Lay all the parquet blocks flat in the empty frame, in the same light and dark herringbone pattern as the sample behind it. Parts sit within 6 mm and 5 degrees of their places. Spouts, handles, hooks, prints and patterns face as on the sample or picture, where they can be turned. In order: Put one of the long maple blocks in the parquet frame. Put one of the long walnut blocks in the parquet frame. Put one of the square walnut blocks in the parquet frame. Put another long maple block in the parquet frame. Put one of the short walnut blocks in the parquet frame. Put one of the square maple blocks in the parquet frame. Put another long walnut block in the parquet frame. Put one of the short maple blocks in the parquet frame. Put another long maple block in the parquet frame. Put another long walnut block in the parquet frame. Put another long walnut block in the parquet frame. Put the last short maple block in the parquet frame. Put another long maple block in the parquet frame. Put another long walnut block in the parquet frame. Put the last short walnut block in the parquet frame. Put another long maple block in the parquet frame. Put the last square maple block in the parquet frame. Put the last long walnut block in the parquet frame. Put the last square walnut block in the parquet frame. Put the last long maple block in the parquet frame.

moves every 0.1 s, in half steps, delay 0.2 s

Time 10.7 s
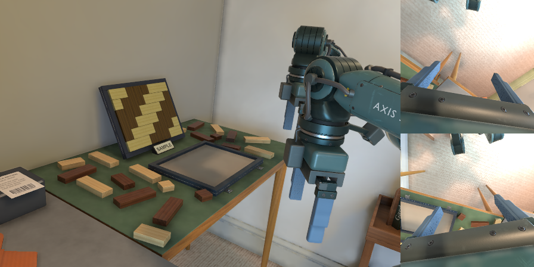C519 R557562435499600500495500400110e590519501 L544573363501600500496500400110e579529298

hold
B502499498
B509496492
B518491483
B528485475
B536481468
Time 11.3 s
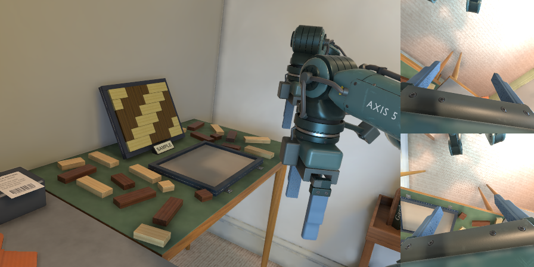C519 R555561437499600500494500400110e590519503 L542573365500600500494500400110e577529299

B543477461
B549474455
B554471450
B557469447
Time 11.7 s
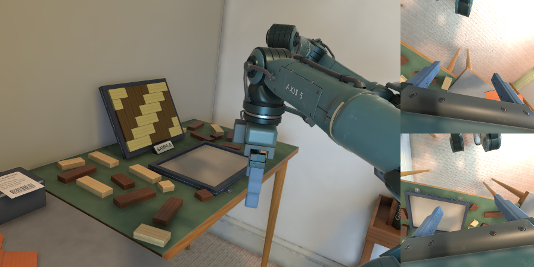C519 R544561457499600500484500401110e585519517 L523573387500600500484500401110e554529315

B560467445
B561466444
B560467445
B558468446
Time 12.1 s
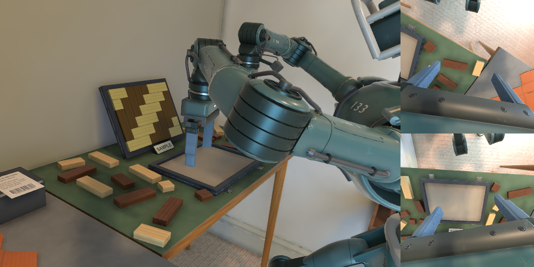C519 R531562489499600500468500405110e582519541 L499573423501600500468500405110e520529347

B555470449
B551472453
B545476459
B538480465
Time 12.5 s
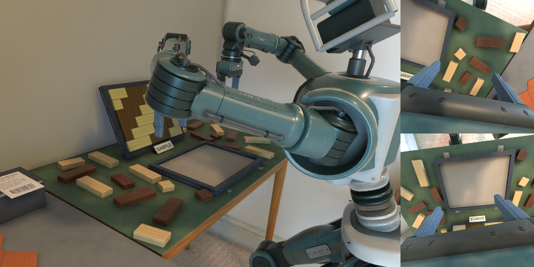C519 R523562523499600500454500411110e582519567 L482573463501600499454500411110e489529385

B530484472
B522488479
B513493488
hold
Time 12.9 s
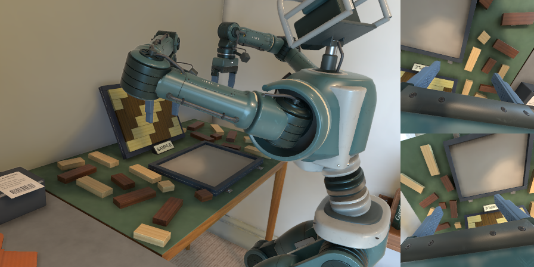C519 R522562545499600500445499416110e584519584 L474573489500600499446499416110e472529413

hold
hold
hold
hold
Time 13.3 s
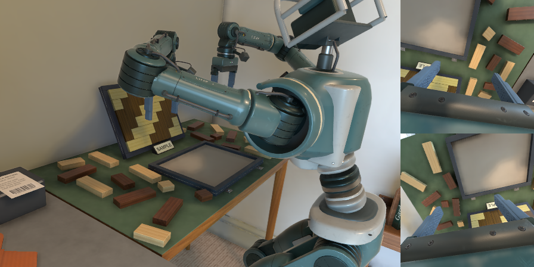C519 R522562547499600500444500417110e585519587 L474573492500600499444500417110e470529419

hold
R503506507500504500460 L492506501500500500460
R507516517500510500460 L482514503502500499460
R512530530500520500460 L466526507503500497460
R515540539500528500500 L454536509505500496460
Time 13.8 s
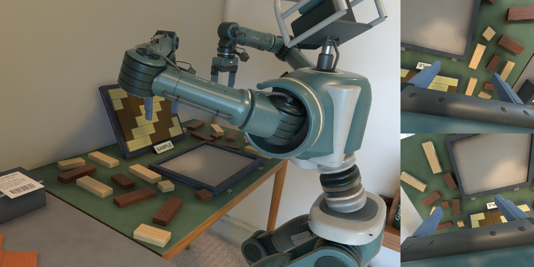C519 R522562548499600500443500418110e585519587 L473573492500600499444500417104e470530419

R519550548500534500500 L443544514507502497460
R521554554500536500460 L439548513507502497468
R524556555500538500460 L436548512507500495500
R522556556500538500467 L435548515507500495500
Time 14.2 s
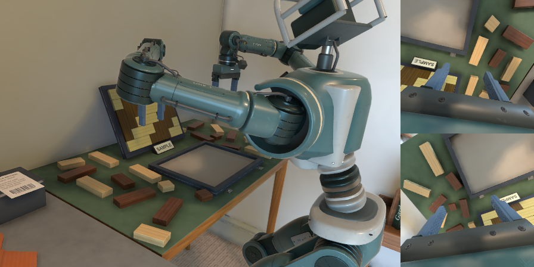C519 R525570556499600500429499430091e591524591 L464580495503600503444504417068e468534419

R522556556500538500500 L436548517507502497500
R522556556500538500500e540522510 L436548517507502497500e497522519
R522556556500538500500 L435548515507500497500e497518525
R522554556500538500500 L436548517507500497500
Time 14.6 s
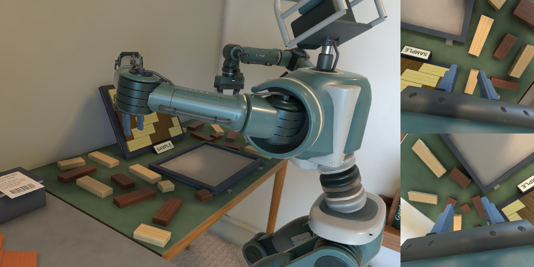C519 R530582568499600500412499452055e600531595 L450591498507599508444510418045e467541421

R523556558500540500500 L438550518507500497500
R523554558500540500500 L438548518507502497500
R522556556500538500500 L441546519507502497500
R521556554500536500500 L448542520506500498500
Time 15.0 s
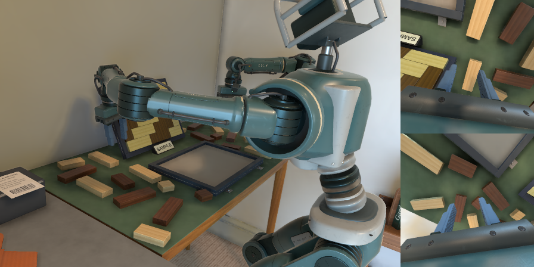C519 R535594580499600500402499480049e609536596 L437601501510599513444516419045e467546428

R518552553500536500500 L462532519504500499500
R519546548500534500500 L475520514504500499500
R516536535500524500500 L488510507
R509524524500516500500
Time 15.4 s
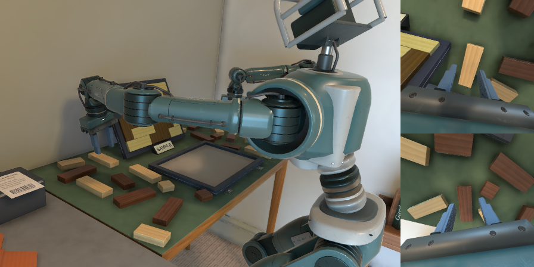C519 R539606592499600500400499507049e614542597 L426610505512598517443521420045e468552439

R504512511
L500498500
hold
R500498500
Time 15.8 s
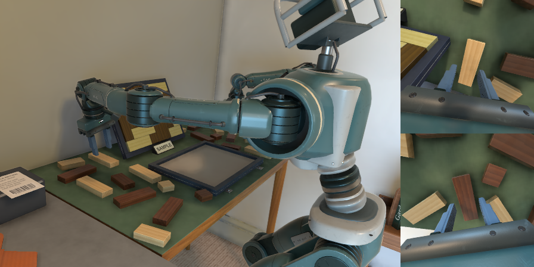C519 R542612597500600499402500520049e616544597 L425612506513598518444522420045e468553441

hold
hold
hold
R499498498
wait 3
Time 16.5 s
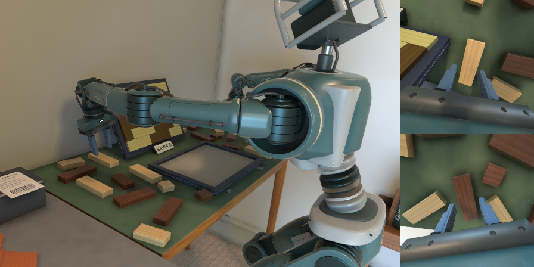C519 R542611597500600500402500520049e617544597 L425611506513598518444522420045e468553441

L502514499
L504528499498500501500
L504532499
L502528499
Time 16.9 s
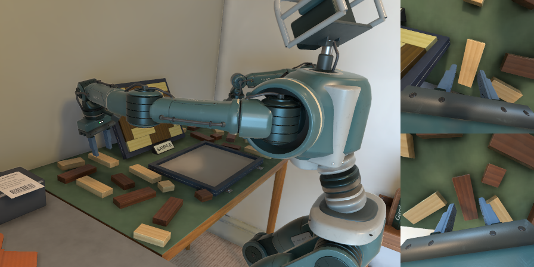C519 R542611597499600500402500520049e616544597 L425613506513598518444522420045e468553441

L500522500
L500514500
L499506496
L495502491496500501500
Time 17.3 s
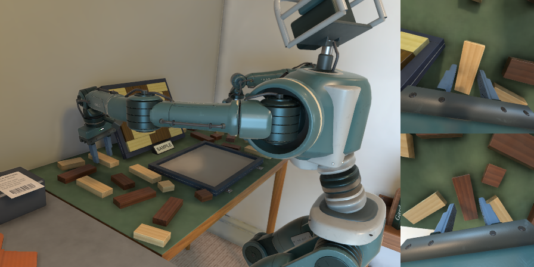C519 R542611597500600500402500520049e616544597 L425619506512598517444521420045e469556441

L491498488490500506500
L491496488481500512500
L495496491478500515500
L496498495479500517500e502482516
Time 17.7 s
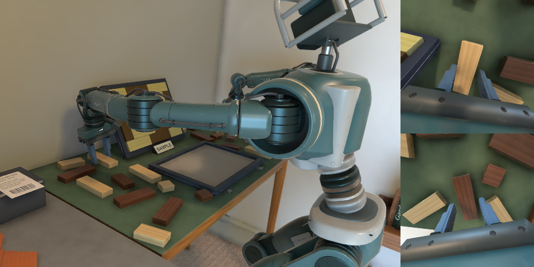C519 R542611597500600500402500520049e616544597 L424619504509599512443515419045e469556441

Re496492500 L497500497485500510500
hold
hold
R500502500
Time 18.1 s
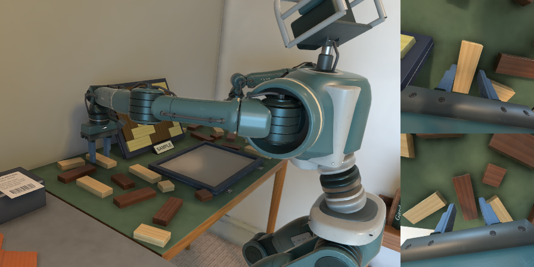C519 R542611597500600500402500520049e616543597 L423618503500600499442499418045e469553445

hold
hold
L500498500501500502460
L500500500501500502460
L499500498500500500460
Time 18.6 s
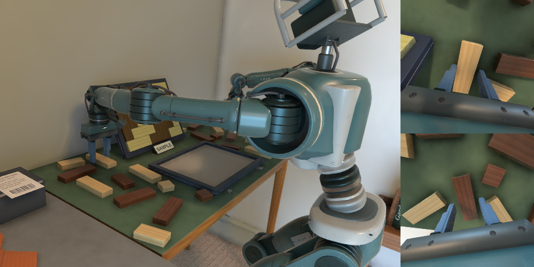C519 R542611597499600500402500520049e616543597 L423619503500600499442499418045e469553445

L500500500499500498490
L500490500500500500490
L502472499500500500490
L505456496500504500500
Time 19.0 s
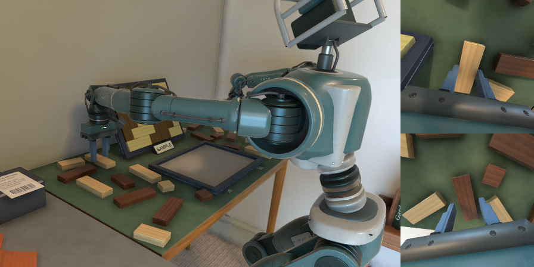C519 R542611597499600500402500520049e616543597 L423618503500600499442499418036e469553445

L513452490500508500500
L525458477500514500500
L544470464500522500500
L561482459500528500500e493478421
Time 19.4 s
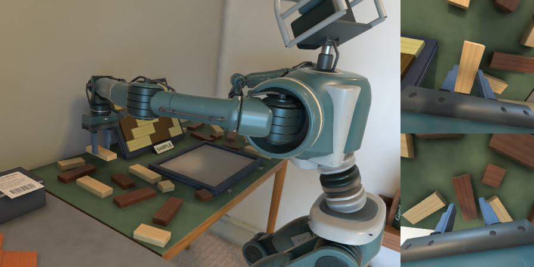C519 R542611597500600499402500520049e616543597 L425610501500600499439499421036e468549442

L576494464499534498500
L587500475499536498500
L591500490499538498500
L590500506499538498500
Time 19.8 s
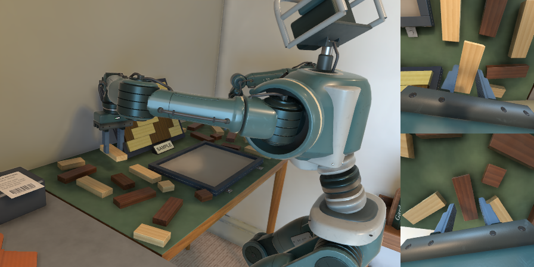C519 R542611597500600499402500520049e616543597 L439606493500600499423499436036e467545426

L590500521499536498500
L588502532500536500500
L583502543500536500500e499494535
L577500549499538498500e500492543
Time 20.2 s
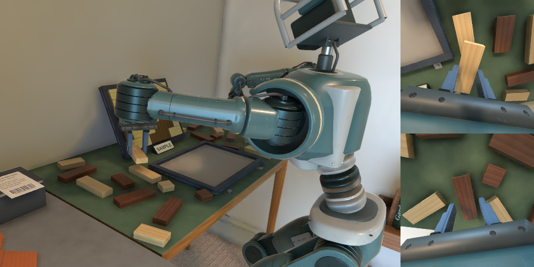C519 R542611597500600499402500520049e616543597 L458606495500600499409499459036e467545421

L573500555499538498500e501494553
L572500558500536500500
L570500563502536499500
L566500564502536499500
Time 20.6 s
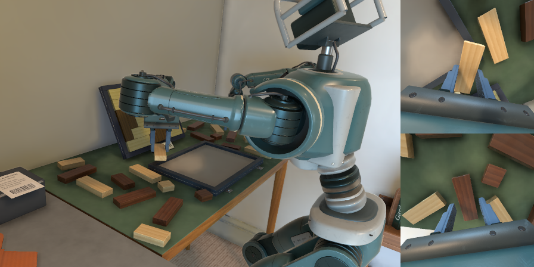C519 R542611597500600500402500520049e616543597 L474607506500600499401500485036e467544430

L563500568500536500500
L561500568500536500500
L560500571500536500500e525496576
L556500573502536499500
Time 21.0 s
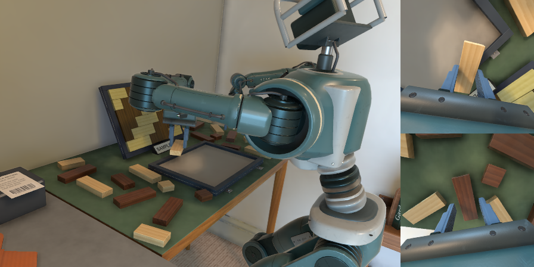C519 R542611597500600500402500520049e616543597 L488606520500600499401500512036e469545445

L554498573502538499500
L554502571500536500500
L550508567500532500500
L540512558500526500500
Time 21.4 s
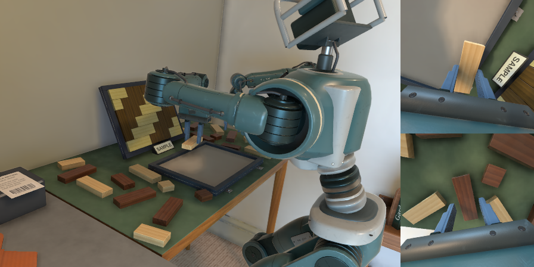C519 R542611597500600500402500520049e616543597 L500606535500600500408500539036e476545462

L527514541502520499500
L516512524502512499500
hold
L501500502
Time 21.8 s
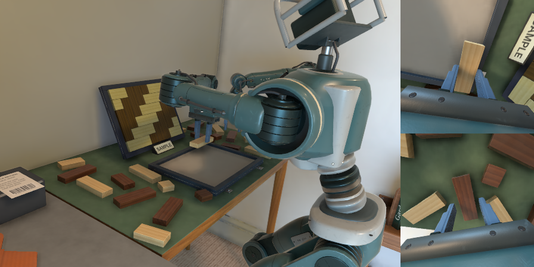C519 R542611597500600500402500520049e616543597 L508609546500600499416501555036e484548474

L500498500501500502500
hold
L500500500
R501506502502502499500 L499502498
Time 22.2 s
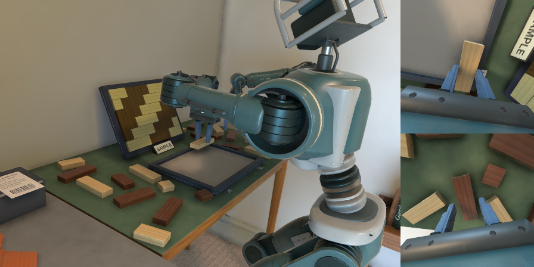C519 R542611597499600500402500520049e616543597 L509609546500600500417500555036e485548475

R503516501 L499504498
R504522499 L500510500e499500498
R504524499 L501516502e501504502
R501520502 L501522502e501508504
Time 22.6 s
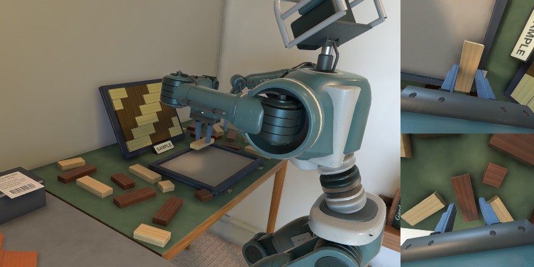C519 R542613597500600500402500521049e616543597 L509610546500600500417500555036e485548475

R500514500 L499524503e501510504
R500508500 L499516503
L498506505
L498502507
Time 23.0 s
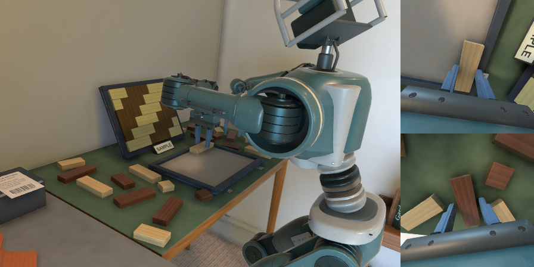C519 R542617597500600500402500521049e616544597 L508615547500600500417500555036e485550476

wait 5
R500502500
hold
hold
hold
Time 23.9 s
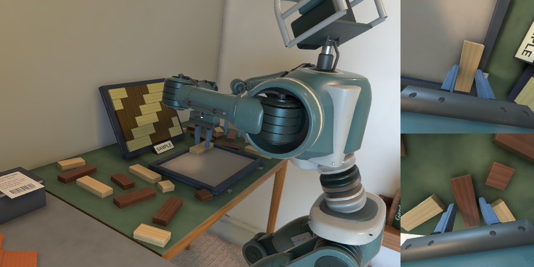C519 R542617597500600500402500521049e616545597 L508615547500600500417500555036e486550477

L500500500500500500500
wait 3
R500500500500500500460 L500500500500500500512
R500500500500500500460
R500500500500500500460
R500500500500500500490
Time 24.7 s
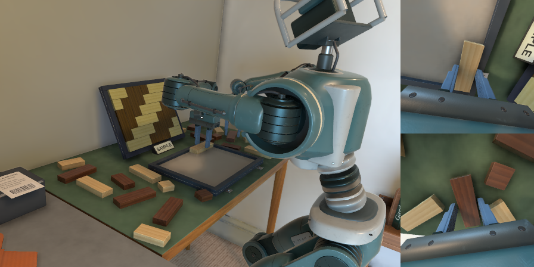C519 R542617597500600500402500521040e616545597 L508615547500600499417500555041e486550477

R500494500500500500490 L500496500
R500476500500500500490 L500486500
R499458498 L500478496502502499500
R498452490500494500500 L500476485504502499500
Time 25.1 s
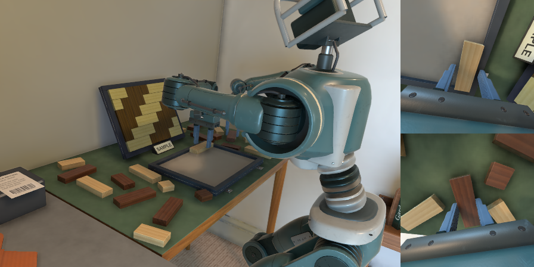C519 R542617597500600500402500521036e616545597 L508614547500600499417500555048e486550477

R496456478500486500500 L500480466505504496500
R492468464500478500500 L501488442507506495500
R489482455500470500500 L502496422510508494500
R487492445500464500500 L503498409512510491500
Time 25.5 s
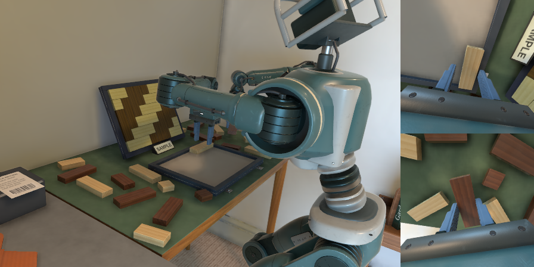C519 R542607594499600500401499515036e617542597 L508610542502600502418500557048e483548472

R486498441500462500500 L505500402513512489500e452506392
R487500439500462500500 L504500400513512489500e458506386
R487500439500462500500 L503500398513512489500e469508381
R487500440500462500500 L503500398510512487500
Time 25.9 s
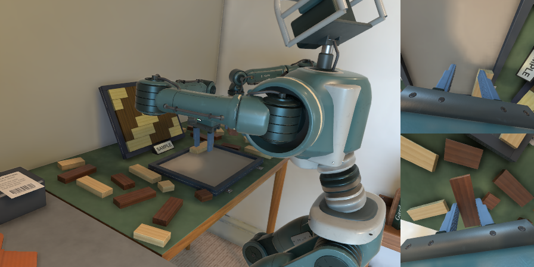C519 R539605583499600501401499488036e613541597 L509609523509599512423499563048e472549453

R486498441498462501500e464488497 L503498398510512487500
R485500439498460501500 L503500398512512487500
R487500440500460500500 L503500398512512487500
R487500440500462500500 L504500400510512487500
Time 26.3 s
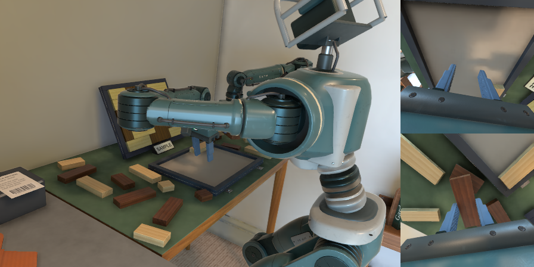C519 R536605570499600500408499461036e606540597 L509609501518596519428500570048e467551427

R487500440499462498500 L504498400510510487500
R486500441500462500500 L504498400510510487500
R486502441500462500500 L503500402510512487500
R487506445498464501500 L502504407508512488500
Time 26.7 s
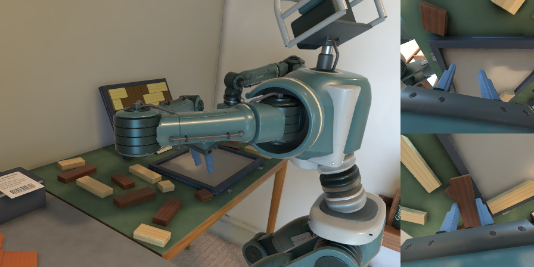C519 R533606557500600500423500436036e597538596 L510608479529592526434500575048e472554397

R490510452498470501500 L501508420507508491500
R492512464500478500500 L501512442506506493500
R496512478500486500500 L501514463502504495500
R496508491
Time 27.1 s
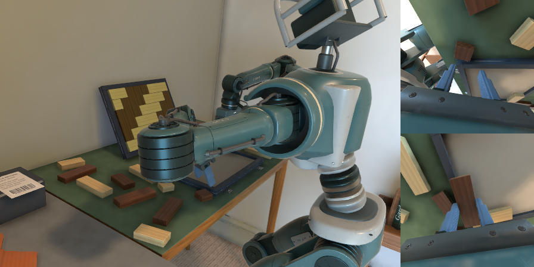C519 R530607546499600500441499419036e588538594 L510609461538588529439500580048e488553372

L500502496
R500500500500500500500 L500500500500502500500
hold
L498500501500500500500
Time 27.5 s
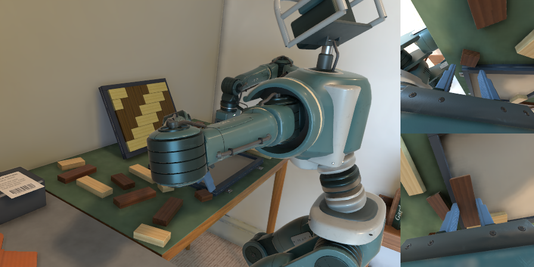C519 R529608544499600500444499417036e585539593 L511611458540587529441500581048e492552368

hold
L500500500
R499506503 L501508502
R495512504e495500498 L503516501
R495518504e495500498 L501522502499500498500
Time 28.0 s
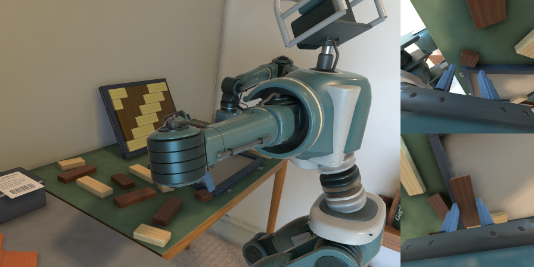C519 R529609544499600500445499417036e585539593 L510611458540587529441500581048e492552368

R497520503 L500522500
R501522502 L500516500
R501522502 L500510500
R500514504 L500506500
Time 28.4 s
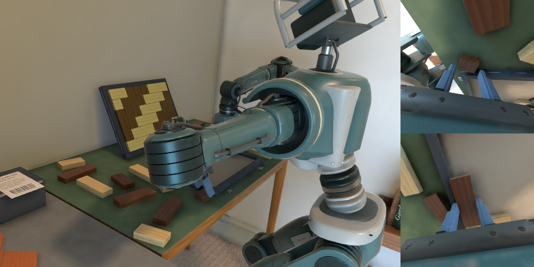C519 R529612545500600500445500417036e584540593 L511615458541586529441501581048e491553369

R498506507
hold
hold
R499500503502500499513 L500500500498500501460
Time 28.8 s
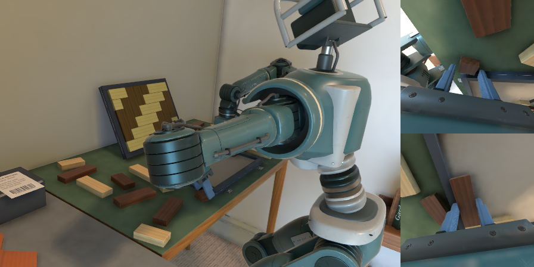C519 R529615545499600499444499417036e584541593 L511616458541586529441501581048e491553369

L500500500498500501460
L501500502500500500460
L500500500502500499490
L500500500500500500490
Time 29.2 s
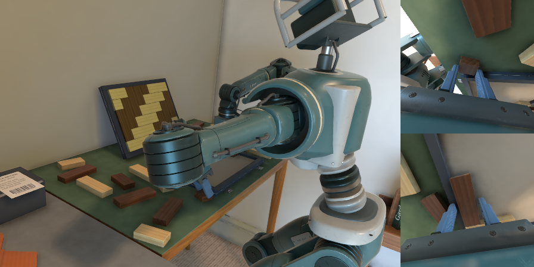C519 R528615546500600500444500417049e584541593 L511616458541587528441501581037e491553369

R502490499 L500486500500500500490
R502478499 L500466500
R499470509500502500500 L498454507500504500500
R498470522500506500500 L498454516500508500500
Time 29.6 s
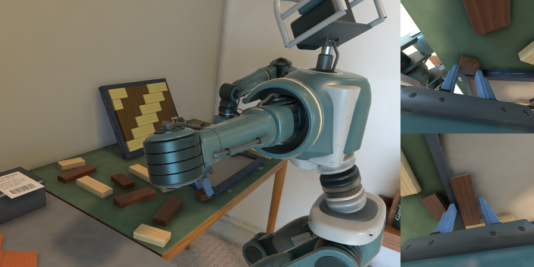C519 R529614546500600500444500417049e584541593 L511614458541587529441501581036e491553369

R498480544498512501500 L494464534500516500500e457496543
R498492561498518501500 L493476548500524500500
R496500579500524500500 L490488562500530500500
R496502588502526499500 L488496569500532500500
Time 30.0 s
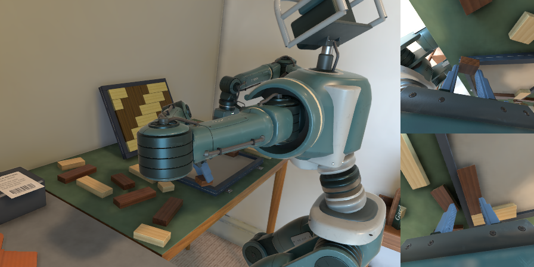C519 R528608552499600500439499420049e588539594 L510606463543587525448501586036e487552373

R495500592500528500500 L487500572500534500500
R496500594500528500500 L487500572500536500500
R496500594500528500500 L489500571502534499500
R495500592502528499500e520498503 L488500573502534499500e470500604
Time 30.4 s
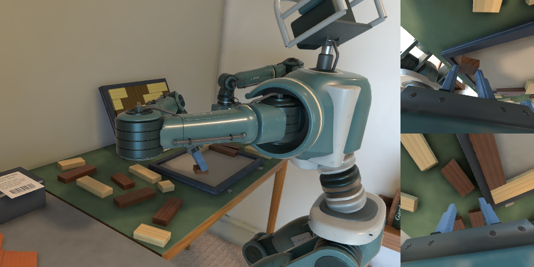C519 R528609571499600499425499434049e597541596 L508605478548587513471501596036e474554393

R497500591503528501500e513498501 L488500573500534500500
R495500592501528502500e507504502 L487500572501536502500
R495500592500528500500e504502500 L489502571501536502500
R495500592500526500500 L487502572503534501500
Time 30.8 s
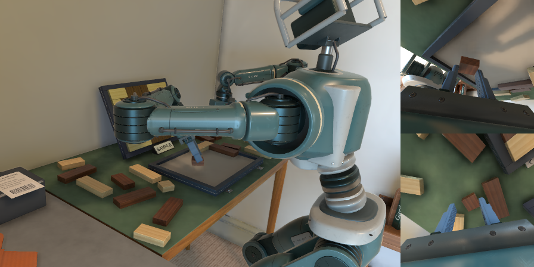C519 R527609591499600500413500451049e601541597 L505605493551586501496501600036e467554416

R496502588502526499500 L487500572502534499500
R497504581502524499500 L487500572500534500500
R497510563500518500500 L489500571501534502500
R498514544501514502500 L487500572501534502500
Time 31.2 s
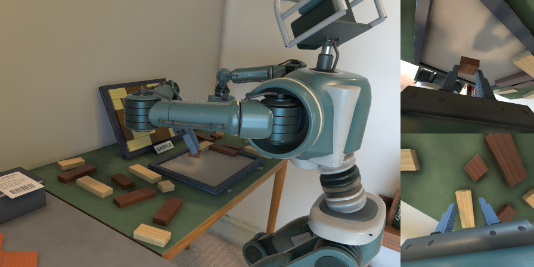C519 R527609610500600500405500469049e601542597 L503605508550586488523501597036e468555438

R498510522 L488504569501534502500
L491510564501532502500
L491516549503524501500
L493518533502516499500
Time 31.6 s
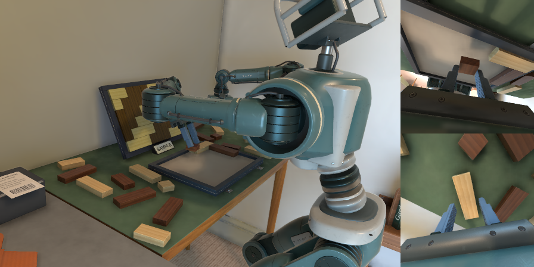C519 R527611618499600500403499477049e598544597 L500605523544586476547501588036e475555459

L496512517500508500500
hold
L498500501
hold
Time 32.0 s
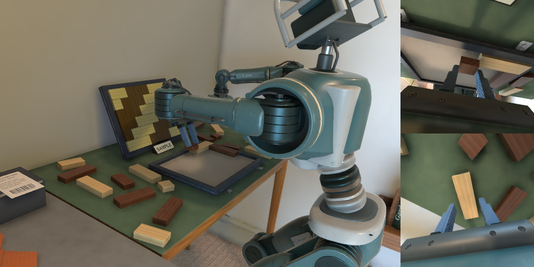C519 R527611618499600500403499477049e598544597 L499608530542586472556500583036e481556470

hold
R502508499499500498500 L500504500
R500518496 L498508501
R500524496 L498516501
R501524497 L498520501e502502499
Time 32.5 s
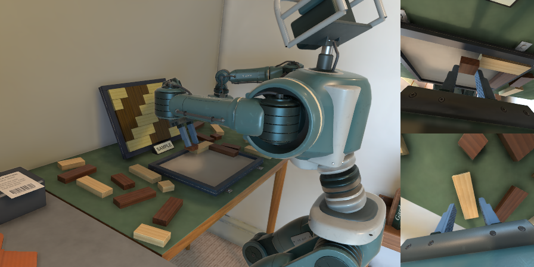C519 R527611618499600500403499477049e598544597 L499608530542586472556500583036e481556470

R500518500 L499518503
R498512501 L500512504
R500506500 L500508504
L500502504
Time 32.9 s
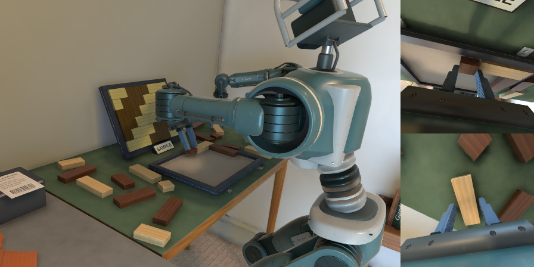C519 R527616617500600500403500477049e598545597 L499612530542586472556500583036e482557471

L500500504
R500500500
hold
L498500501501500502500
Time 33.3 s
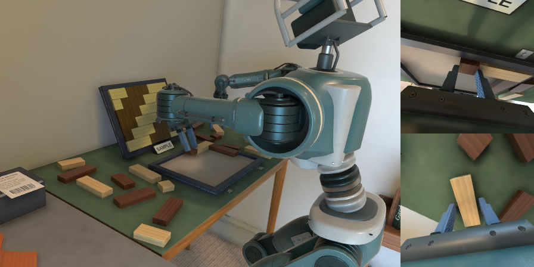C519 R527617617500600500403500477049e598546597 L499613531542586471556501583036e483557472

hold
R500500500500500500460 L498500501501500502513
R500500500500500500460
R500500500500500500460 L498500501500500500500
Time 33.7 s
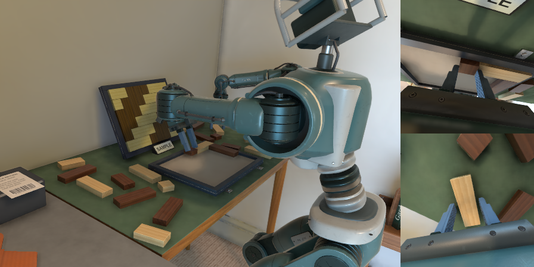C519 R527617617500600500403500477049e598546597 L499613531542586472555501583036e483557472

R500500500500500500461
hold
R500484500 L500490500
R500466500 L500480500
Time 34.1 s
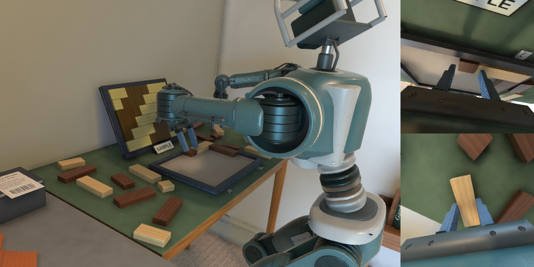C519 R527617617500600500403500477036e598546597 L499613531541587472555501583049e483557472

R498454490500504500500 L495476491501500502500
R497454475500508500500 L486480482503502503500
R491464450500514500500 L471488464505504507500
R487478428500520500500 L457496446506506510500
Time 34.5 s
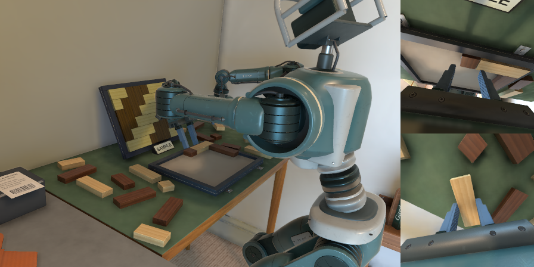C519 R527610616500600500402500479036e598544597 L498609530541587472556501583049e482556471

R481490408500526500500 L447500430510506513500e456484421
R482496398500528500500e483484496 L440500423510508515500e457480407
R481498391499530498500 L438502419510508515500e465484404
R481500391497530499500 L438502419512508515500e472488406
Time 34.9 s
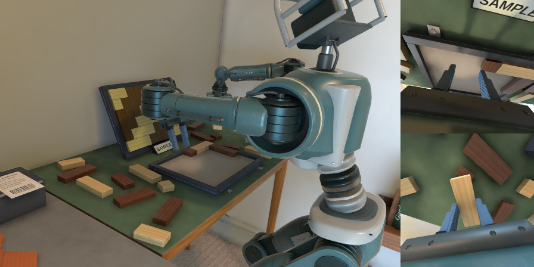C519 R523606600500600500400500494036e599541597 L488608518532592476559501581049e474553459

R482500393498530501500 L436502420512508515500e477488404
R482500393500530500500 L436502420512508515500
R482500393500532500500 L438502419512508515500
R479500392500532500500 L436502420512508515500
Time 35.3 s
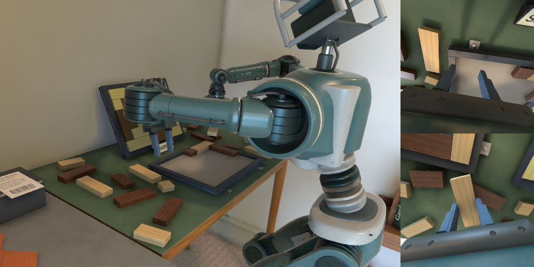C519 R519606577500600500401500516036e592538595 L475609501520596483564500577049e468550438

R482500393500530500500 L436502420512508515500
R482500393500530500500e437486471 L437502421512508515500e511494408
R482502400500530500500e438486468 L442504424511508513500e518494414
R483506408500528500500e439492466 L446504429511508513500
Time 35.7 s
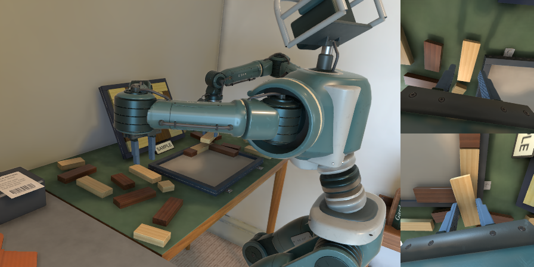C519 R515606554500600500407500538036e580536591 L461609483509599491568500573049e467550417

R487512428498522501500e449498468 L457510444508506510500
R490514448498514501500e466504479 L468514463505504507500
R494510474498508501500 L485512482
R499506492 L495504493501500502500
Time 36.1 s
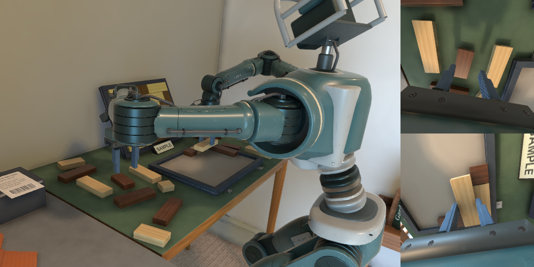C519 R511607536500600500415500553036e568534584 L451611470501600498572500570049e471549400

R500500500 L499500498
hold
hold
hold
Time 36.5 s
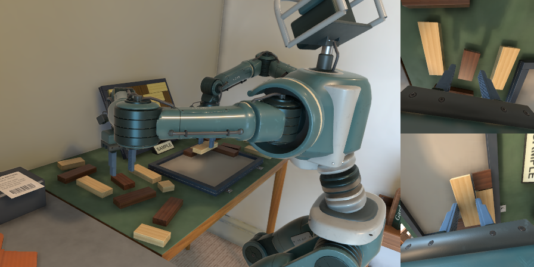C519 R511608534499600500417500555036e565535583 L449612468500600499572501569049e472550398

R500506500 L503510501
R498512501503500501500 L505520502502502499500
R499518503 L503524503
R501520502 L501522502500500500500
R501518502 L500516500
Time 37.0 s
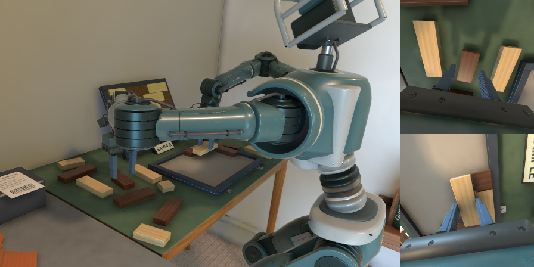C519 R511610534499600500417499555036e565536583 L450614469500600499572500569049e472551398

R499514503 L500512500
R498508505
R498502507
hold
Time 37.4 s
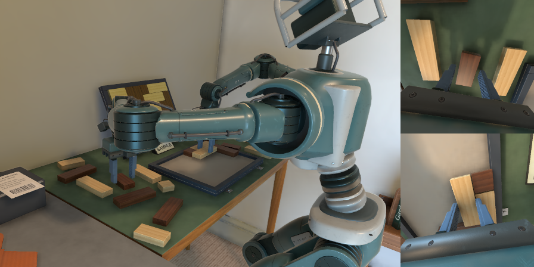C519 R511613534499600501417499555036e564538583 L450618469500600499572500569049e472552398

hold
hold
R499502503500500500513 L500500500500500500460
L500500500500500500460
L500500500500500500460
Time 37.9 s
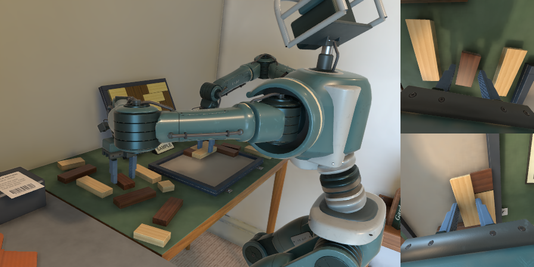C519 R510613535499600500417499555036e565538583 L450618469500600499572500569049e472552398

L500500500500500500460
hold
hold
R500494500 L498490501
R500484500 L500472500
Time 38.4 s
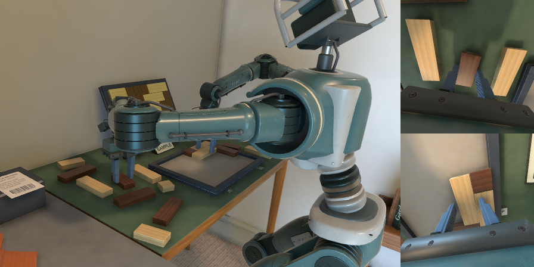C519 R510613535499600500417499555049e565538583 L450618469500600499572500569036e472552398

R500476506 L503456503
R498478518500498500500 L510452509
R494486539 L519460522499498498500
R492494561500496500500 L532474537499494498500
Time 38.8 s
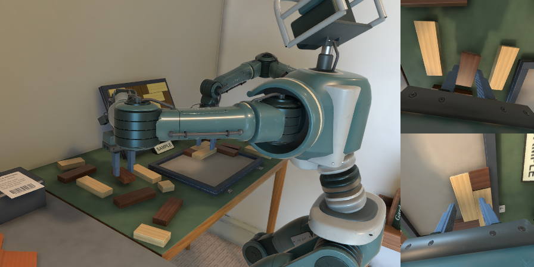C519 R510610536499600500417499555049e566537583 L450611469500600500572500569036e472551398

R492498583500496500500 L544488547500494500500
R491500594500496500500 L551496553500494500500e488490541
R490500601500496500500 L552500557500494500500
R489500603500494500500 L553500559500492500500
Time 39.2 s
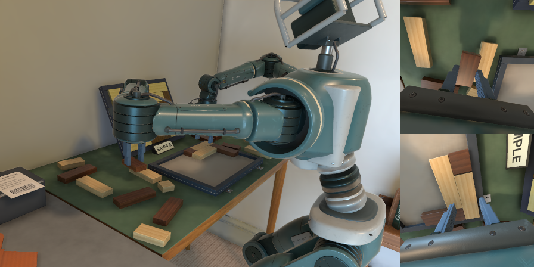C519 R509609550499600500415499553049e571537587 L458606477500600499570500571036e470549402

R488500601500494500500 L552500557500492500500
R490500601500494500500e516506509 L552500557500492500500
R490500601e513502506 L553500559500494500500
R488500601501496502500 L553500559502494499500
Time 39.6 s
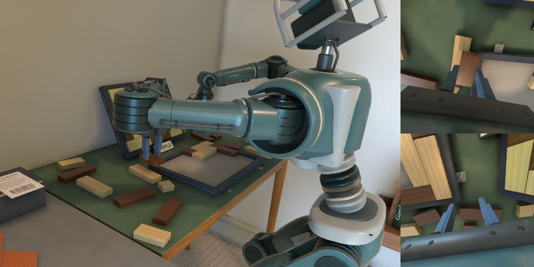C519 R507609572499600500413500550049e578539591 L469606489500600499566501575036e468548413

R488500601503494501500 L552500557502492499500
R488500601502494499500 L552500557500492500500
R488500601500494500500 L553500559500494500500
R488500601500494500500 L553500559500494500500e507494568
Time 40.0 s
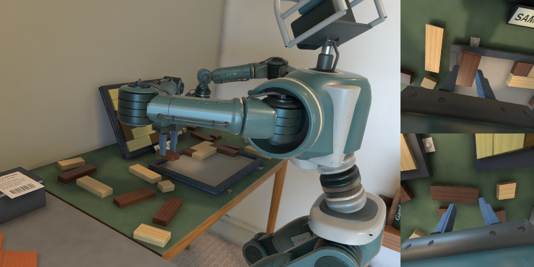C519 R505609594499600500411499546049e580541592 L481606502500600499562501579036e467548427

R488500597 L550502556500492500500e510492565
R489502592503496501500 L546506553502494499500
R489508577501494502500 L538512543502494499500
R491510555 L529514531
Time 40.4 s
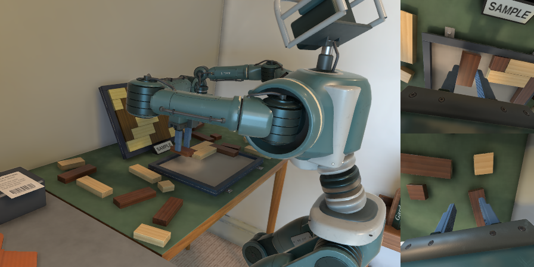C519 R503609615500600500410500544049e574544589 L492607514500600499557501582036e468548441

R495510532 L517512517500498500500
R497506514
R500502504502500499500 L501500502
hold
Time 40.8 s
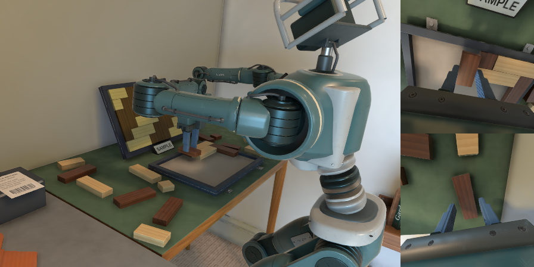C519 R502611625499600499409500541049e566549585 L497609520500600500556501583036e471549450

hold
L500506500
L498512501
L498518501497500499500
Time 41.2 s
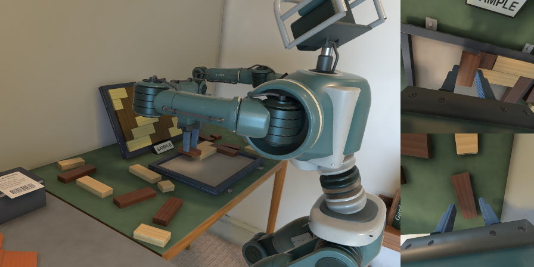C519 R502611625500600500409500541049e565549584 L497609520500600500556500583036e471549450

L499520503
L499518503500500500500
L499514503
L500508504
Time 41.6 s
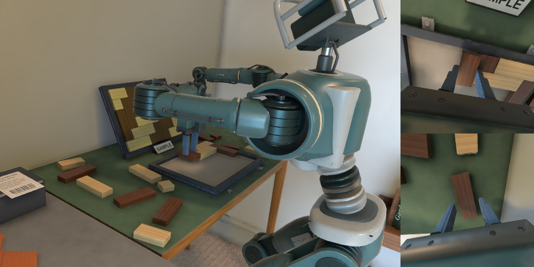C519 R502611625500600500409500541049e565549584 L497613520500600498556501583036e471551451

L498502507
hold
hold
hold
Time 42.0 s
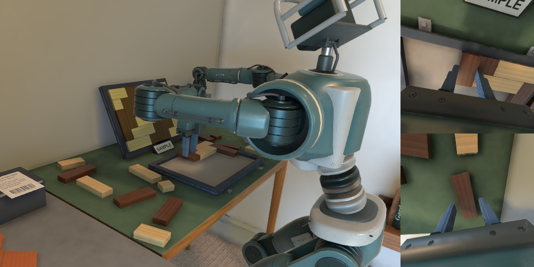C519 R502611625500600500409500541049e565549584 L497614521500600499555501583036e471552451

L499502503500500500513
hold
hold
hold
L502494499
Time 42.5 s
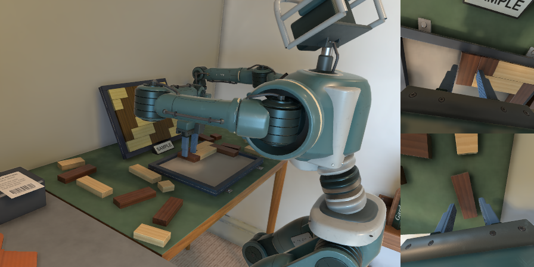C519 R502611625500600500409500541049e565549584 L496614521500600499555501583046e471552451

L502484499
L500476494
L495478483500504500500
L490484463500508500500
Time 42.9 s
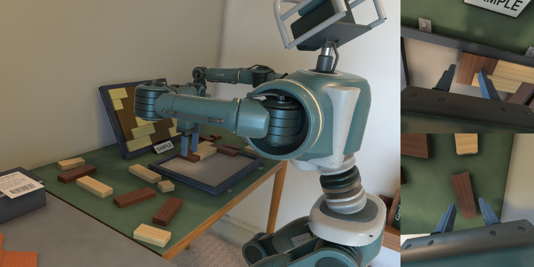C519 R502611625500600500409500541049e565549584 L497613521500600499555501583049e471552451

L483494440500514500500
L479498420500518500500e482494421
L477500408500520500500e486492404
L476500404500522500500e492496402
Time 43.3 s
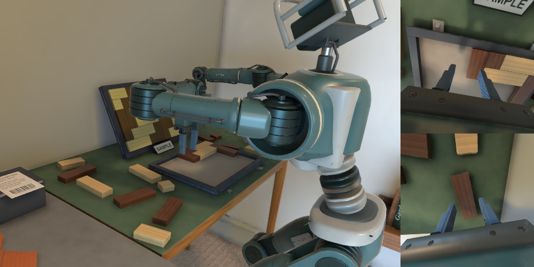C519 R502611625500600500409500541049e565549584 L495609514500600499560501580049e469550444

L473502403498522501500e499498397
L473500403498522501500
L475500402500522500500
L476500406500520500500
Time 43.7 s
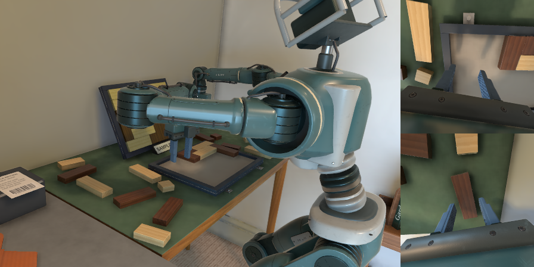C519 R502611625500600500409500541049e565549584 L489609494500600499572501569049e467549423

L477504413500520500500
L481508428497516499500
L486512448497512499500
L492512469500508500500
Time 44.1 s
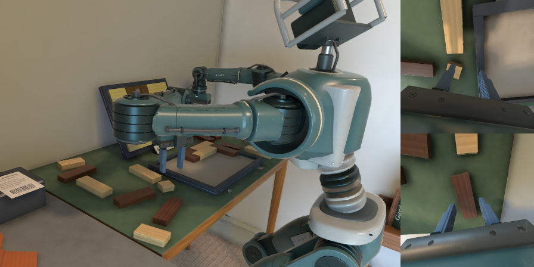C519 R502611625500600500409500541049e565549584 L484610474500600500582500557049e471550400

hold
L499502498
L500500500
hold
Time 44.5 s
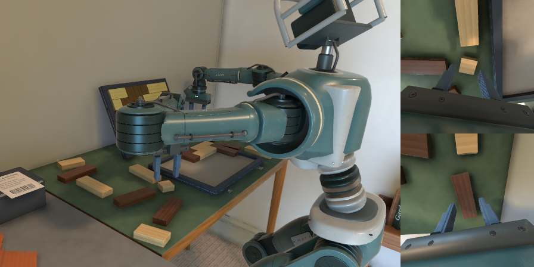C519 R502611625500600500409500541049e565549584 L482612466500600500585500552049e474551392

L500506500498498501500
L501518502
L501524502
L501524502
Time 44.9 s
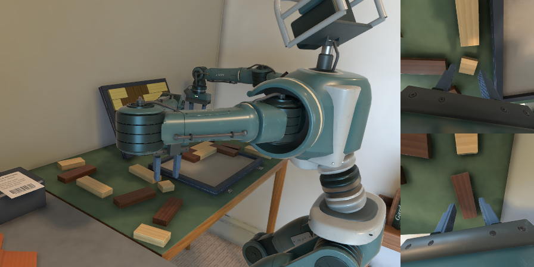C519 R502611625500600500409500541049e565549584 L482612466500600499585500553049e474551392

L501520502
L500514500
L500508500
hold
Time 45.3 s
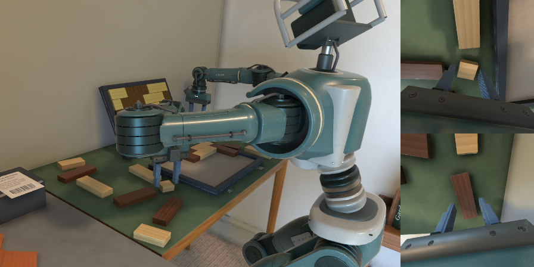C519 R502611625500600500409500541049e565549584 L482617467500600499585501553049e474552393

hold
hold
L500500500500500500460
L500500500500500500460
L500500500500500500460
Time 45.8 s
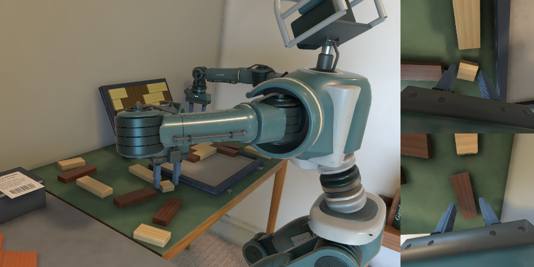C519 R502611625500600500409500541049e565549584 L482618467500600499585501553049e474553393

L500500500500500500462
hold
hold
L500490500
L500470500e500484500
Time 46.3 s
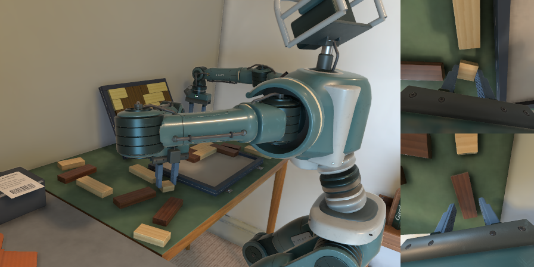C519 R502611625500600500409500541049e565549584 L482618467500600499585501553036e474553393

L504456505e497478503
L513454512500498500500e496478512
L528460528500494500500
L543470545500490500500
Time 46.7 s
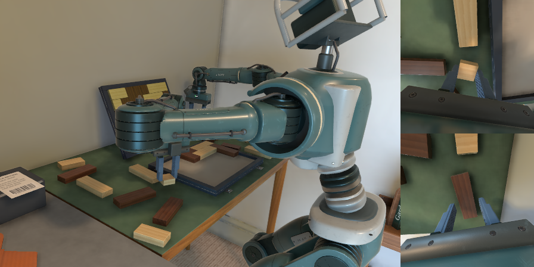C519 R502611625500600500409500541049e565549584 L483611467500600499585501553036e474550393

L556484562499488498500
L566494571499488498500
L570500576500488500500
L572502575500486500500e486498613
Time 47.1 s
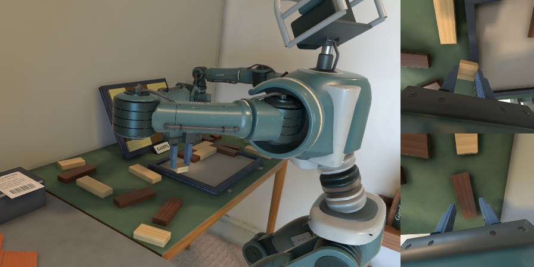C519 R502611625500600500409500541049e565549584 L492606478500600499581501559036e470548404

L570502576502486499500e496492611
L570500576502486499500e504496610
L570500574500486500500e513500611
L570498576500486500500
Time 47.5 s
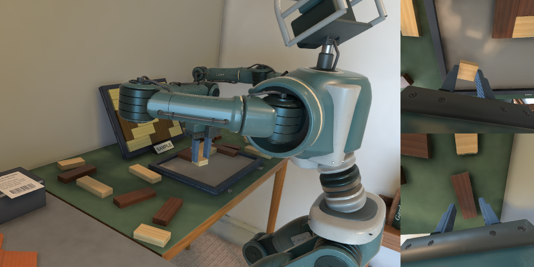C519 R502611625500600500409500541049e565549584 L508606494500600499574501567036e467547429

L570500576502486499500
L572500575502486499500
L572500575502486499500
L570500576502486499500
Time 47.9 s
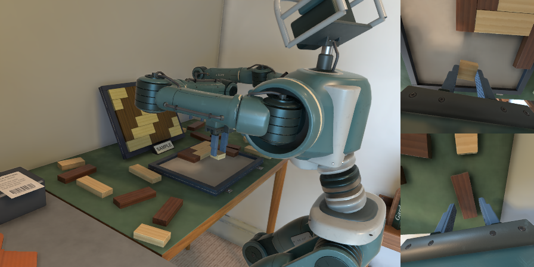C519 R502611625500600500409500541049e565549584 L523606510500600499567501574036e472547452

L567502573502488499500
L563506568502488499500
L552512557502490499500e549500558
L538514541500492500500e538500541
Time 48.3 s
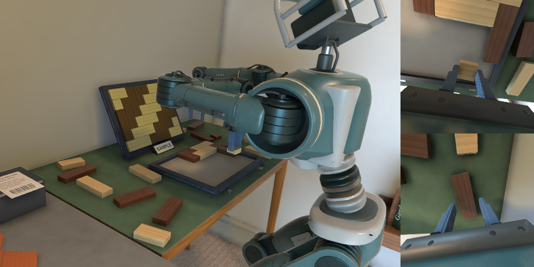C519 R502611625500600500409500541049e565549584 L538607525500600499560501580036e482548472

L522512524
hold
hold
hold
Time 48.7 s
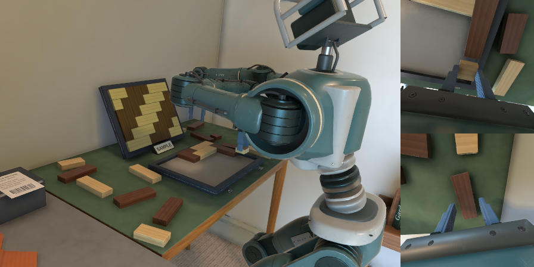C519 R502611625500600500409500541049e565549584 L545609533500600499556501583036e491549482

L500500500
R501506497 L500504500
R502516493 L499510503503500501500
R502524493 L499516503
R501524497 L499520503
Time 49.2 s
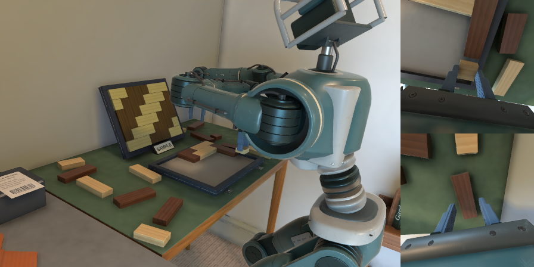C519 R502611625500600500409500541049e565549584 L545609533500600499556501583036e491549482

R502518499 L499522503
R500514500 L499522503
L499516503
R500504500 L500508504
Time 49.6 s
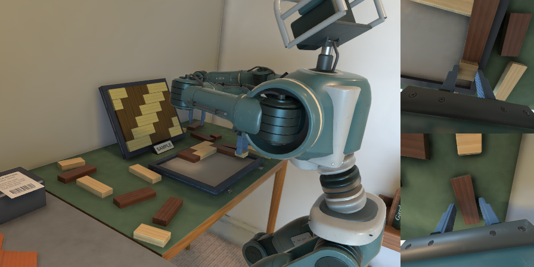C519 R502616624500600500409500541049e566551585 L545613533500600500556500583036e491551482

R500500500 L500502506
hold
L499500503
hold
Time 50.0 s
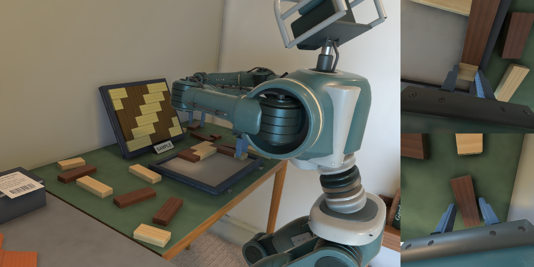C519 R502617624500600500409500541049e566552585 L545616534500600500556500583036e491552482

hold
R500500500500500500460 L499500503500500500513
R500500500500500500460
R501500502500500500460
R500500500500500500462
hold
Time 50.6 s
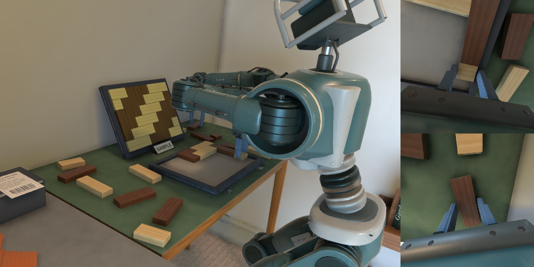C519 R502617624500600500409500541038e566552585 L545616534500600499555501583048e492552482

hold
R500490500 L500494500
R500470500 L500482500
R503456497500502500500 L495474493
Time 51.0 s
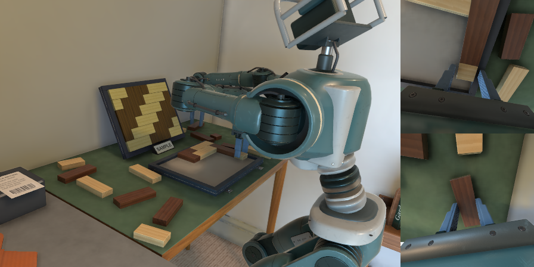C519 R502617624500600500409500541036e566552585 L545616534500600500556501583049e492552482

R506452487500508500500 L487470484500498500500
R509460473500516500500 L472476468
R513474456500522500500 L456488448500496500500
R521488443498530501500 L443498430500496500500
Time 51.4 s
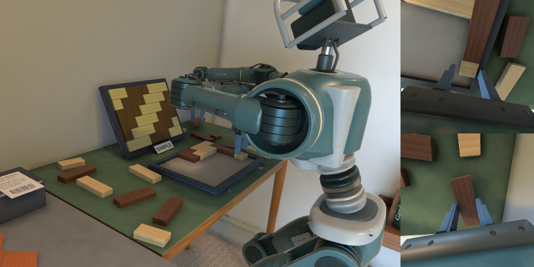C519 R503611624500600500409500542036e569547586 L544612533500600500556501583049e490550481

R523496433498536501500e549476522 L436500420500496500500e440492418
R524498430499538498500 L434500414500494500500
R524500429499538498500 L433500410498494501500
R524502429497538499500 L435502410498494501500
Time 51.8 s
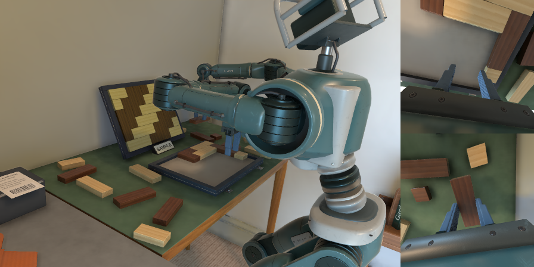C519 R506606612499600501421499561036e579542591 L532609519500600500553500585049e479549467

R524500429498538501500 L437500409498496501500
R524500429500538500500 L440500407498496501500
R524500429500538500500 L441500405498494501500e484494377
R524500430499538498500e513486501 L443500404500494500500e494492369
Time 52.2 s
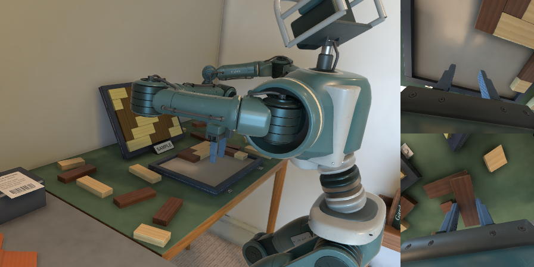C519 R511606597499600500441499581036e586539593 L518609500500600500549500587049e469548444

R524500430499540498500 L446500405499494498500
R524498429500540500500 L447500403
R524500429498538501500 L449502402498496501500
R524498429497538499500 L451500401499494503500
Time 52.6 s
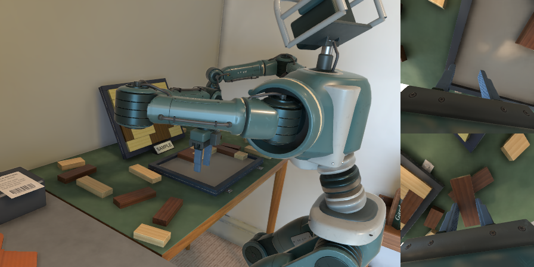C519 R516605582499600501466499594036e589536594 L506609480500600500546500589049e467548416

R524498429499538498500 L454500400498494501500
R524500429500538500500 L457500396498494501500
R522500431500538500500 L459500396498494501500
R522500431499540498500 L462500397500494500500
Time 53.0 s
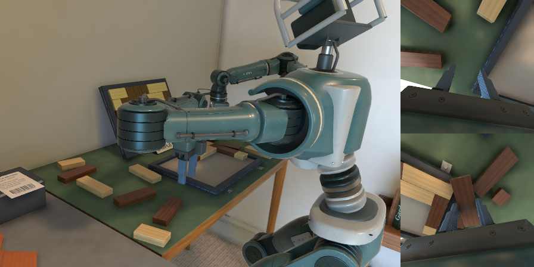C519 R521605566500600500493500600036e589535594 L495609459500600500543500591049e477549387

R522500429499540498500e479484491 L464500396500494500500
R524500429500538500500e476482488 L467500393498494501500
R524500430500538500500e473484487 L470500391498496501500e613510437
R523502433500538500500 L474502396498496501500e605510450
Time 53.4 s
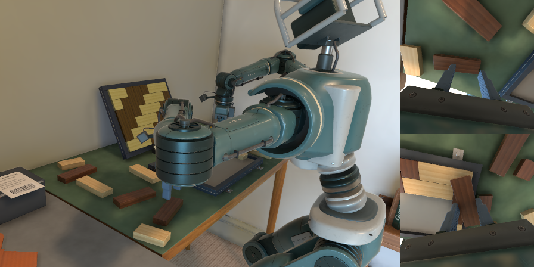C519 R525606551500600500521500598036e586532592 L487609437500600500539500592049e498550363

R520506436500536500500 L479504403500494500500e598512464
R518510448500528500500 L483506419
R513514463499520498500 L487512440498498501500
R506512478499512498500 L493512466
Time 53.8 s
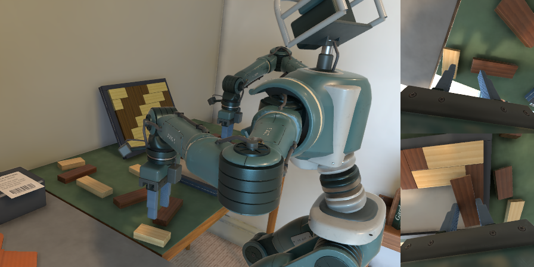C519 R529606538499600501544500590036e579529589 L482609417500600500536500593049e521552351

R503506490500506500500 L499506486
R501502497
L500500500
hold
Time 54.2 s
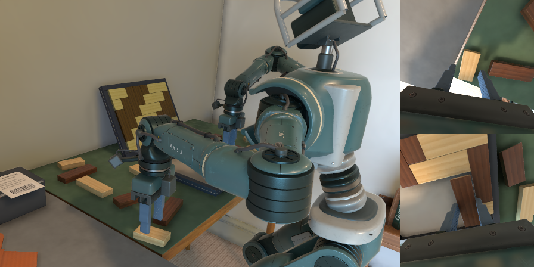C519 R532608531500600500555500583036e575530587 L480611406500600499534501594049e528552349

hold
R498504501 L501510504502498499500
R498510501498500501500 L505520507
R498516501 L502524506
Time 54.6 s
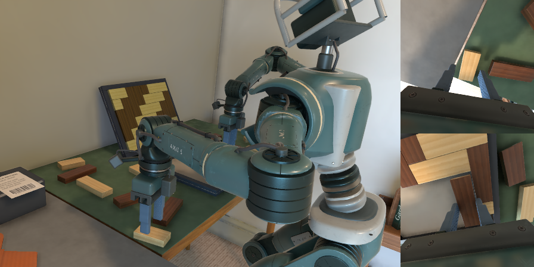C519 R532608531500600500555500583036e575530587 L480612406500600499534501594049e528552349

R498520501 L501520502
R499518503 L500516500
R499514503 L500512500
R500508504
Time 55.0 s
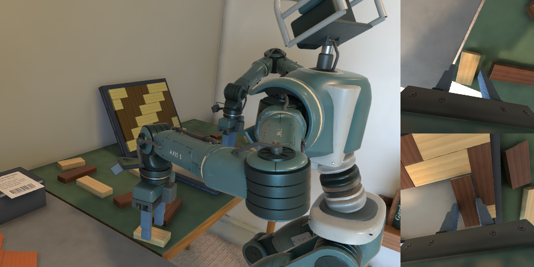C519 R531612531499600500555501583036e575532588 L481616407501600500533500594049e527552350

R498502507
hold
hold
hold
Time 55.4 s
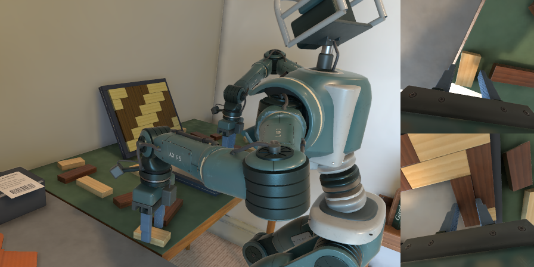C519 R531613532499600500555501583036e575533588 L480617407500600500533500594049e527551350

hold
R498500501500500500513 L500500500500500500460
L500500500500500500460
L500500500500500500460
L500500500500500500463
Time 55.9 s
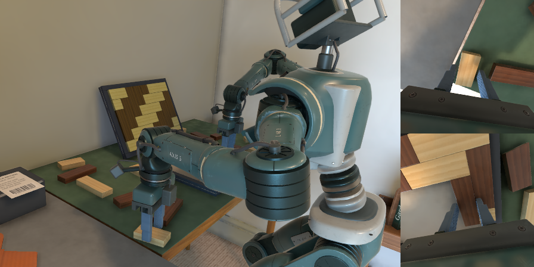C519 R531613532499600500555501583043e575533588 L480617407500600500533500594040e527551350

R500498500 L500496500
R500488500 L500480500
R503478501 L501464502
R508478510500496500500 L503454512500496500500
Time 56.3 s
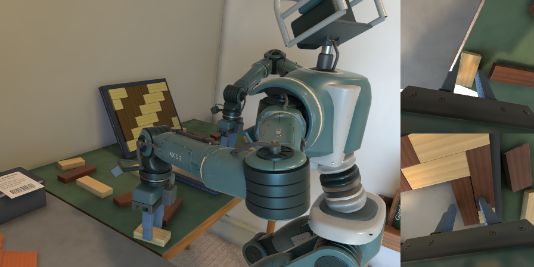C519 R531613532500600500555501583049e575533588 L480617407501600500533500594036e527551350

R514482520500492500500 L505454528500492500500e477508507
R523490538500486500500 L510466554500486500500e453504512
R534496553500482500500 L516482575500480500500e431498521
R543500567500478500500 L522494590500474500500e412494532
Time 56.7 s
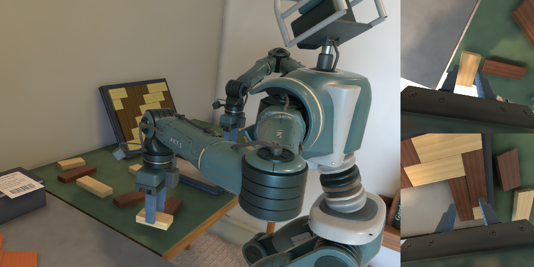C519 R533609535499600500552501586049e579531589 L481607411500600500529500596036e526552350

R546500574500474500500 L524498600500472500500
R547500576500474500500e600512519 L527500603500472500500
R549500577500474500500e601512510 L530500604502470499500
R549500575500474500500 L534500603502470499500
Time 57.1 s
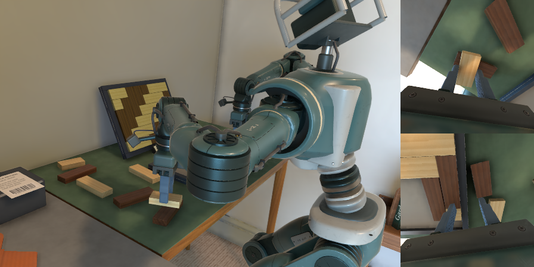C519 R542608550499600500537501593049e597533595 L486606431500600499511501599036e508551357

R549500575500472500500 L537500599501470497500
R548500578502472499500 L539500599500470500500
R548500578502474499500 L539500599500470500500e419484622
R547500576500474500500 L542500597502470499500
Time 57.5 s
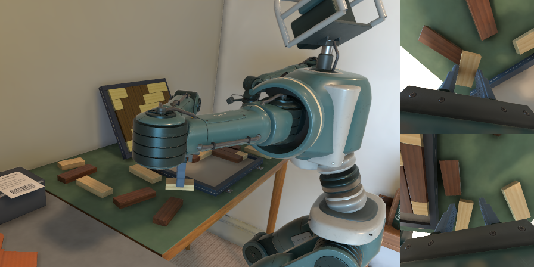C519 R553608566499600500518501598049e619537596 L493606452500600499490501599036e485549376

R547500576500474500500 L546500596502470499500
R545502571502474499500 L552500594500470500500
R540506564502476499500 L553500593500470500500
R530512550500482500500 L557500591502470499500
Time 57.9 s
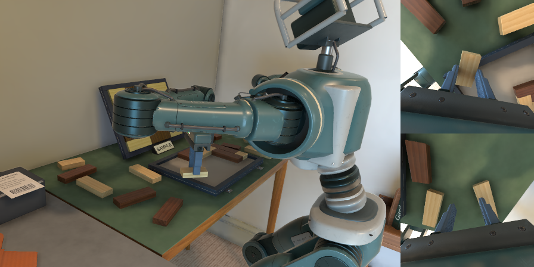C519 R562608581499600500501500600049e637544592 L502606471500600499471501596036e470546403

R522514534500488500500 L560500588502470499500
R511508517 L563498585502472499500e513494626
R502502506 L567498583500472500500e519492619
L570500580500470500500e531498617
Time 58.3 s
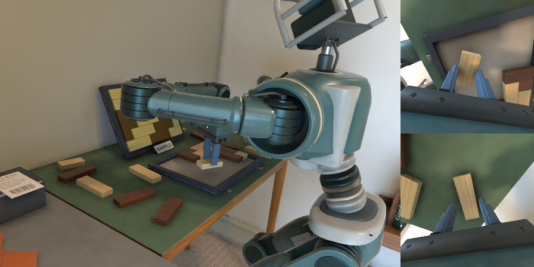C519 R570611592499600500487500599049e645549589 L515606492500600499449501586036e467547432

L573502577502470499500e538502608
L576500573502472499500e546500602
L579500570502472499500
L579504564502472499500
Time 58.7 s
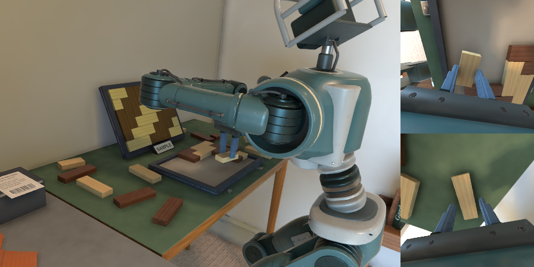C519 R570611592500600500487500599049e645548589 L531606509500600499432501573036e474546457

L573508555502476499500
L556512538500482500500
L537514524500488500500
L518510512502494499500
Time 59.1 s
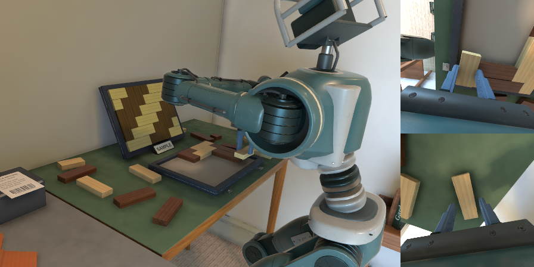C519 R570611592500600500487500599049e645548589 L547607522500600499419500559036e485547476

hold
hold
hold
R499512498 L500504500498500501500
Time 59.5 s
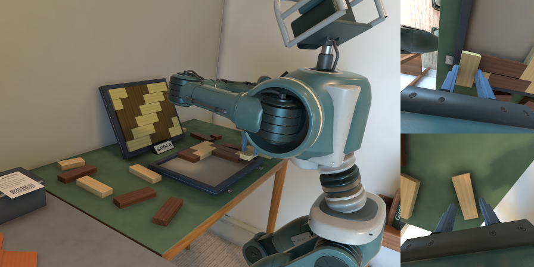C519 R570611592500600500487500599049e645548589 L550609524500600500417500556036e490548480

R499522496502500499500 L499508503
R499526498 L497516503
R500522500 L497520503
R500516500 L499518503
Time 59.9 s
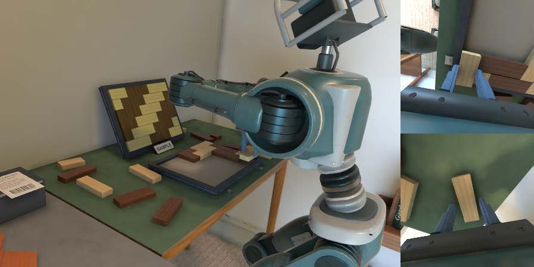C519 R570614592500600501487499599049e644548589 L550610524500600499417500556036e490548481

R500510500 L501514504
hold
R500502500 L503502503
hold
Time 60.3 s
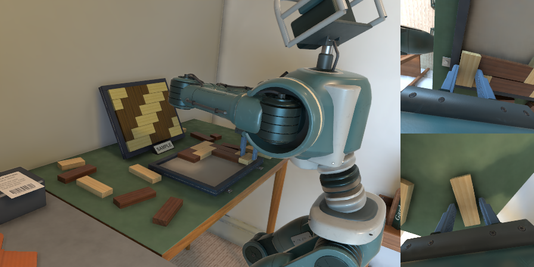C519 R570617592500600501487499599049e644549589 L550614525500600499417500556036e490550481

hold
hold
R500500500500500500460 L500500500499500498513
R500500500500500500460
R500500500500500500460 L500500500
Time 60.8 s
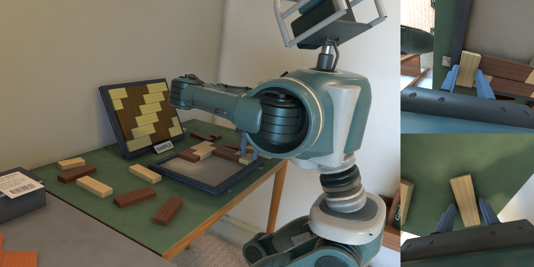C519 R570617592500600501487499599049e644549589 L550614525499600499417500556036e490551481

R500500500500500500461
hold
hold
R500490500 L500494500
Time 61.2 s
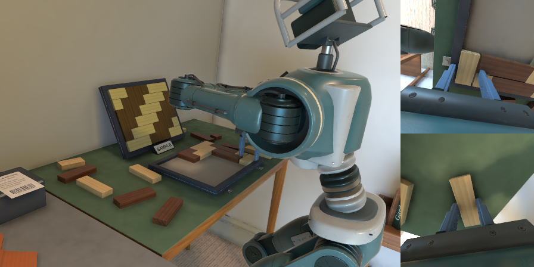C519 R570617592500600501487499599036e644549589 L550614525500600499417501556049e490551481

R500470500 L500482500
R496456495500498500500 L495476493
R490452487500496500500 L487478484501498502500
R478460472500490500500 L471486469500496500500
R465474456500484500500 L454494449500494500500e456488448
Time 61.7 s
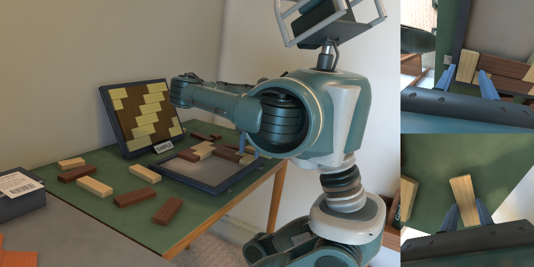C519 R569612591500600501487499599036e644548589 L550611525500600499417501556049e490549481

R456488442500480500500 L439498432500494500500
R449494434500478500500 L432500419500492500500
R446498429500476500500 L428500414500492500500
R446500427498476501500e414468516 L427502412500492500500
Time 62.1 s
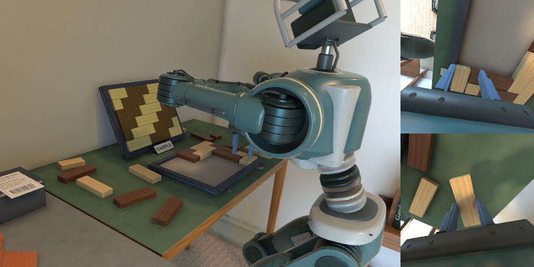C519 R563606583500600501477499597036e637545592 L541609515500600499415500552049e481547470

R444500427498476501500 L427502412498492501500
R445500429500474500500 L429500412498492501500
R446500429500474500500 L428500410498492501500
R445500429498476501500 L430500409500492500500e494494358
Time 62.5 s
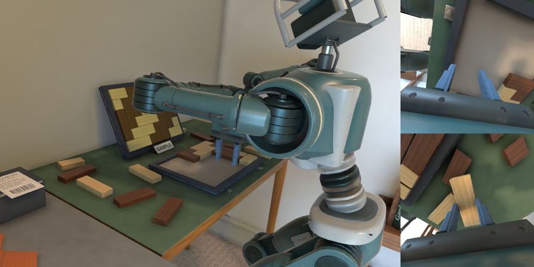C519 R551605568499600501460499592036e619538596 L525609496500600500412500547049e470547447

R445500429498476501500e400480485 L432500408500492500500e509494353
R445500429500476500500e397478478 L432500408500492500500
R444498427501476502500e402482474 L434500408498492501500
R444500427498476501500e409494469 L438502406498492501500
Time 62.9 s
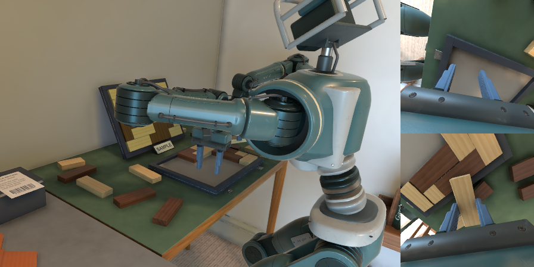C519 R538606552500600500443500582036e598535595 L510609477501600500409501542049e467546416

R445498429498474501500e410498462 L439500404498492501500
R445500429500474500500e416496460 L443500402500492500500
R447502430501476502500 L448500404501492502500
R451508435500478500500 L457504405499492503500
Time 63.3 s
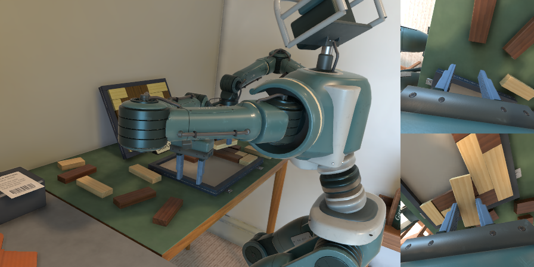C519 R526605537500600500429500571036e578532589 L497609457501600499407501537049e478548385

R458512448500482500500 L471508419498494501500
R470514462498486501500 L486512441498496501500
R483512479499492503500 L493512466
R493506492 L499506486500498500500
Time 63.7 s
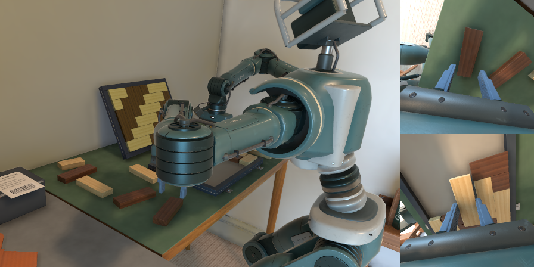C519 R516607523500600501419500558036e562533580 L488610438501600500405501532049e497550364

hold
hold
hold
R500504500 L500510504
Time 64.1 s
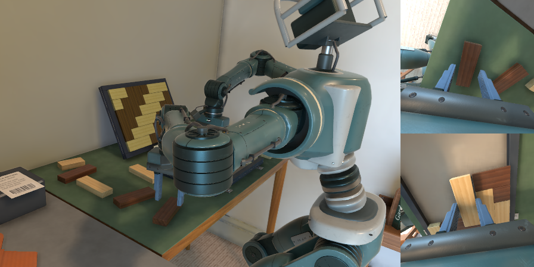C519 R513608520499600500417499555036e559534578 L487612433501600500405501530049e502551360

R499510498 L500520506498500501500
R497516499 L501524504
R498520501 L500522500
R500518504 L500516500
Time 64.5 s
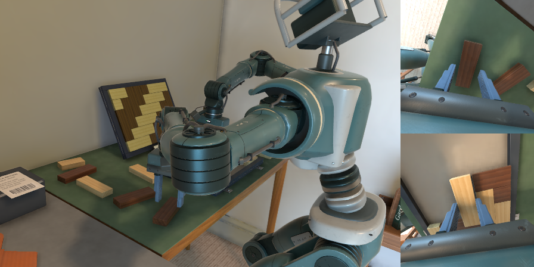C519 R513609520499600500417499555036e559535578 L487614434500600499405500530049e501551361

R500512504 L500510500
R500506506
R500502506
R500500506 L500500500
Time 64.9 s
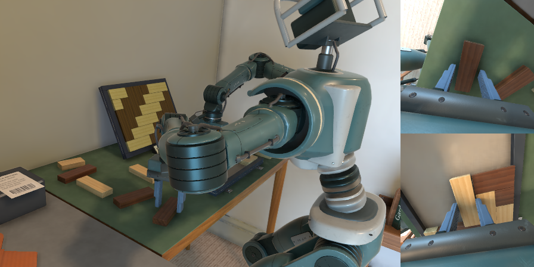C519 R513613521499600500417499555036e558537578 L487617434500600499405500530049e500551362

hold
hold
R500500500500500500513 L500500500500500500460
L500500500500500500460
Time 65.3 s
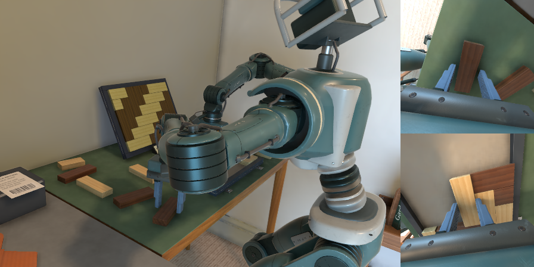C519 R513613522499600500417499555036e559537578 L487617434500600499405500530049e500551362

L500500500500500500460
L500500500500500500463
R500498500 L500498500
R500488500 L500482500
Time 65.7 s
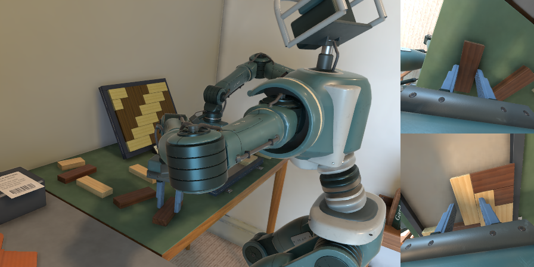C519 R513613522499600500417499555049e559537578 L487617434500600499405500530036e500551362

R501478502 L501462502
R500476506500496500500 L501452508500496500500
R498482516500490500500 L503454518500490500500
R496490529500482500500 L503468535500484500500
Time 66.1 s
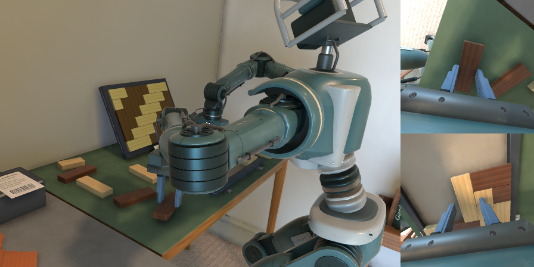C519 R513610522499600500417499555049e559536578 L487612434500600499405500530036e500551361

R496496540499476498500 L504482550500476500500
R496500551499470498500 L506494560500470500500
R496502555500466500500 L507500566500468500500
R497500557500464500500e529498519 L507500568502466499500e440486571
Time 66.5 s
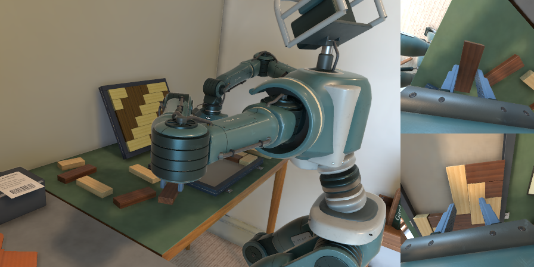C519 R513608529499600500409500543049e563535581 L488606443500600499401500516036e493550367

R497500557500464500500 L508500570502466499500e444484571
R494500556501464502500 L507498568502466499500e451484573
R495502558500464500500 L508500570500466500500e453494576
R495500558500464500500 L507500568500466500500e460492580
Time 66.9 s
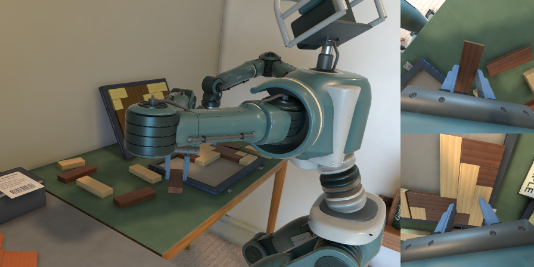C519 R512608541499600499402499517049e569536586 L490606457500600499400500492036e480547381

R496500555500464500500 L507500568502466499500e468492577
R496500555500464500500 L507500568502466499500
R494498556500464500500 L507500568500466500500
R495500558501464502500 L508500570500466500500
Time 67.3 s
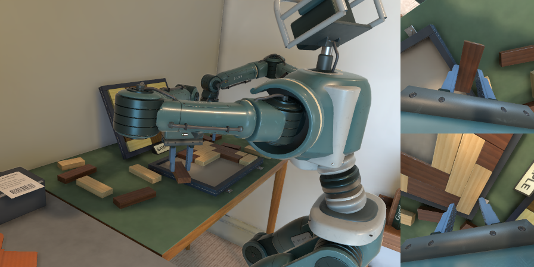C519 R511609553500600499400500491049e575538589 L491606472500600499406500467036e472545398

R497500557501464502500 L508498570502466499500
R497500557502464499500 L507498568502466499500
R494500556502464499500 L507500568501466502500
R494500556500464500500 L507500568501466502500
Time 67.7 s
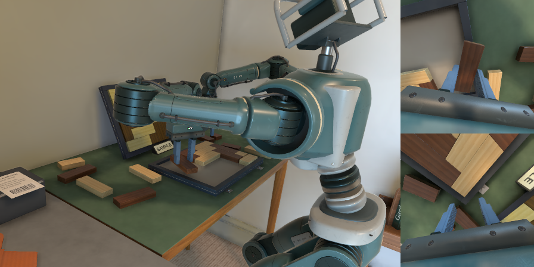C519 R510608566499600500406499465049e580539591 L493606487501600499417500444036e468545415

R496500555500464500500 L507500568500468500500
R497502553500466500500 L506504564502470499500
R496506549500470500500 L505510558502472499500
R497512537500478500500 L504512543501478502500
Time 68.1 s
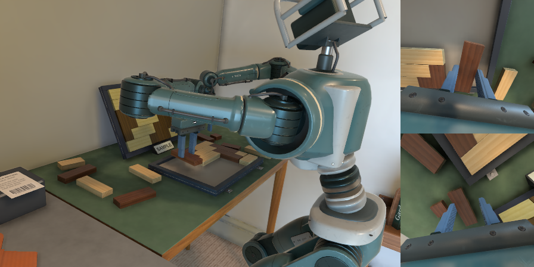C519 R509608578500600500418500442049e582541592 L495606501500600499433499426036e467545430

R499514524501484502500 L503514529500486500500
R498508511 L501510514500492500500
Le501492504
Re497494499
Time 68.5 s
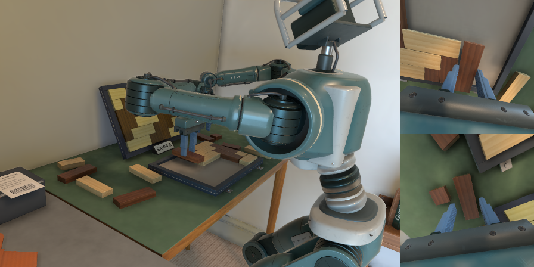C519 R509611584500600500428499431049e583543593 L495609509500600499444499417036e468546440

hold
hold
hold
hold
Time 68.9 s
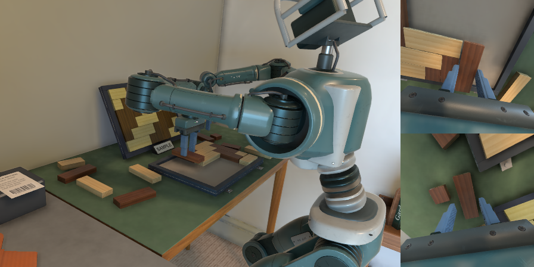C519 R509611585499600500428499430049e583542593 L496609510500600499445499417036e468544441

R501510497 L500502500
R501522497501498497500 L498508501502502499500
R499526498 L498516501
R497522499500500500500 L499520503
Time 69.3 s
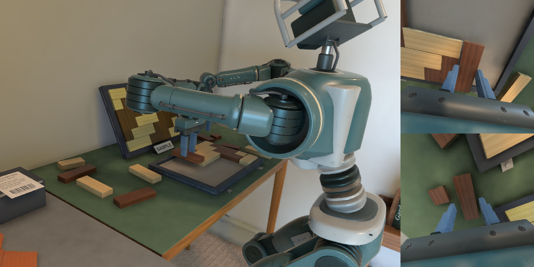C519 R509612585499600500428499430049e583543593 L495610510500600499445499417036e468545441

R500516500 L499520503
R501510502 L499514503
R500506500 L500508504
L498502507
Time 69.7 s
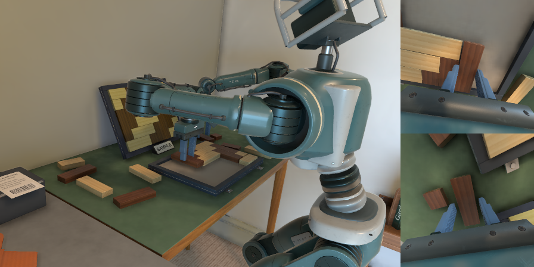C519 R509617584500600500428500430049e582545593 L495614510500600500444500417036e468547441

hold
hold
R500500500500500500460 L501500502501500502540
R500500500500500500460 L501500502501500502540
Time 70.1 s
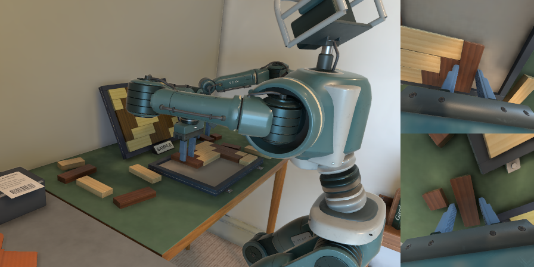C519 R509617584500600500428500430049e582545593 L495614511501600500444500417036e468548442

R500500500500500500460 L500500500500500500540
R500498500500500500463 L500500500500500500538
hold
hold
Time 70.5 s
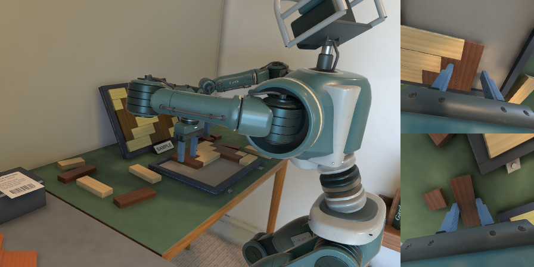C519 R509617584500600500428500430036e582545593 L495614511500600500444500417063e468547442

hold
hold
R500498500 L500498500
R500482500 L500488500
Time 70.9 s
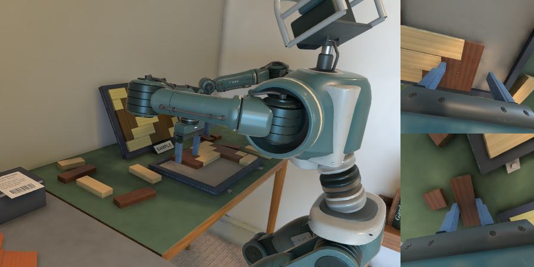C519 R509617584500600500428500430036e582545593 L495614511500600500444500417087e468547442

R502462499 L497478499
R505452492500498500500 L486476497
R507454480 L472480494501502502500
R515468462500496500500 L446490489503504503500
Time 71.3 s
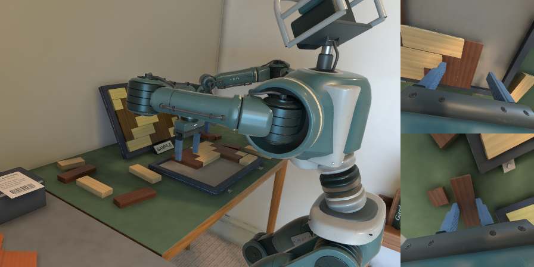C519 R509613584500600500428500430036e583543593 L495612511500600500444500417087e468546442

R520480447500496500500 L425496484503506503500
R526490434500494500500 L408500480504506505500
R527496427499494498500e502488499 L400500479504508505500
R529500426499494498500e499488498 L395500479502508506500
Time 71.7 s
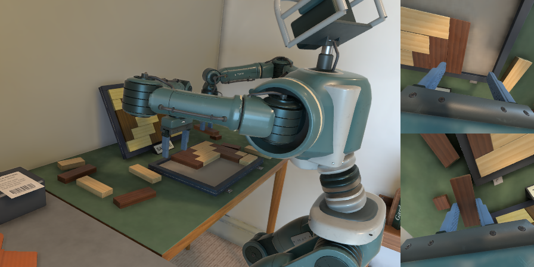C519 R512606575499600500431500428036e585540593 L482609508498600502442500419087e467546436

R528502424500492500500e497488497 L395500479503508507500
R531500426498492501500 L395500479505508507500
R531500426498494501500 L395498479505508507500
R529500426499494498500 L395498479505508507500
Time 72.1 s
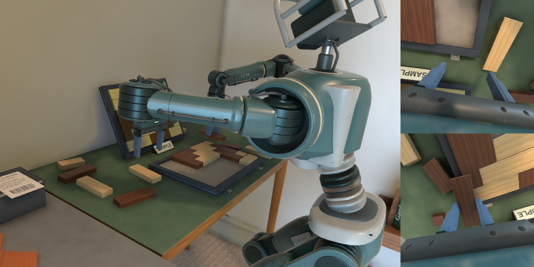C519 R518605559499600501435500424036e585538593 L460609504494600505437500422087e467546428

R528500424499492498500 L395500479505508507500
R528500424500492500500 L395500479504506505500
R529500426500494500500 L395500479504506505500e500500511
R531500426500494500500 L395498479505508507500
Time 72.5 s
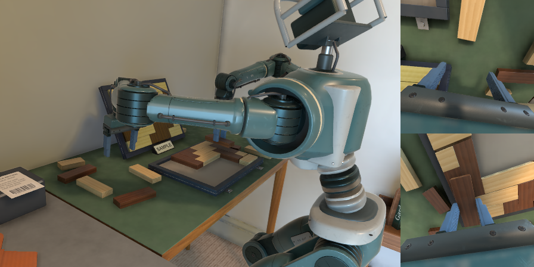C519 R524605543500600500438500421036e581537592 L437609499491599508433500426087e467548424

R529500426500494500500e463490482 L396498481505508507500
R527504432498494501500e462490479 L402502480505508507500
R525508437497494499500 L412506483505508507500
R520514452499494498500 L433510488
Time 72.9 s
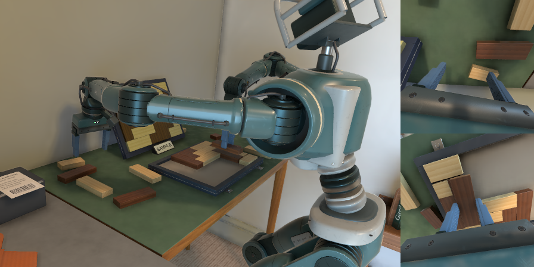C519 R530605527499600501442500419036e574535588 L415609495488599512429500430087e467549428

R513514467 L457514493501502504500
R507510484 L478508498501502502500
hold
hold
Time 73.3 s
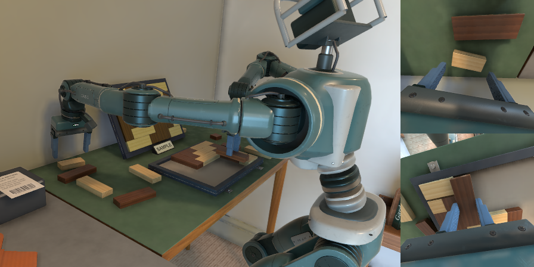C519 R534608518500600500445500417036e567535584 L402611493486598515426500432087e467552436

hold
R498504501 L504512500
R496510500499500503500 L507522502
R496518501 L504526500
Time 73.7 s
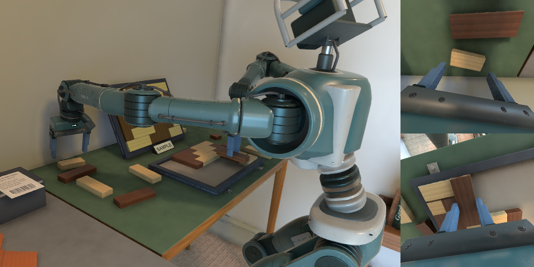C519 R534608518500600500445500417036e566536584 L402611493486598515426500433087e468552437

R497522503 L500522500
R497518503 L500518500
R499512503 L501512502
R503506503
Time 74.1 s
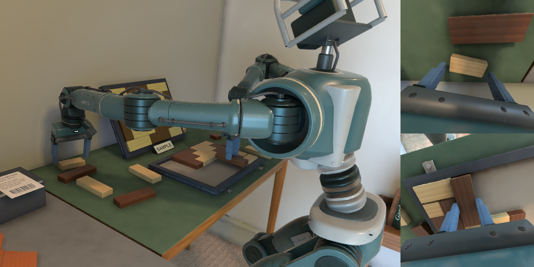C519 R533612518499600499445499417036e566538584 L403617493486598515426500433087e468554436

R504502505 L500500500
hold
hold
R503500501
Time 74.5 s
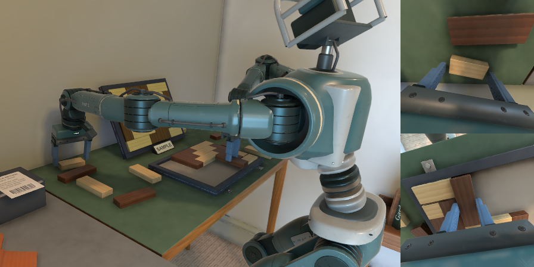C519 R534613519498600499445499417036e566539584 L403618493486598515426500433087e468555437

hold
hold
R500500500502498499513 L500500500501500502460
L500500500501500502460
R500500500500500500500 L500500500500500500460
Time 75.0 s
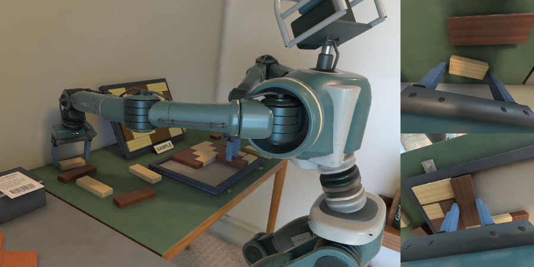C519 R534613519498600499445498417036e567539584 L403618493486598515426500433087e468555437

L500500500500500500460
L500500500500500500490
L500500500500500500490
R500498500 L500496500500500500490
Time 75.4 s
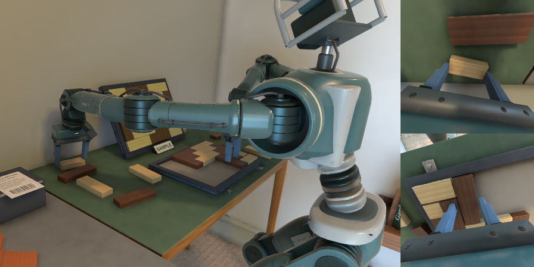C519 R534613519499600500445499417049e567539584 L403618493486598515426499433074e468555436

R500490500 L500480500
R501478502 L502462499
R505476509 L513454501502498499500
R514482518 L527456504
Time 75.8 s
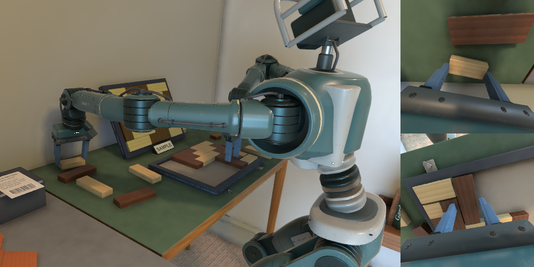C519 R534613519499600500445499417049e567538584 L403616493485598515426499433074e467554436

R526490533 L549464509499496498500
R536496548 L569478512499494498500e500476455
R544500558 L587490513500492500500
R548500563499502498500 L595498512500492500500
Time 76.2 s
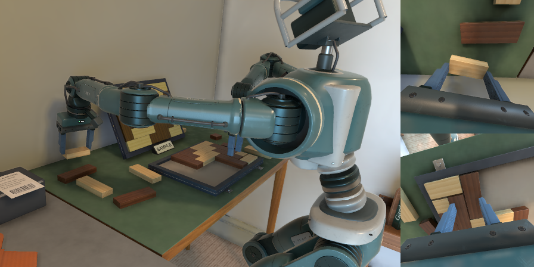C519 R537609523498600500445499417049e572536587 L409607494486598515427500431074e467550430

R550500567e600502530 L600502515499492498500
R550500567 L598502515499492498500
R550500567 L598500515499490498500
R550500567 L598500515499490498500
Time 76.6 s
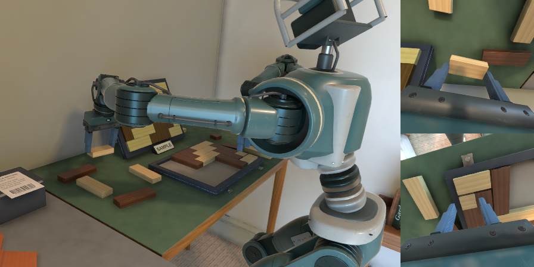C519 R547609536499600499444499417049e592537595 L428606496484598514432499427074e467547420

R547502561502502499500 L598500515499492498500e501488502
R541506557 L598500515499492498500
R532510543 L598500515500492500500
R522512528 L596502516500492500500
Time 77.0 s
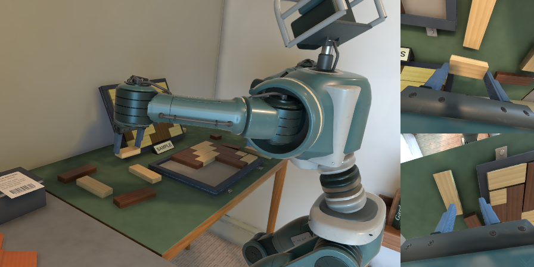C519 R558609550499600500444499417049e616541597 L449606499483598513437499422074e467545418

R511510513 L589506514501492497500
L582510513501492497500
L563514508499494498500
L541514506500496500500
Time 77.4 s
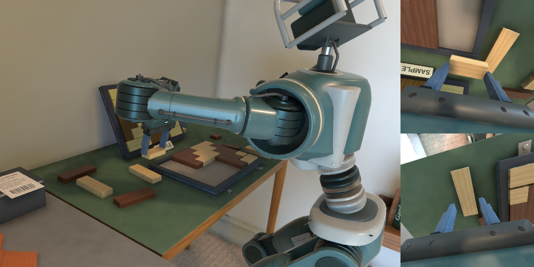C519 R563611557499600500443500418049e627544595 L469606502483598512442499419074e467545422

L520510503
hold
hold
hold
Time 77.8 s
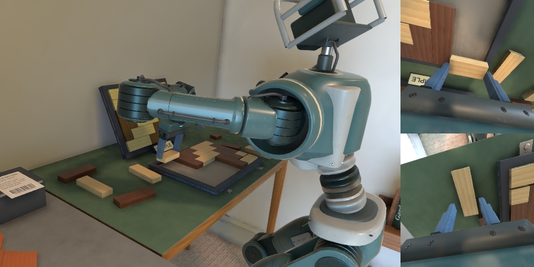C519 R563611557500600500443500418049e626544595 L479609504482598511444500417074e467546426

hold
R498510501e496496501 L498504501
R496520501498502501500e496496501 L497510503497500499500
R496524501e496504501 L500518504
R498522501500500500500e494506502 L501522504
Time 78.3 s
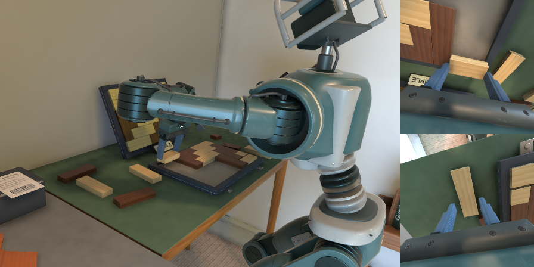C519 R563612557499600500443500418049e626544595 L479609504483598511444500417074e467546426

R500516500 L499518503
R500510500 L498512501
L498506501
R500502500 L496502501
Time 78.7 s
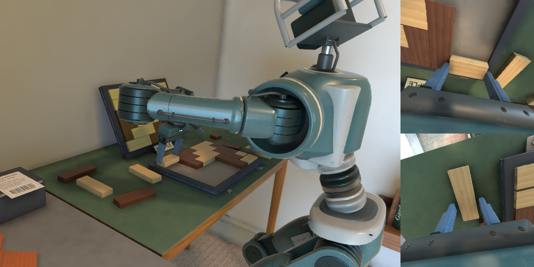C519 R562616557499600500443499418049e625545596 L479613504483598510444499417074e467548428

L496500501
hold
hold
R500500500500500500460 L498500501501500502510
R500500500500500500460 L498500501501500502506
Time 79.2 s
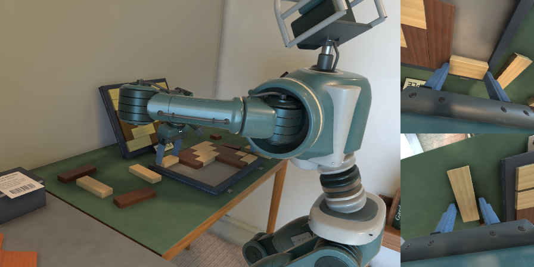C519 R562617557499600500443499418049e625545596 L478614505483598510445499417074e467548428

R500500500500500500460
R500500500500500500463
hold
hold
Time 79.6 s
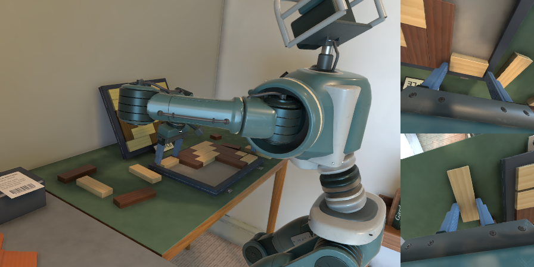C519 R562617557499600500443499418036e625545596 L478614505483598511445499417080e467548428

R500490500 L500494500
R500470500 L500482500
R497456499500502500500 L499476496500498500500
R493452494500506500500 L498478490499494498500
R485462484500514500500 L495486483499488498500
R479476474499522498500 L491494471499480498500
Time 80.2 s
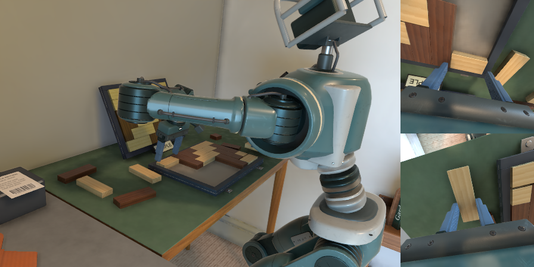C519 R562612557499600500443499418036e626544596 L478611504483598511445499417080e467547427

R471488469499530498500 L489500461499474496500
R465496464500534500500 L489502455498470494500e502496467
R464500463500536500500 L488502453498468494500e503496464
R466500462500538500500 L487500451499468496500e505496457
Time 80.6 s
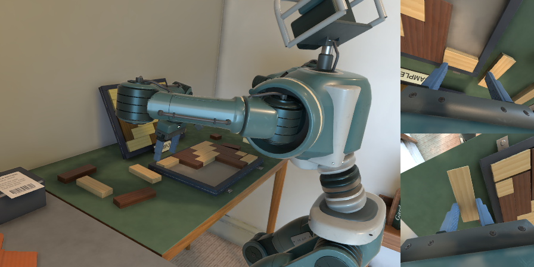C519 R558606552500600500431500428036e617540597 L476609499483598508457500410080e467546422

R465500460500538500500e431484493 L487502451499468496500
R463498461501538502500 L488500453498468494500
R464498463501536502500 L488500453500468494500
R464502463498536501500 L487500451500468494500
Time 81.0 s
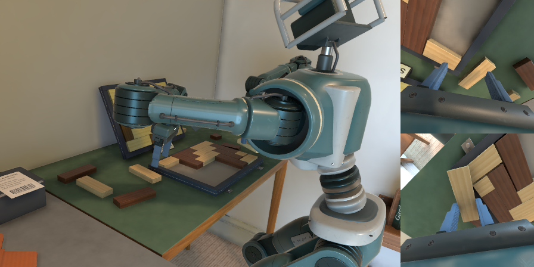C519 R550606544500600500414500449036e602537596 L474609489485599503479500402080e468545414

R463500461500538500500 L487500451500468496500
R463500461500538500500 L488500453500468496500
R464500463500536500500 L488500453500470496500
R464500463500536500500 L487500451500470496500
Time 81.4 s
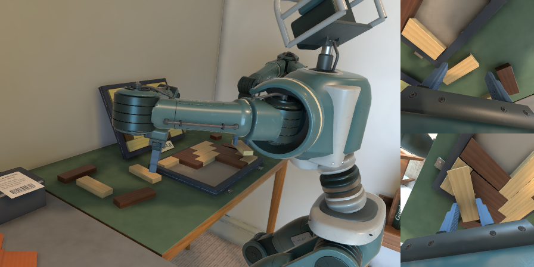C519 R542606535499600500403499475036e588534593 L471609478489599500503500400080e470546404

R464500463500538500500 L487502451500468496500
R463500461500538500500e449488473 L487502451500468496500
R465500460501536502500 L486500454500468496500
R463498461501536502500 L486500454502468495500
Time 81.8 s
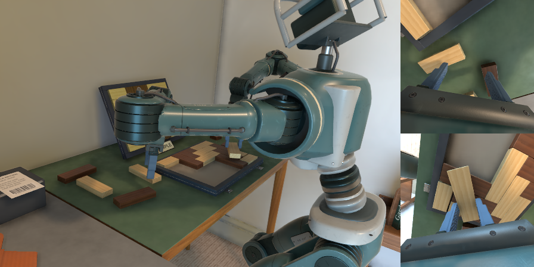C519 R534606527500600500400500502036e575534588 L468609468493600498526500403080e473547394

R464498463498538501500 L487500451502468495500
R464500463498538501500 L487500451502468495500
R467504464500536500500 L489502455503470497500
R467506466500532500500 L488504458503472497500
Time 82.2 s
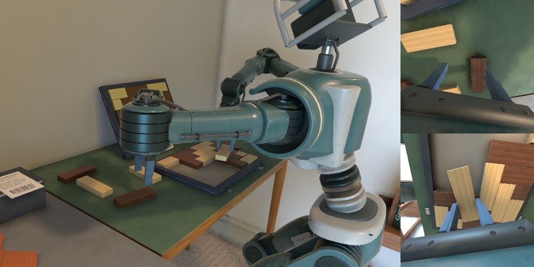C519 R526605519499600500404499529036e564532581 L465609458497600498548500412080e478548385

R473510470500526500500 L491508465501476497500
R481514478501520502500 L494512474501482497500
R489512489501512502500 L496512484499490498500
R496506495
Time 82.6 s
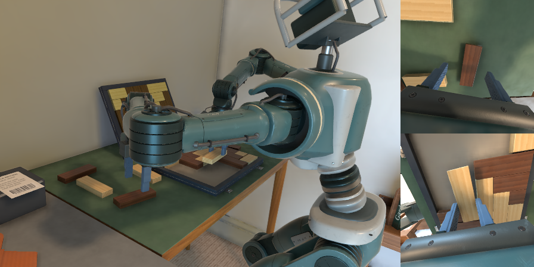C519 R519607511500600500414500551036e556533575 L463610449499600499565500424080e483549377

hold
hold
hold
R499504503 L503512501501500502469
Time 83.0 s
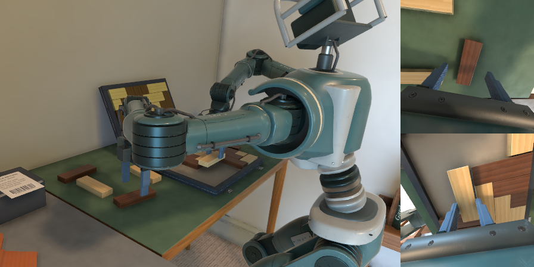C519 R518608510499600500417499555036e554534573 L462612447500600499568499427080e484549376

R500510504 L505522502
R500516504 L503524501
R499520503 L501520502
R499518503 L500516500
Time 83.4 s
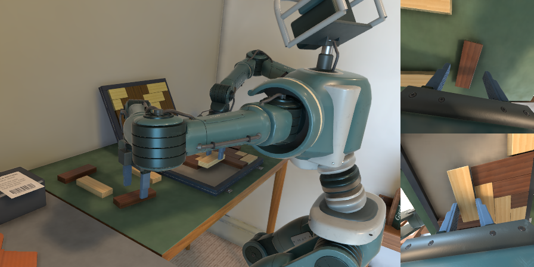C519 R518610510499600500417499555036e554534573 L463615447500600499568500427066e484550376

R499514503 L500512500
R500508504
R500502506
R500500504 L500500500
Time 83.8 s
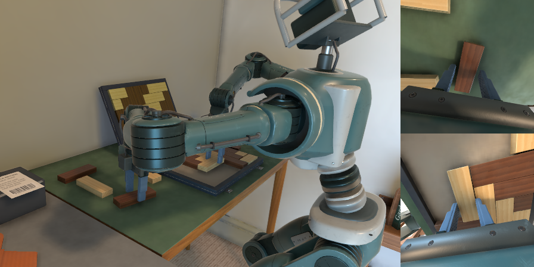C519 R518613511499600500416499555036e554536573 L463617447500600499568500427049e484551376

hold
R499500503500500500500
hold
R500500500
hold
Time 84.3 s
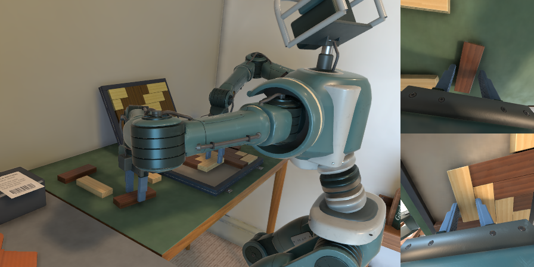C519 R518613511499600500416499555036e554537574 L463618447500600499568500427049e484551376

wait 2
R500500500500500500510 L500500500500500500460
L500500500500500500460
L500500500500500500460
L500500500500500500490
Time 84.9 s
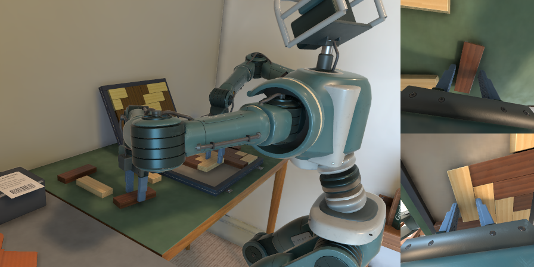C519 R518613512499600500417499555041e554537574 L463618447500600499568500427045e484551376

L500498500500500500490
R500490500 L500484500500500500490
R501480502 L500466500
R502476506500504500500 L503454503500504500500
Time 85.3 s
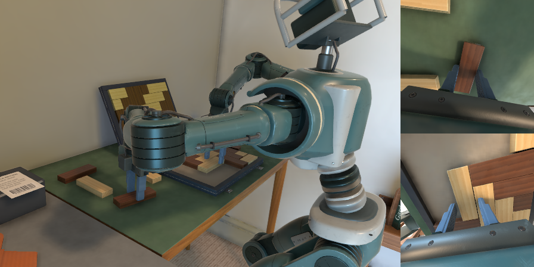C519 R518613512499600500417499555046e554537574 L463618447500600499568500427036e484551376

R504480511500510500500 L508454510500508500500
R508488520500516500500 L515464522500516500500
R512496530500524500500 L521478532500524500500
R515500539500530500500 L526490539500530500500
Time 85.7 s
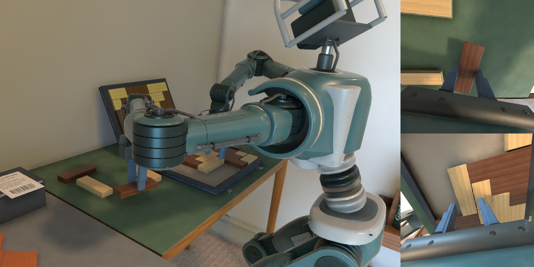C519 R518609513499600500418499558046e556534575 L464609448499600500566500425036e484549376

R517500543500534500500 L529496542500532500500
R517500545500536500500 L532500543499534498500
R517500545499536498500 L531502546499536498500
R517500545499536498500 L531500546502536499500
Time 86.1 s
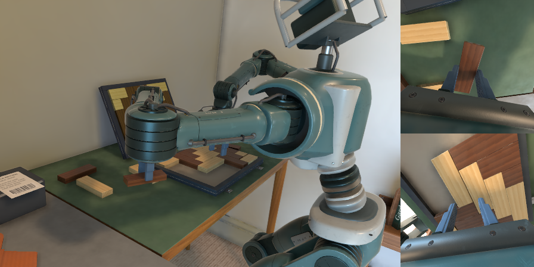C519 R521609520499600500432499573046e563534581 L469606456499600500550500413036e480549382

R517500545500536500500 L533500545502534499500e478494543
R519500544500536500500 L533500545500534500500e477490545
R519500544500536500500 L530500544500536500500
R517500545502536499500 L530500544500536500500
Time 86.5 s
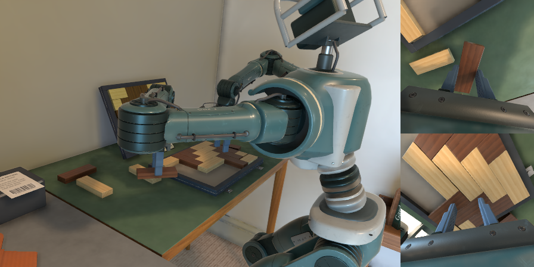C519 R525609530499600500454500589046e572534586 L476606465500600500526500403036e475548390

R517500545502536499500e541494516 L532500543500534500500
R517500545500536500500 L533500545500534500500
R517500545500536500500 L531500546500534500500
R517500545500536500500 L531500546500534500500
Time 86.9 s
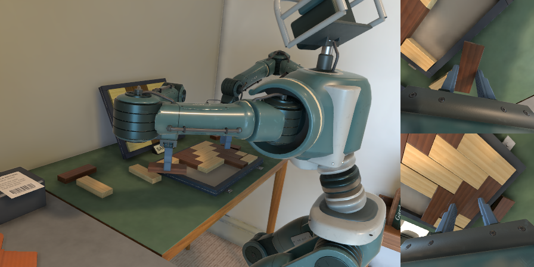C519 R529609539499600500479500598046e581534591 L483606475500600500500500400036e471547401

R517500545500534500500 L531498546500536500500
R517500545500534500500 L532498543500536500500
R517500545501536497500 L532500543500534500500
R517502543501534497500 L529504542502532499500e496496551
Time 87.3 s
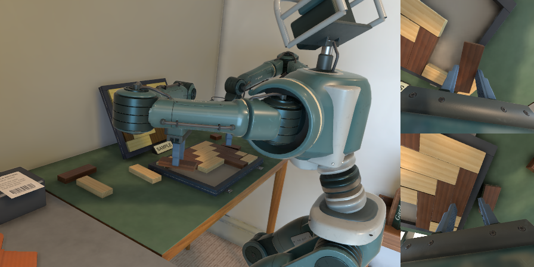C519 R532609548499600500503500600046e591534594 L489606483500600499478499403036e468547413

R515504539500532500500e534502506 L526508539502530499500
R512508530500524500500 L521512531500524500500
R508512520500516500500 L515514522500516500500
R506514510500510500500 L509514512500510500500
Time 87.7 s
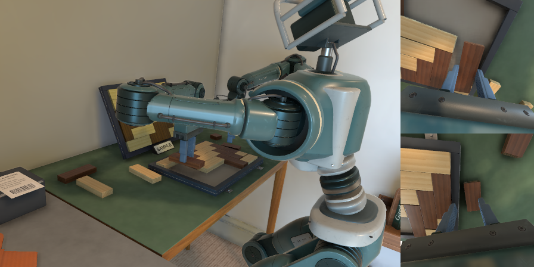C519 R537609558500600500531500595046e600536596 L496607493500600500452500412036e467547424

hold
R500500500
hold
hold
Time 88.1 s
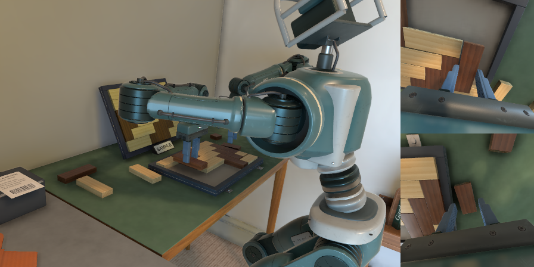C519 R538611561499600500539500592046e602536596 L498609497500600500444500417036e467547429

hold
R498510501502498499500 L499504498
R498520501 L501508497498498501500
R500524500 L502516499
R500522500 L501520502
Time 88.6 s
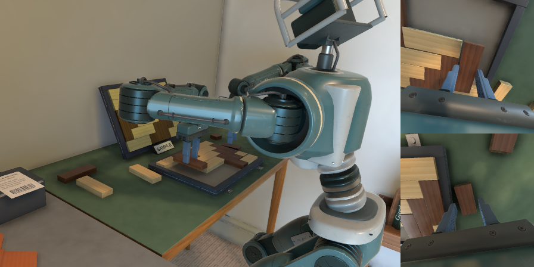C519 R538612561500600501538499593046e601537596 L498610496500600500444500417036e467547429

R500516500 L499518503
R500510500 L500514504
L498508505
R500502500 L498502507
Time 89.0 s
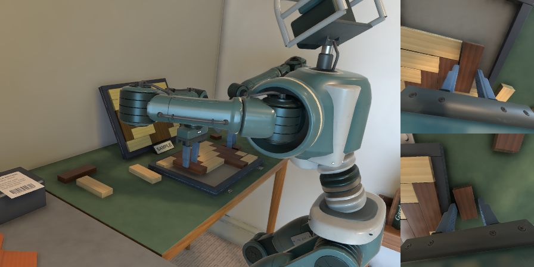C519 R538616561500600501538499593046e600538596 L498613497500600499445499416036e467549430

L498500505
hold
hold
hold
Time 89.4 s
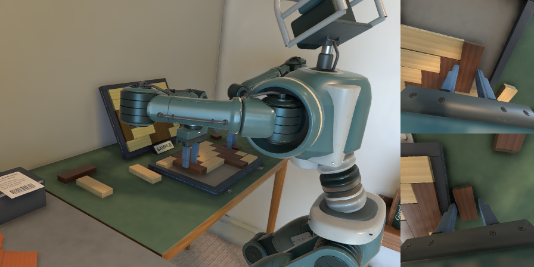C519 R538617561500600501538499593046e600539596 L498614498500600499445499417036e467550431

hold
R500500500500500500460 L498500501500500500513
R500500500500500500460
R500500500500500500460
R500500500500500500463
hold
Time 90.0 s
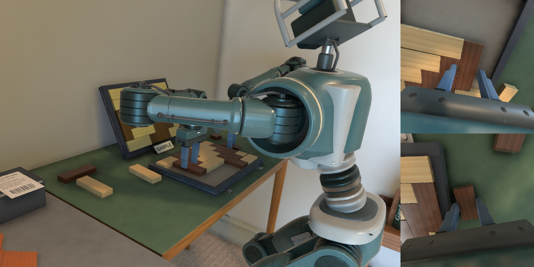C519 R538617561500600501538499593036e600539596 L498614498500600499445499417049e467550430

hold
R500490500 L502494499
R500472500 L502482499
R500456494 L495476498
R499452481500502500500 L485478495
R496462463500504500500 L470486490500502500500
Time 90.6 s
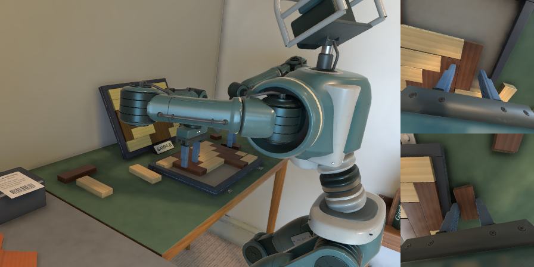C519 R538614561500600501538499593036e601538596 L498612498500600499445499417049e467549430

R495474442500506500500e464478490 L454494481500506500500
R494488425500508500500e444476483 L439498476500506500500
R494496412500510500500 L429500472500506500500
R493500406499510498500 L424500472500508500500
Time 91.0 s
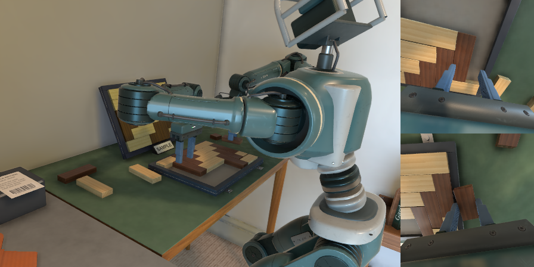C519 R537606554499600501540499592036e597534595 L492609496500600499443499418049e467548426

R493500404497510499500 L424502472500508500500
R493500404498510501500 L427502473500506500500
R493500406499510503500 L432504473500506500500
R495502410500510500500e419486448 L444508477501506502500
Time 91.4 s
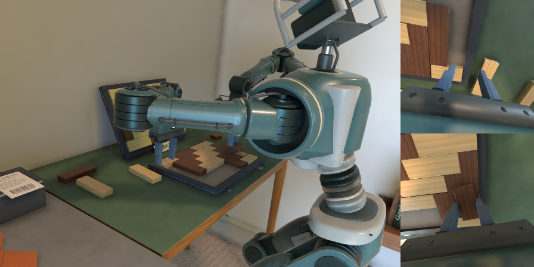C519 R535606534500600501547499588036e581530590 L476609490500600499439499421049e467548416

R494506414500510500500 L460512486501504502500
R493510428500508500500 L476512492
R495514448498506501500
R497512471
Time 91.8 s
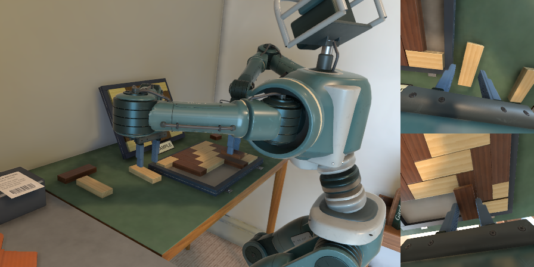C519 R534606514499600501553500585036e564528579 L464611485500600500436500423049e468549411

R500506489
hold
L500500500
hold
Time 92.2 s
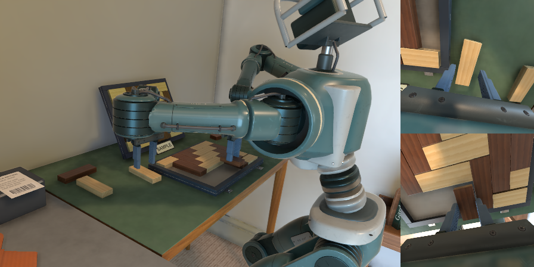C519 R533608507499600500555500583036e557529574 L463612485500600499436499423049e468550411

R500502500 L500504500
R498506501 L502514499499502498500
R496512501 L504522500
R497518503 L503524501
R497520503 L500518500
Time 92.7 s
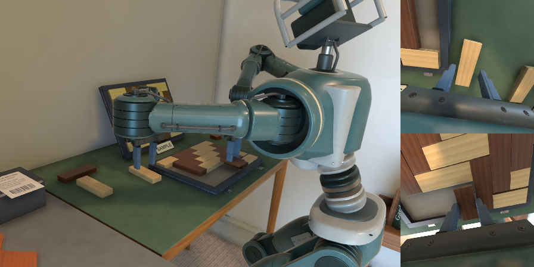C519 R533609507499600500555500583036e557529574 L463613485500600499436500424049e468550411

R499518503 L500514500
R501512502 L500508500
R503504503
R503500503
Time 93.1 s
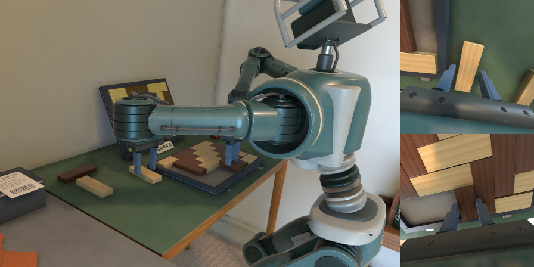C519 R532613508499600500555500583036e556532574 L463617485501600499435500424049e468552411

hold
hold
R501500502500500500513 L500500500500500500460
L500500500500500500460
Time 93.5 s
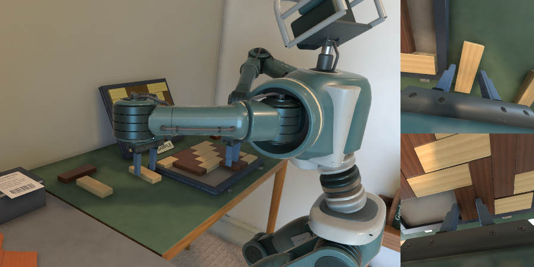C519 R533613508499600500555501583036e556532575 L463618485501600499435500424049e468552411

L500500500500500500460
L500500500500500500460
hold
hold
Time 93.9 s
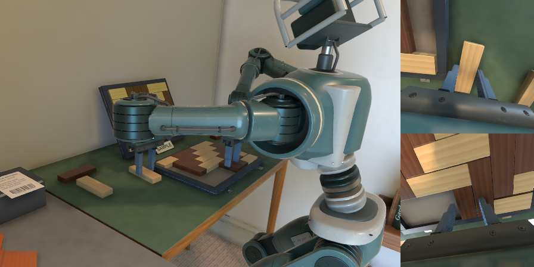C519 R533613508499600500555501583049e557532575 L463618485501600499435500424036e468552411

R499496498 L500490500
R499484498 L500470500
R498476505500502500500 L503456501500502500500e499476496
R494478517500508500500 L509452501500506500500e501474497
R487486533500514500500 L518460502500514500500
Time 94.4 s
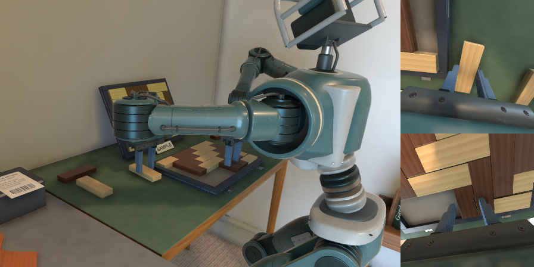C519 R533612508499600500555501583049e557531575 L463615485501600499435500424036e468551411

R479494551500522500500 L527476504500522500500
R472498567500530500500 L537488507500528500500
R470500578500534500500 L544496509500532500500
R468500583500536500500 L546500508500534500500
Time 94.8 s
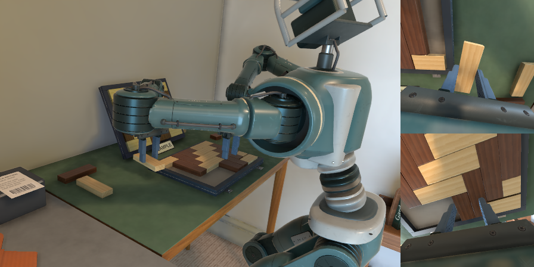C519 R531609513499600500561501579049e562530579 L466607485500600499430500429036e468547411

R466500584500538500500 L546500508500534500500
R464500585502538499500 L546500508500534500500
R464500583502536499500e527502513 L546500508500534500500
R466500582500536500500e524502512 L546502508499534498500e500494517
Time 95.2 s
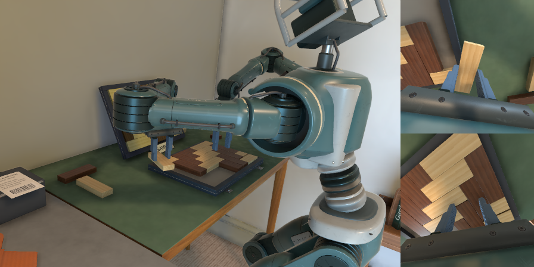C519 R524609532499600500581501558049e572531586 L476606487500600500414500450036e468547413

R464500583500536500500e521504511 L546500508499534498500
R464500583500538500500 L546498508500534500500
R464502583500538500500 L546500508500534500500
R464500583500536500500 L544500509500534500500
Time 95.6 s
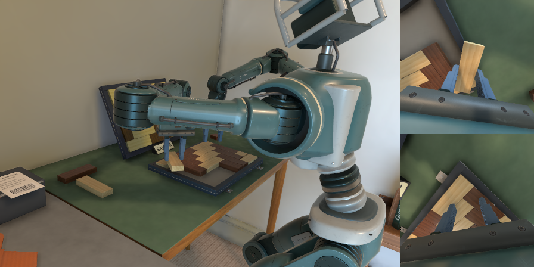C519 R516609550500600500594500534049e578532589 L486606489500600499404500473036e467547416

R464500583502536499500 L546500508500536500500
R461500582503536501500 L546500508500536500500
R460500580501536502500 L546500508500534500500
R458500581500538500500 L546500508499534498500
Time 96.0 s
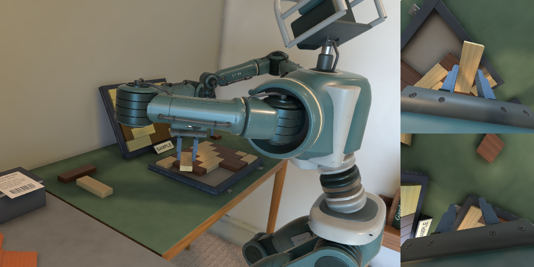C519 R509609568500600500600500507049e578534590 L496606490500600499400500499036e467547422

R456500579502538499500 L546500508499534498500
R455500578503536501500 L546500508500534500500
R453500578501536502500 L546500508500534500500e500496534
R449500573501536502500 L544502509500534500500e504496537
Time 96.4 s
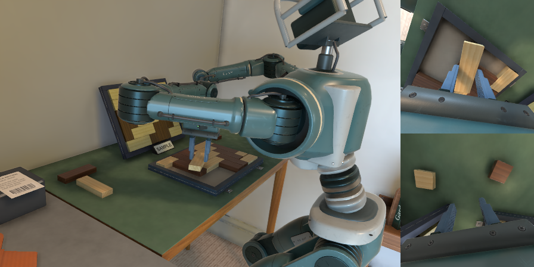C519 R500609586500600500598500479049e574537588 L506606492500600499403501524036e467547428

R445502562503534501500e433528455 L542506507502532499500e502498538
R450508543502528499500e430528448 L534512506502526499500
R459510520501520502500 L525514503500518500500
R474514504501510502500 L515514500499510498500
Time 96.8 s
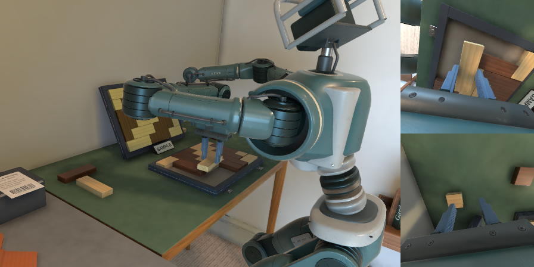C519 R490609601500600500589500455049e562543582 L515607493500600499412500548036e467547436

R487506501
R496500501502502499500 L502500499500502500500
hold
R500500500500500500500
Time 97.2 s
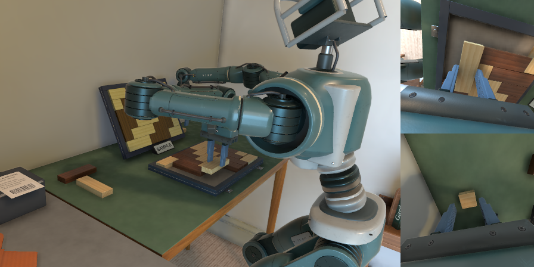C519 R485611603500600500584500446049e554547575 L519609494501600499417501555036e468548439

R501506497 L498502501
R502514495 L499506503
R502522495 L501514502
R502524499 L501520502
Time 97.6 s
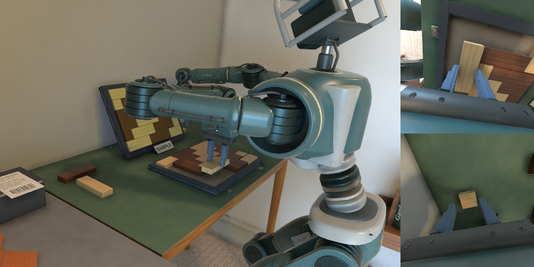C519 R485611603500600500584500446049e554547575 L519609494500600499417500556036e468548439

R500520500 L499520503
R497514499 L499516503
R499508498 L500510504
R500502500 L498504507
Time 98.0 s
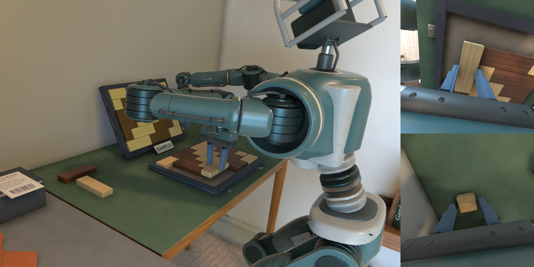C519 R485616603500600500584500446049e554549575 L519613494500600499417501556036e468550440

L498500507
hold
L499500503
hold
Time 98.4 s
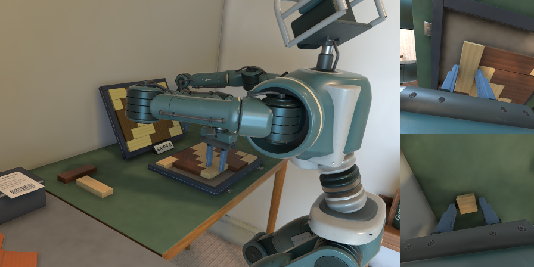C519 R485617603500600500584500446049e554550575 L519614495500600499417501556036e468551441

hold
R500500500500500500460 L499500503501500502513
R500500500500500500460
R500500500500500500460
R500500500500500500490
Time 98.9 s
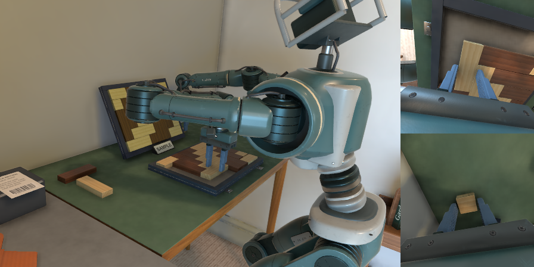C519 R485617603500600500584500446038e554550575 L519614496499600499417500556044e468551441

R500500500500500500490
R500500500500500500490
R500490500 L500494500
R500472500 L500482500
R506456498500498500500 L495476498
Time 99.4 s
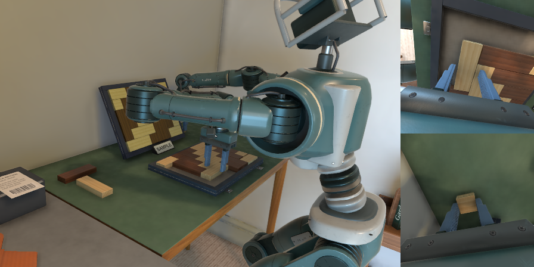C519 R485617603500600500584500446036e554550575 L519614496499600499417500556049e468551441

R516452492500492500500 L483478496
R534460482500486500500 L463486493
R552476467500478500500 L440494489
R559490449499470498500 L423498485
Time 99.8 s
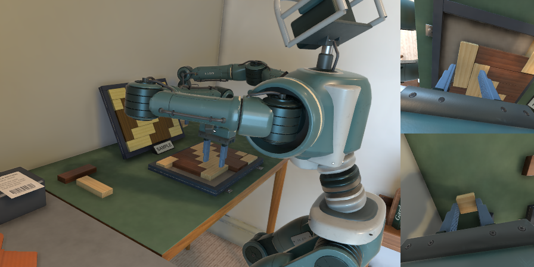C519 R487608602500600500586501449036e557544578 L516610495499600499417500556049e468549439

R559496430499466498500 L412500483500498500500
R550500418497464499500 L407500481
R540500409497462499500 L405500481
R527500404499462498500 L405500481
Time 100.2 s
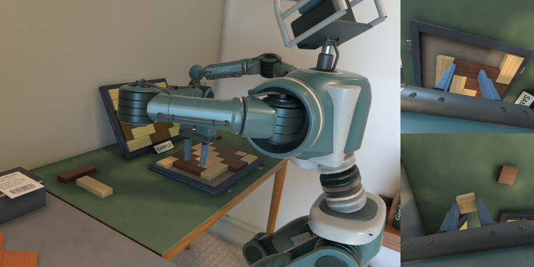C519 R499606590500600501595501469036e571537587 L499609492500600499417500555049e467548427

R515500402500462500500e495482493 L405500481
R506500401500462500500 L405500481
R500500401500464500500 L405500481500498500500e505496468
R494500402499464498500 L405500481e505492479
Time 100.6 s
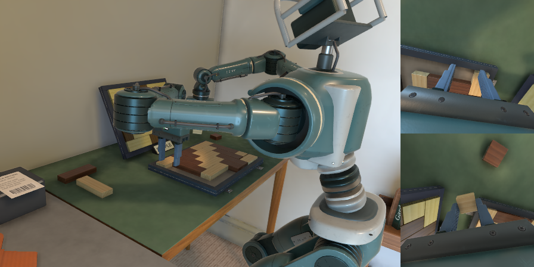C519 R503606569499600501600501497036e575534588 L479609488500600499417501555049e467549415

R488502404497464499500 L405500481
R484500403498462501500 L405500481
R482498404500462500500 L405498481501498502500
R479500403500464500500 L405502481
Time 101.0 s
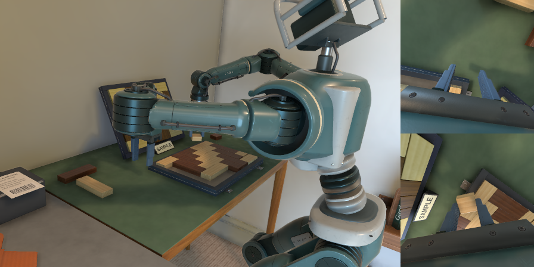C519 R501606549500600500597500524036e567533583 L458609484501600499416501554049e468548411

R476500404500464500500 L405502481
R474500405498464501500e444500445 L405500481
R474500407498462501500 L405500481
R470500407500462500500 L407502483
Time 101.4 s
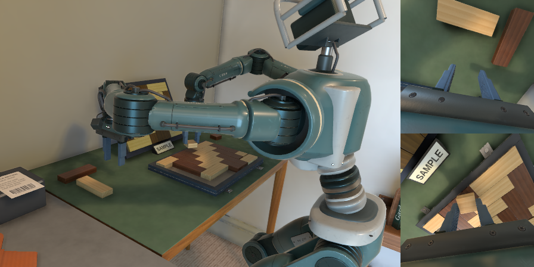C519 R496605528500600501587500549036e556533574 L438609480501600499416501554049e468549412

R468500407500464500500 L414504484
R469502409500466500500 L428506487501498502500
R472506417499466503500 L450512492
R476512432499472503500 L471512496
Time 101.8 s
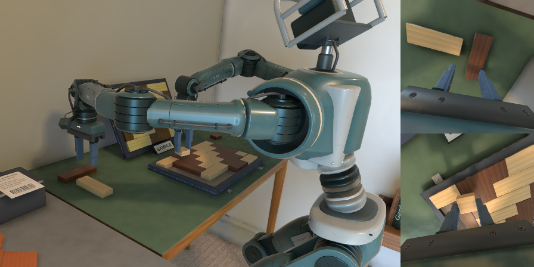C519 R490605508500600500570500571036e544534560 L419610476501600499416501554049e467550418

R481514452498480501500 L487506499
R488512470500488500500 L498502501
hold
hold
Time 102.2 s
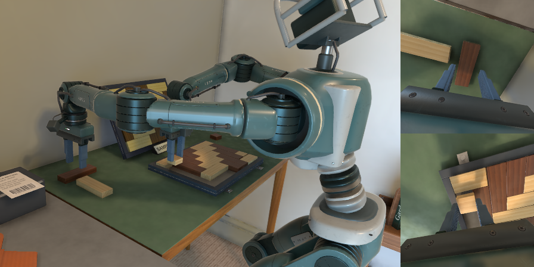C519 R485608495500600500556500583036e537538548 L414612475500600499415501553049e467551423

hold
hold
hold
R498504501 L503510501
R499508503 L504518500
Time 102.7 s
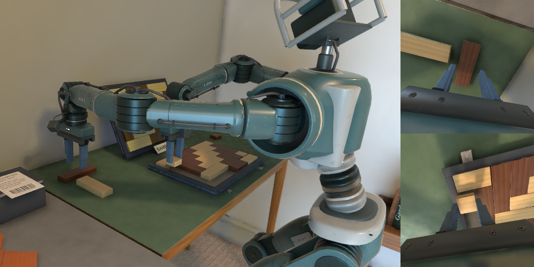C519 R485608494499600500555500583036e537538547 L414612476500600499415500553049e467551423

R500516504 L504524500499502498500
R501522504 L500522500
R501520502 L499516503
R498514501 L500510500
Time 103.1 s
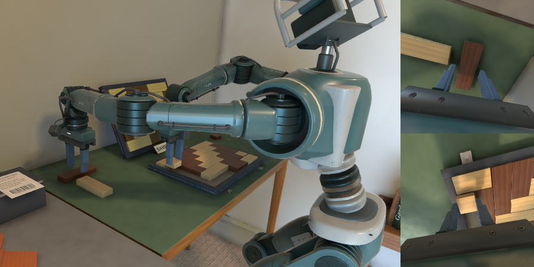C519 R485611495499600500555500583036e537539547 L415616476501600499416501554049e467553423

R496508501
R496502501
R496500501 L500500500
hold
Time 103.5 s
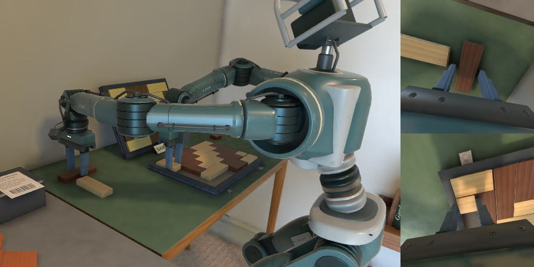C519 R484613495500600500555500583036e536541547 L414617476501600499416501554049e467554423

hold
R498500501501500502513 L500502500500500500460
L500500500500500500460
L500500500500500500460
L500500500500500500463
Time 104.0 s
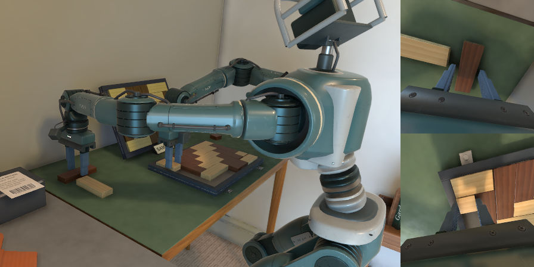C519 R484613495500600500555500583037e536541547 L414618476501600499416501554046e467554423

hold
hold
R500494500 L500488500
R500482500 L500470500e500480496
R502476506 L504456500500496500500
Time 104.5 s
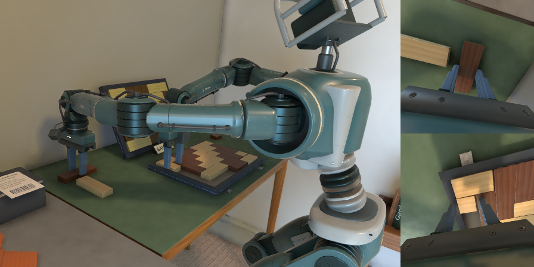C519 R484613495499600500555500583049e536541547 L414618476501600499416501554036e467554423

R507478517 L513452501500492500500
R513486534499502498500 L527460502500486500500
R523494553 L543476505500478500500
R529498570500504500500 L558488505500472500500
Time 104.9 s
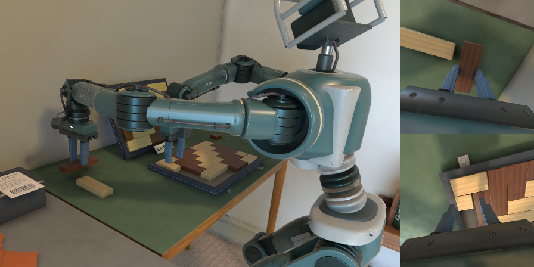C519 R485609497499600500555500583049e537539548 L416609476500600499414501550036e467550422

R532500582500504500500 L567496506500466500500
R533500586500504500500 L571498507502464499500
R536502587500504500500 L572500508501462497500e505496470
R536500587500504500500 L572500508499462498500e506492476
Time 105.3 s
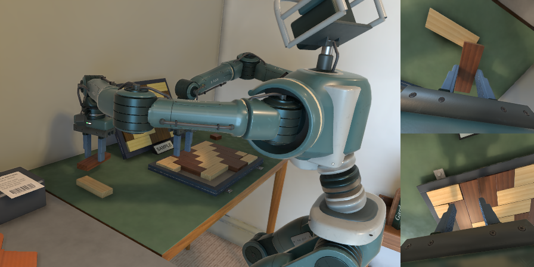C519 R491608513499600500558500582049e544537561 L429606477500600499405500530036e467548414

R536500587499504498500 L572502508499462498500e504494483
R536502587499504498500e557494553 L571502507499462498500
R534498588500504500500e561492551 L571498507499464498500
R534498588500504500500 L571498507500464500500
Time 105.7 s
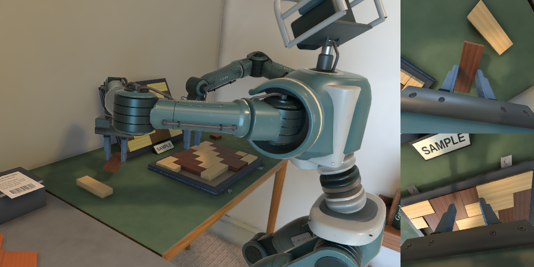C519 R498609529499600500560501580049e556536575 L442607478500600499400500506036e469547408

R536502587502504499500 L571502507500462500500
R535500585502504499500 L571500507502462499500
R536500587 L572500508501462497500
R536500587500504500500 L572500508499462498500
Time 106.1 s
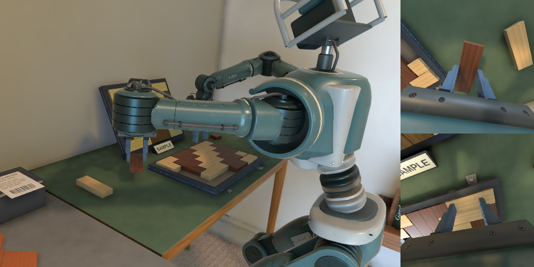C519 R507609550499600500562500578049e569535585 L459606480500600499403499476036e469546406

R536500587500504500500 L571500507499464498500
R534500588500504500500 L571500507500464500500
R534500588500504500500e554502518 L571500507500462500500
R535502585501504497500 L570500509500462500500
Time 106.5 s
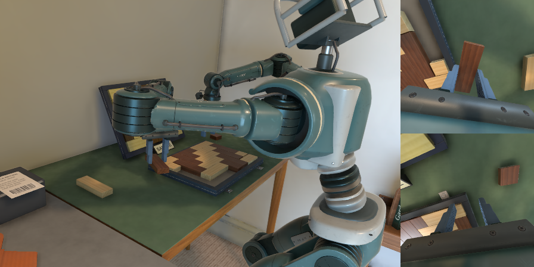C519 R515609568499600500564501577049e583536592 L475606481500600500413500451036e469547406

R533502579502504499500 L571500507499462498500
R525508565500504500500 L569502507499464498500
R518514547 L565506507500466500500
R510512526 L553510505500472500500
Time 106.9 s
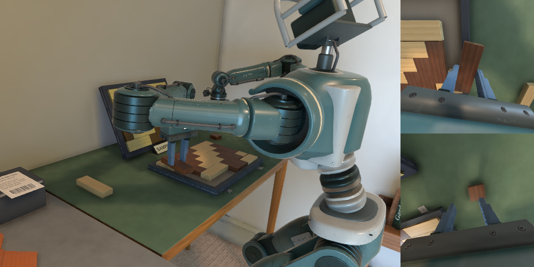C519 R522609586499600500567500575049e594537595 L490606482500600499430499429036e468547410

R504506511 L537514503501480497500e498500518
Re502494499 L520512503502488499500
L509506501
hold
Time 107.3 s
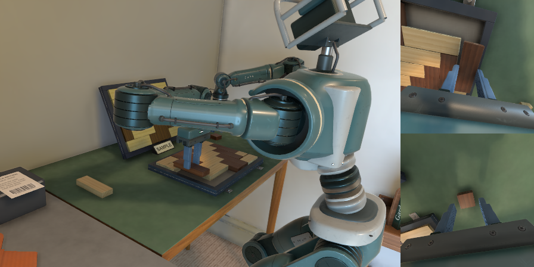C519 R524611591500600500567500574049e598539596 L500609483500600500444500417036e467547416

hold
hold
R501510497 L500502500499500498500
R500522496 L498508501
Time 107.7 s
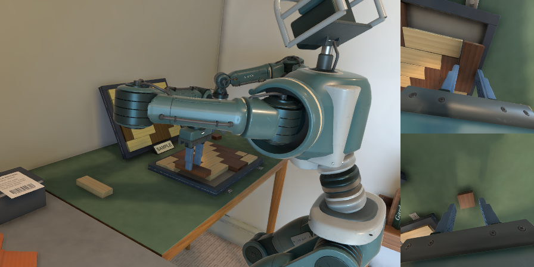C519 R524611591500600500567500574049e597538596 L501609484500600500444500417036e467547417

R501526497 L499516503
R500522500 L501520504498500501500
R500516500 L501518504
R500512500 L499514503
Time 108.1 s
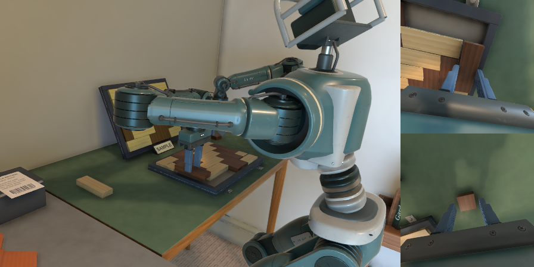C519 R524615590500600500567500574049e597540596 L500612484501600499444500417036e467548417

L496508501
L494502502
hold
hold
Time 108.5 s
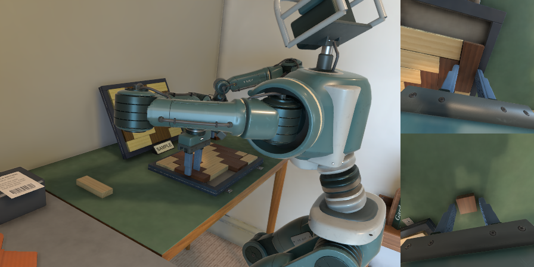C519 R524617590500600500567500574049e596541596 L500614484500600499444499417036e467549418

R500500500500500500460 L498500501500500500513
R500500500500500500460
R500500500500500500460
R500500500500500500460
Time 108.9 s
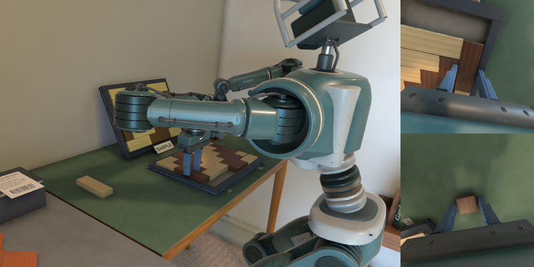C519 R524617590500600500567500574045e596541596 L500614484501600499444499417046e467549418

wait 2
R500496500 L500498500
R500480500 L500488500
R499462498 L499478498
R501454487 L490476495
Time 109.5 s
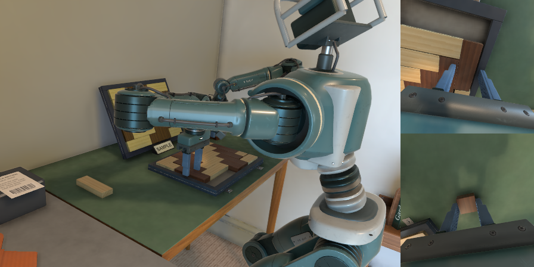C519 R524617590500600500567500574036e596541596 L500614484501600499444499417049e467549418

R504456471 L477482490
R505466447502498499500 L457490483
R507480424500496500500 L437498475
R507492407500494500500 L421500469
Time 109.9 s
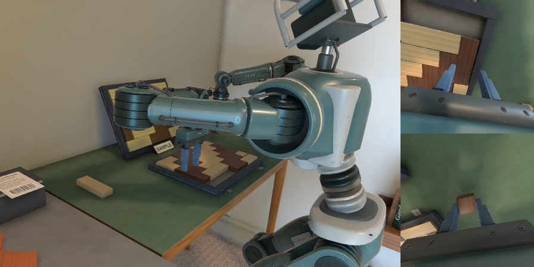C519 R524608587499600500567500574036e598537596 L497610483501600499444499417049e467547416

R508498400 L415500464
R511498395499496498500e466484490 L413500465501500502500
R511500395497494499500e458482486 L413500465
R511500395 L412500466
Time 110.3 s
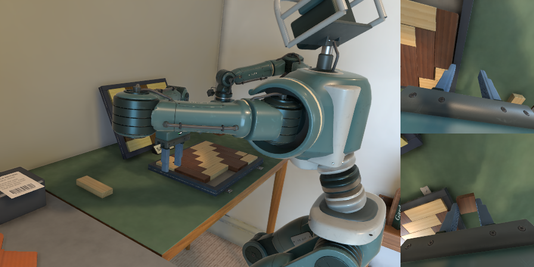C519 R526606569499600501565500576036e595535595 L482609477501600499444499417049e470548404

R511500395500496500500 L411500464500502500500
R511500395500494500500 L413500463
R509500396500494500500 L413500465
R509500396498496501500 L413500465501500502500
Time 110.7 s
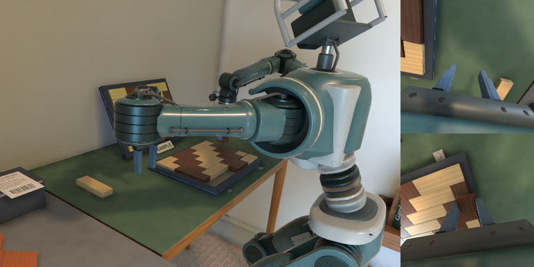C519 R528605546499600501562500578036e585532592 L463609470501600499444500417049e472548396

R511502395498496501500 L413502465
R511500395500494500500e423488446 L419502467e499496503
R509500396499494498500e421488436 L426504471e497494508
R509504402e430490435 L442508478
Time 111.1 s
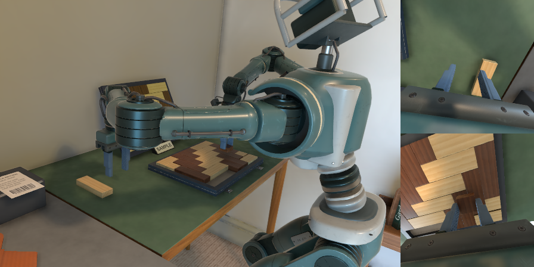C519 R529606524499600500559500581036e570530584 L445609463501600500443500418049e473549394

R509508413498496501500e439498438 L462514485
R506512433e453506450 L483510494
R504514455
R502510478 L500500500
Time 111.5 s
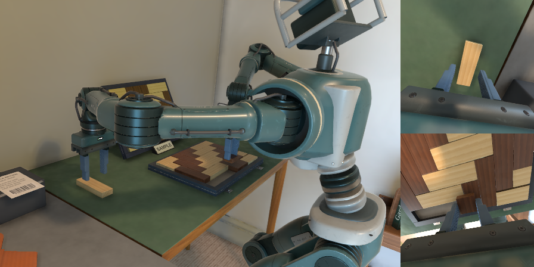C519 R531606503500600500556500583036e554528571 L432611458501600500443500418049e473549395

R502504493500498500500
hold
hold
R500504500 L503510501500502500500
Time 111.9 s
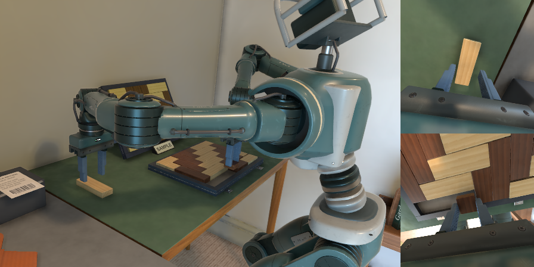C519 R532608496499600500555500583036e549529566 L431612457500600500443500418049e473549396

R500510500 L505520502
R497518503 L505526502
R495522504 L501522502
R499518503 L501516502
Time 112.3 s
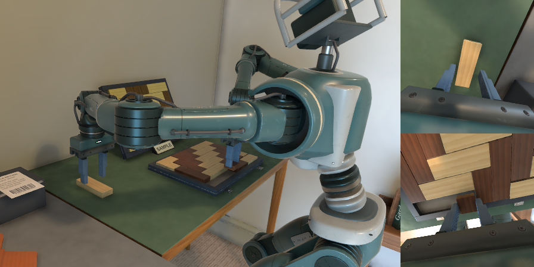C519 R532609496499600500555500584036e549530566 L432614458501600499443500418049e473549396

R501512502 L500510500
R503506503 L500506500
R503502503
R503500503
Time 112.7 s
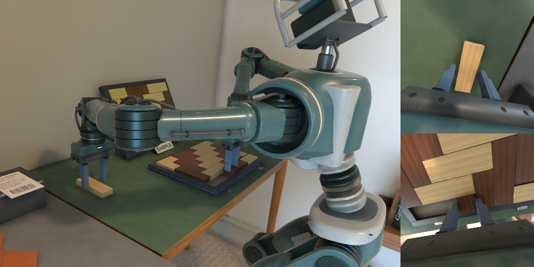C519 R531613497499600500555500584036e548532566 L432617458500600499443500418049e472551396

hold
hold
R501500502500500500517 L500498500501500502460
L500498500501500502460
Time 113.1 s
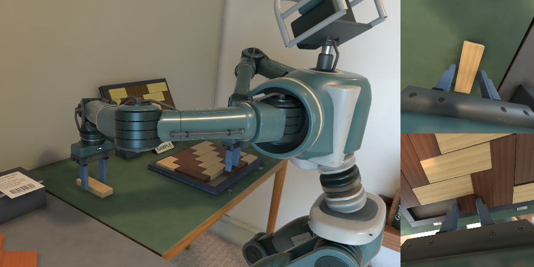C519 R532613497499600500555501583036e549532566 L432618458500600499443500418049e472551396

L500500500500500500460
L500500500500500500461
hold
hold
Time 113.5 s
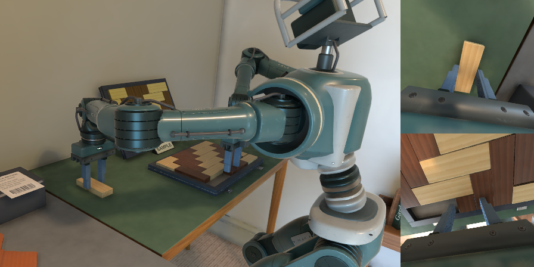C519 R532613498499600500555501583053e549532566 L432618458500600500443500418037e473551396

R500494500 L500490500
R500482500 L500472500
R502476506 L504456500500502500500
R506478515 L514452503499506498500
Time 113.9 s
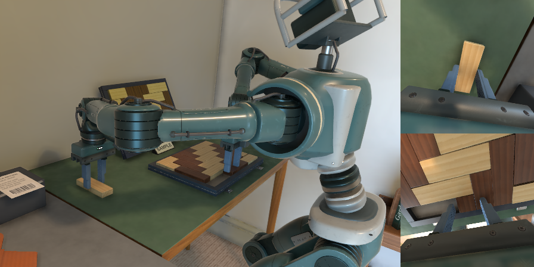C519 R532613498499600500555501583053e549532566 L432617458500600500443500418036e473551395

R511486532 L529460508499514498500
R516494552 L546472512500524500500
R522498569 L560486515500530500500
R527498580 L567496519500534500500
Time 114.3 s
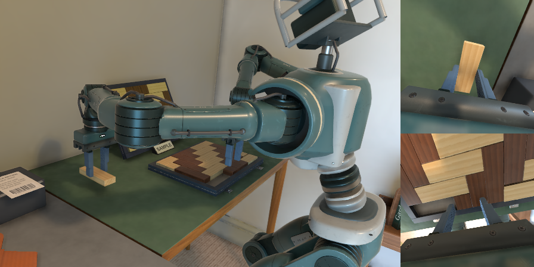C519 R533609501499600500555501583053e553529570 L435608459500600500439500421036e473548394

R529496585 L573500521500536500500
R527492586 L574500520499536498500
R527490586e597496550 L574500520499536498500e500492500
R527490586e601498544 L574500520500536500500
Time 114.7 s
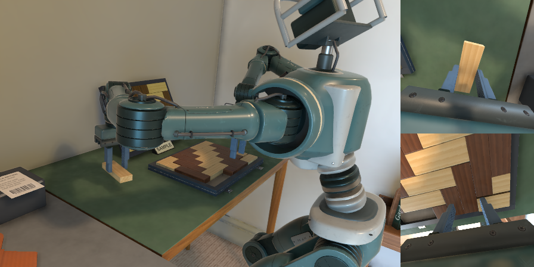C519 R538608517499600500555501583053e568530583 L449606462500600500421500438036e474548392

R529490585e602506535 L574500520500538500500
R529490585e607512531 L574500518499538498500
R529490585e605514521 L574500518499536498500
R527490586 L574500520500536500500
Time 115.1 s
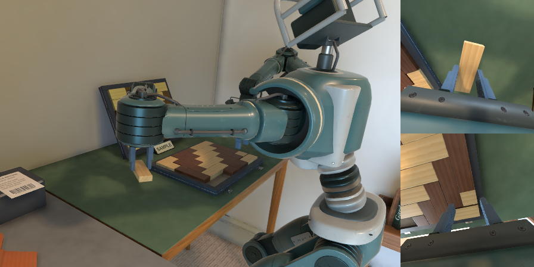C519 R544606534499600500555501583053e590530593 L463606466500600500409499458036e474547392

R527490586 L574500520500536500500
R526490584 L573500521500536500500
R526490584 L573500521499536498500
R527490586 L574500520499538498500
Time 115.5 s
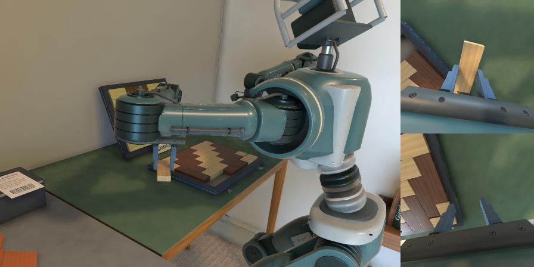C519 R551604554499600500555501583053e613534596 L481606470500600499401500488036e472547396

R528490583 L574500518499538498500
R526490578 L574500518500536500500
R521492565 L574502520500536500500
R514494546 L574500520500536500500e488490569
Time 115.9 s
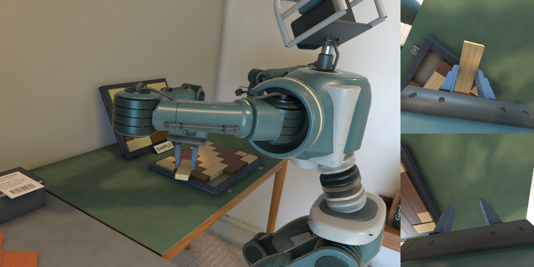C519 R557602572499600500555500583053e629540594 L497606475500600499401500516036e469547405

R506496528e511498496 L572502519499536498500
R503498512 L567506517499534498500
L555512515502528499500
L539516511502520499500
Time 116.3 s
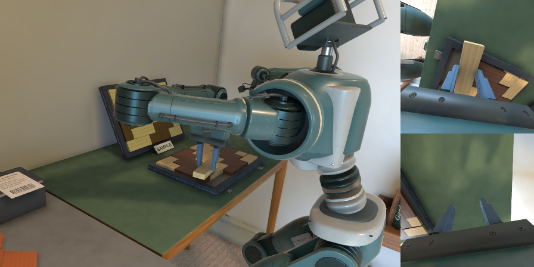C519 R561600583499600500555500583053e636543592 L512606479500600499409500541036e467545420

L522512506500512500500
L510506503
L503500501
hold
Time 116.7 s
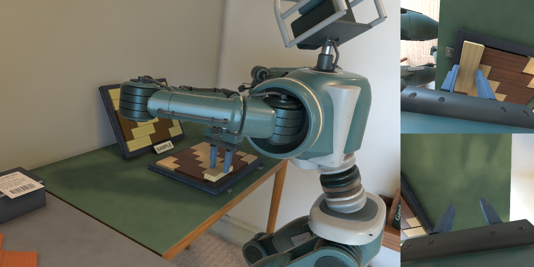C519 R561600583499600501555500583053e636542592 L521609481500600499417500555036e467547430

hold
L500504500501500497500
L500508500
L499516503
L498520505
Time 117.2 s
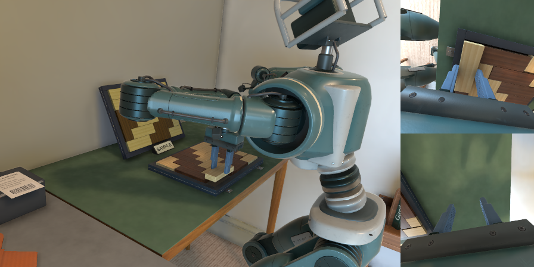C519 R561600583499600501555500583053e636542592 L522609481500600500417500556036e467547430

L499518503
L499512503
L500508500
hold
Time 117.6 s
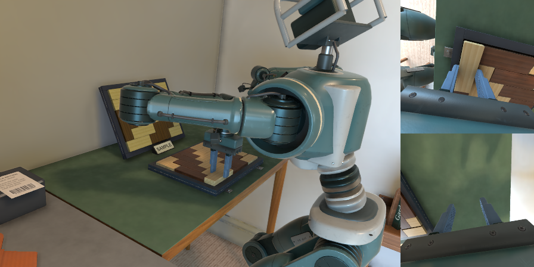C519 R561600583499600501555500583053e636542592 L521613482501600500417501556036e467549430

L499500498
hold
hold
hold
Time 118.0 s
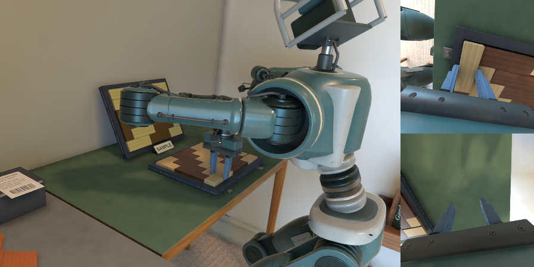C519 R561600583499600501555500583053e636542592 L521614482501600500417501556036e467550430

L500500500500498500517
hold
L502500499500500500500
hold
L500500500
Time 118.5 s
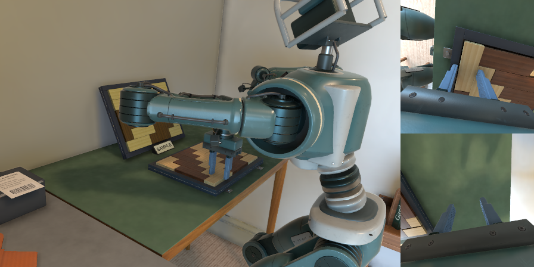C519 R561600583499600501555500583053e636542592 L521614482501600500416501555046e467550430

hold
L500494500
L500482500
L494476496
L484478491
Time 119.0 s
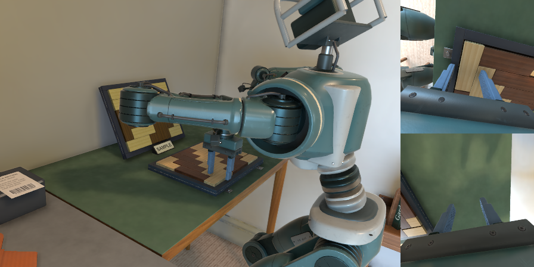C519 R561600583499600501555500583053e636542592 L521613482501600500417501555053e467550430

L465480482
L443478471
L425474463
L414468456
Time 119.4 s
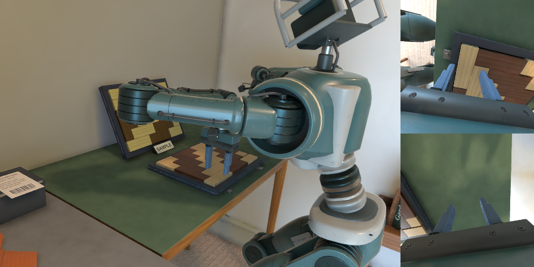C519 R561600583499600501555500583053e636542592 L518609480501600500417501555053e467547424

L408464452
L406462453
L411464453
L417466457
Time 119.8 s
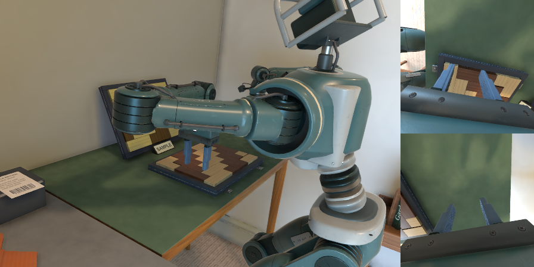C519 R561600583499600501555500583053e636542592 L500602471501600500417501555053e471545402

L430472465
L449478475
L471488486
L487496494501502502500
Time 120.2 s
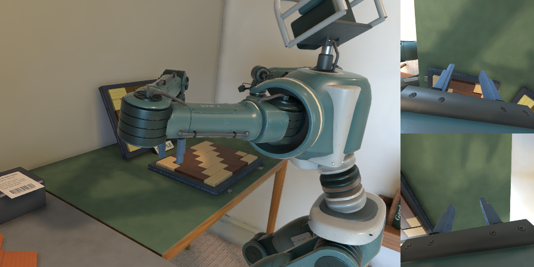C519 R561600583499600501555500583053e636542592 L483595462502600500417501555053e477545387

hold
hold
hold
hold
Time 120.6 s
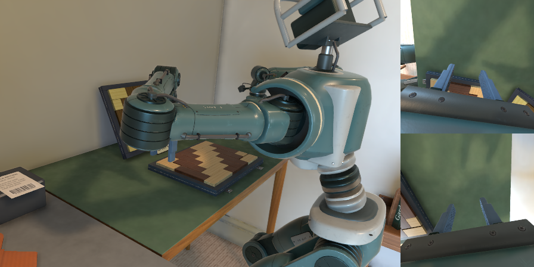C519 R561600583499600501555500583053e636542592 L479593460501600500417501556053e478545385

hold
hold
hold
hold
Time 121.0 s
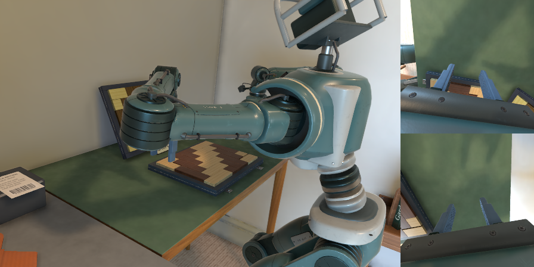C519 R561600583499600501555500583053e636542592 L479593460501600500417501556053e478545385

hold
hold
hold
hold
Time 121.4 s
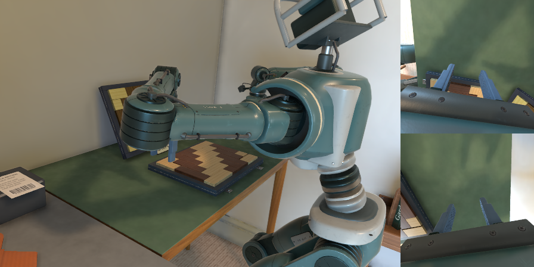C519 R561600583499600501555500583053e636542592 L479593460501600500417501556053e478545385

done
